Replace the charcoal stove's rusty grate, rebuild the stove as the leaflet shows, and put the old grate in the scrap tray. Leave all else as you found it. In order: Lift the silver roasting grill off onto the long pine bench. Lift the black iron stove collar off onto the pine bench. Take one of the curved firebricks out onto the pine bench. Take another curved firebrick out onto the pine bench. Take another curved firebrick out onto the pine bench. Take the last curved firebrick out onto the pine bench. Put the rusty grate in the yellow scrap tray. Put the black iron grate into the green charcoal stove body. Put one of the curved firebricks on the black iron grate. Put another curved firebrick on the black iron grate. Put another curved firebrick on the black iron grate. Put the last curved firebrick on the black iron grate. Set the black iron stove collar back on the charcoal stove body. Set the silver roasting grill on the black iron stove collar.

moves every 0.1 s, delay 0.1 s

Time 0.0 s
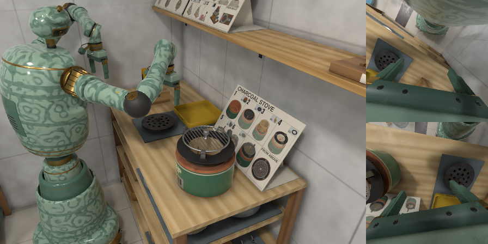C530 R484630520500600499427500569110e463603457 L396622574499600501427499569110e353555632

hold
B500498497
B501493489
R500500499 L500500499 B502487479
B502480468
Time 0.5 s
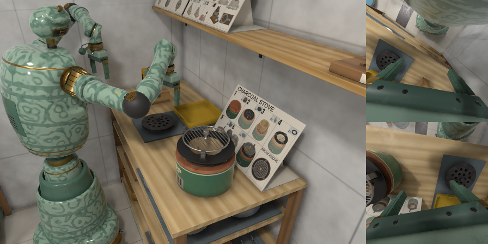C530 R484630518500600499428501570110e463603455 L397622573500600500428499570110e355555631

B502473457
B502467448
B502461439
B503457432
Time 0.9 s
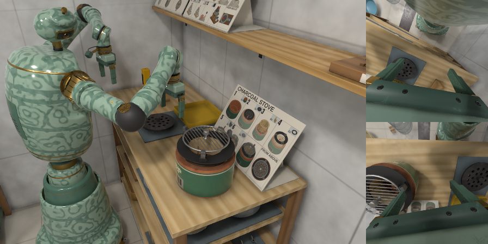C530 R491630490500600499439500579110e462603434 L412622557500600500439499579110e375555622

B503453426
B503451422
L499499499 B502448418
B502447417
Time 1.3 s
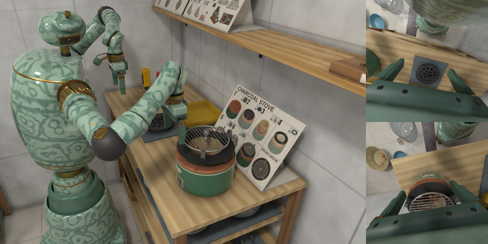C530 R494630445499600499457500590110e453603398 L432622527500600501457499590110e408555600

B502447417
B503449419
B503451422
B502454427
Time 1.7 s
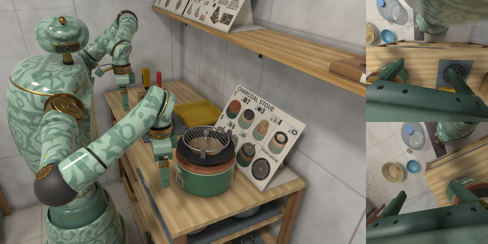C530 R485630396499600500480500598110e435603360 L444622491500600501480499598110e439555567

B502458433
B503462441
B503468449
B502474459
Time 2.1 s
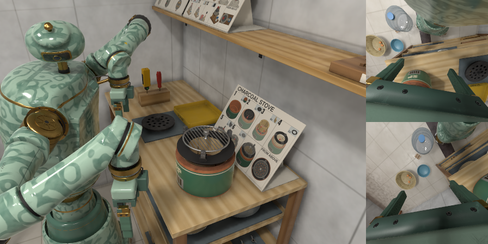C530 R470630360499600500499500600110e413603333 L448622461500600501498499600110e457555535

B502480469
B501487480
B500494491
hold
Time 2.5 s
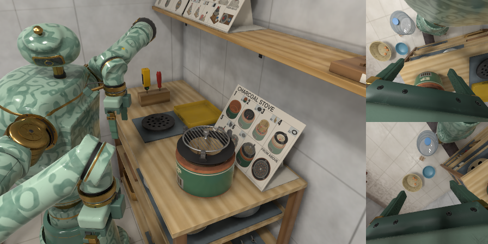C530 R462631346499600500507500600110e400603322 L448622448500600501507499600110e464555518

hold
hold
hold
hold
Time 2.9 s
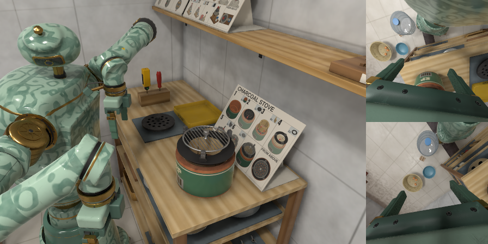C530 R462630346499600500507500600110e400603321 L448622448500600501507499600110e464555518

hold
hold
R500500501
R502503503501500500500
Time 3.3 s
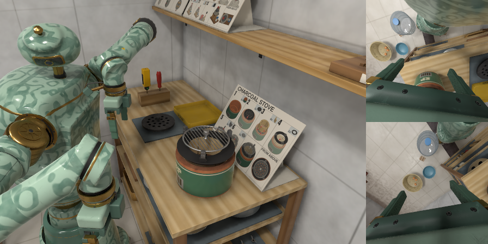C530 R462630346499600500507500600110e400603321 L448622448500600501507499600110e464555518

R505506506503500501500
R509509508504501501500e510505500
R513512511504501501500e511505500
R516514515504501501500e513503500
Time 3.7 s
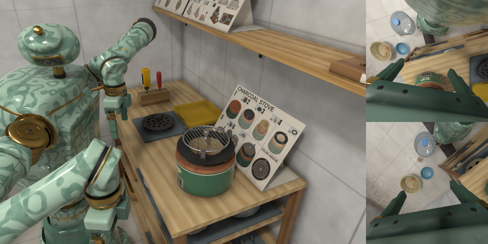C530 R465634349498600504507496600110e402604322 L448622448500600501507499600110e464555518

R518515518505500501500e518503502
R520515519504500500500e520502503
R522515519503500500500e520500503
R523514518e522496504
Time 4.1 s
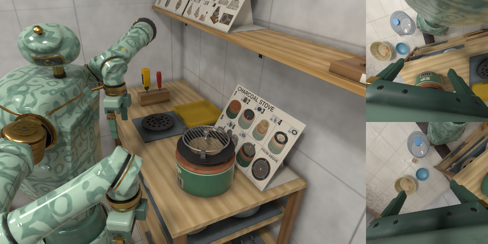C530 R471639355496600509508491599110e410606323 L448622448500600501507499600110e464554518

R524513516500499499500e523493505
R522512514498499499500e520490505
R521510510497499498500e519487506
R518507506496500498500e515487505
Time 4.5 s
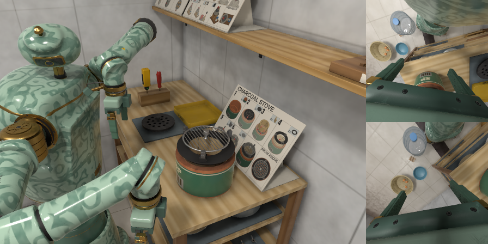C530 R482646363496600508507492599110e419603325 L448622448500600501506499600110e464555518

R516506503495500497500e513487505
R514505501495500497500e509487504
R510502499496500498500e506489503
R506501499e504494502
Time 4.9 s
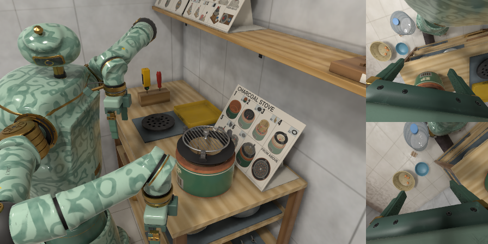C530 R489649364499600502507498600110e425598327 L448622448500600501507499600110e464554518

R503500499499500499500e502498501
hold
hold
hold
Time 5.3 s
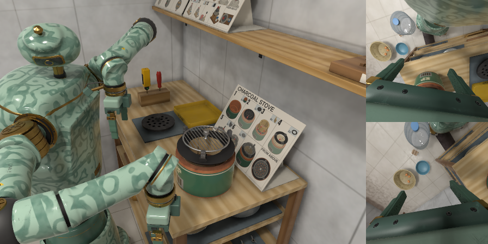C530 R490649364500600500506500600110e426596328 L448622448500600501507499600110e464555518

hold
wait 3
L509500502500500500494
L520500504500500500480
L535500507
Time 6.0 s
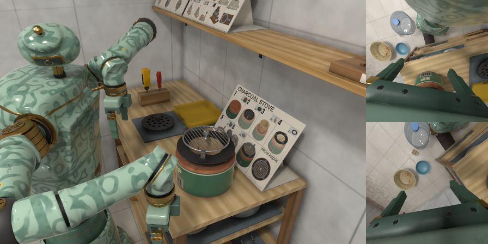C530 R490649364500600500506500600110e426596328 L448622448500600501507499600110e465555518

L545501509500500500486
L551501510
L553501510500500499486
L553501510
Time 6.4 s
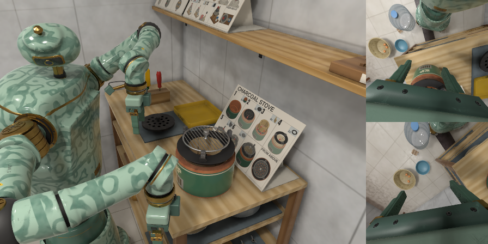C530 R490649364500600500506500600110e426596328 L466623452499600501507499600076e468560524

R499499500 L553501511500500500485
L554501511e510519504
L554500510
L554500510
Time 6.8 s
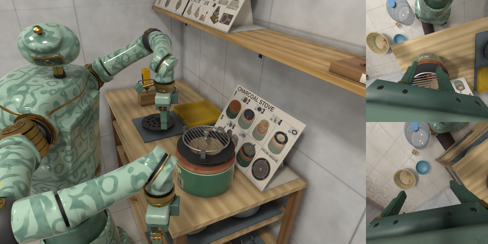C530 R490649364500600500506500600110e426596328 L488623456499600501507500600047e472567528

L553500510499501499500
L552501510
L549501509
L538501507
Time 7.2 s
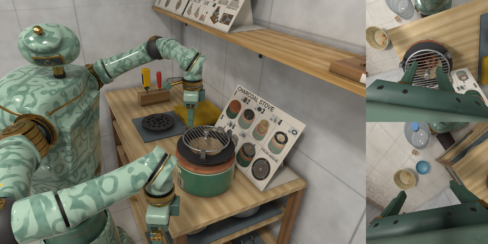C530 R490649364500600500506500600110e426596328 L511623461499600500508500600047e475574525

L526500504
L513499502
L504499500
hold
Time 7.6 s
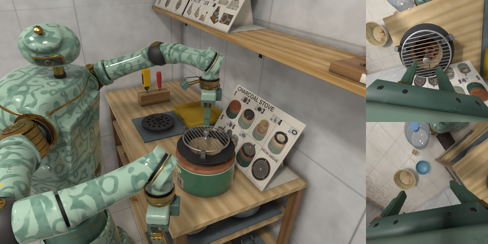C530 R490649364500600500506500600110e426596328 L523624463499600500508500600047e477577520

hold
hold
hold
L499498499
hold
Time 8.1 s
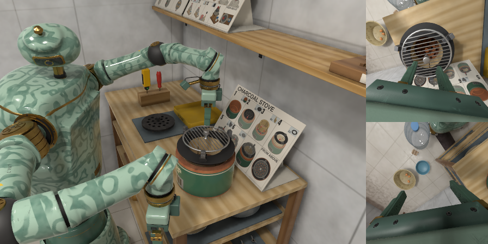C530 R490649364500600500506500600110e426596328 L523624463500600500508500600047e477577520

hold
hold
R500501500 L500501500
Re500496501 Le500499500
Re499491501 Le498497499
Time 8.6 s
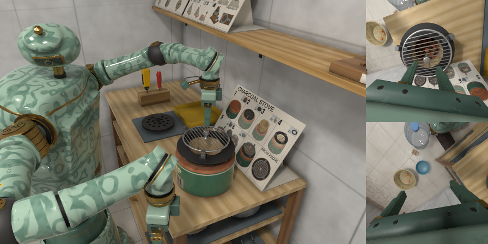C530 R490649364500600500507500600110e426596328 L523624463500600500508500600047e477577519

Re499488502 Le498494500
Re499489502 L499500501e498494500
R500499500e499490502 Le498493500
R499498500e499493501 L499499500e498495500
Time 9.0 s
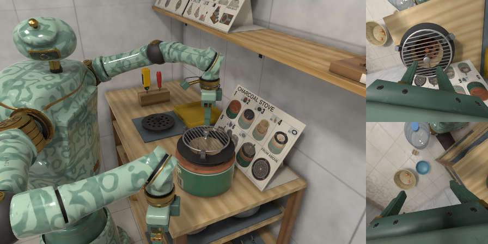C530 R490649364500600500506500600110e426592329 L523623463500600500508500600047e476575519

hold
hold
R500500500 L500500501
hold
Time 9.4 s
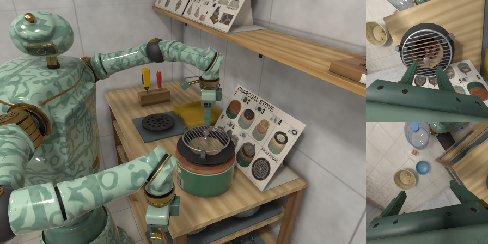C530 R489649363500600500506500600110e425590329 L523624463500600500508500600047e476574519

hold
L499507499
L499516499501500499500
L499525499
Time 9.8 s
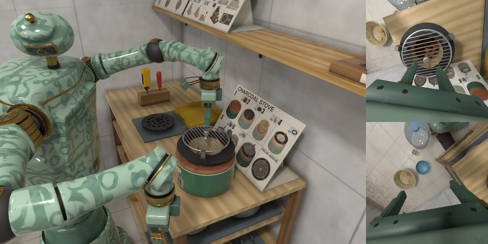C530 R490649363500600500506500600110e425590329 L523624463500600500508500600047e476575519

L499527500
L499526500
L499520500500500500500
L499511500
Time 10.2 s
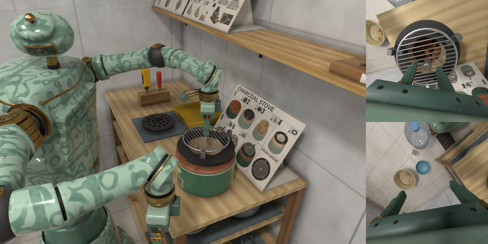C530 R490649363500600500506500600110e425590329 L522635462500600501508499600047e477580520

hold
hold
L499499500500500500462
hold
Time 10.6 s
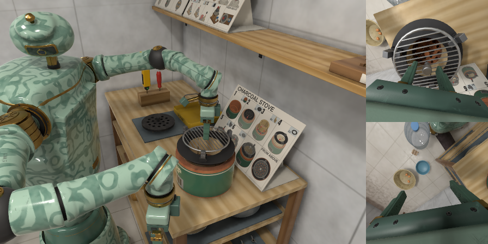C530 R490649363500600500506500600110e425590329 L522638462500600501508499600047e478582520

hold
hold
hold
hold
R500491504 L500490500
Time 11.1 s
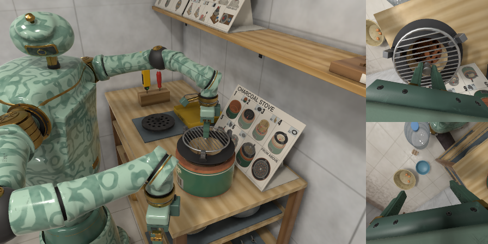C530 R490649363500600500506500600110e425590329 L522638462500600501508499600021e478582520

R500481509 L499480501
R500470514 L498473506
R500465516 L497474514
R500468515 L495484527
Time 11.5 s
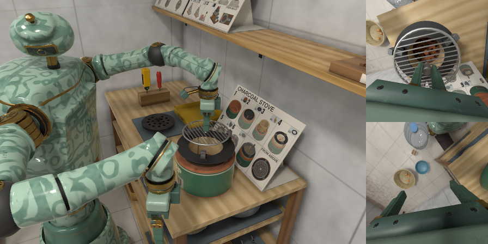C530 R490640367500600500506500600110e427587330 L522631464500600501508499600021e477578521

R500476511 L493494540
R500488506 L491500549
L491501553
L490502554
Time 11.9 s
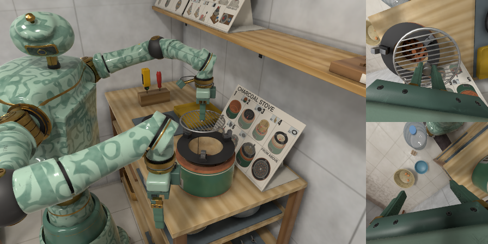C530 R490632371500600500506500600110e429583331 L519628481501600500508500600021e475576536

L490502554
R499499500 L490503555
L490504555
L490508553
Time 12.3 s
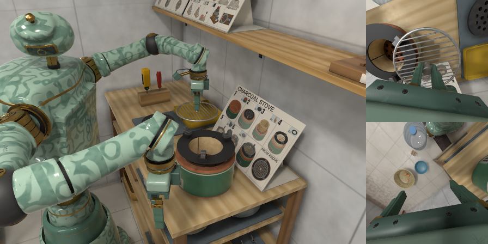C530 R490632371500600500506500600110e429583332 L515629500500600500508500600021e468577556

L491514551
L492523547
L492531542
L494539534
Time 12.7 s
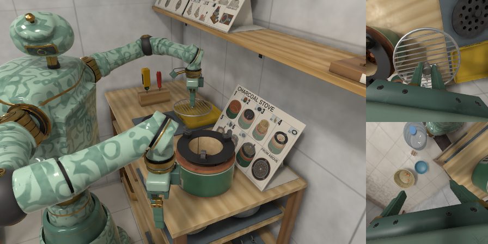C530 R490632371500600500506500600110e429583332 L511637523500600500508500600021e458582572

L495545525500499500500
L497548515
L498546508
L499537504
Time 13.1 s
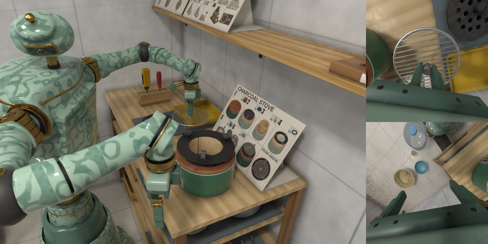C530 R490632371500600500507500600110e429583332 L509656532500600500507500600021e453592578

L499526501
L500512500
hold
L500499500
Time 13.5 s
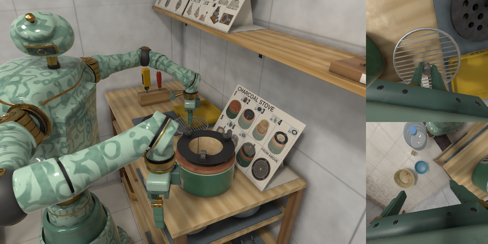C530 R490632371500600500506500600110e429583332 L509666533500600500507500600021e453598578

hold
L499499500
hold
B500500503
B500501512
B500502526
B499503540
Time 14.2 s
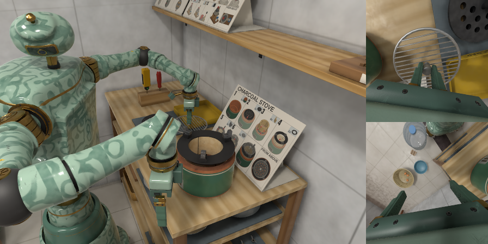C530 R491632373500600500505500600110e431583332 L508666534500600500506500600021e452598580

B499504552
B499506563
B499506571
B499506575
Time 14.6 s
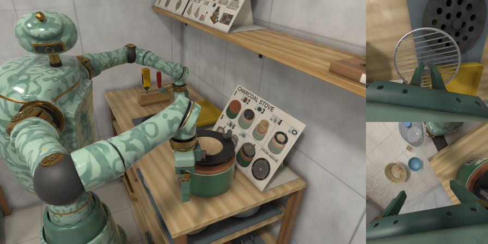C530 R504632395500600500488500599110e448583343 L494666558500600500489500599021e434598591

B499507578
B499507578
B499506574
B499506567
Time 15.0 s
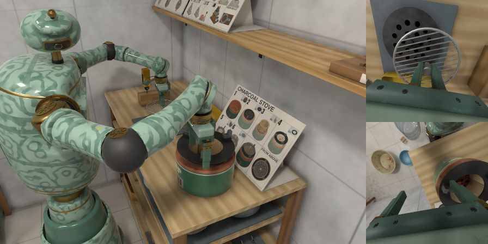C530 R515632428500600500466500594110e472583364 L469666584500600500467500595021e403598603

L500498498501500500500 B499505559
B499504548
B499503535
B500502521
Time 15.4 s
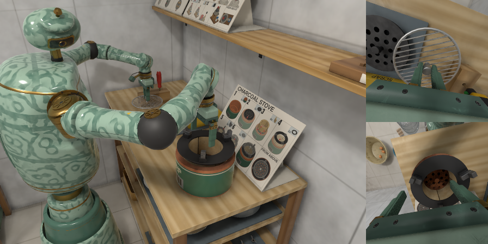C530 R518632450500600500453500588110e487583384 L450666597500600500454500589021e378598607

hold
L500499499
hold
L499499500
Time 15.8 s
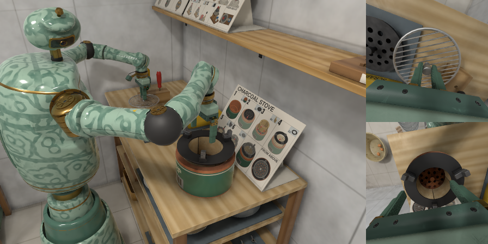C530 R519632456500600500450500587110e490583389 L445666600500600501451499587021e373598607

hold
hold
hold
L499489499
L499476499
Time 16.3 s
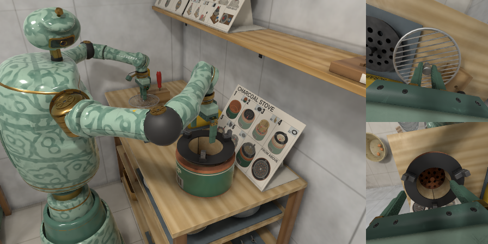C530 R519632455500600500450500587110e490583389 L445666600500600501451499587021e373598607

L500461500
L500451499
L500444499
L499443500
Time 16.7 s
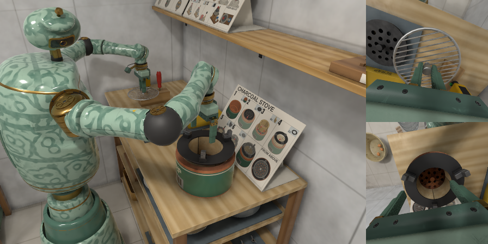C530 R519632455500600500450500587110e490583389 L445655600500600501451499587021e372592607

L495446507
L489453515
L480467528499500500500
L472481538
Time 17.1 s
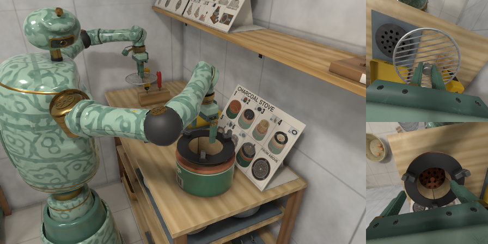C530 R519632455500600500450500587110e490583389 L443630603500600501450499587021e370583607

L467490545
L466494546
L467496546
L467497546
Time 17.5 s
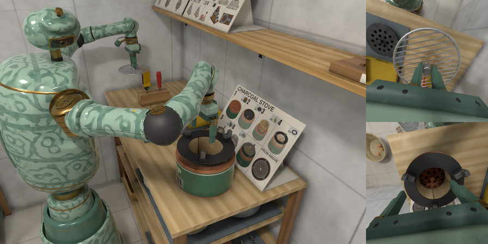C530 R519632456500600500450500587110e490583389 L430625620500600500450500587021e359584607

L467500546
L466504546
L467512544501499500500
L470522541
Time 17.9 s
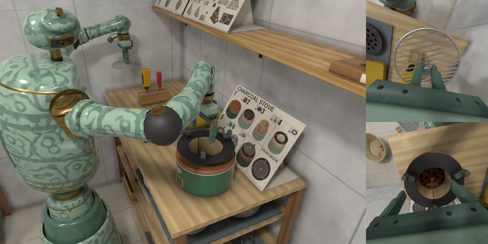C530 R519632455500600500450500587110e490583388 L416625639500600500451500587021e353586607

L476533534
L481543526
L487550517
L493553510
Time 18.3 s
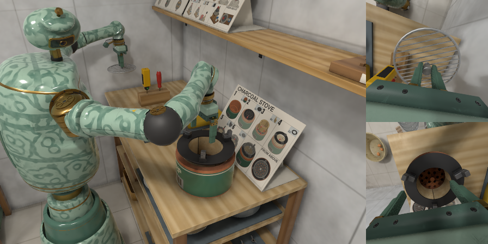C530 R519632456500600500450500587110e490583389 L407636652500600500450500587021e350592607

L497554504
L499555501e504511501
L500556500
L500554500501500500500
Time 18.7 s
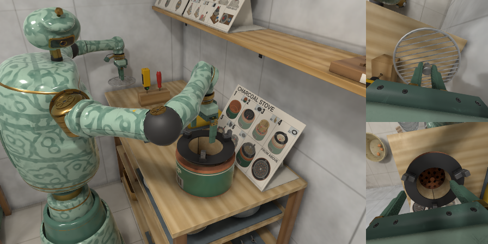C530 R519632456500600500450500587110e490583389 L404661656500600500450500587021e350598607

L499549500
L500539500
L500525500
L501515499
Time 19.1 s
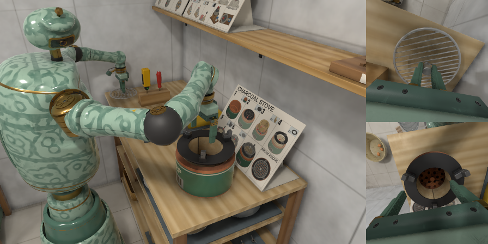C530 R519632456500600500450500587110e490583389 L404682656500600500450500587021e354604607

L500509499
L500508499
L500504500
hold
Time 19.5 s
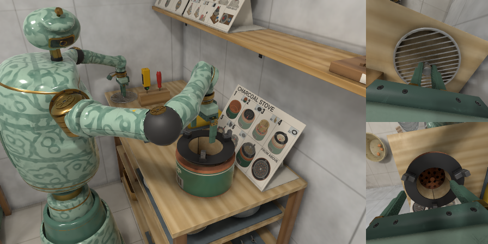C530 R519632455500600500450500587110e490583389 L404687656500600500450500587021e356606607

L500501500
hold
L500499500
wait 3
R500500509500499500494 L499499500500500500525
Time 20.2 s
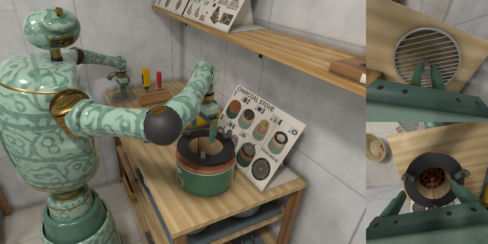C530 R519632455500600500450500587110e490583389 L404687656500600500450500587021e356606607

R501501521500497500482
R502501536500495500500 L500491500
R503501546500494500486 L500481499
R503502552500493499500 L501466498
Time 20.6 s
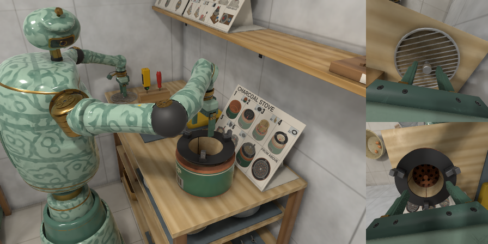C530 R519632464500600500447500585092e493582396 L404686656500600500450500587046e356606607

R503503554500492499490 L502455495500499500500
R503502555501492499500 L506449490
R503502555501492499500 L511449484499499500503
R503502554501492499500 L517454476499499500500
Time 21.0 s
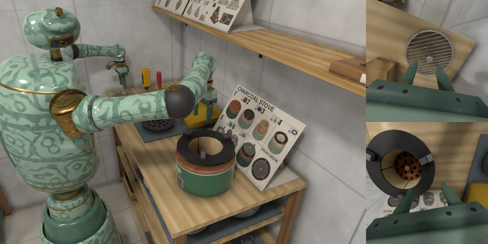C530 R520634489500600500437500578068e499581416 L406666654500600501449499586046e350600607

R503502550500493499500 L522461469499498501503
R502502540500495499500 L526470462499498501500
R501501528501496499500 L529478459499497500503e509490501
R501500514 L531484456499497500500
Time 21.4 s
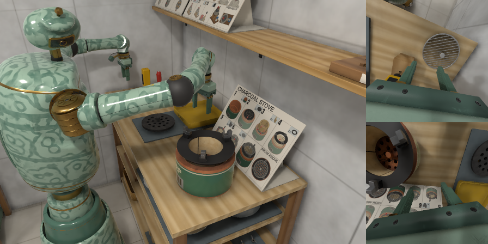C530 R520635508500600499430501572068e498582437 L415652641500600501447499585054e350595607

L532489454500497500500
L532493453500498500500
L532493455499497500505
R500499500500500500500 L532493455499497500500
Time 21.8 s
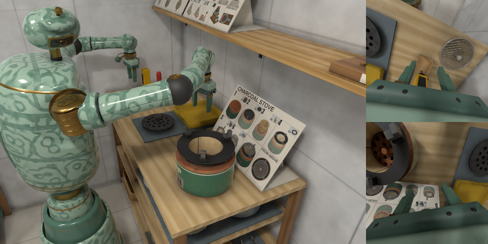C530 R520635510500600500429500571068e498582441 L429647622500600501443499582059e356592608

L532493454499497500503
L532493454499497500500e532489497
L532493454
L532493455500498500500
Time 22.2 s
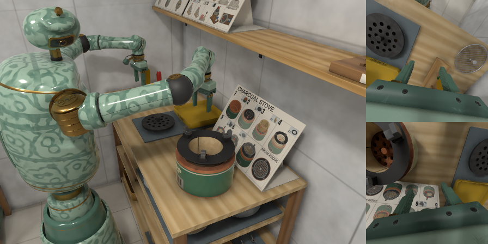C530 R521635510500600500429500571068e498582441 L441645606499600501440499580062e368589608

L532493455500497500505
L532493455500497499500
L532493455499497499500
L531492455499497499500
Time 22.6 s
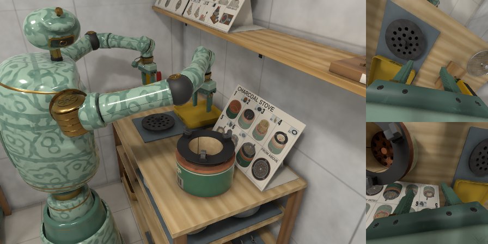C530 R521635510500600500429500571068e498582441 L455642588499600501437499578067e384585604

L532492455500497500500
L532493455500498500500
L531494455500498500500
L531493455500497499500
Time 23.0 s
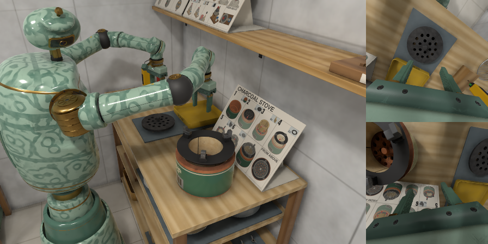C530 R521635510500600500429500571068e498582441 L470639567499600501434499575067e401581596

L531493455500497499500
L531493457499497499500
L529493459
L523494468500498499500
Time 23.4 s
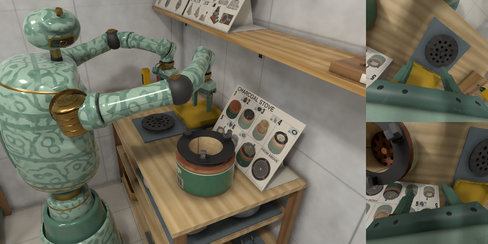C530 R521635510500600500429500571068e498582441 L483637549499600500430499572067e416578583

L515496478
L507498489
hold
hold
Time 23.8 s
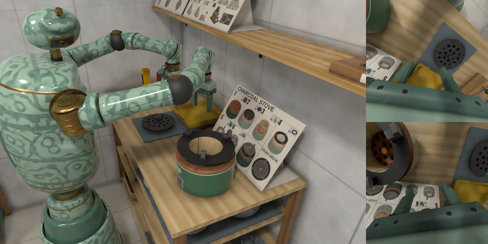C530 R521635510500600500429500571068e498582441 L489635541499600501429499571067e424577573

hold
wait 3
L499500501
hold
hold
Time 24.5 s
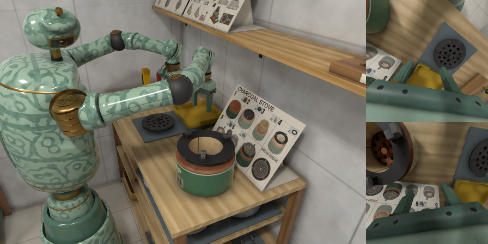C530 R521635510500600500429500571068e498582441 L489636541500600501429499571067e424577574

hold
B500500497
B500501486
B499503471
L500499499 B499505456
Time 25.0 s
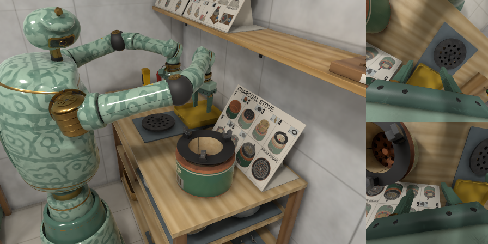C530 R521635508500600500430500572068e497582439 L490636540500600501430499572067e425577573

B499506444
B500506434
B499507428
B499507425
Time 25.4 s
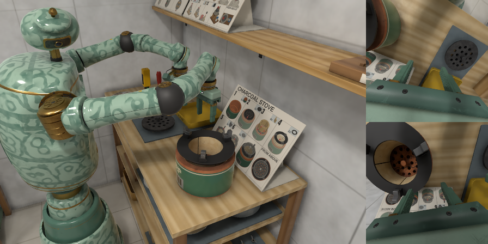C530 R524635487500600500442500582068e490582422 L498635523500600501442499582067e439577566

B499507426
B499507431
B499506440
B500505451
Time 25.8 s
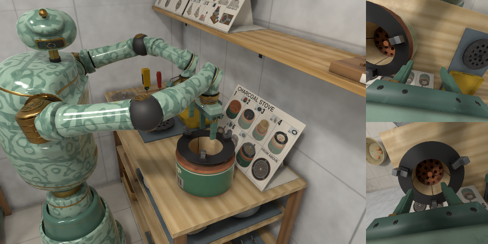C530 R523635458500600500460500592068e476582402 L506636498500600501461499592067e457577553

B500504464
B500502480
hold
hold
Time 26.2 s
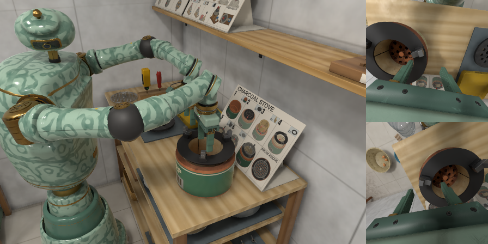C530 R520635443500600500470500596068e467582393 L507636486500600501471499596067e465577545

hold
R506497499 L506496499 B500500500
R513494497 L513494497
R518497497500501500500 L519497496500501500500
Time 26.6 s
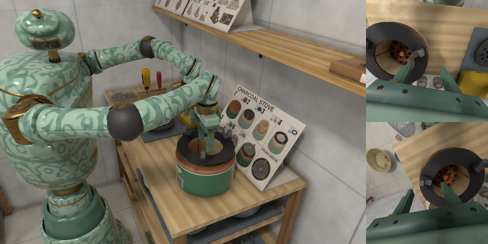C530 R521635443500600500471500596068e468582393 L508635485500600501471499596067e465577544

R519503496 L520502496
R514509497 L514508498
R507512499 L507512499
R502508500 L502509499
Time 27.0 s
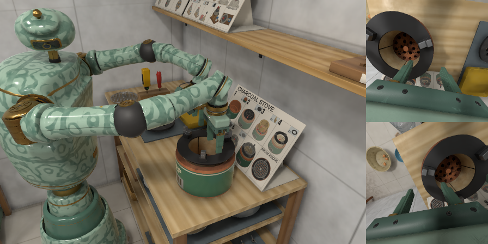C530 R528636441499600500472500596068e469584399 L516636484500600501472499596067e466580537

hold
R499499500 L499500500
hold
R499501500 L499501500
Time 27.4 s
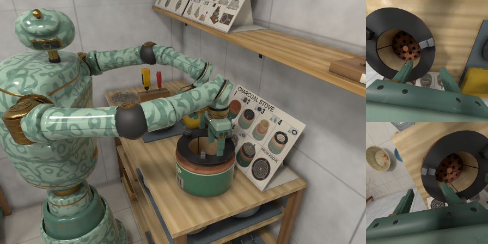C530 R529638441500600500472500596068e470585399 L516638484500600501472499596067e466582537

R500508502 L499508500499501500500
R500517504 L499516499
R499525505 L500524500
R499529504500499500500 L500527500
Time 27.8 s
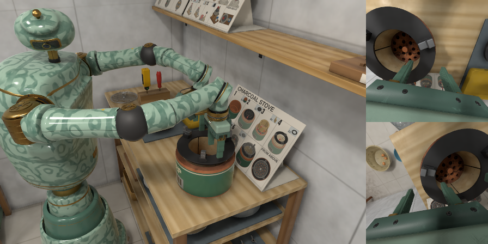C530 R529640442500600500472500596068e470587400 L516641484500600500472500596067e467584537

R499527502 L499525500
R500521501 L499520499
R499512501500500500500 L499511500
R499504500
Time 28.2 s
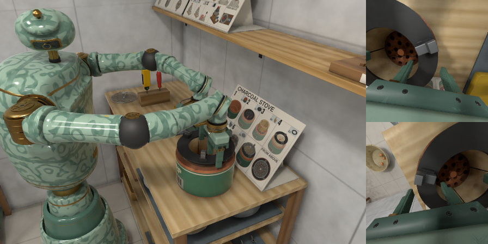C530 R529653443500600500471500596068e470593400 L516652483500600500473500596067e467590538

hold
R499499500500500500462 L499499500500500500462
hold
hold
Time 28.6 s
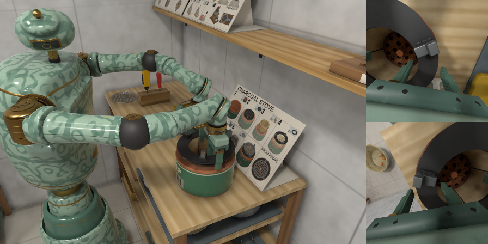C530 R529654443499600500471500596068e470594400 L516653483500600500473500596067e467590538

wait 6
L500500499
hold
hold
R500489500 L500489499
R499479501 L499479500500501500500
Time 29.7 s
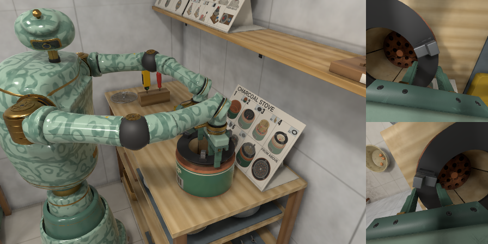C530 R529654443499600500471500596045e470594400 L516653483500600500473500596045e467590537

R492471505500502499500 L496471504500503499500
R483471510500505499500 L490471511500505499500
R473480518500508500500 L485480519500508500500
R466492523500511500500 L482491525500511500500
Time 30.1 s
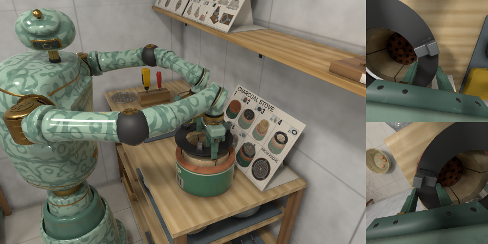C530 R525644445500600499476501597045e470589398 L514644486501600500477500597045e467585541

R460499527500512500500 L480498529500513501500
R458499528500513501500 L478498529500514501500
R456499529500513501500 L478498529500514500500
R457500529500512500500 L478499529500514500500
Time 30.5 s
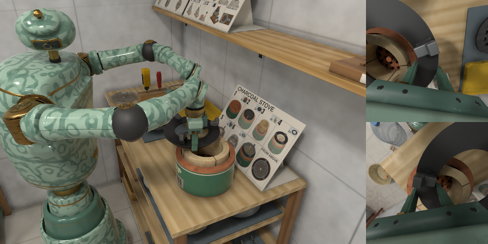C530 R509645456500600499495501600045e469584396 L506644498500600500496500600045e464584556

R457500530500512500500 L478499528500514500500
R458500530500512501500 L478499528500514500500
R458500530500512501500 L478499528500514501500
R458501530500512500500 L479500527500514501500
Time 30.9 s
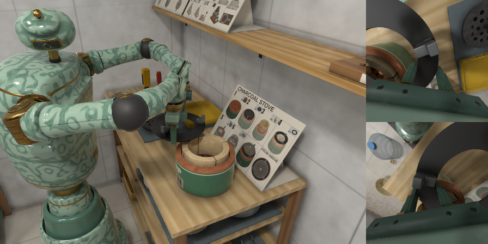C530 R491646468500600499515501599045e468579399 L498645510500600500515500599045e459586570

R459505530500512500500 L479504526500514500500
R461511529500511500500 L479510525500513500500
R468524524500509501500 L483523520500510500500
R478535516500506501500 L488534514500508500500
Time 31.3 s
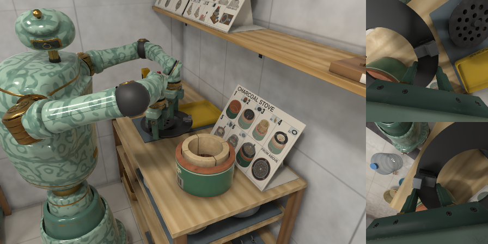C530 R477649479500600499531501595045e469575409 L490648519500600500531500595045e452589582

R488544508 L494543507
R495546502500500500500 L498545503
R498547499 L499546501
R499546499 L500545501
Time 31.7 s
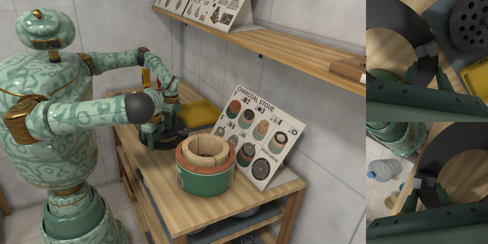C530 R471666484499600500537501593045e471584416 L487666523500600499538500593045e449600585

R498542499 L499541501
R498535499 L500534501
R499524498 L499523500
R499514498 L499514500
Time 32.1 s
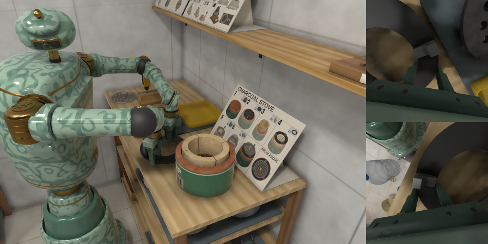C530 R470686484499600500537501593045e472597418 L487685522500600499538501593045e449611584

R499508499 L500507501
R499506499 L500505501
R499503499 L500502501
hold
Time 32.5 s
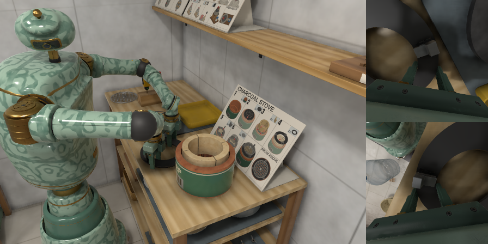C530 R470690484500600499537501593045e472601419 L487689522501600499538501593045e449614583

hold
R500498500500500500500 L500497500500500500500
hold
hold
hold
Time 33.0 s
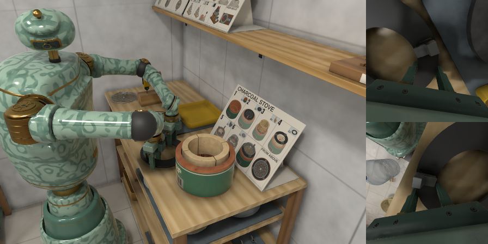C530 R471690484499600499537501593045e472601419 L487689522500600499538501593045e449614583

R499497500
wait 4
R499499500500500500523 L499499500500500500523
hold
hold
hold
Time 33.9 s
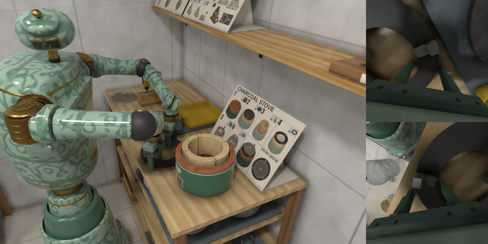C530 R470689484499600499537501593068e472601419 L487689522501600499538501593068e449614583

R500496499 L499496500
R499487498500499500500 L499488500501500500500
R498473498 L500475500
R499458499 L500461499
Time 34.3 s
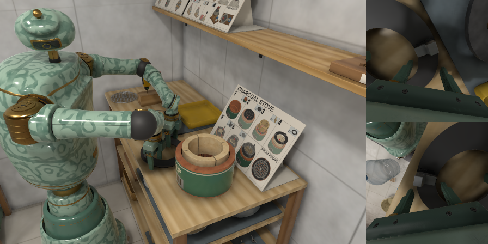C530 R470687483499600499536501593068e472599419 L487687523500600499538501593068e449613583

R500450496 L501452497500500501497
R501448488 L504449494500499501500
R503455474500499500500 L510450487500497500491
R505468460500498500500 L516455480500494500500
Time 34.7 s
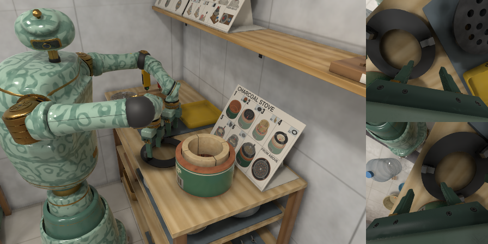C530 R471669481500600499536501593068e471585414 L488669522500600499537500593065e450602584

R506479449500497501500 L523461473501492501489
R508486445500497501500 L527466469501491501500
R508488444499497501500 L529470468500490500497
R507489444499497501500 L528472469500490500500
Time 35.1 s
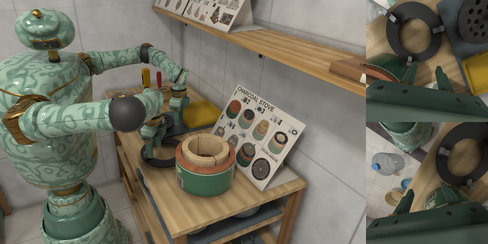C530 R474658462500600500532500595068e467578394 L497653512499600501527500596045e458592573

R507489444 L524475473500491500500
R508490443499498500500 L517482479500494500500
R508490444499497500500 L510489488500496499500
R507490446499497500500 L504495496
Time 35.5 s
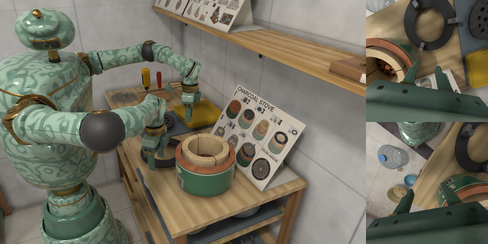C530 R478654442499600500530500596068e457578373 L507643502499600501516499599042e463586559

R507491453499498500500
R505493464499498500500
R503496477 L500500500
hold
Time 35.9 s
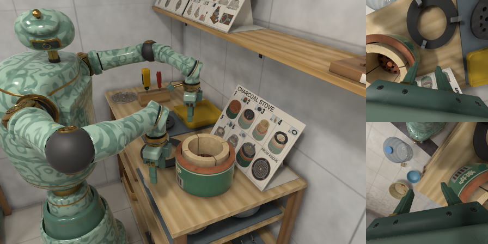C530 R482650420499600500525500597068e446579359 L509642500500600501513499599042e464585557

hold
hold
hold
B501499496
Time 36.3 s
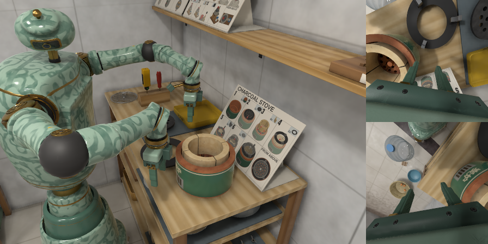C530 R482650418499600499525501597068e445580358 L509642500500600501514499599042e464585557

B502495483
B504490465
B506485449
B507482438
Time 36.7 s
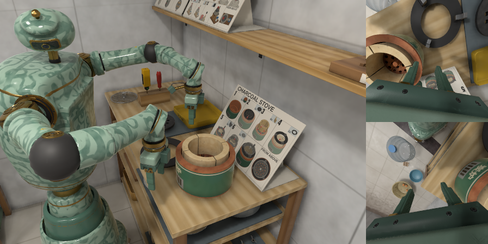C530 R480649411499600499530501595068e440580352 L511642492500600500518500598042e469585551

B507481434
R499499500 B507482437
B507484445
B505488458
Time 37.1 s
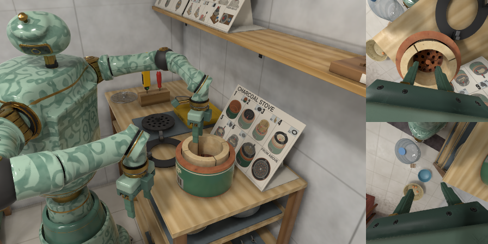C530 R471650388499600499545501589068e420580335 L514642462500600501534499594042e484585525

B503494477
hold
hold
hold
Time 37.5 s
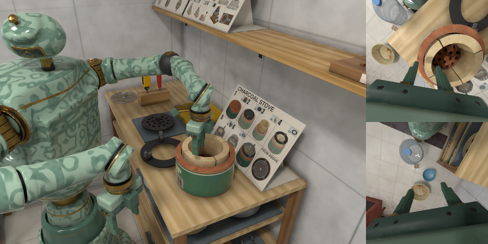C530 R464650374499600500553501585068e410580328 L514642444500600501543499590042e489585512

hold
hold
hold
L500501501
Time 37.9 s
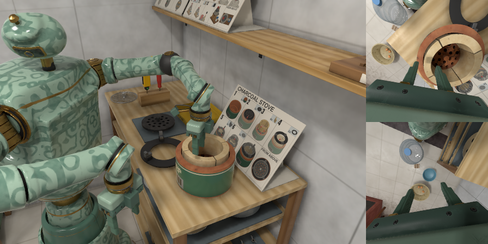C530 R464650374499600499553501585068e410580328 L514642444500600501543499590042e489585513

L499507501
L498515502499499500500
L498522503
L498526502
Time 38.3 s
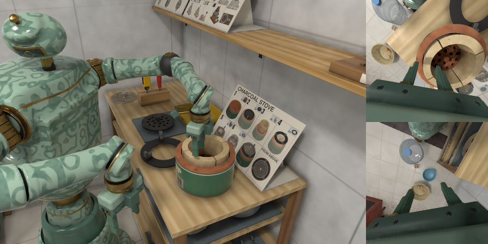C530 R464650374499600499553501585068e410580328 L514645445500600500543500590042e489587513

L499525501
L500519500
L500510500
hold
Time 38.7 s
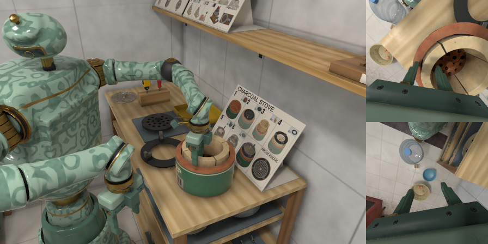C530 R464650374499600499553501585068e410580328 L514655445500600500542500591042e490593514

hold
L499500501500500500468
hold
hold
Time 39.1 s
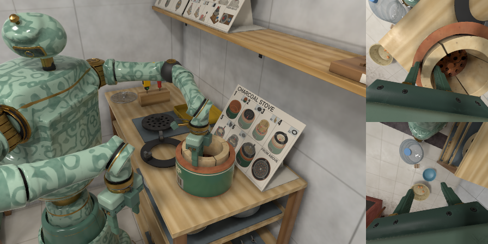C530 R464650374499600499553501585068e410580328 L514656445500600500542500591023e490593514

L500499500
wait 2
L500490500
L500479500
L499463500
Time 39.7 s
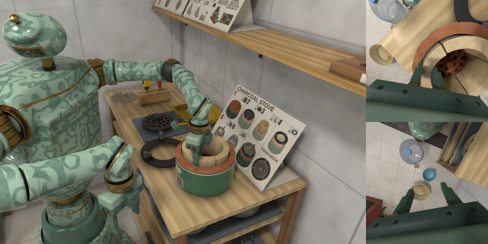C530 R464650374499600499553501585068e410580328 L514654445500600500542500591023e490593514

L498451500
L499445499
L498449496
L495463490
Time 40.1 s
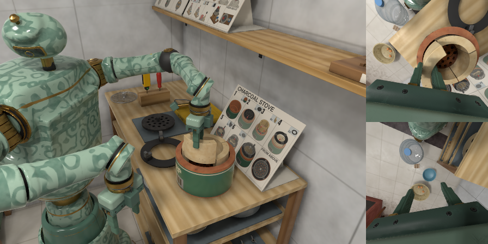C530 R464650374499600499553501585068e410580328 L514635445500600500542500591023e488582514

L493478483500499499500
L490500475500498499500
L488518469500497500500
L487532468500497500500
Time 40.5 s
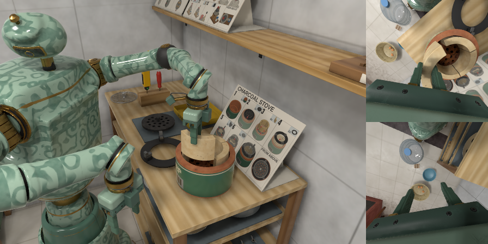C530 R464650374499600499553501585068e410580328 L511630437500600500540500591023e487577507

L488538469
L489543474500498500500
L491547479500498500500
L493550485
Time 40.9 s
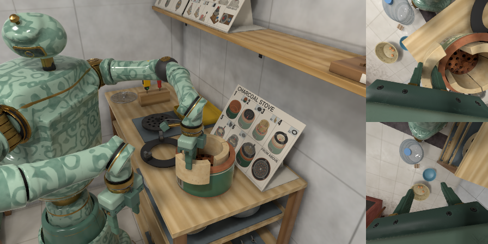C530 R464650374499600499553501585068e410580328 L507644426500600500538500593023e487585496

L495549489499499500500
L497544494
L498536498500499499500
L499524500
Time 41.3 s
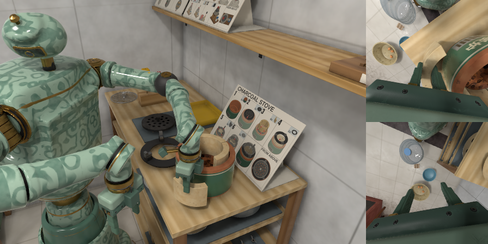C530 R464650374499600499553501585068e410580328 L505665420499600500536501593023e486598490

L499514500500500500500
L499508501
L499506501
L500503501
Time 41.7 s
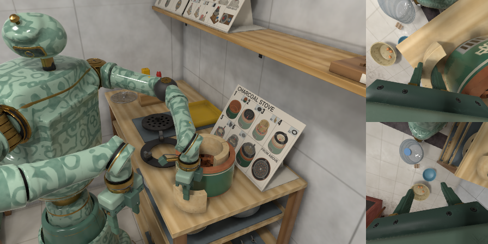C530 R464650374499600499553501585068e410580328 L505673420500600500536500593023e485603489

hold
L499500500
hold
L500498500
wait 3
L499500501500500500519
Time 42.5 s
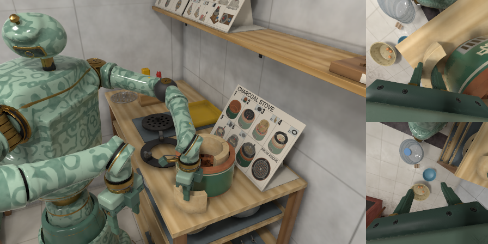C530 R464650374499600499553501585068e410580328 L505674420500600500536500593023e485603489

hold
hold
L500499500
hold
L499492500
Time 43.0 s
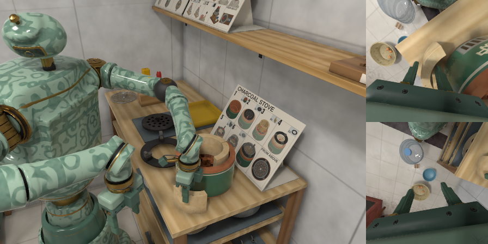C530 R464650374499600499553501585068e410580328 L505674420500600500536500593042e485604489

L499483500
L499472503500503500500
L499464508500508500500
L499466514500513500500
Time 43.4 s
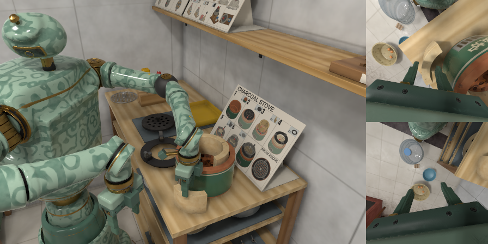C530 R464650374499600499553501585068e410580328 L505665421500600500539500592042e486600490

L499473518500517500500
L500481520500519500500
L500486521501519500500
L500490521501519500500
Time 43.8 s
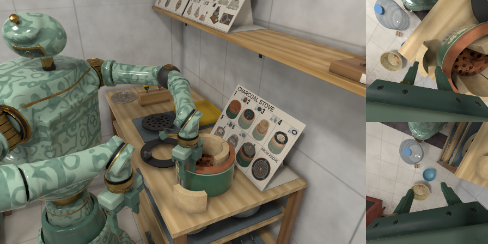C530 R464650374499600499553501585068e410580328 L505655428500600499560500580042e488594499

L500492521500519500500
L500493522500519500500
L499493522501519500500
L499493521501519500500
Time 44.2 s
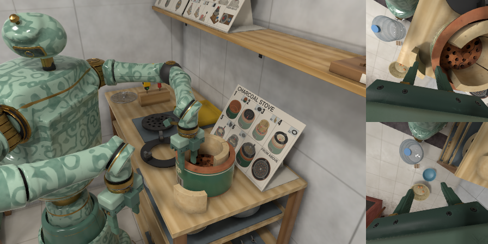C530 R464650374499600499553501585068e410580328 L505652437501600499579500561042e489593508

L500493520501518500500
L500494521500518501500
L499494521500519501500
L499493521500519500500
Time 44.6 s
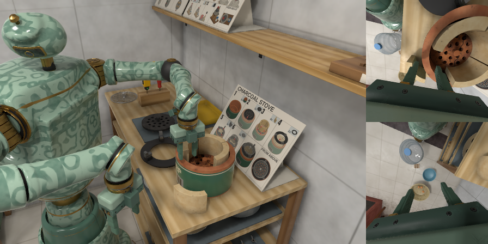C530 R464650374499600499553501585068e410580328 L504649446500600499593500537042e490594517

L500493520501519500500
L500493520501519500500
L499493520500519500500
L499493521500518500500
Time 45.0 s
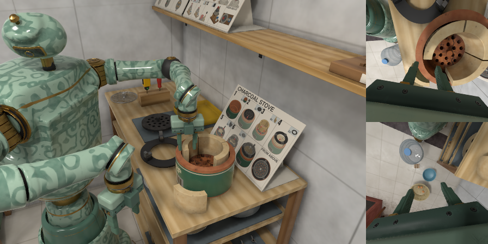C530 R464650374499600499553501585068e410580328 L504647453500600500599500514042e489594525

L500493521501518500500
L500493521501519500500
L499493520500519500500
L499494520500518500500
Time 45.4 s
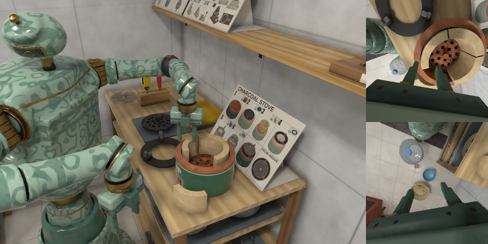C530 R464650374499600499553501585068e410580328 L504644461500600500599500486042e487595533

L500494520500518500500
L500494516501515500500
L499496512501510500500
L499498506500505500500
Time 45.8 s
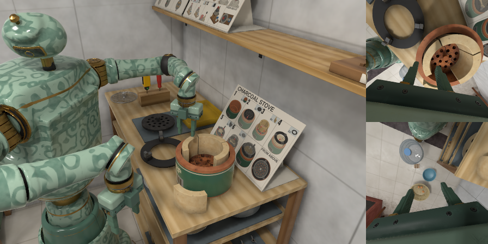C530 R464650374499600499553501585068e410580328 L504641470500600500592500460042e485595540

L500499502500502500500
hold
hold
L499508500
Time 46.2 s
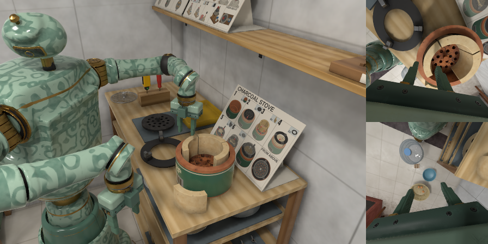C530 R464650374499600499553501585068e410580328 L504641471500600500590500457042e485595541

L499517500500499500500
L500525500
L500528500
L500525500
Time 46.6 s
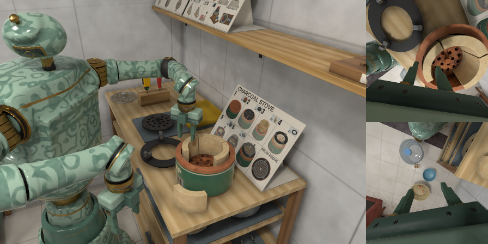C530 R464650374499600499553501585068e410580328 L504647471500600500591500458042e485599541

L500520501
L499511500
hold
hold
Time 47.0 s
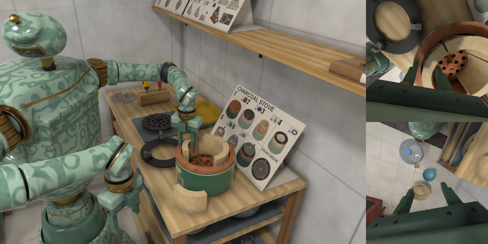C530 R464650374499600499553501585068e410580328 L504656470500600500591500458042e484605541

L500499501500500500468
hold
hold
hold
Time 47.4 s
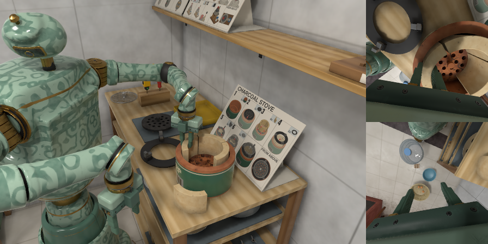C530 R464650374499600499553501585068e410580328 L504656471500600500591500458022e484605541

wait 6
L499489501
L499477501
L500460500
L499447499
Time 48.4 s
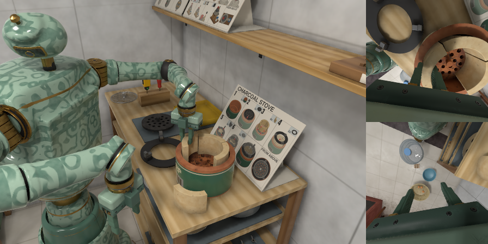C530 R464650374499600499553501585068e410580328 L504650471500600500591500458022e485602542

L500441502
L502444507499501500500
L508456521499503500500e493480514
L513470535500505500500
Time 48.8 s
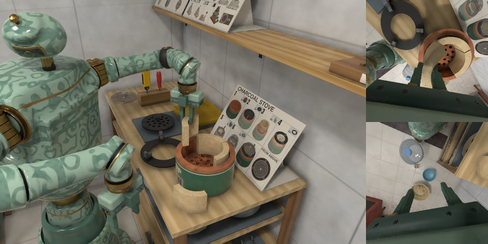C530 R464650374499600499553501585068e410580328 L505628473500600500590500457022e484588542

L517485546500506500500
L519498551500507499500
L520510552500507499500
L518519549500507500500
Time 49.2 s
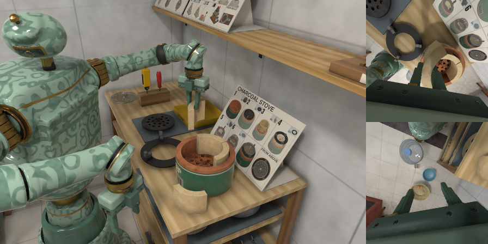C530 R464650374499600499553501585068e410580328 L512624492500600500586500449022e479587553

L515531543501506500500
L512540535501505500500
L508548523
L505552514500502499500
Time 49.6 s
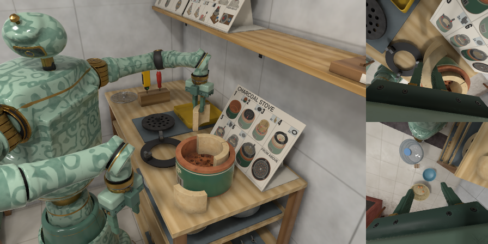C530 R464650374499600499553501585068e410580328 L518639509499600500582500442022e473597563

L502555507
L500554503
L499547500
L499539499
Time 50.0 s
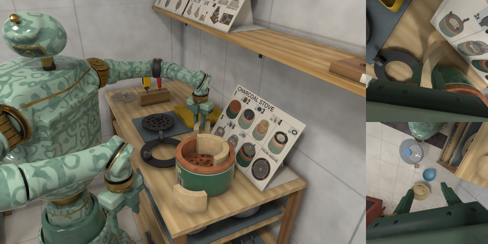C530 R464650374499600499553501585068e410580328 L519659511500600500581500441022e469608566

L499526499500500500500
L499515499
L499508499
L499507499
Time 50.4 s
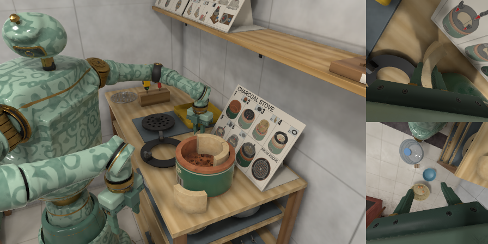C530 R464650374499600499553501585068e410580328 L519673511500600500581500441022e468614565

hold
hold
L499501499500500500519
hold
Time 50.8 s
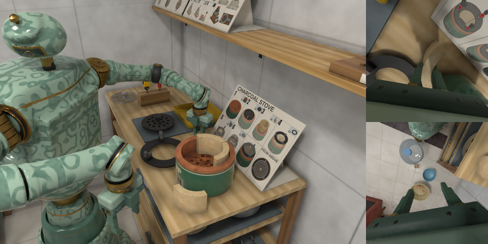C530 R464650374499600499553501585068e410580328 L519674511500600500581500441022e468614565

hold
hold
L500498501
L499490501
L500480500500499500500
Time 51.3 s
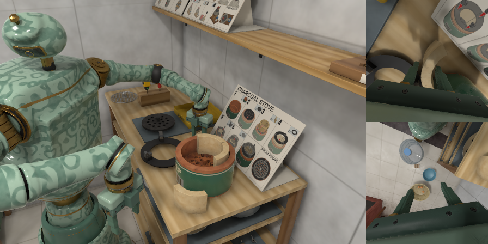C530 R464650374499600499553501585068e410580328 L519674511500600500581500441041e469615564

L500471497500495500500
L501467494500491500500
L502470492500487500500
L503476489500484500500
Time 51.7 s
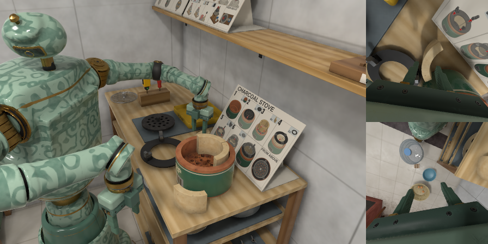C530 R464650374499600499553501585068e410580328 L519664510500600500585500447041e470610565

L504482488500482500500
L504486488500481500500
L503488489500481500500
L503490489500481500500
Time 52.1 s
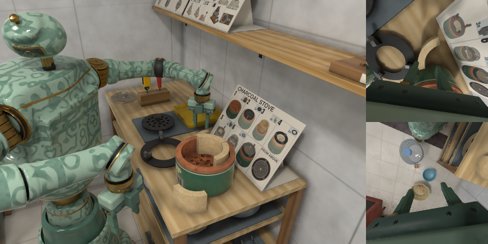C530 R464650374499600499553501585068e410580328 L521655505500600500595500469041e473606561

L504491489500481500500
L504493488500482500500
L503493488500482500500
L503493488499481500500
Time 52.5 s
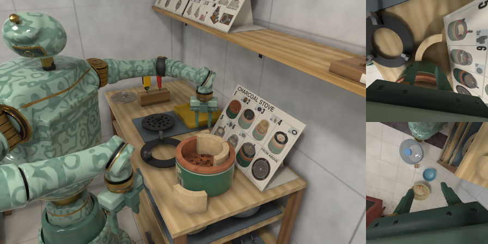C530 R464650374499600499553501585068e410580328 L523652501500600500600500496041e476603557

L504493489499481500500
L504494489500482500500
L504494489500482500500
L503493488500481500500
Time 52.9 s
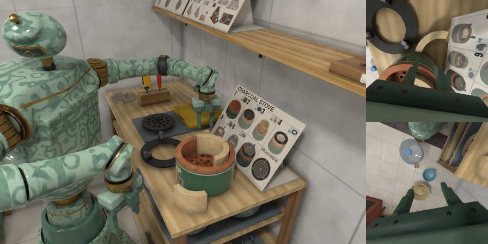C530 R464650374499600499553501585068e410580328 L524649496500600500597500523041e479601553

L503493489500481500500
L503493489500482500500
L503494489500482499500
L504493488500481499500
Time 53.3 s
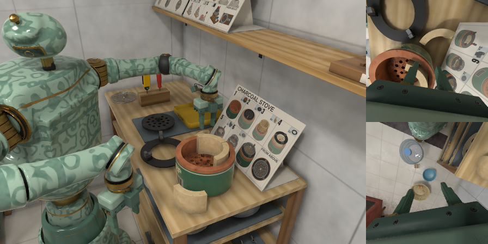C530 R464650374499600499553501585068e410580328 L526647492500600500589500546041e481598549

L504493488500481500500
L503493488500482500500
L503494489500482500500
L504493489500481500500
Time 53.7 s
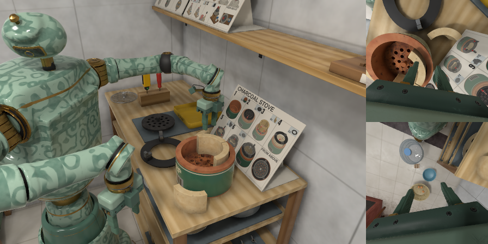C530 R464650374499600499553501585068e410580328 L528644486500600501571499571041e484594545

L503493489500482500500
L503494489499483500500
L502495492499487500500
L502496495500491500500
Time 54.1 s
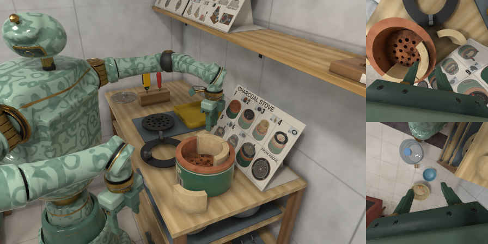C530 R464650374499600499553501585068e410580328 L529642482500600500550500587041e485591540

L500498497500495500500
hold
hold
hold
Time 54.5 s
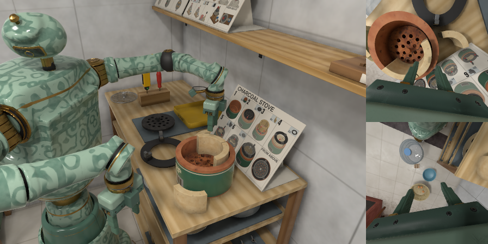C530 R464650374499600499553501585068e410580328 L530641480500600500542500591041e486590538

L500508500
L500517500
L500525500500499500500
L500527500
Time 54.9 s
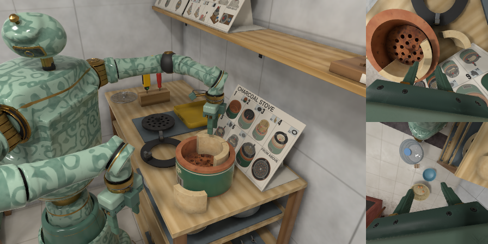C530 R464650374499600499553501585068e410580328 L530646480500600500542500591041e486592538

L499526500
L499520500
L500511501
L500503501
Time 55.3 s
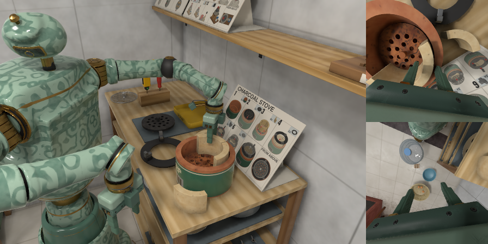C530 R464650374499600499553501585068e410580328 L530655480500600500541500591041e486598539

hold
L499499500500500500468
hold
hold
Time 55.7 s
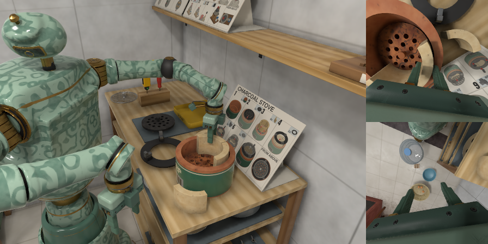C530 R464650374499600499553501585068e410580328 L530656480500600500541500591022e486598539

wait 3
L499489500
L499477500
L500461499
L499450499
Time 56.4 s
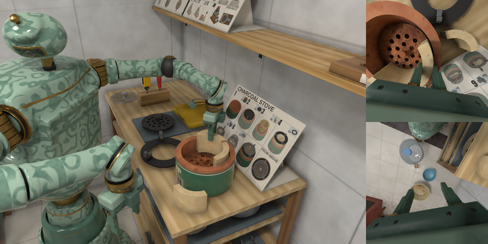C530 R464650374499600499553501585068e410580328 L530654480500600500541500591023e486596539

L499446500
L498450502
L496466509
L492483519
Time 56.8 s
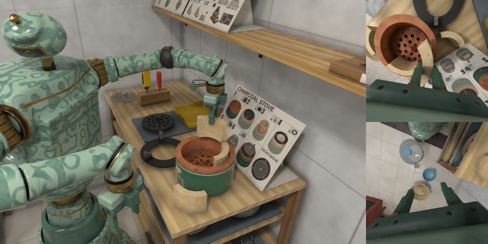C530 R464650374499600499553501585068e410580328 L530632481500600500541500591023e485585538

L487499533500499500500
L483508543499498500500
L481513549
L480514551500498500500
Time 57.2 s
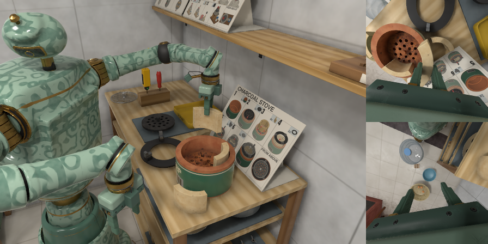C530 R464650374499600499553501585068e410580328 L526630490500600500540500591023e480585550

L480514551
L480514550500498500500
L480515550500498501500
L480517549
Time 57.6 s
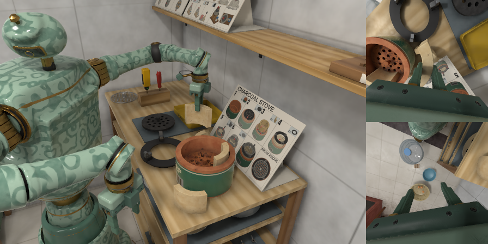C530 R464650374499600499553501585068e410580328 L517637513501600500538500593023e468590568

L482526544500499500500
L486536535500498500500
L491545522
L496549510
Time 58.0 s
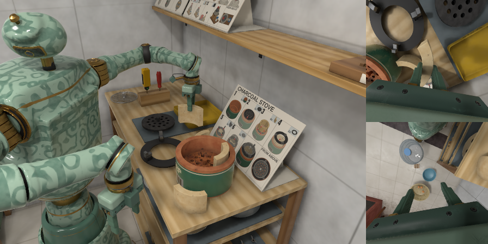C530 R464649374499600499553501585068e410580328 L510649531500600499536501593023e454595580

L499546503501500500500
L499538500
L499526499
L499515500
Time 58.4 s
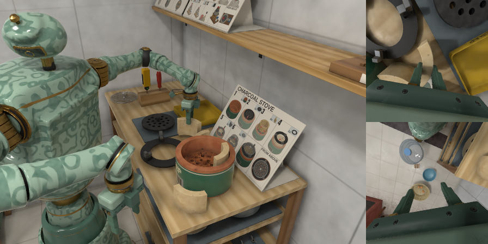C530 R464650374499600499553501585068e410580328 L509666534500600500535500594023e453599580

L500508500
L500506499
L500503499
hold
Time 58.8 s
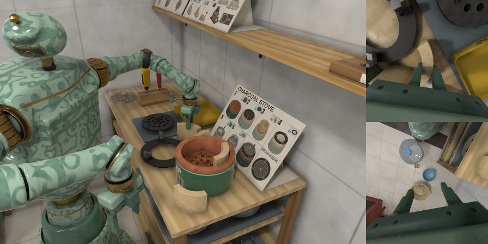C530 R464650374499600499553501585068e410580328 L509674534500600500535500594023e454601580

hold
L500498500
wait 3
L499499500500500500519
hold
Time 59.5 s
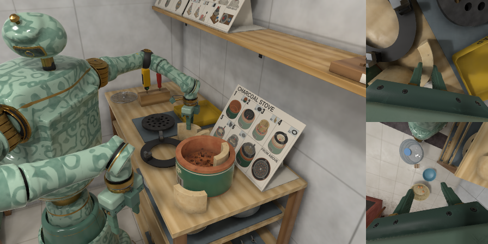C530 R464650374499600499553501585068e410580328 L509674533500600500535500594023e454601580

L499500500
hold
hold
L499492500
L499482500
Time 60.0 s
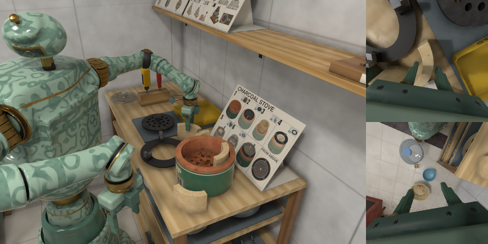C530 R464650374499600499553501585068e410580328 L509674533500600500535500594042e454601580

L501469495500503500500
L503461488500507500500
L507464480500512500500
L510473473500516500500
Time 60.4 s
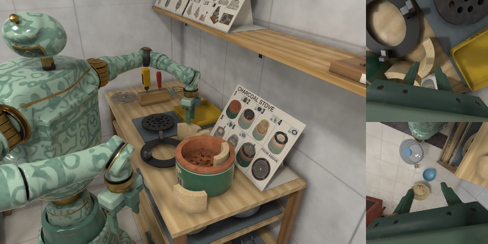C530 R464650374499600499553501585068e410580328 L510660530500600500541500591042e455599580

L512483469500518500500
L512489468500519500500
L511492468500519500500
L511493467500519500500
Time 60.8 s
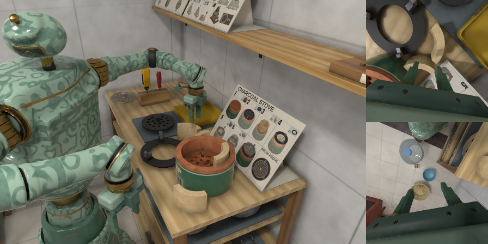C530 R464650374499600499553501585068e410580328 L515654518500600500564500577042e463598573

L512493467500519500500
L512493467500519500500
L512493468500519500500
L511493468500519500500
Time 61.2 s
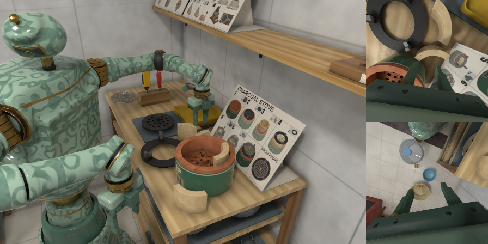C530 R464650374499600499553501585068e410580328 L520651504499600500582500557042e473598563

L511492468500519499500
L512493468500519499500
L512493468500519499500
L511493468500519500500
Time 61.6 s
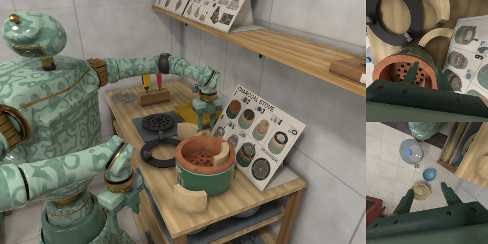C530 R464650374499600499553501585068e410580328 L526648491500600500595500532042e481598551

L511492468500519500500
L512493468499519499500
L512493468499519499500
L512493468500519499500
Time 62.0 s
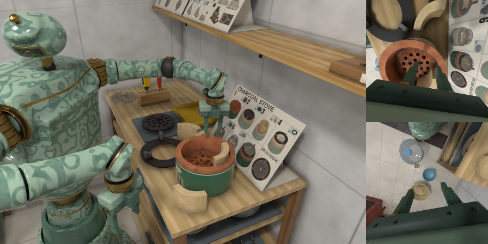C530 R464650374499600499553501585068e410580328 L531646477500600500600500504042e486597537

L511493468500519499500
L511493467500519499500
L512493469500518499500
L511493470499518499500
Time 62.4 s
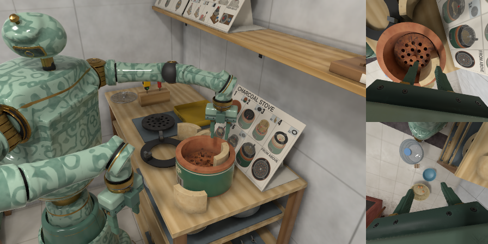C530 R464650374499600499553501585068e410580328 L536643464500600501597500477042e489597521

L509494475499515499500
L507496482500511499500
L504497490
hold
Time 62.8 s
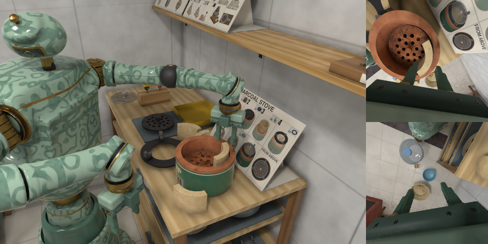C530 R464650374499600499553501585068e410580328 L539641455500600500591500459042e489596507

hold
hold
L500508501
L500517501
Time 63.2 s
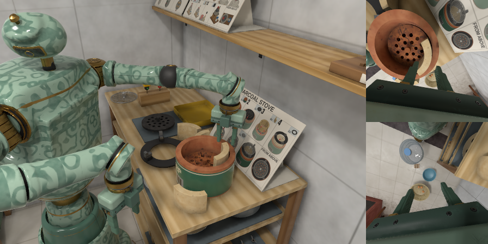C530 R464650374499600499553501585068e410580328 L540641454501600500591500458042e489596506

L499525501
L499528501500499500500
L500526501
L500520501
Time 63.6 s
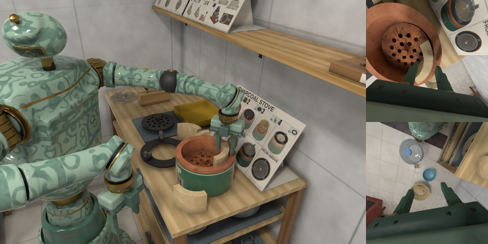C530 R464650374499600499553501585068e410580328 L540652454500600500591500459042e489601507

L499511500
hold
hold
L500499500500500500468
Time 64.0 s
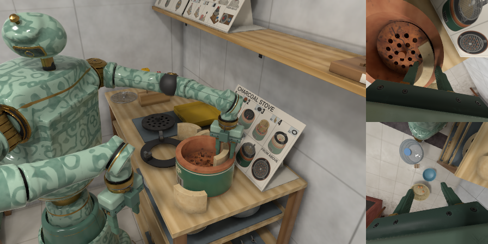C530 R464650374499600499553501585068e410580328 L540656454500600500591500459042e489605507

hold
hold
hold
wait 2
L499489501
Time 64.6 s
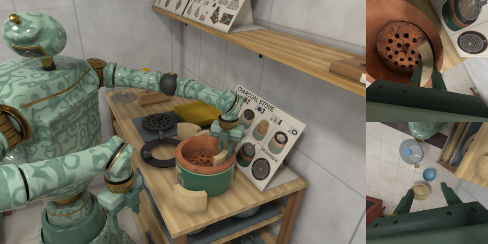C530 R464650374499600499553501585068e410580328 L540656454500600500591500459022e489604506

L499477501
L499460500
L498450499e500470498
L494452499499498500500e501471502
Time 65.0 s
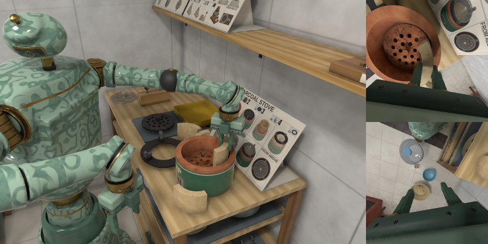C530 R464650374499600499553501585068e410580328 L540645454500600500591500459022e489600507

L487463499500495500500e500478508
L475479498500490500500e501487517
L464490496500485500500
L455496496500482501500
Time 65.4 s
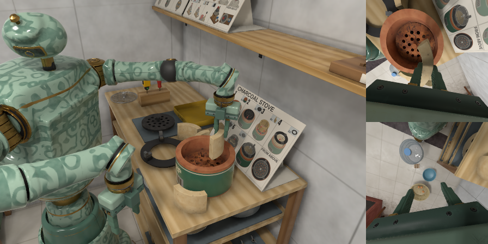C530 R464650374499600499553501585068e410580328 L533633453501600500595499469022e489591510

L452498496500481501500
L452498496500481501500
L452499496500480501500
L452501496500480501500
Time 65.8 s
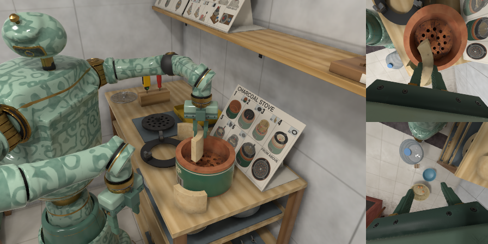C530 R464650374499600499553501585068e410580328 L514633451501600500600499495022e489588519

L451505495500480501500
L452513495500481501500
L454521495500481501500
L459532496500483501500
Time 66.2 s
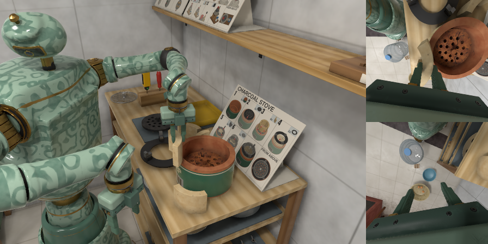C530 R464650374499600499553501585068e410580328 L494637449501600500597499523022e488584522

L466542498500486501500
L477549499500491501500
L486552499500495501500
L493549500e501537497
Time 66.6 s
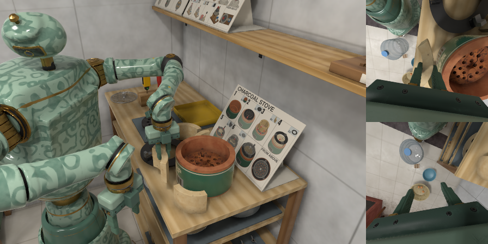C530 R464650374499600499553501585068e410580328 L482656448500600500592500540022e489590521

L497542501500499500500
L499528501
L500516500
L499509500
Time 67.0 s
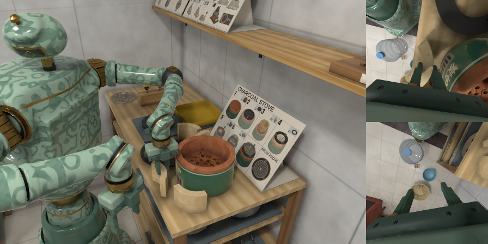C530 R464650374499600499553501585068e410580328 L481671448500600500591500541022e489603520

L499507500
L500503500
hold
hold
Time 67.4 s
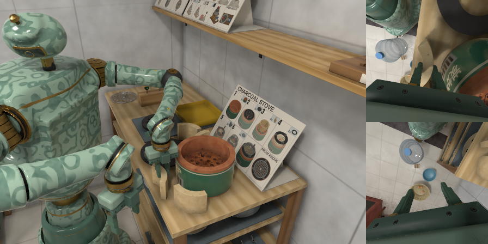C530 R464650374499600499553501585068e410580328 L481674448500600500591500541022e489605520

L499501501500500500519
hold
hold
L500500500
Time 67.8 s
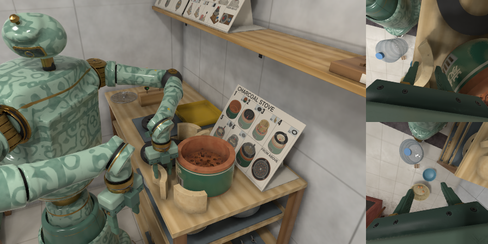C530 R464650374499600499553501585068e410580328 L481674448500600499591501541041e489605520

L500494500
L500485500
L501472500
L503459501500498500500
L508457503500494500500
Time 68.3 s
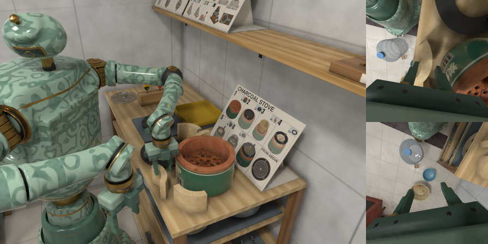C530 R464650374499600499553501585068e410580328 L482668448500600500591500541041e489601520

L516465506500489500500
L524477508500485500503
L528487510500483500500
L529495511501482500500
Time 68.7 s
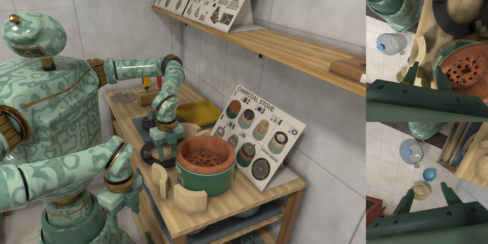C530 R464650374499600499553501585068e410580328 L488654450500600499584500554041e489591523

L530498511501481500500
L531499511500481500500
L531499511500481500500
L530500511500481500500
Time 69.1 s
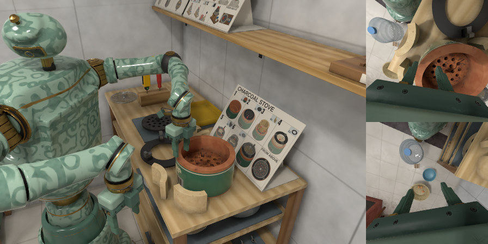C530 R464650374499600499553501585068e410580328 L499653454500600500570500572044e488589527

L530500511500481499500
L530499511500482499500
L529499510500482499500
L525499509500484500500
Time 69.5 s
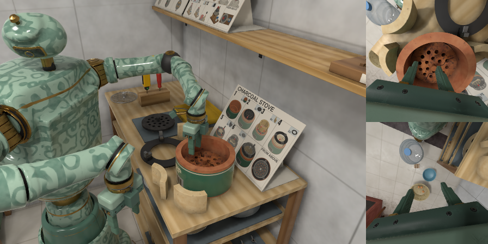C530 R464650374499600499553501585068e410580328 L513653459500600500545500589044e488589528

L518499507500488500500
L511499504500493499500
hold
hold
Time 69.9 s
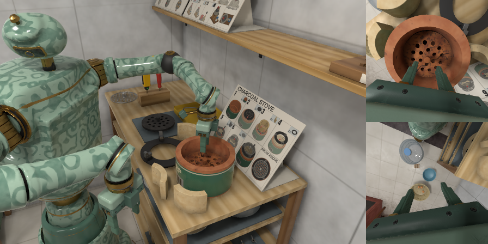C530 R464650374499600499553501585068e410580328 L522653462500600500528500596044e488589527

L500500500500500500500
hold
hold
L499509500
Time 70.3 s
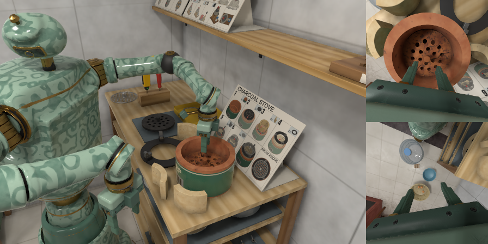C530 R464650374499600499553501585068e410580328 L522653462500600500527500596044e488589527

L499521501
L500531501
L500535501
L499532500
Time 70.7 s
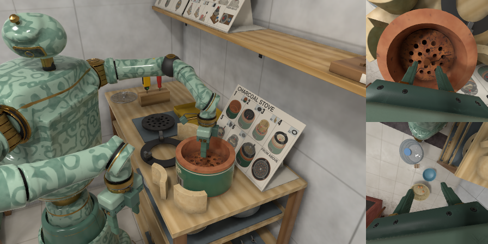C530 R464650374499600499553501585068e410580328 L522658463500600500527500596044e489593527

L499525500
L499514500
hold
L500500500
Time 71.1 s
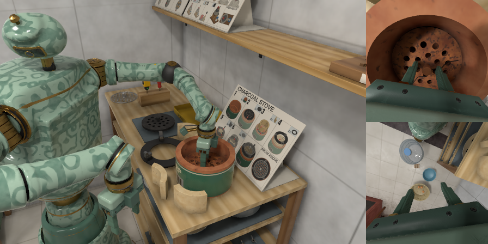C530 R464650374499600499553501585068e410580328 L522671463500600500528500596044e489599526

L500499500500500500464
hold
hold
hold
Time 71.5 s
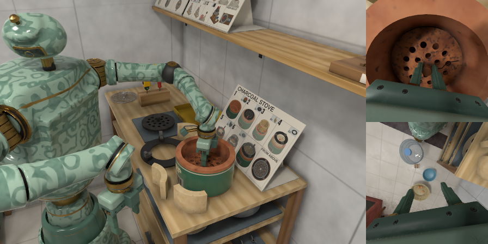C530 R464650374499600499553501585068e410580328 L522671462500600500528500596021e489599526

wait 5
L500499499
hold
hold
L500489499
L500478499
L500459499
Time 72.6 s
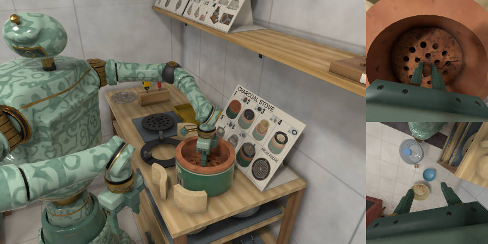C530 R464650374499600499553501585068e410580328 L522670462499600500528500596021e489599526

L499442500
L499440501
L499449505
L500466517
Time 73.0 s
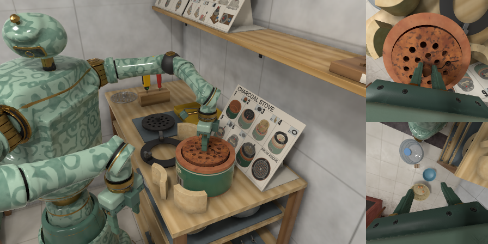C530 R464650374499600499553501585068e410580328 L522651463500600501528500596021e488589527

L501479530
L501489544
L500492552
L500493555
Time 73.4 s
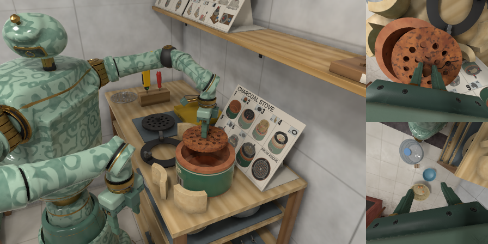C530 R464650374499600499553501585068e410580328 L522646477500600500528500596021e485585537

L500493555
L501494556
L501494556
L500494555
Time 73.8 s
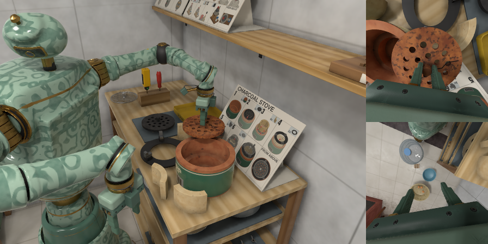C530 R464650374499600499553501585068e410580328 L522645497499600500528500596021e478587555

L500495555
L500497555
L500498555
L500500554
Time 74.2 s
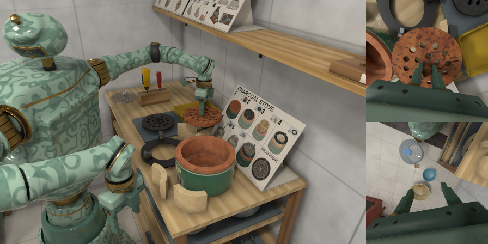C530 R464650374499600499553501585068e410580328 L523646520499600500528500596021e468590569

L500501554
L500503554
L500502553
L500502554
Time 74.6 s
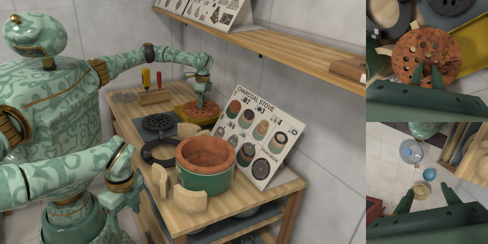C530 R464650374499600499553501585068e410580328 L523649542500600500528500596021e458593577

L500502554
L499502553
L499503553
L500506552
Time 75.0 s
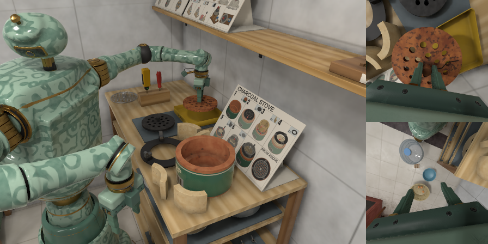C530 R464650375499600499553501585068e410580328 L523652565499600500528500596021e451595582

L500510549
L500520540
L500528529
L499527515
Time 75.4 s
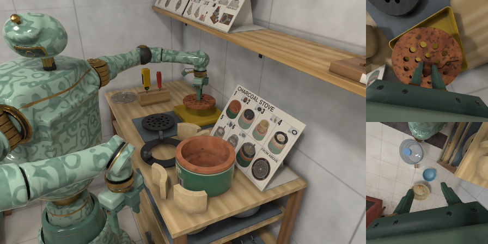C530 R464650375499600499553501585068e410580328 L523660586499600500528500596021e450597582

L499519506
L499507500
hold
hold
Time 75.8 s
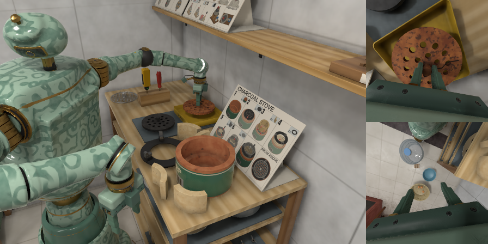C530 R464650375499600499553501585068e410580328 L523671590499600500528500596021e452599581

hold
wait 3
L498493498
hold
hold
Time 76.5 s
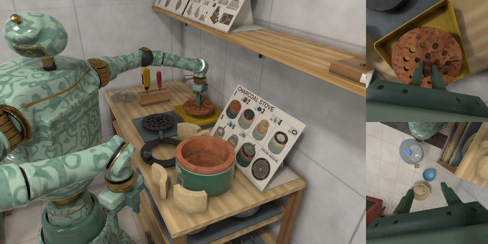C530 R464650375499600499553501585068e410580328 L523670590499600500528500596021e452599581

hold
L500502499499500499500e503498499
L501510499
L500516499
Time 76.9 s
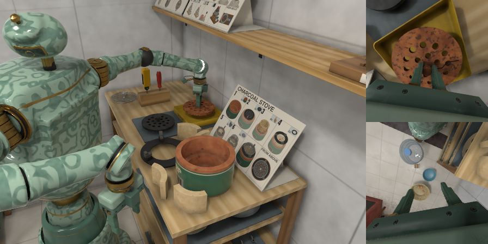C530 R464650375499600499553501585068e410580328 L523672590500600499528501596021e452599581

L499518499
L499515499
L499509499
L498505500
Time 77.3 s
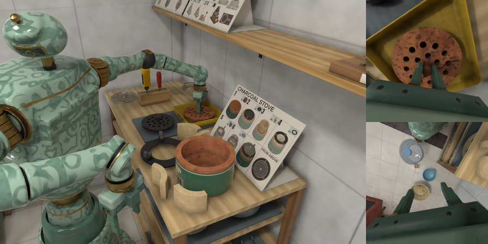C530 R464650375499600499553501585068e410580328 L524681589500600499528501596021e454602579

L498502499
L499499499
hold
hold
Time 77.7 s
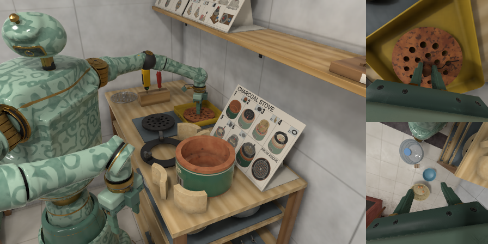C530 R464650374499600499553501585068e410579328 L523683589500600499528501596021e455603579

L500495500
hold
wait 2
L499494499
hold
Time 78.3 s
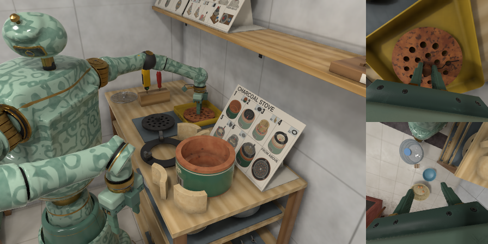C530 R464650374499600499553501585068e410580328 L524683589500600499528501596021e455603579

hold
L499494500
L499494500500500500525
L499498500
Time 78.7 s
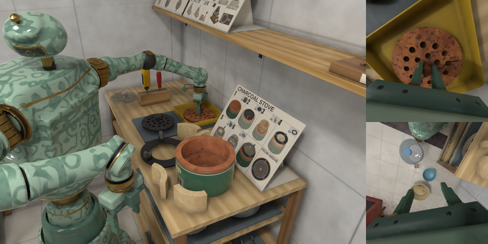C530 R464650375499600499553501585068e410580328 L524683589500600499528501596024e455603579

hold
L499503500
hold
L499495500
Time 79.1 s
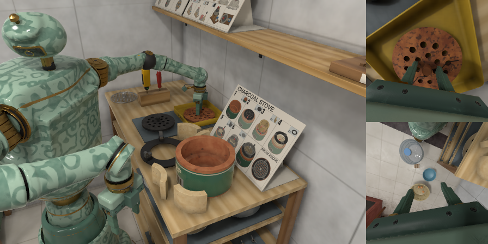C530 R464650374499600499553501585068e410580328 L523683589500600499528501596046e455603579

L499488500
L498476496
L496465490
L492464479
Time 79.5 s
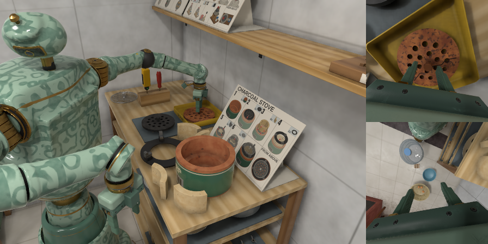C530 R464650374499600499553501585068e410580328 L523676588500600499528501596046e454601580

L488473465
L485485455
L484492449
L484496448
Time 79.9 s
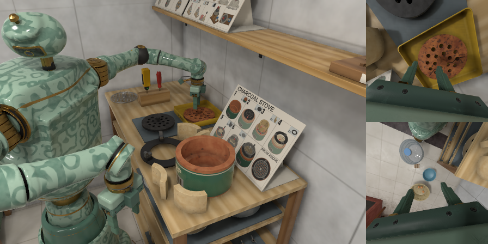C530 R464650374499600499553501585068e410580328 L519666576501600500528500596046e447598584

L483498447
L483498446
L483498446500500500500
L483498447
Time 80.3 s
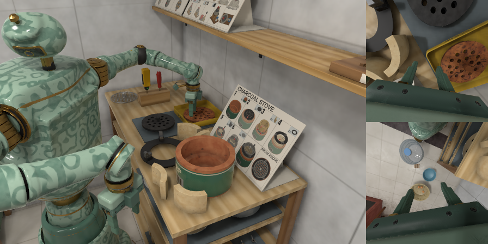C530 R464650374499600499553501585068e410580328 L512665551501600500528500596046e447597584

L483498447e516497491
L484498447
L484497446
L483498447
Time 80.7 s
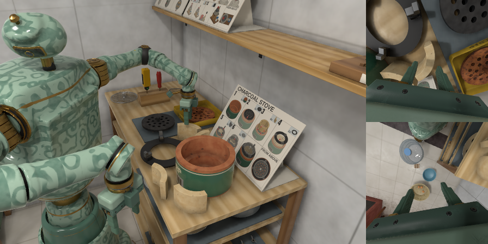C530 R464650374499600499553501585068e410580328 L506664529501600500527499596046e453597581

L484497449
L486498457
L490498468
L494499482
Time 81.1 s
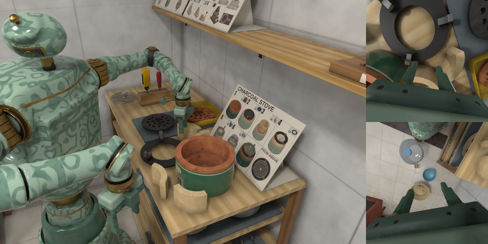C530 R464650374499600499553501585068e410580328 L500663510501600500528500596046e463596574

L497499493
hold
hold
hold
hold
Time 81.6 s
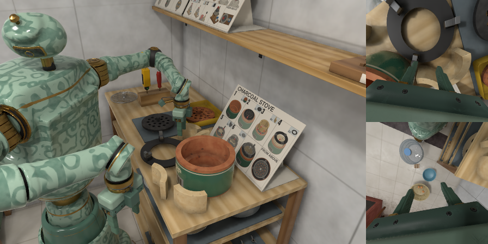C530 R464650374499600499553501585068e410580328 L499663507501600500528500596046e465596571

hold
L501501501
hold
hold
hold
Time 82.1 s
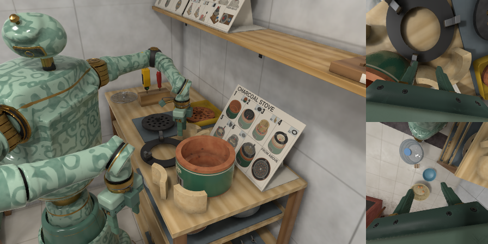C530 R464650374499600499553501585068e410580328 L500663507501600500528500596046e465597571

B500501504
B498504516
B496507532
B495511547
B493514560
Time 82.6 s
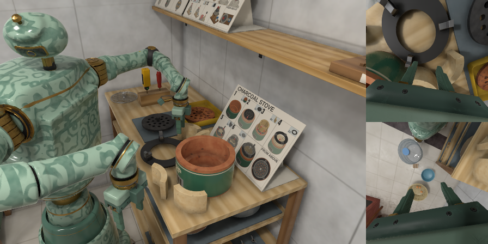C530 R467650378499600500551501586068e416580331 L498663511501600500525500597046e460597577

B492515568
B492516571
B492516570
B492514563
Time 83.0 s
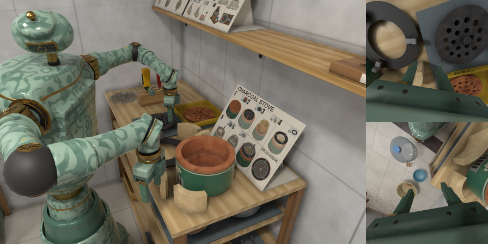C530 R478650401499600499535501594068e438580348 L486663539501600500507500600046e435597597

B494512552
B496509538
B498505521
hold
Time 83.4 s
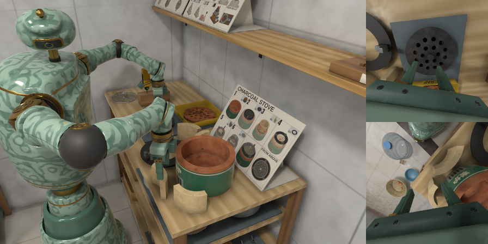C530 R486649427500600499518501598068e453580364 L469663563501600500489500599046e413597610

hold
hold
hold
L499501500
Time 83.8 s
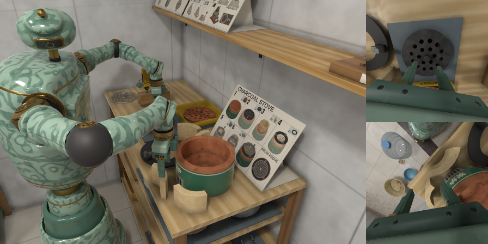C530 R486650429499600499516501599068e455580365 L467663565501600500488500599046e411597611

L499509499
L499519499
L499529499500500501500
L499533499
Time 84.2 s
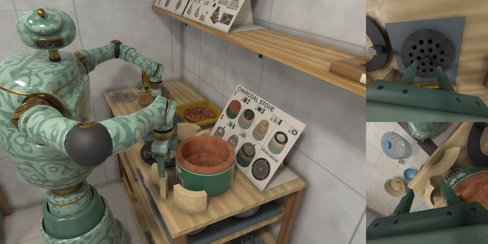C530 R486650429500600499516501599068e454580365 L467667564501600500488500599046e411598610

L499530499
L500523500
L500513500
hold
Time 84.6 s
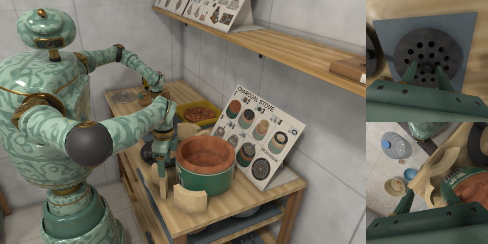C530 R486650429499600499516501599068e454580365 L467679564499600500488500599046e413603609

hold
L499499500500500499463
hold
L499499500500500500500
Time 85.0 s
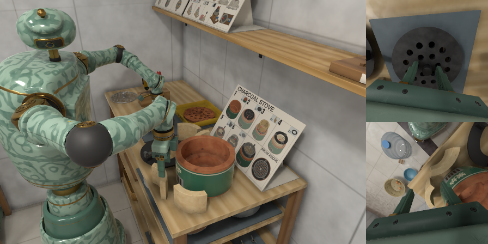C530 R486650429500600499516501599068e454580365 L467681564500600500488500599044e413604609

hold
hold
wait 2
L500490499
L502479498
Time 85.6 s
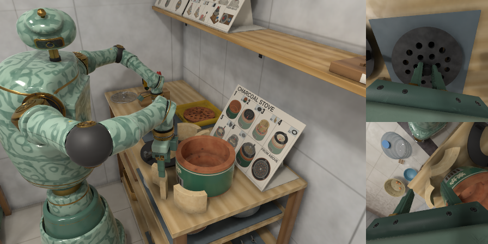C530 R486650429499600499516501599068e454580365 L467681564500600500488500599021e413604609

L509462493
L515449485
L525450477
L533459471
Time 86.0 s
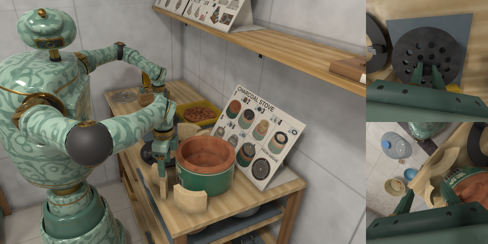C530 R486649429500600499516501599068e454580365 L471667561499600500488500599021e416599608

L538469467
L539472466
L538472466
L537472467
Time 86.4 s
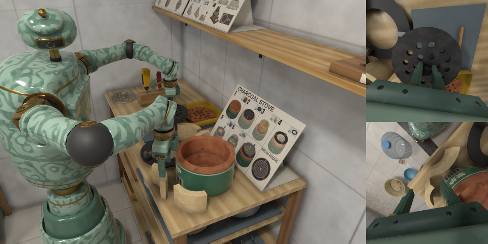C530 R487650429499600499516501599068e455580365 L485658550499600500488500599021e431594599

L536473468500501499500
L534474469
L527477475
L518482483
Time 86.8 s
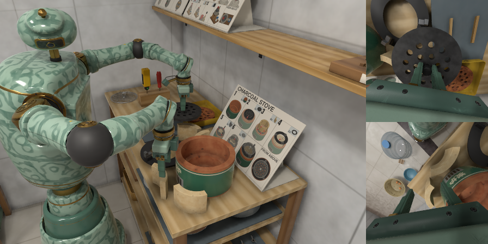C530 R487650429499600499516501599068e455580365 L500650537498600500489500599021e445590585

L508488492
hold
hold
hold
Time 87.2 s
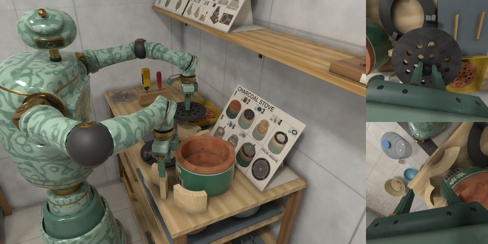C530 R487650429499600499516501599068e454580365 L506646532499600500489500599021e449588579

L499494500
hold
hold
L498493500
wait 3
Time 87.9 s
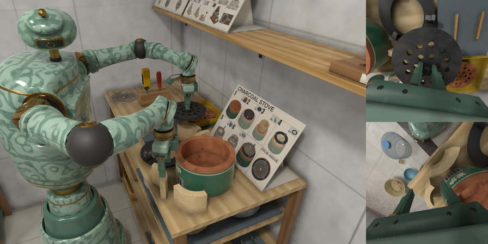C530 R487650429499600499516501599068e454580365 L505646533499600500489500599021e449588579

hold
B501498492
B502494477
B503490460
B505486446
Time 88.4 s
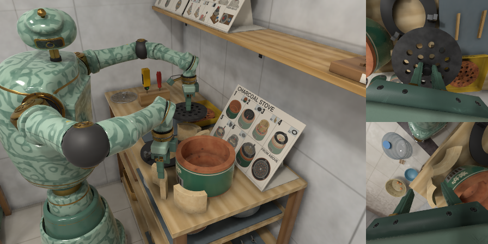C530 R486649425499600499519501598068e452580362 L507646529500600500491500600021e452588576

B506483435
B506482430
L498494500 B505482430
B505483435
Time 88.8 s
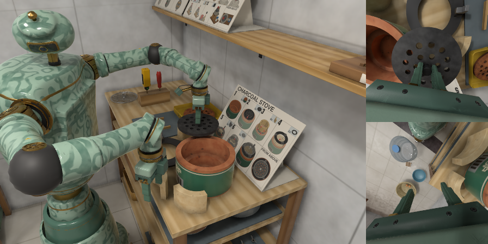C530 R478650399499600499536501593068e434580343 L518646497499600500509500600021e472588554

B505485444
B504488456
B503493472
hold
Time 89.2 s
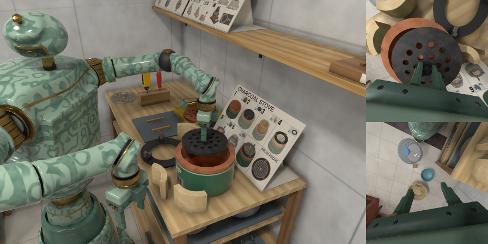C530 R466650376499600500551501586068e414580329 L522646466500600501525500597021e486588531

hold
hold
hold
hold
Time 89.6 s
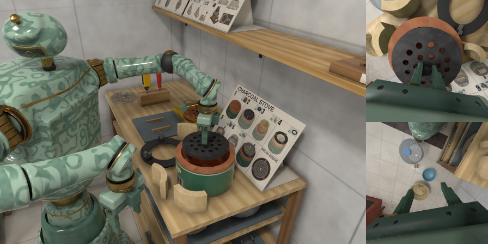C530 R465650375499600499553501585068e411580328 L522646464500600500527500596021e487588528

hold
hold
L499502499
L499510498
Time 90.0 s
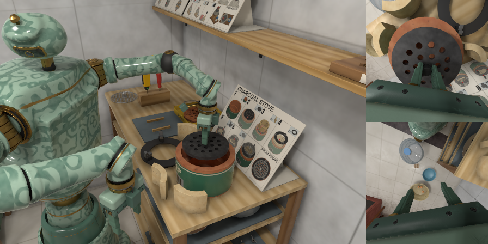C530 R465650374499600499553501585068e411580328 L522646463500600500527500596021e487588528

L498515498
L499515499
L498519500
L498522501
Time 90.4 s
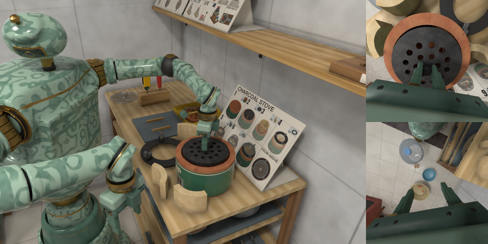C530 R465650374499600499552501585068e411580328 L522654462500600500527500596021e488593527

L498525501
L499524500
L499518500
L498510501
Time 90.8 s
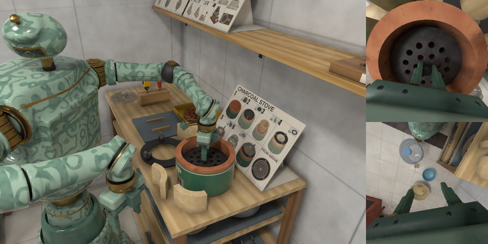C530 R465650374499600499552501585068e411580328 L522666462500600500527500596021e488600526

L498505501
L498503501
L499499500
hold
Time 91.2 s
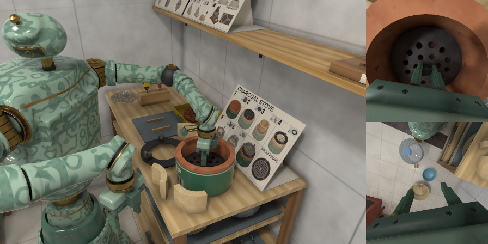C530 R465650374499600499552501585068e411580328 L522671463500600500527500596021e488603526

hold
L499495500
hold
hold
hold
L499494500
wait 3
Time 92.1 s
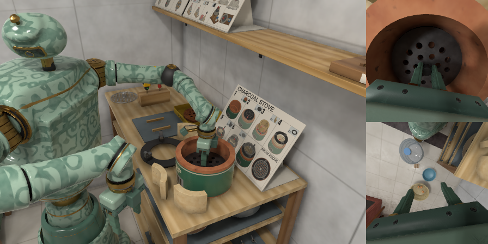C530 R465650374499600499552501585068e411580328 L522671463500600500527500596021e488603526

L499494500500500500525
L499499500
hold
hold
hold
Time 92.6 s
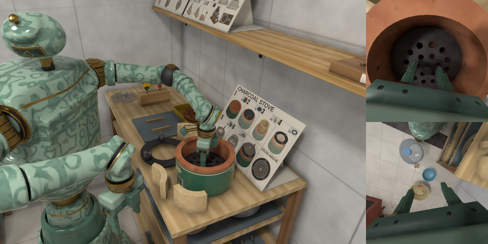C530 R465650374499600499553501585068e411580328 L522671462500600500527500596046e488603526

L499495501
L498487500
L496475498500502499500
L492465497500505499500
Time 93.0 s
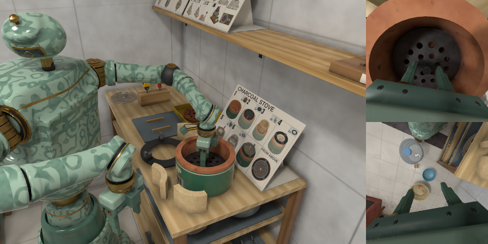C530 R465650374499600499552501585068e411580328 L522669462500600500527500596046e488601526

L484465495500510500500
L476474493500514501497
L471485490500517501500
L469493489500519500500
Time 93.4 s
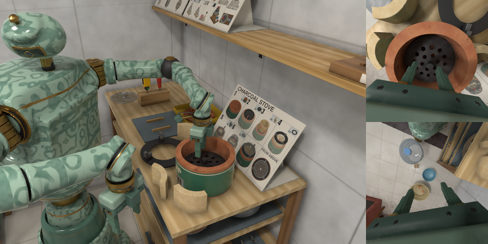C530 R465650374499600499552501585068e411580328 L516656460500600500540500592043e488594528

L468498489500519500500
L468499490500519500500
L469500490500519501500
L469500490500519501500
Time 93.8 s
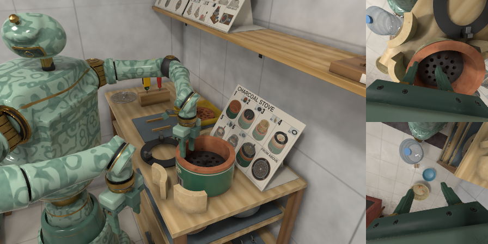C530 R465650374499600499552501585068e411580328 L503654456501600500563500578043e488594528

L469500490500519500500
L469499490500519500500
L470501490500518500500
L473504491500516500500
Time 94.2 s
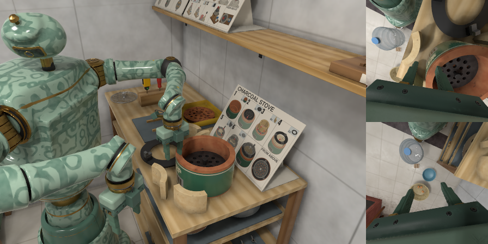C530 R465650374499600499552501585068e411580328 L490654451501600500582500557043e488594525

L479510493501512501500
L487515496501508501500
L494513499500504500500
L498506500
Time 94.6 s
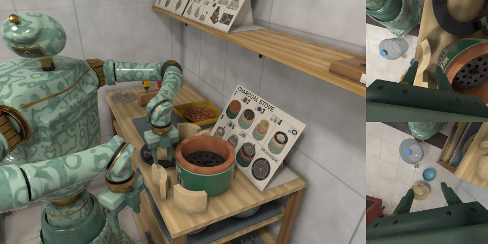C530 R465650374499600499552501585068e411580328 L482658448500600501591500541043e489597521

hold
hold
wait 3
L500500500
hold
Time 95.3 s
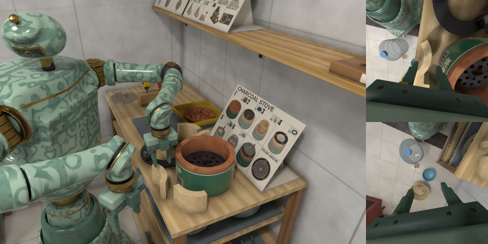C530 R465650374499600499552501585068e411580328 L481660448500600500591500540043e489598521

hold
L500500500
L500507500
L499515499500499501500
L499522499
L499525500
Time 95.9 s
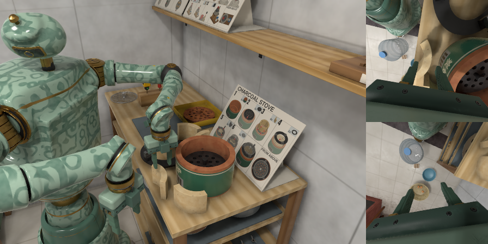C530 R465650374499600499552501585068e411580328 L481663448500600500591500541043e488601520

L500524501
L500519501
L499510500
hold
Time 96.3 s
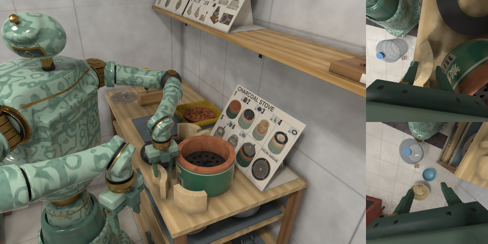C530 R465650374499600499552501585068e411580328 L481673448499600500591501541043e488607520

hold
L500499501500500500466
hold
L500500500
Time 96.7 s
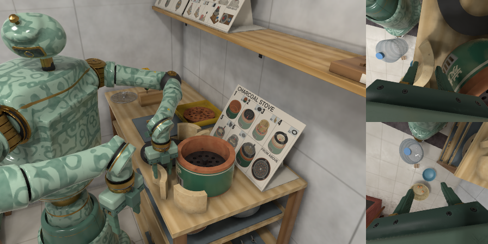C530 R465650374499600499552501585068e411580328 L481674448499600500591501541038e488608520

hold
hold
hold
L499490500
L499478500
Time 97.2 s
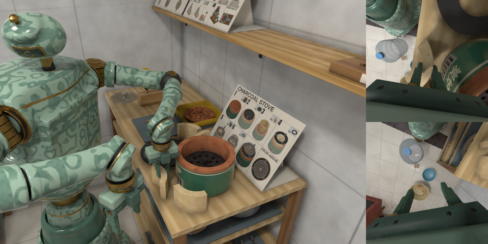C530 R465650374499600499552501585068e411580328 L481674448499600500591501541022e488608520

L500462499e502479502
L500450499e502471502
L504444500499502499500e501464502
L508444501499504500500
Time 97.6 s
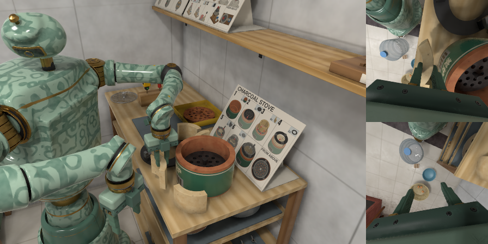C530 R465650374499600499553501585068e411580328 L481660448499600500591501541022e488600520

L517447502500507500500
L526451502500511500500
L535460503500515500500
L541470504499517499500
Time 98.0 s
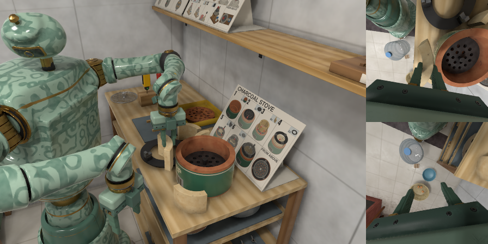C530 R465650374499600499552501585068e411580328 L490637449499600500596501529022e488586522

L544480505499518499500
L544488506500518499500
L544494506500519499500
L544497505500519499500
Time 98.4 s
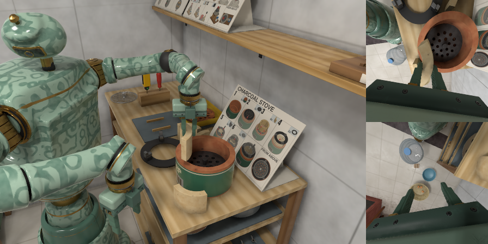C530 R465650374499600499552501585068e411580328 L508630451499600500600501503022e488585521

L545498505500519499500
L545499505500518499500
L544499505499518499500
L541499504500517499500
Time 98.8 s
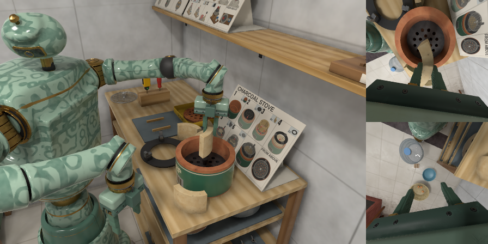C530 R465650374499600499552501585068e411580328 L525630453499600500598501479022e489589515

L531498504500514499500
L521499503500509499500
L511499502500505499500
hold
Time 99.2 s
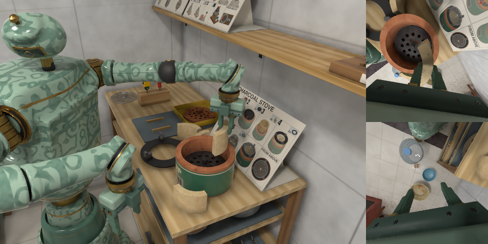C530 R465650374499600499552501585068e411580328 L539630455499600500592500460022e488591506

hold
hold
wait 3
L498497500
hold
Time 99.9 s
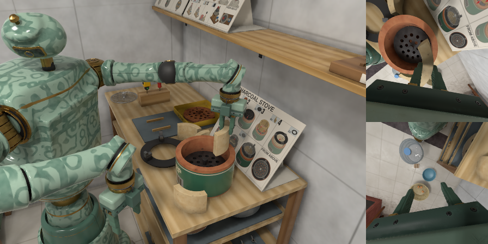C530 R465650374499600499552501585068e411580328 L539630455500600500591500459022e488591504

hold
hold
L499505500
L499513500
L499521501
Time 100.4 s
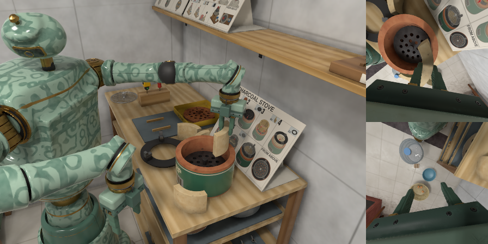C530 R465650374499600499552501585068e411580328 L539632454500600500591500459022e488591505

L499525501
L500528501
L500528500
L500526499
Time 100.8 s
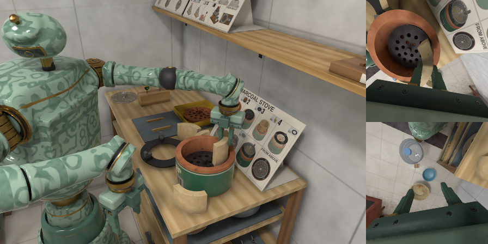C530 R465650374499600499552501585068e411580328 L539644455500600500591500459022e488598506

L501524499
L501519499
L500513500
L499507500
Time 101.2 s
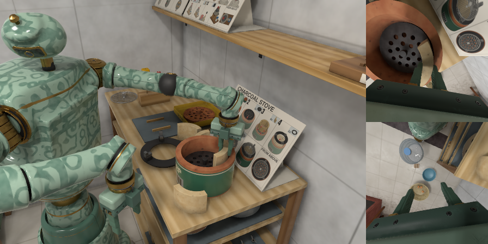C530 R465650374499600499552501585068e411580328 L540653454500600500591500459022e488604505

L499506501
hold
hold
hold
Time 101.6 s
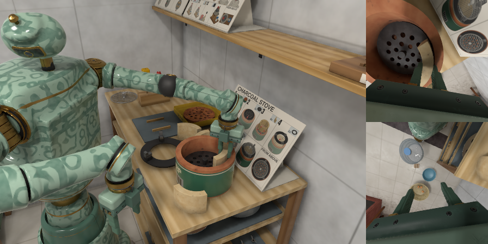C530 R465650374499600499553501585068e411580328 L540656454500600500591500458022e488606505

L500498501500500500500
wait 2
L499498500
hold
L499500500500500500519
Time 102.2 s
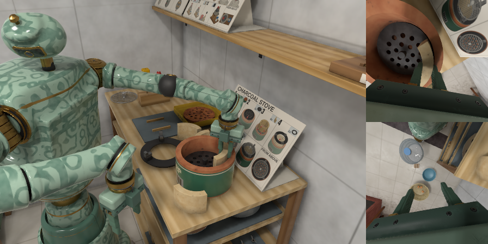C530 R465650374499600499552501585068e411580328 L540656454500600501591500458022e488605505

hold
hold
hold
L500496500
L499488500499499500500
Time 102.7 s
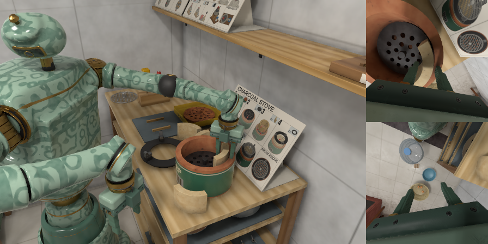C530 R465650374499600499552501585068e411580328 L540656454500600501591500458041e488606505

L498480501
L498475505500498500500
L496476510500495500500
L493486518500489500500
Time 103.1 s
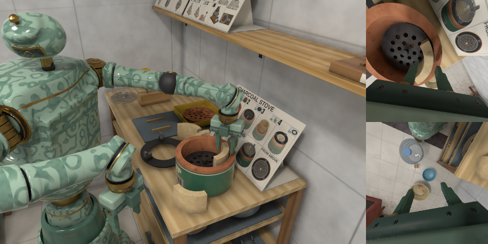C530 R465650374499600499552501585068e411580328 L540649455500600500592500460041e488602506

L490496527500485500500
L488503532500482501500
L487506533500481501500
L487507534500480501500
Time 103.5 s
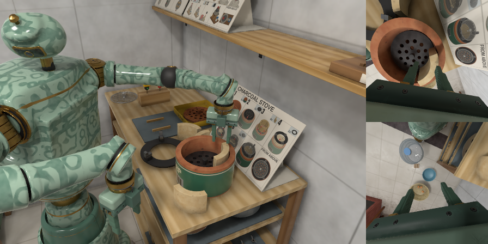C530 R465650374499600499552501585068e411580328 L536646464501600500598499478041e488601520

L487507534500480501500
L486507534500480501500
L486507534500480501500
L487506534500480501500
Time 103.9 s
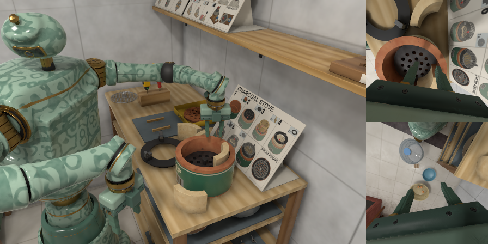C530 R465650374499600499552501585068e411580328 L530649478501600500600499507041e485602536

L487506534500480501500
L487507533500481501500
L487507533500481501500
L487506534500480501500
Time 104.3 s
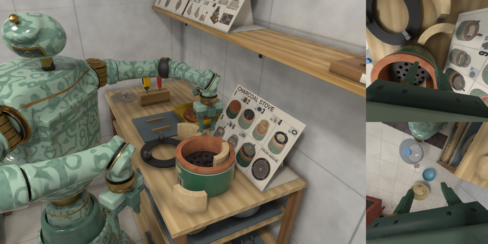C530 R465650374499600499552501585068e411580328 L525651492500600499594500535041e480602550

L486506534500480501500
L486506534500481501500
L487506534501481500500
L487506533501481500500
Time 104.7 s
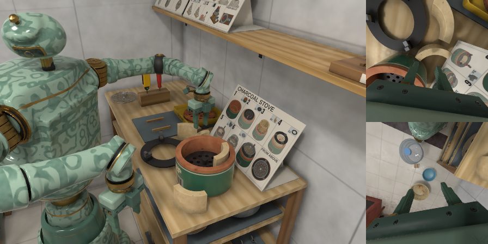C530 R465650374499600499552501585068e411580328 L519654506500600499580501560041e472602562

L487506533500480501500
L487506533500480501500
L487506533500481500500
L487506533500482500500
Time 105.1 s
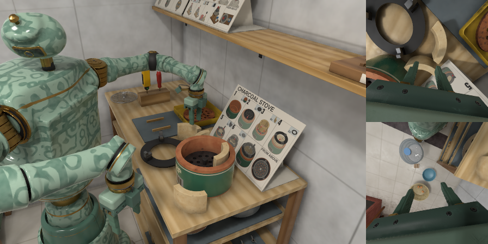C530 R465650374499600499552501585068e411580328 L515657518500600499563501578041e462601572

L488506530500483500500
L491504523500486500500
L494503515500491501500
L497501508500496501500
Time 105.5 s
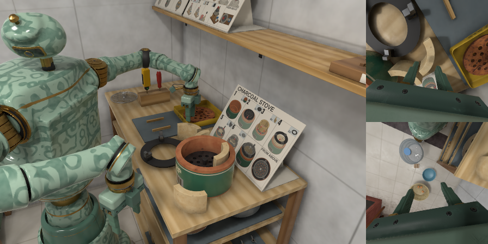C530 R465650374499600499552501585068e411580328 L509659531500600499541501591041e453600580

hold
hold
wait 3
L501500499
hold
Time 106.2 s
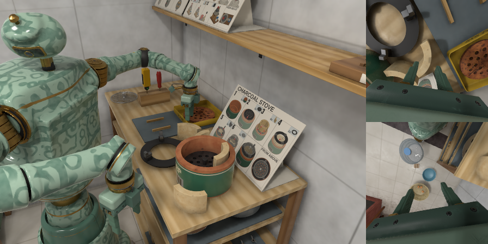C530 R465650374499600499552501585068e411580328 L508660534499600499536501593041e452600580

hold
hold
L500507500501500499500
L500515500
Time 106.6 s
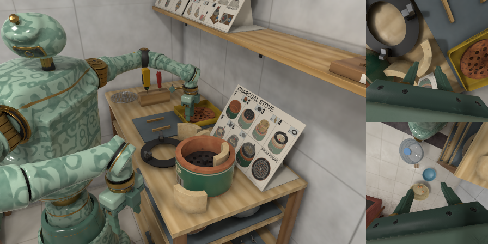C530 R465650374499600499552501585068e411580328 L509660533499600499536501593041e452600580

L500523499
L500526500
L500524500
L500519500
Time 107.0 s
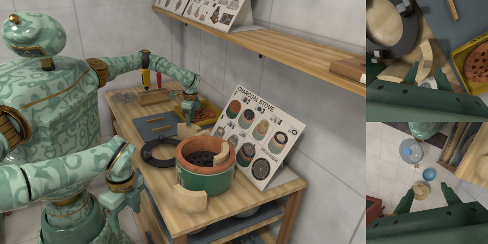C530 R465650374499600499552501585068e411580328 L509669533500600500536500593041e453602579

L500510500
hold
hold
L499499500500500500468
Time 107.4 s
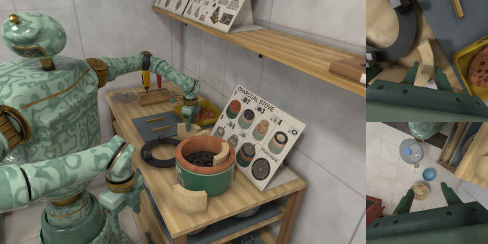C530 R465650374499600499552501585068e411580328 L509674533500600500536500593041e454604579

hold
hold
L500500500
hold
hold
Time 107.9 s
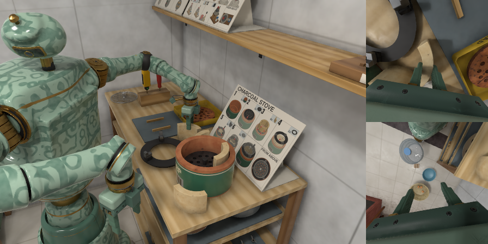C530 R465650374499600499552501585068e411580328 L509674533500600500536500593022e453604579

L499491500
L499480500
L500464499
L500452499500500499500
L500447497
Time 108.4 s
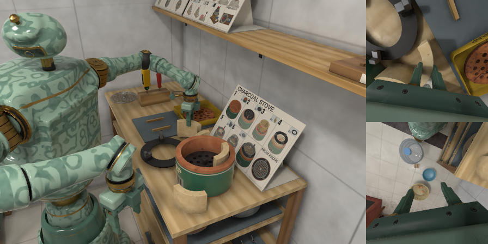C530 R465650374499600499552501585068e411580328 L509667533500600500536500593022e453602580

L502448492
L507454480
L511462468
L515472458e532489473
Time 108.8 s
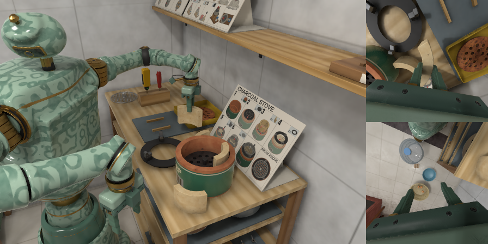C530 R465649375499600499552501585068e411580328 L510646530500600500536500593022e455597578

L516481453
L516485451
L516486451
L517486451
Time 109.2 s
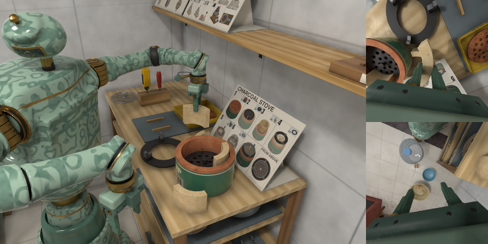C530 R465650374499600499552501585068e411580328 L517638512500600501535499593022e469594566

L517487451
L516487452
L515487455
L511489465499499500500
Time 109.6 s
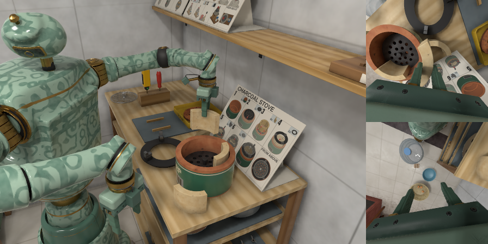C530 R465650374499600499552501585068e411580328 L525633491500600501536499593022e481590549

L508492476
L503495488
hold
L499498500
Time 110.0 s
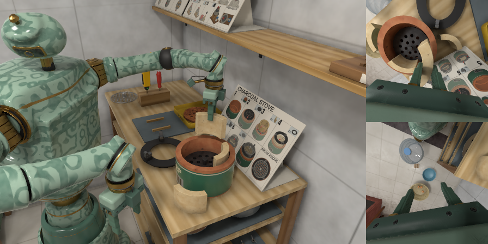C530 R465650374499600499552501585068e411580328 L529630480500600501535499594022e485588538

hold
L500499500
L500505500
L500512500
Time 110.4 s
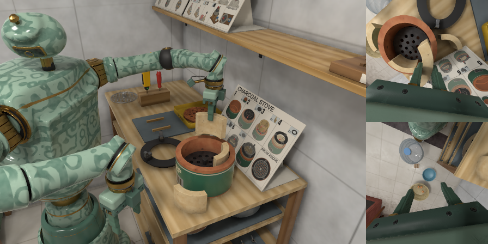C530 R465650374499600499552501585068e411580328 L529630480500600500535500594022e485588538

L500520501
L500525501
L500528500500501500500
L501528500500503500500
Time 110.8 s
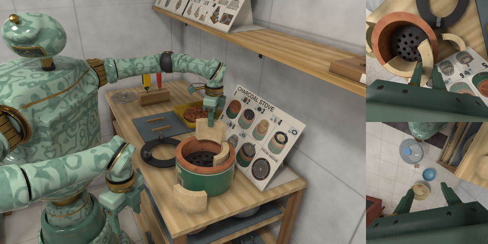C530 R465650374499600499552501585068e411580328 L529639480500600500535500594022e485593538

L501527500500505500500
L502526500500505500500
L502519500500504500500
L501513500
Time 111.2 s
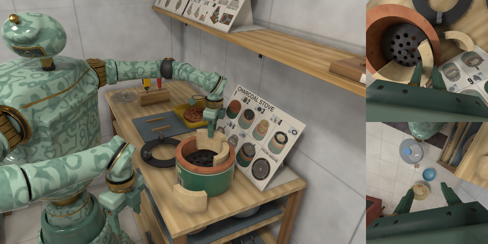C530 R465650374499600499552501585068e411580328 L530650480500600500539500592022e485600538

L500508500
L499506500
L499502500
hold
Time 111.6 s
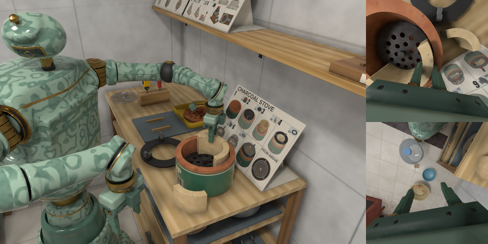C530 R465650374499600499552501585068e411580328 L531656480500600500542500591022e485603538

hold
L500498500
hold
hold
hold
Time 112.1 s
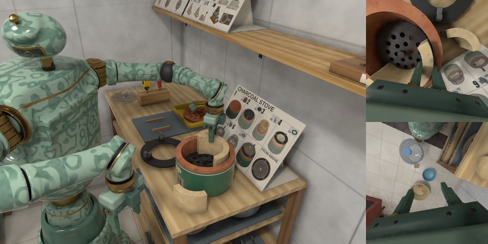C530 R465650374499600499552501585068e411580328 L531656480500600500542500591022e485603537

L499500500500500500519
hold
hold
L499494500
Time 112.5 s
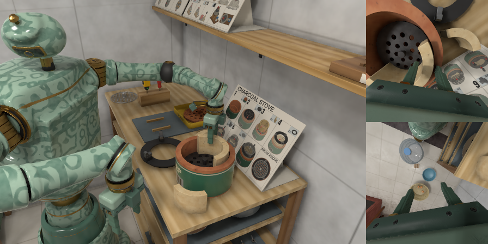C530 R465650374499600499552501585068e411580328 L531656480500600500542500591041e485603537

L499486500
L498475500
L498467501500501500500
L498471502500504500500
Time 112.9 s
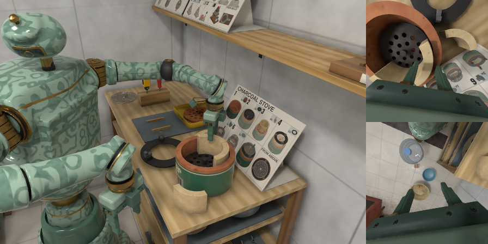C530 R465650374499600499552501585068e411580328 L530650480500600500542500591041e485600538

L498481505500507500500
L497492508500512500500
L497499510500516500500
L496503511500518500500
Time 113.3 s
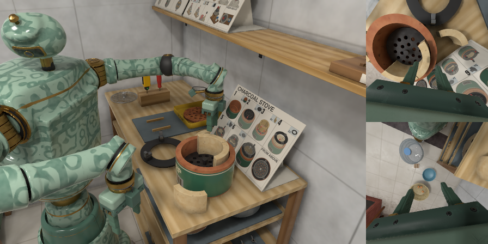C530 R465650374499600499552501585068e411580328 L530642482501600500551500586041e485595539

L495506512500518500500
L496507512500518500500
L496507512500519500500
L496506512500519500500
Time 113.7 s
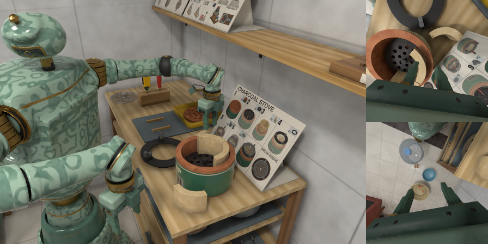C530 R465650374499600499552501585068e411580328 L528644486501600500571500570041e483599544

L495507512501519500500
L495507512501519500500
L496507511500518500500
L496507512500518500500
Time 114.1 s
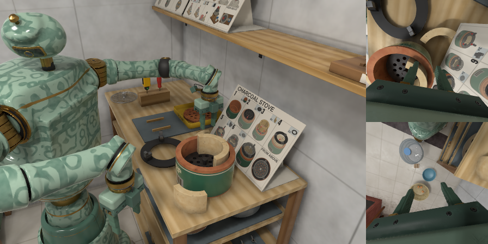C530 R465650374499600499552501585068e411580328 L527647491501600500586499550041e481602548

L495507512500519500500
L495507512500519500500
L496506511500518500500
L496507511500518500500
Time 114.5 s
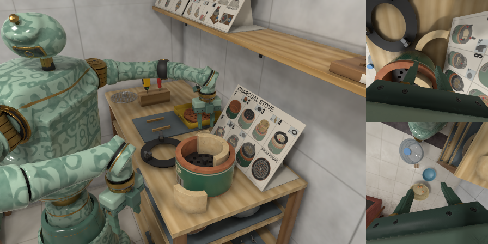C530 R465650374499600499552501585068e411580328 L525650496501600500597499525041e478605553

L496507512500519500500
L495507512501519500500
L496506512501518500500
L495507511500518500500
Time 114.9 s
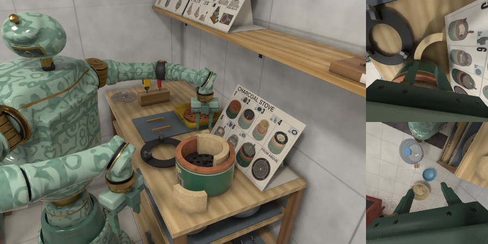C530 R465650374499600499552501585068e411580328 L523653500501600500600499498041e475608556

L496507512500519500500
L496507512500519500500
L496507512500519500500
L495506511500518500500
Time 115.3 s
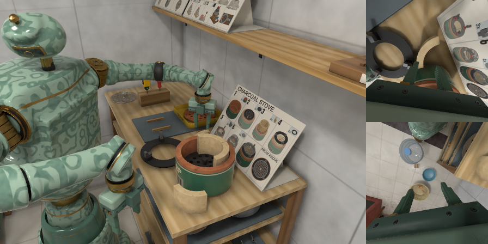C530 R465650374499600499552501585068e411580328 L521656506501600500595499468041e472610560

L495506511500517500500
L496505509501515500500
L498504507501511500500
L499502504500506500500
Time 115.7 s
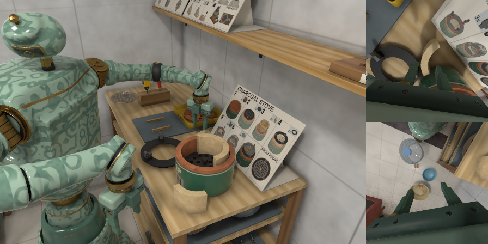C530 R465650374499600499552501585068e411580328 L520659510501600500585499448041e469612563

hold
hold
hold
L498507500e499507499
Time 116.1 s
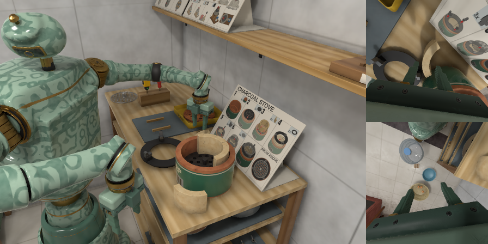C530 R465650374499600499552501585068e411580328 L519660511501600500581499441041e469613564

L498516501500500501500
L498525501
L499527501
L498525501
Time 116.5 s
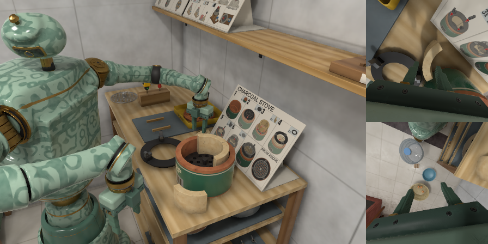C530 R465650374499600499552501585068e411580328 L519666511499600500581500441041e468616563

L499519500
L499510500
L500503500
hold
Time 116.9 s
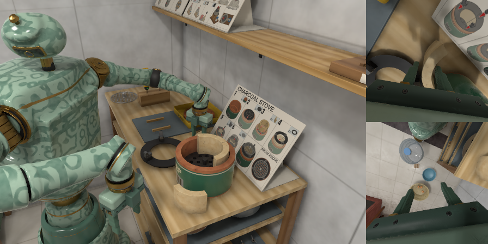C530 R465650374499600499552501585068e411580328 L518674511499600500581500441041e467620563

L500500500500500500468
hold
hold
L499499501
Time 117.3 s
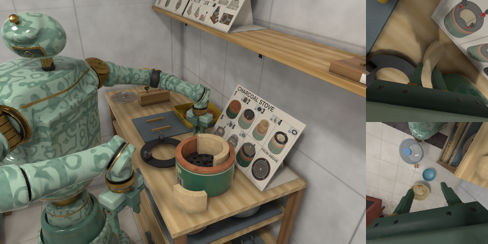C530 R465650374499600499553501585068e411580328 L519674511500600499581500441023e467620563

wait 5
L499499501
hold
hold
hold
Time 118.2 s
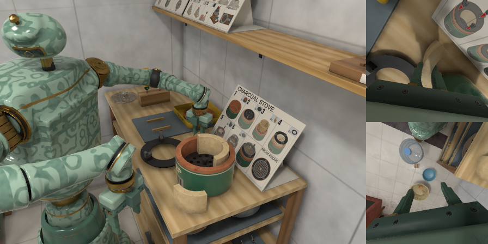C530 R465650374499600499552501585068e411580328 L518674511500600499581500441022e466620563

L499490500
L499480500
L500465500
L499454499
L500447499
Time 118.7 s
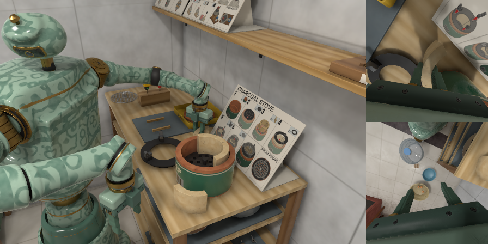C530 R465650375499600499552501585068e411580328 L518667512499600500581500441022e467617564

L499446498
L498446494
L496447489499498500500
L493452480499496500500
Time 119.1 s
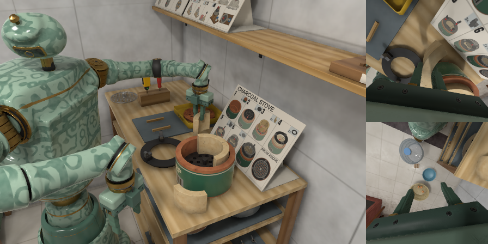C530 R465650375499600499552501585068e411580328 L518646511499600500581501441022e470606564

L490458472500495499500
L486469462500493499500
L484479455500492500500
L483491452500491500500
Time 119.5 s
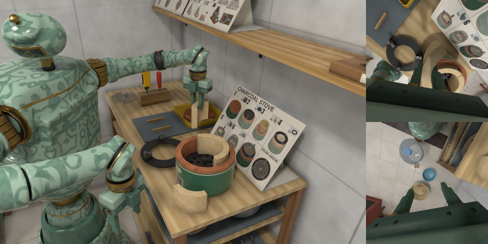C530 R465650374499600499552501585068e411580328 L515629500500600500585500447022e475595558

L482498451500491500500
L482504453500491500500
L483505456499492500500e512502471
L487504466499494500500
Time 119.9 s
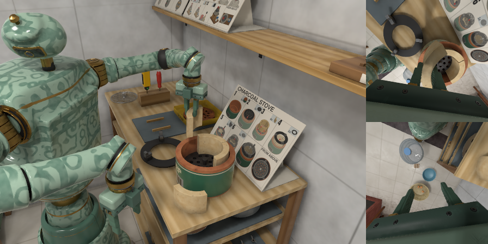C530 R465650374499600499552501585068e411580328 L508628480500600501591501459022e482591546

L491503477500495500500
L495501489
L498499496
hold
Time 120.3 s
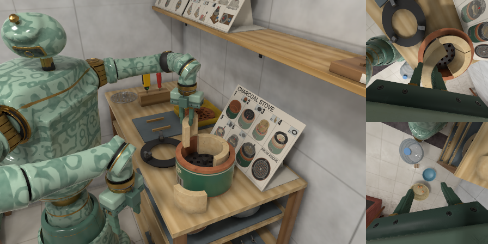C530 R465650374499600499552501585068e411580328 L504630469500600501594501466022e485591538

hold
L499506500
L499514500
L499522500
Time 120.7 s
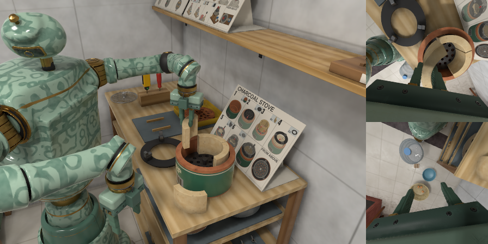C530 R465650374499600499552501585068e411580328 L504631469500600501594501466022e485592538

L500527501
L499529502499502500500
L499528503499504499500
L499526504500504499500
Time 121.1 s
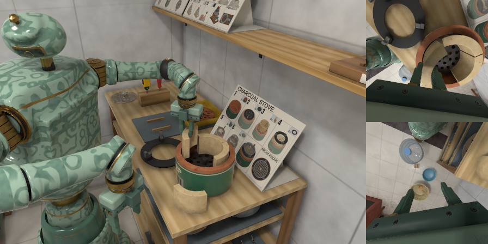C530 R465650374499600499552501585068e411580328 L504643469500600500593500464022e485600539

L499525504501504500500
L499518503500504500500
L500511501
L499507501
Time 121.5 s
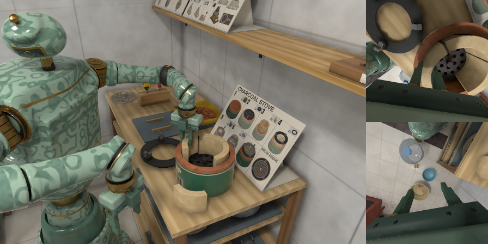C530 R465650374499600499552501585068e411580328 L504654471500600500591500458022e483608541

L499506500
L499503500
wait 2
L500498500
hold
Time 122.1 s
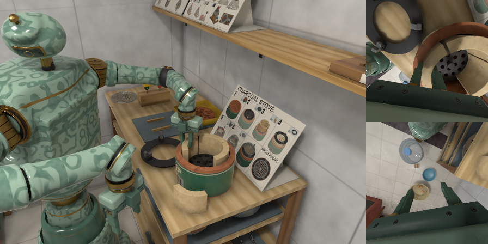C530 R465650374499600499552501585068e411580328 L504656471500600499591499458022e483610541

hold
hold
L499500500500500500519
hold
hold
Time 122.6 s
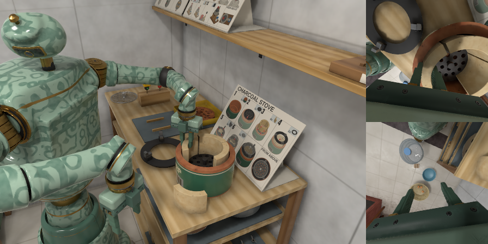C530 R465650374499600499552501585068e411580328 L504656471500600500591500458024e483610541

hold
hold
L499492500
L499483500
L499475499500499500500
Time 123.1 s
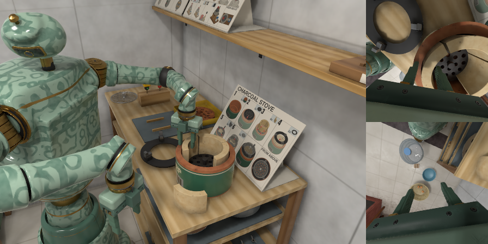C530 R465650374499600499552501585068e411580328 L504655471500600500591500458041e483609541

L499472496500497500500
L499477491500492500500
L500486486500487500500
L500494482500483500500
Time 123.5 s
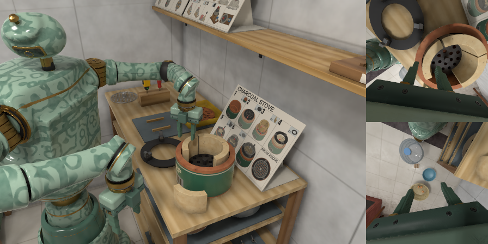C530 R465650374499600499552501585068e411580328 L504645469500600500593500463041e485602539

L500498480500481500500
L499500479500481500500
L499501479500481500500
L499503479500480500500
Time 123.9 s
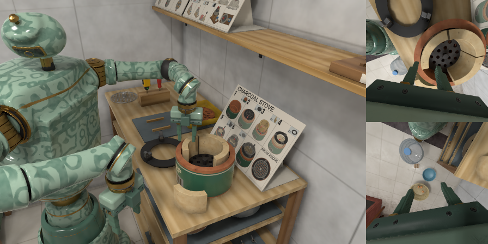C530 R465650374499600499552501585068e411580328 L504644462500600500599500485041e487598532

L500503479499480500500
L500504479499481500500
L500504479500481500500
L499505479500481500500e501501480
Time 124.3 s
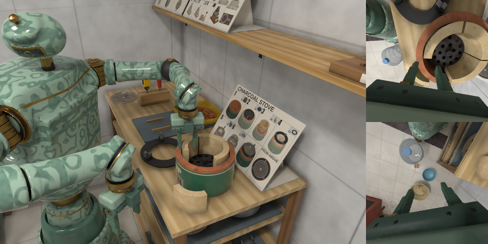C530 R465650374499600499552501585068e411580328 L504645452500600500599500517041e488596523

L499506479499481500500
L499507479500480500500
L500508479500480499500
L500508479500481499500
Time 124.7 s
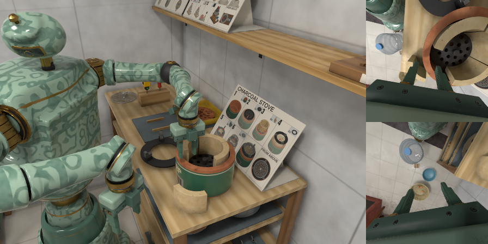C530 R465650374499600499552501585068e411579328 L504648443499600500590500544041e489596515

L499509479500481500500
L499509479499481500500
L499509479499481500500
L500509479500481499500
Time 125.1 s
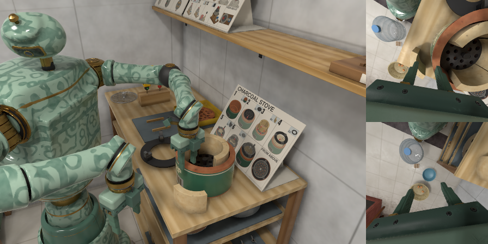C530 R465650374499600499552501585068e411579328 L505652434500600500574500568041e488596505

L499509479500480499500
L499509479500481500500
L499509480499482500500
L500507484499485500500
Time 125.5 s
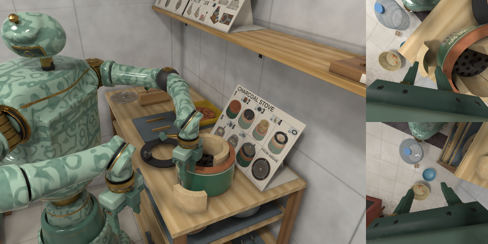C530 R465650374499600499552501585068e411579328 L505656426500600501555499584041e487596496

L500505488500488499500
L500502493500493499500
L499501497
hold
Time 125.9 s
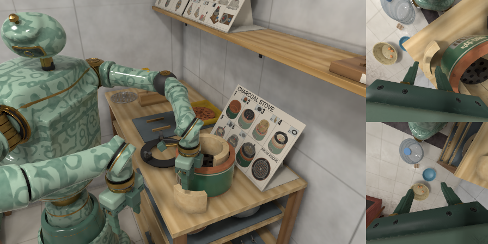C530 R465650374499600499552501585068e411579328 L505659420500600501536499593041e485597490

hold
L500507501
L500516500
L501525501
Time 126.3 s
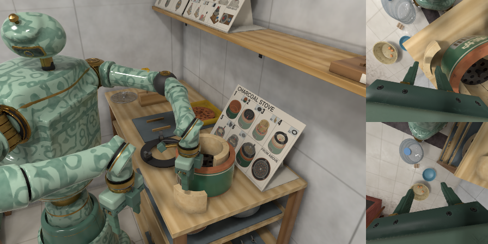C530 R465650374499600499552501585068e411579328 L505660420500600500536500593041e485598490

L501528500
L499527500
L499520500
L500511501
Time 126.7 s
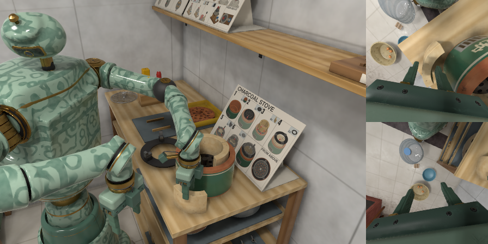C530 R465650374499600499552501585068e411579328 L505671420500600500536500593041e484604489

hold
hold
L499499500500500500468
hold
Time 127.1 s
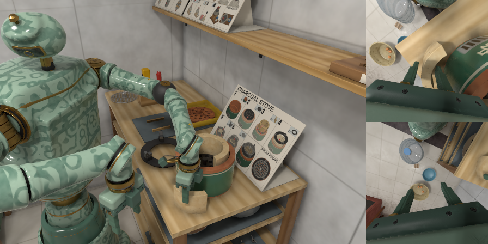C530 R465650374499600499552501585068e411579328 L505674420500600500536500593041e484606489

hold
hold
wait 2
L500489500
L500476500
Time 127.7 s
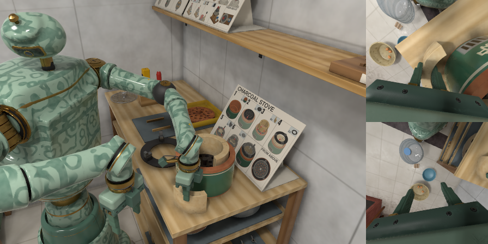C530 R465650374499600499552501585068e411579328 L505674420500600500536500593023e484606489

L500459500
L499447501
L501441504
L503441509
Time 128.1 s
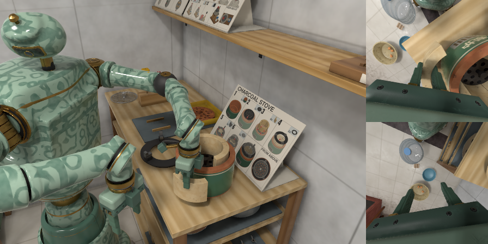C530 R465650374499600499552501585068e411579328 L505660420500600500536500593023e485598490

L506444518499502500500
L509450527499503500500
L513461537500503500500
L515472543501503500500
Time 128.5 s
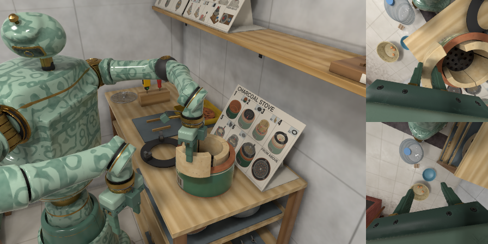C530 R465650374499600499552501585068e411580328 L508636429500600499538501592023e486585497

L513484538501503500500
L509492528500503500500
L505497515
hold
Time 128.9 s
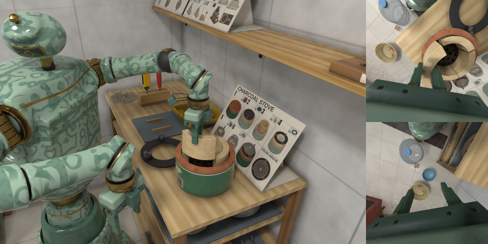C530 R465650375499600499552501585068e411580328 L513631442500600500542500591023e487581510

hold
hold
L499503501
L499508501
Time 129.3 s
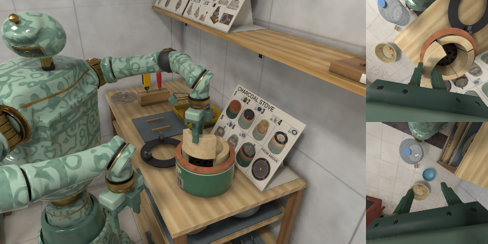C530 R465650374499600499553501585068e411579328 L513631443500600500542500591023e487581511

L499511501501500500500
L500510501
L500509502
L501508504
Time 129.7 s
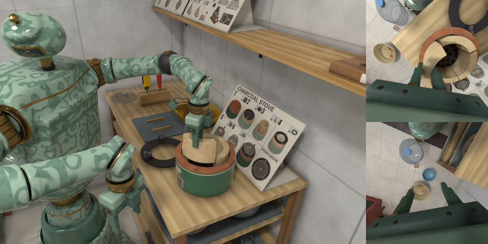C530 R465650374499600499552501585068e411579328 L513636443500600501542499591023e488584512

L501509505
L501510504
L500513502
L499516500
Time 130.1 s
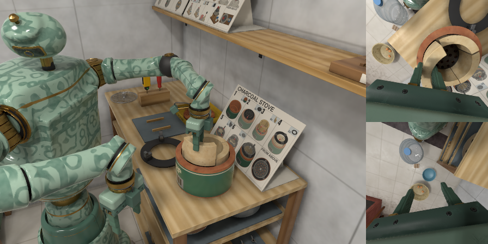C530 R465650374499600499552501585068e411579328 L514640445500600501542500591023e488587513

L499522500
L499526501
L499524501
L499518500
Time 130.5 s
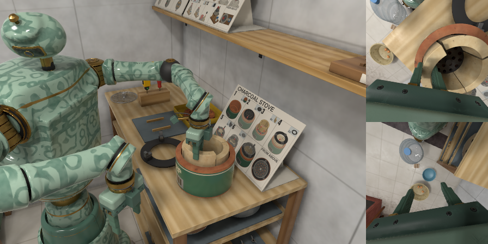C530 R465650374499600499552501585068e411579328 L514651445500600501542500591023e489593513

L499511500
L499508500
L499503500
hold
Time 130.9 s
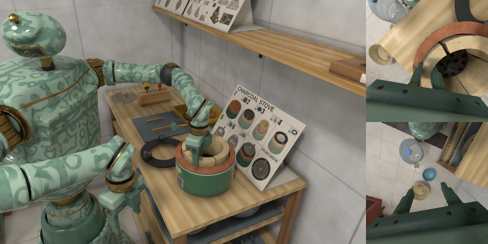C530 R465650374499600499552501585068e411579328 L514656444500600500542500591023e489597513

hold
L500498500
hold
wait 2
R499502508 L499498500500500500519
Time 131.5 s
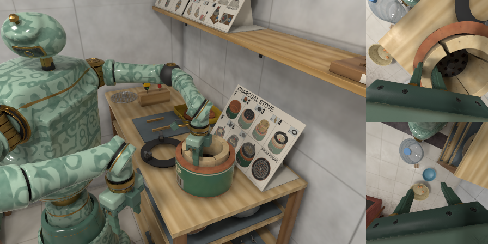C530 R465650374499600499552501585068e411580328 L514656444500600500542500591023e489597513

R498505518500501500500
R497508532500502500500 L499492500
R497510541500502500500 L499484501
R496512547500502500500 L497474503
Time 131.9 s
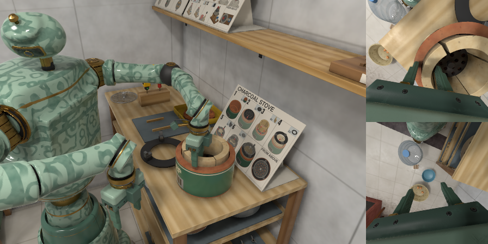C530 R464652381499600499554501584068e416579330 L514655444500600501542500591042e489596513

R496513549500502500500 L494471507500501500509
R496514551501502500500 L487479515499503500500
R496514551501502500500 L480491525500505500510
R497513551501502500500 L472500534500507500500
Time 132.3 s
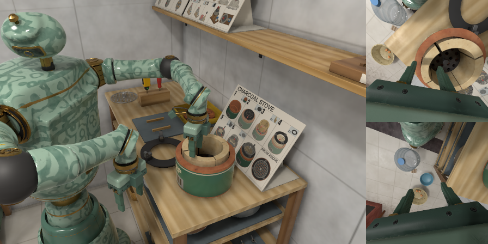C530 R462657401499600499556502583068e431578341 L511645447500600500544500590051e488590517

R497513550500502499500 L468503539500508500507
R497513550500502499500 L466506541500508501500
R497513550501502500500 L466511540501508501500
R497513548501503500500 L468520537501508501500
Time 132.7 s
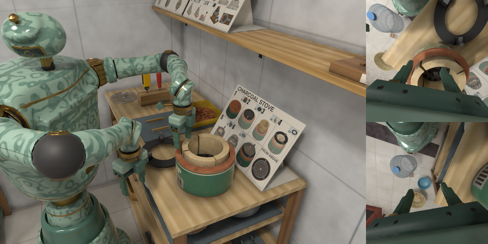C530 R461662420499600499558502581068e445579358 L500645460501600499552500585068e486590535

R497512545 L472530532501507501500
R497509535 L480538524501505501500
R498506525501501500500 L487542516
R500503512 L492536508
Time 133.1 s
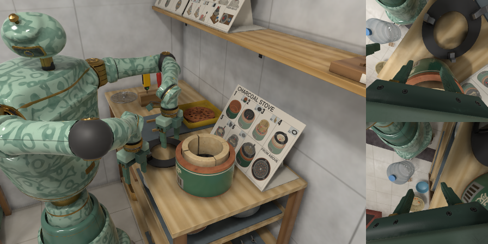C530 R459668441499600499561501580068e453582375 L487657475500600500561500579068e481597548

L496525504500501500500
L499513501
hold
hold
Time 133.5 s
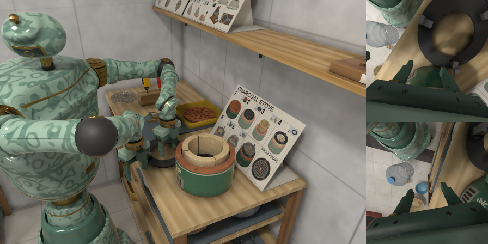C530 R459669444499600500561501579068e454583378 L485668477500600500562500578068e480603550

hold
hold
B500500501
B498503510
B496509526
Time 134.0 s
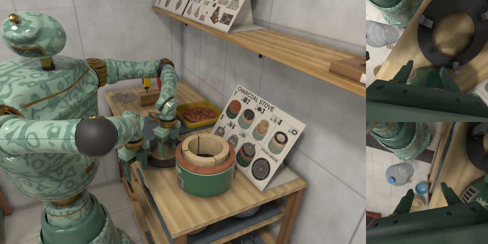C530 R459669444499600500561501579068e454583378 L485669477500600500562500578068e480604550

B493515544
B490519557
B488521563
L498499500 B489521563
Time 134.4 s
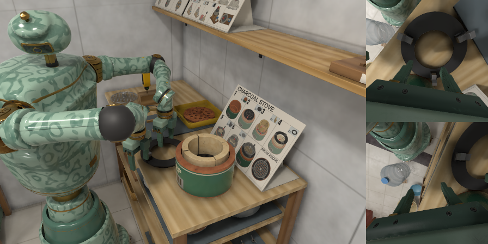C530 R459669462499600500550501587068e461583393 L481669499500600500551500586068e468604567

B490519556
B493515543
B496509526
hold
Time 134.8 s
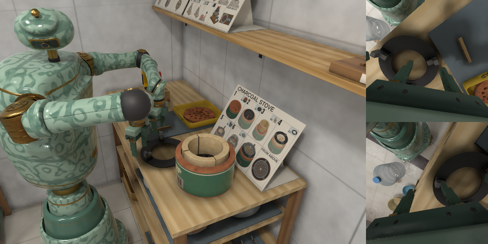C530 R455669482499600499537501593068e469583416 L472669522500600500538500592068e447604588

hold
hold
hold
hold
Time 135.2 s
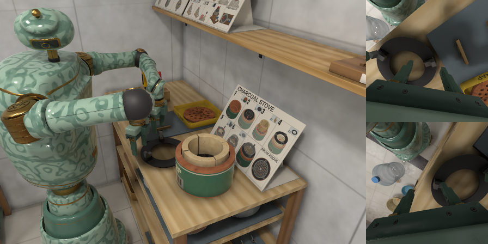C530 R455669483499600499536501593068e469583418 L471669523500600500537500593068e445604590

hold
hold
R506498500 L510499500
R514496500 L521500499
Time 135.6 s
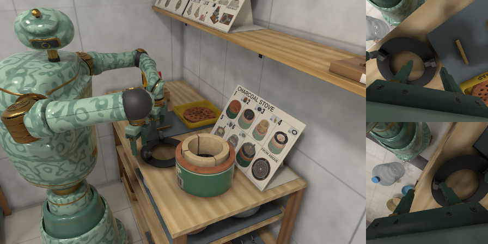C530 R455669483499600499536501593068e469583418 L472669523500600500537500593068e445604590

R524496499 L531502498
R530498499 L535506498
R528506499 L527512499
R521514500 L514516500
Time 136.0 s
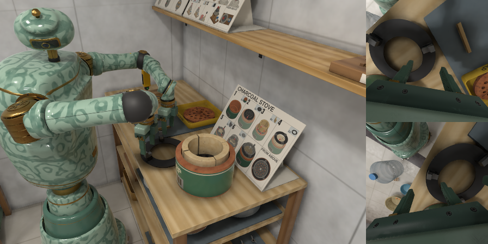C530 R466668483499600499536501593068e470584416 L485670522500600500537500593068e449604586

R512517500 L504512500
R505515500
R501509499
R499503500
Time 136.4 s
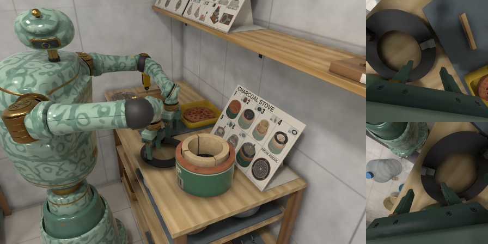C530 R470675483499600499536501593068e470589416 L487674522500600500537500593068e450607584

hold
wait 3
R500499500
R500499501
hold
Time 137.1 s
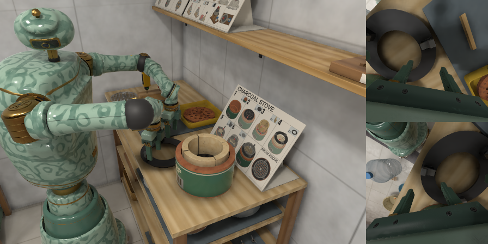C530 R470675483499600499536501593068e470590416 L487674522500600500537500593068e450607584

hold
hold
R500507500 L500508500
R501516501 L501517501
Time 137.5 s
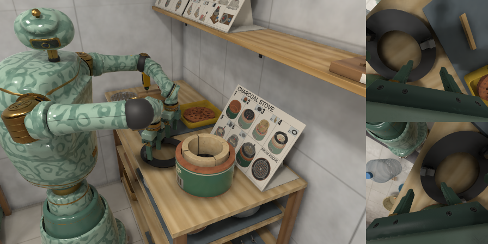C530 R470675483499600499536501593068e470590417 L487674522500600500537500593068e450607584

R502525502 L501525501
R502528501 L500527500
R500526500 L499525500
R499519500 L500520500
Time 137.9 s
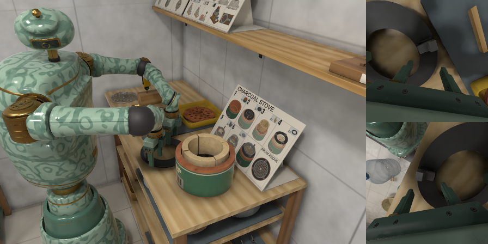C530 R471686483499600499536501593068e470596419 L487685522500600500537500593068e449613583

R499511500500500499500 L500511500
hold
hold
R500499500500500500462 L499499500500500500462
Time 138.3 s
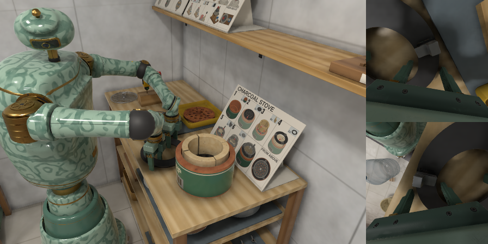C530 R471690484499600499536501593068e470600419 L487689522500600500537500593068e449616582

hold
hold
hold
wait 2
R499490500 L499490499
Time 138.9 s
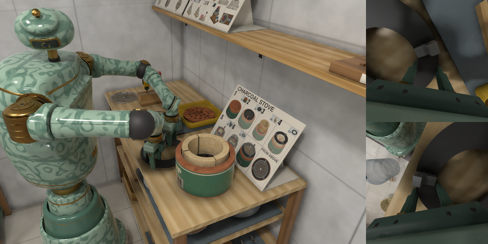C530 R471690484499600499536501593045e470600419 L487689522500600500537500593045e449616582

R499479500 L499479499
R500464500 L500463499
R499455500 L499454499
R500450500 L500448499
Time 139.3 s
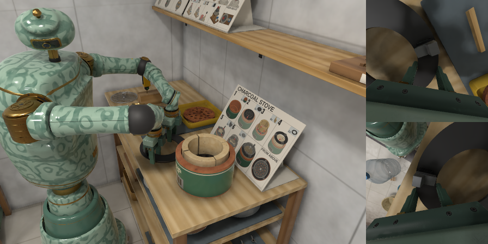C530 R471680483499600499536501593045e471595418 L487680522500600500537500593045e449612584

R500449500 L500447499
R500450500 L500448499
R502451498500499500500 L501449498
R509455491500496500500 L505454492499497500500
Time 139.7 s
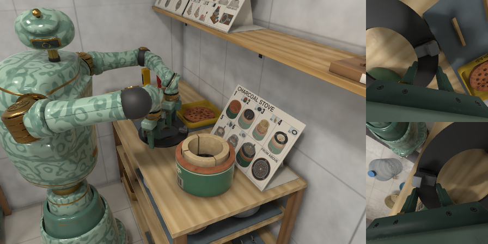C530 R471663483499600499536501593045e469581416 L487662523500600501537499593045e450600585

R519461484500493500500 L509460486499494500500
R528474476500490500500 L515472479499491500500
R534485471500489500500 L517483475499489500500
R537493470500488499500e500514476 L518492472499487500500
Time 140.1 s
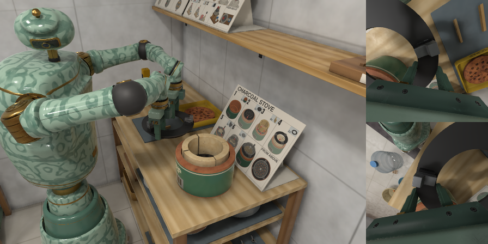C530 R479648478499600499528501596045e467574408 L491648518500600501529499596045e453590581

R538496470500487499500e500516479 L518495472499487500500
R538497471500487499500 L518496472499487500500
R537497472500488499500 L518496471499487499500
R537497472500488499500 L517497471499488499500
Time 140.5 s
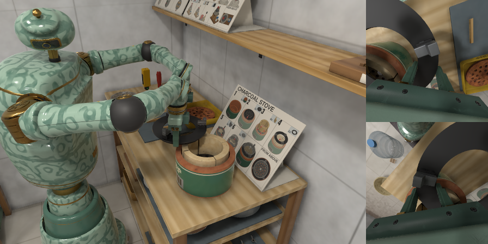C530 R497647464499600499507501600045e467580399 L500646506499600501508499600045e460588568

R538497473500487499500 L518496470499487499500
R538497473500487499500 L518496469499487500500
R537496474500488499500 L518496469499488500500
R536496475500488499500 L517497469499488499500
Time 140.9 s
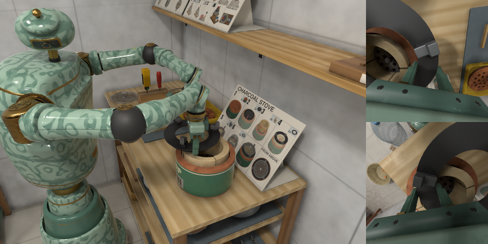C530 R512648454498600500490500600045e467586396 L508647496499600501492498600045e465587554

R534496478500489498500 L516497471499488499500
R527496483500491498500 L512497477499491499500
R518496489500494499500 L508496484499494499500
R509496496 L503496491499497499500
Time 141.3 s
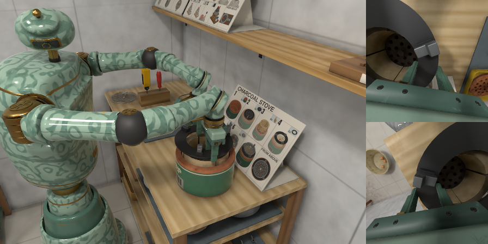C530 R527648443498600500473500596045e469590399 L515647484499600501475499597045e467588539

R502496500500499499500
hold
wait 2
R498498504 L498498501
R498499506 L498500502
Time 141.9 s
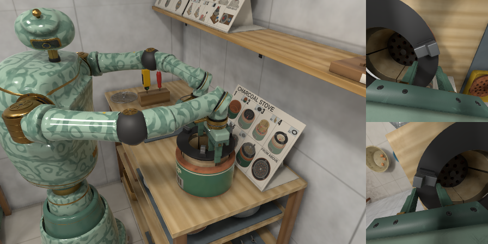C530 R528648442499600500471500596045e469590401 L516647482500600501473499596045e467588536

R498501506 L498501502
R499501505 L498501501
R499501503 L498501499
R498501502 L498501499
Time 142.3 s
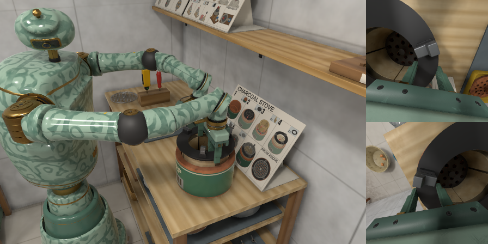C530 R528650443499600500471500596045e469591402 L516648484500600501473499596045e467589538

R498501503 L498501499
R498502503 L498502499
R499502503 L498502499
R499502502 L498502499
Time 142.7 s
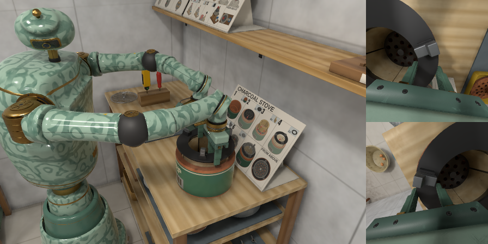C530 R528652443499600500471500596045e469593402 L516651484500600501473499596045e467590538

R498501502 L498501498
R498502502 L498502499
R498502503 L498502499
R498503503 L498502499
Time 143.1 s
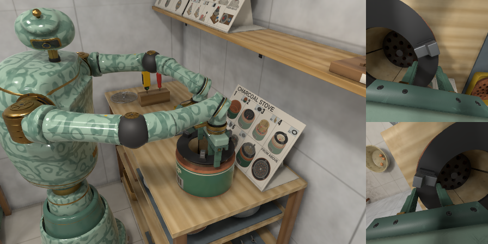C530 R528653443499600500471500596045e469594401 L516652483500600501473499596045e467591538

R499499500500500500500 L499497500500500500500
hold
hold
hold
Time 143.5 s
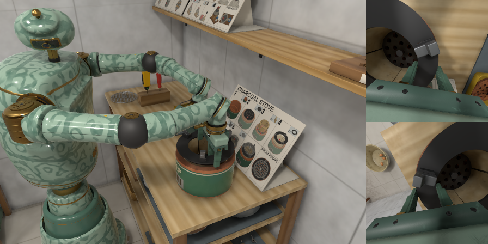C530 R528654443500600499471501596045e469594401 L516653483500600501473500596045e467592538

hold
hold
R499499500500500500523 L499499500500500500523
L498499500
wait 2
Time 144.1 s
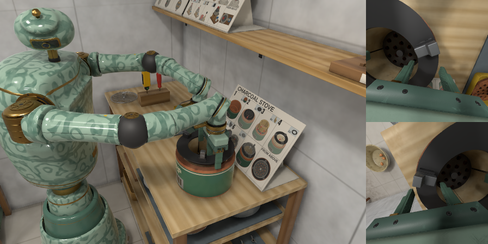C530 R528654443500600499471501596068e469594402 L516653483501600501473500596068e467592538

R500499500 L500499500
R499491500 L500491500
R499481500 L499480500
R499468500 L499466500
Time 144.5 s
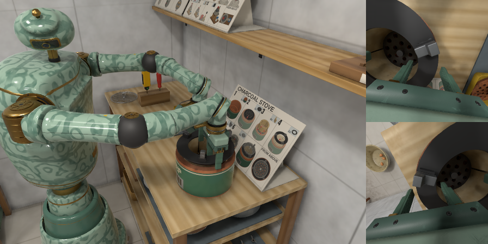C530 R528653443499600499471501596068e469593401 L516652483500600501473499596068e467591538

R497458500 L499456501500501501500
R490456499 L498460505
R482461497 L497472512500501500495
R470474494 L495488525
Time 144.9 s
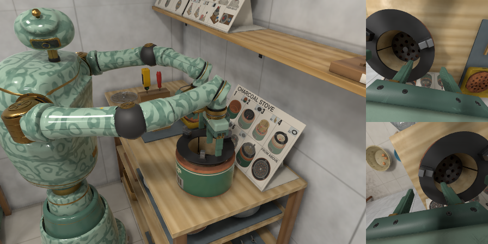C530 R527637443500600499471501596068e468585400 L516636484500600501473499596068e466583538

R459487491 L493501539500501500495
R451498490 L492510548500502501500
R449503490 L491512552500503501495
R449505489500500502500 L491513553500503500500
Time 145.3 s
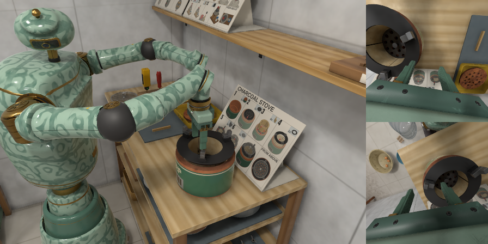C530 R515630440501600499471501596068e463579386 L514634496500600500475500597059e464581553

R452505490 L491513554500502500496
R461504492 L490513554500502501500
R472503495 L490513554500502501496
R485502498 L491513554500503500500
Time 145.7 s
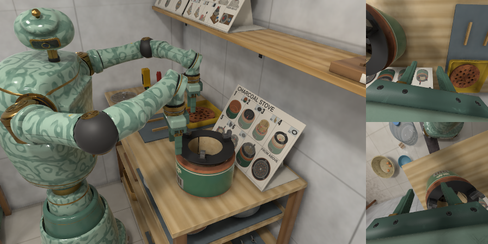C530 R494632435501600499471501596068e455578373 L509640520500600500479500598050e458585573

R494501499 L491513553
L491513553501502501500
L491512553501502501500
L491512553500503500500
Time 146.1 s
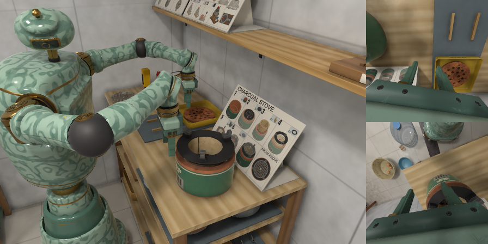C530 R490632434500600499471501596068e454578371 L505646543500600500482500598046e447590588

L491511550500503500500
L493510539
L495507528
L497503515
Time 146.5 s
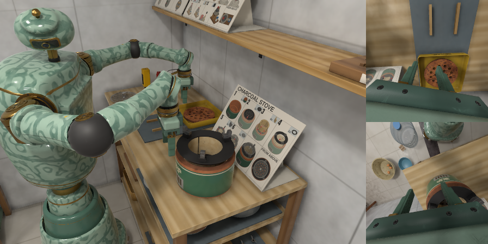C530 R490632434499600499471501596068e454578371 L502651563500600499486501599046e437594598

hold
hold
hold
hold
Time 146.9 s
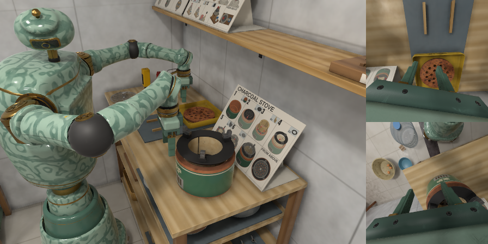C530 R490632434499600499471501596068e454578371 L501652567499600500486500599046e435594599

hold
L500500499
hold
hold
hold
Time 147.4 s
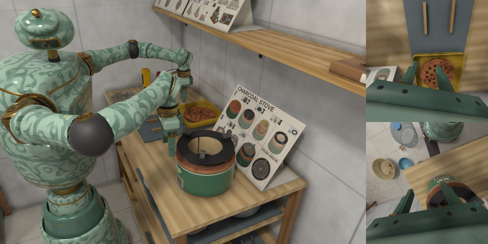C530 R490632434499600499471501596068e454578371 L501652566499600500486500599046e436595599

B500500503
B501499513
B501497527
B502496542
B502495555
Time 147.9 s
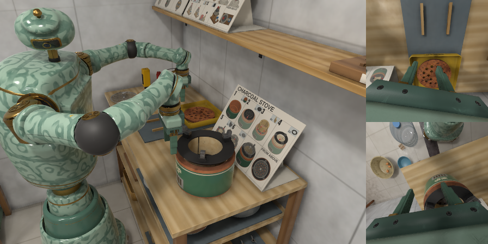C530 R492632438499600499467501594068e458578374 L498652570499600500482500598046e431594601

B503494565
B503493572
B504493575
B504493575
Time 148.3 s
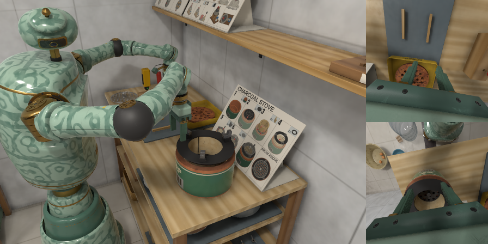C530 R498632458499600499451501587068e476578388 L480652589499600500465500594046e409594607

B503494570
B502495562
B502495552
B502496538
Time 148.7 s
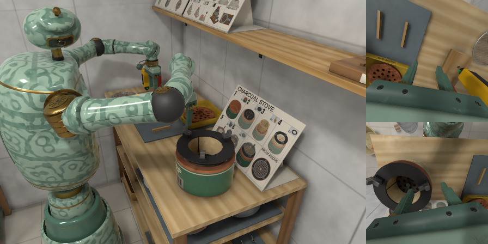C530 R500632481500600499434501575068e493578409 L456652606500600499446500584046e383595610

B501498523
hold
hold
hold
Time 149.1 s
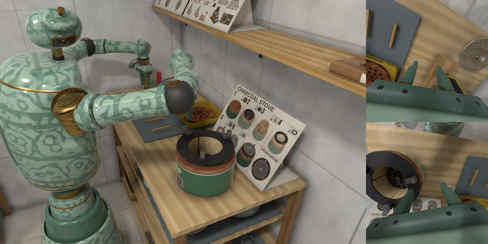C530 R500633490500600499429501570068e499578417 L447652611500600499440500580046e373595609

hold
hold
hold
L493499507
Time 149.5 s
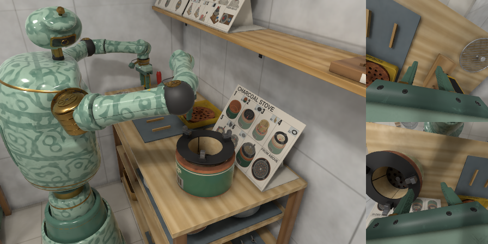C530 R500632490500600499429501570068e498578417 L447652611500600500440500580046e374595609

L486499515500501500500
L476499525500502500500
L469499533500503500500
L465499538500503500500
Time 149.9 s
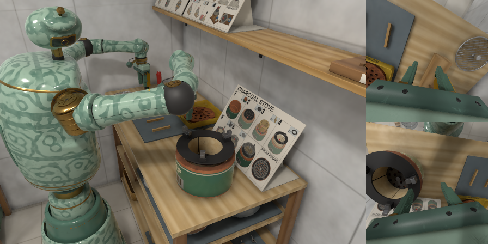C530 R500632489500600499429501570068e498578417 L442652617500600500441500581046e369595610

L464499540500503500500
L463498540501503500500
L464499539501503500500
L464500539500503500500
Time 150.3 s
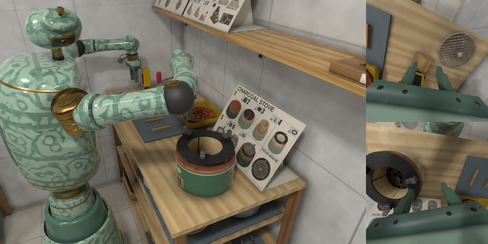C530 R500632489500600499429501570068e498578417 L427651633500600499445500584046e357596610

L464504539500503500500
L466513537501502500500
L470523533501502500500
L478534525
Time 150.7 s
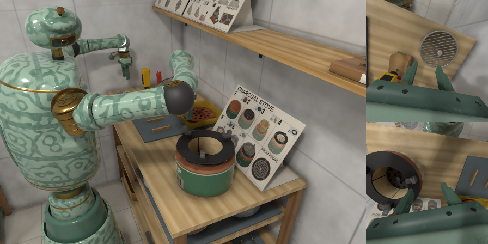C530 R500632489500600499429501570068e498578417 L412654649500600499449501586046e351597609

L485540517501501500500
L493535509
L497525503
L500513500
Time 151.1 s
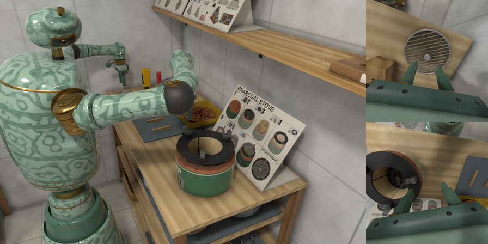C530 R500632490500600499429501570068e498578417 L405669657500600499450501587046e351601609

hold
hold
hold
L499508498
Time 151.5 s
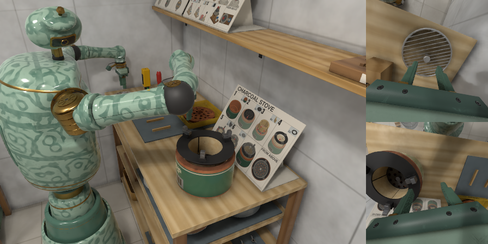C530 R500632489500600499429501570068e498578417 L405672657500600500450500587046e351603609

L498517498
L498525498
L499528498
L500527499e508506500
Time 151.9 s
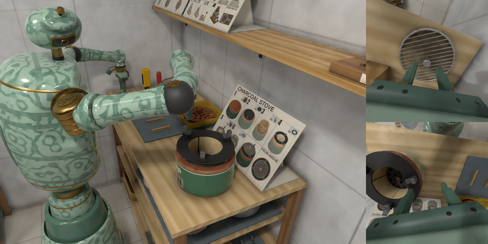C530 R500632489500600499429501570068e498578417 L404680656500600500450500587046e352604609

L500521499
L500511500
hold
hold
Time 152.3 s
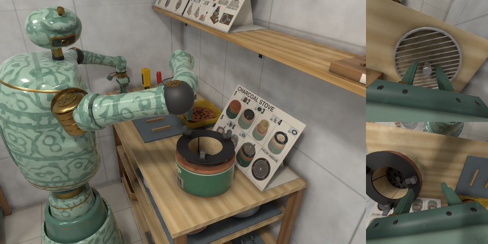C530 R500632489500600499429501570068e498578417 L404688656500600500450500587046e355607609

L499499500500500500463
hold
hold
hold
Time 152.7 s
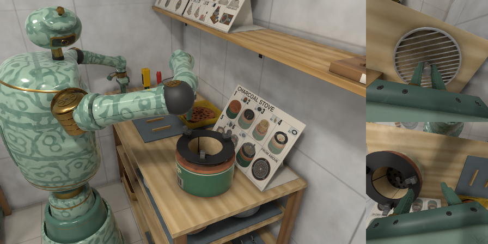C530 R500632489500600499429501570068e498578417 L404688656500600500450500587021e355607609

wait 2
L500489499
L500478499
L500463499
L500452499
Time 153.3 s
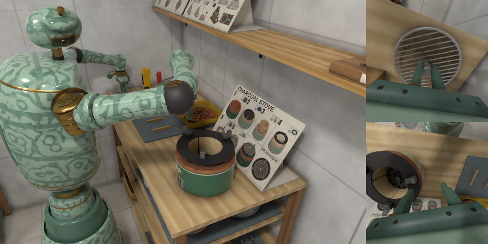C530 R500632490500600499429501570068e498578417 L404684656500600500450500587021e353605609

L500445499
L501444498
L502444496
L503445495
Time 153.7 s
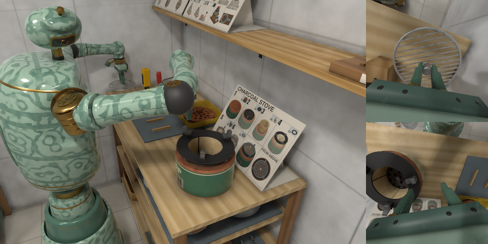C530 R500632490500600499429501570068e498578417 L404662656500600500450500587021e349599609

L505445493
L508446490
L512450486
L515457482
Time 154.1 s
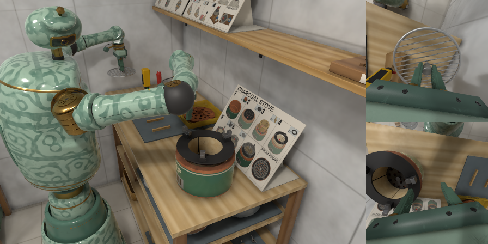C530 R500632490500600499429501570068e498578417 L406643654500600500450500587021e349594609

L522468473499501500500e510485501
L530479465
L535488459
L536495457500500500500
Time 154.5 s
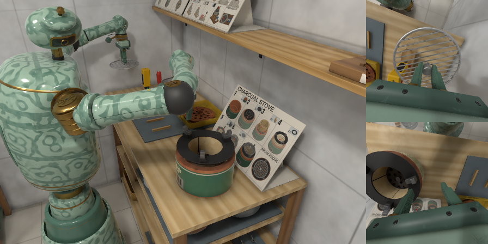C530 R500632490500600499429501570068e498578417 L413627645500600500450500587021e353589609

L536498457
L536498456
L536499456
L536499457
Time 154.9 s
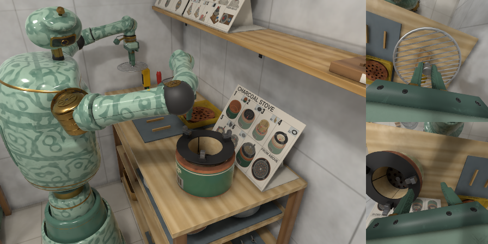C530 R500632490500600499429501570068e498578417 L428625628500600501450499587021e361586609

L536499457
L535499457
L535500457
L535501457
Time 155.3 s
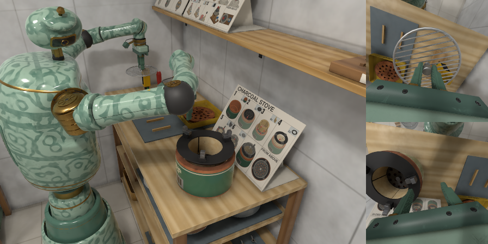C530 R500632490500600499429501570068e498578417 L444625611500600500450499587021e373583608

L535503458
L535503458
L536503457
L535503457
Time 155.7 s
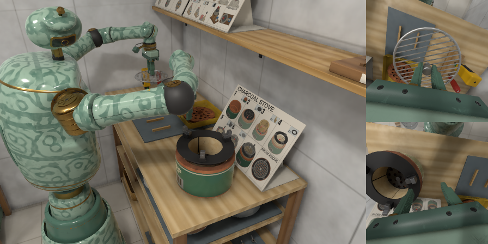C530 R500632489500600499429501570068e498578417 L459627593500600500450499587021e389581604

L535504458
L535504458
L535504458500500500500
L535504458
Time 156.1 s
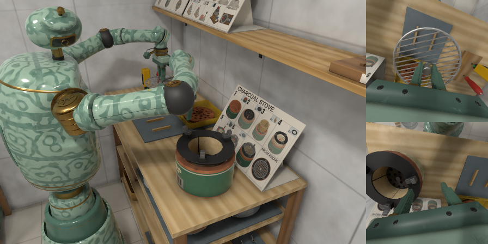C530 R500632489500600499429501570068e498578417 L476629574500600500450500587021e406580595

L535504458
L532503461
L526502469
L518501479
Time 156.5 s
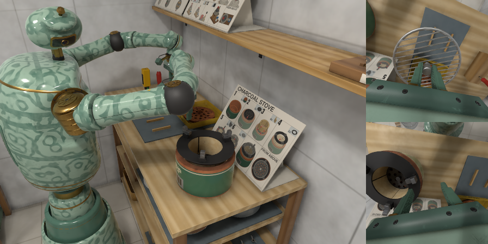C530 R500632489500600499429501570068e498578417 L490631557499600500450499587021e422580580

L509500490
hold
hold
hold
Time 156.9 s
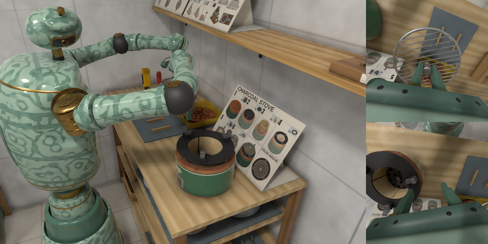C530 R500632489500600499429501570068e498578417 L496631551500600501450499587021e426581574

L499499500
hold
B500500497
B500499488
B500498474
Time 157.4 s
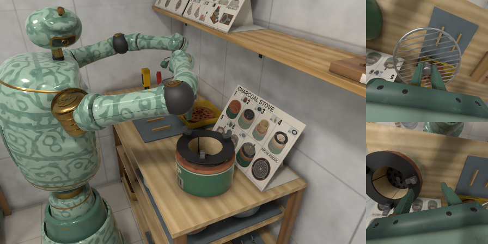C530 R500632489500600499429501570068e498578417 L496631551500600500450500587021e427581574

B499496461
B499495448
B499495438
B499495430
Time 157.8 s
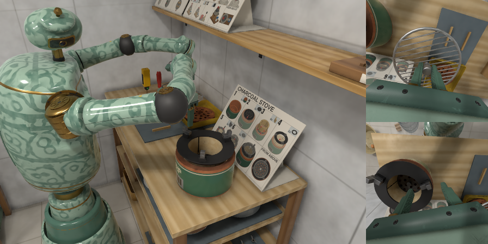C530 R502633475500600499437501578068e492578403 L504631537500600500460500592021e438581567

B499494425
B499493422
B498493423
B498494426
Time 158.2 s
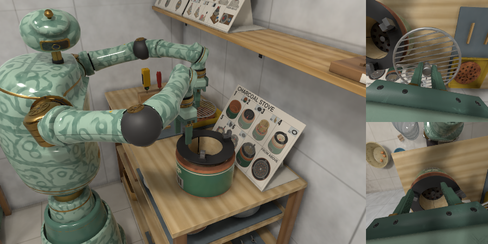C530 R501632450499600499452501588068e477578378 L515631510500600500477500597021e458581550

B499494432
B499495441
B499496452
B500497464
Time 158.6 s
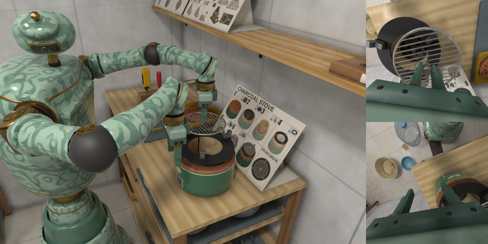C530 R494632419499600499473500596068e457578357 L521631475500600501500499600021e472581530

B500498478
hold
hold
hold
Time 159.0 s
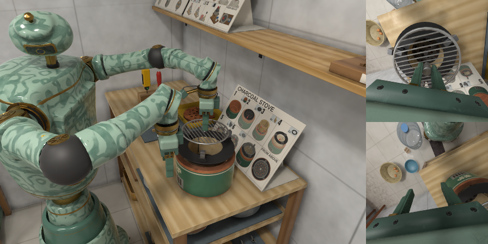C530 R491633410499600499480500598068e449578351 L521631463500600501507499600021e477581522

hold
hold
L501503498
L502507496500501500500
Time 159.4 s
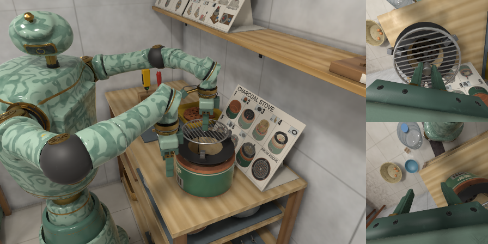C530 R491633410499600499480501598068e449578351 L521631464500600500507500600021e477581522

L501509496
L500508497
L500507499
L500507500
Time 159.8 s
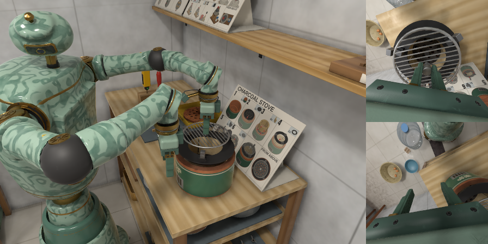C530 R491633410499600499480501598068e449578351 L522635462500600501508499600021e477583520

L500507501
L499507500
hold
hold
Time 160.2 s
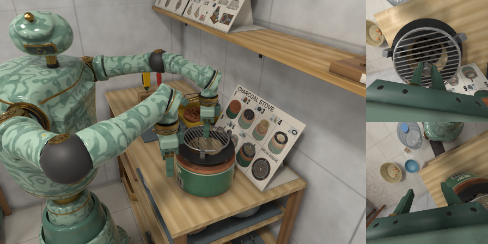C530 R491632410499600499480501598068e449578351 L522638462500600501508499600021e477585520

hold
L499501500500500500525
hold
hold
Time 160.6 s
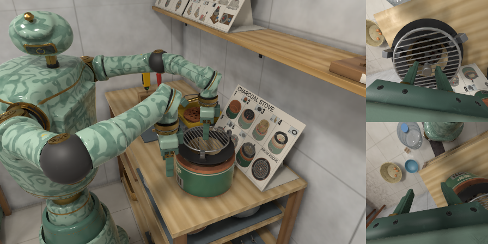C530 R491632410499600499480501598068e449578351 L522639462500600500508500600041e477585520

hold
L500497501
L500489501
L499479501500500500506
L494472505
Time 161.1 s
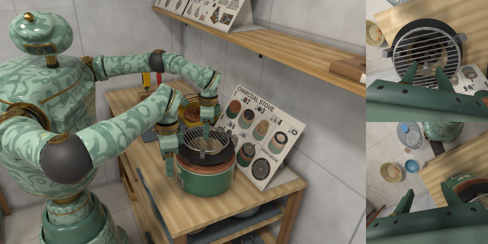C530 R491633410499600499480501598068e449578351 L522637463500600501508499600046e477585520

L488472512500501500518
L478480524
L469488534500500500510
L464493540
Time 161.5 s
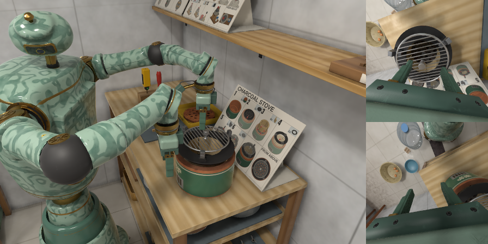C530 R491633410499600499480501598068e449578351 L517627467500600500509499600070e476578528

L464494539
L470495532
L478496522
L488498512
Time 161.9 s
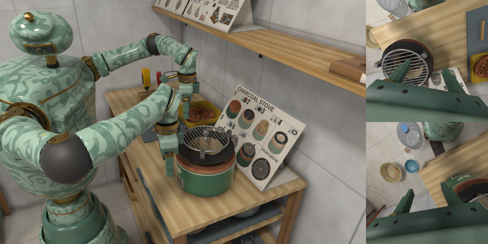C530 R491632410499600499480501598068e449578351 L504625482501600500509500600080e470574548

hold
hold
hold
L499500500500501500500
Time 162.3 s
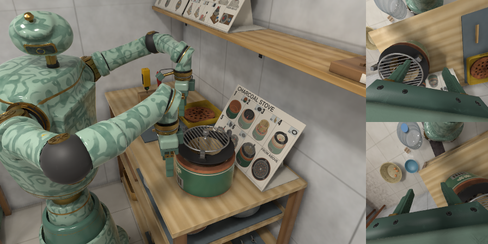C530 R491632410499600499480501598068e449578351 L501624485500600500508500600080e469574551

hold
hold
hold
hold
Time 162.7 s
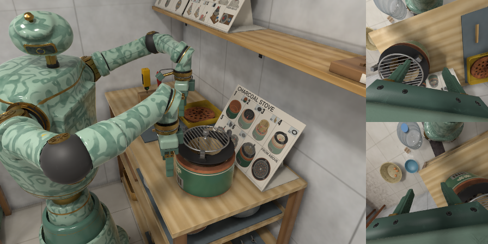C530 R491632410499600499480501598068e449578351 L501624485500600500509500600080e469574551

hold
hold
hold
hold
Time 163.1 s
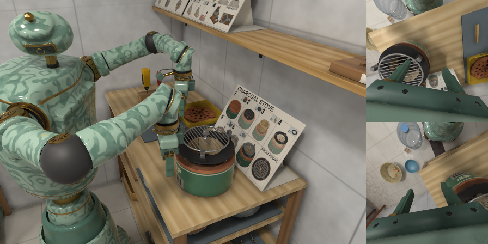C530 R491632410499600499480501598068e449578351 L501624485500600500509500600080e469574551

hold
hold
hold
hold
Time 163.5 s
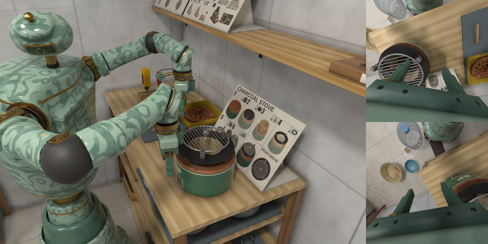C530 R491632410499600499480501598068e449578351 L501624485500600500509500600080e469574551

done
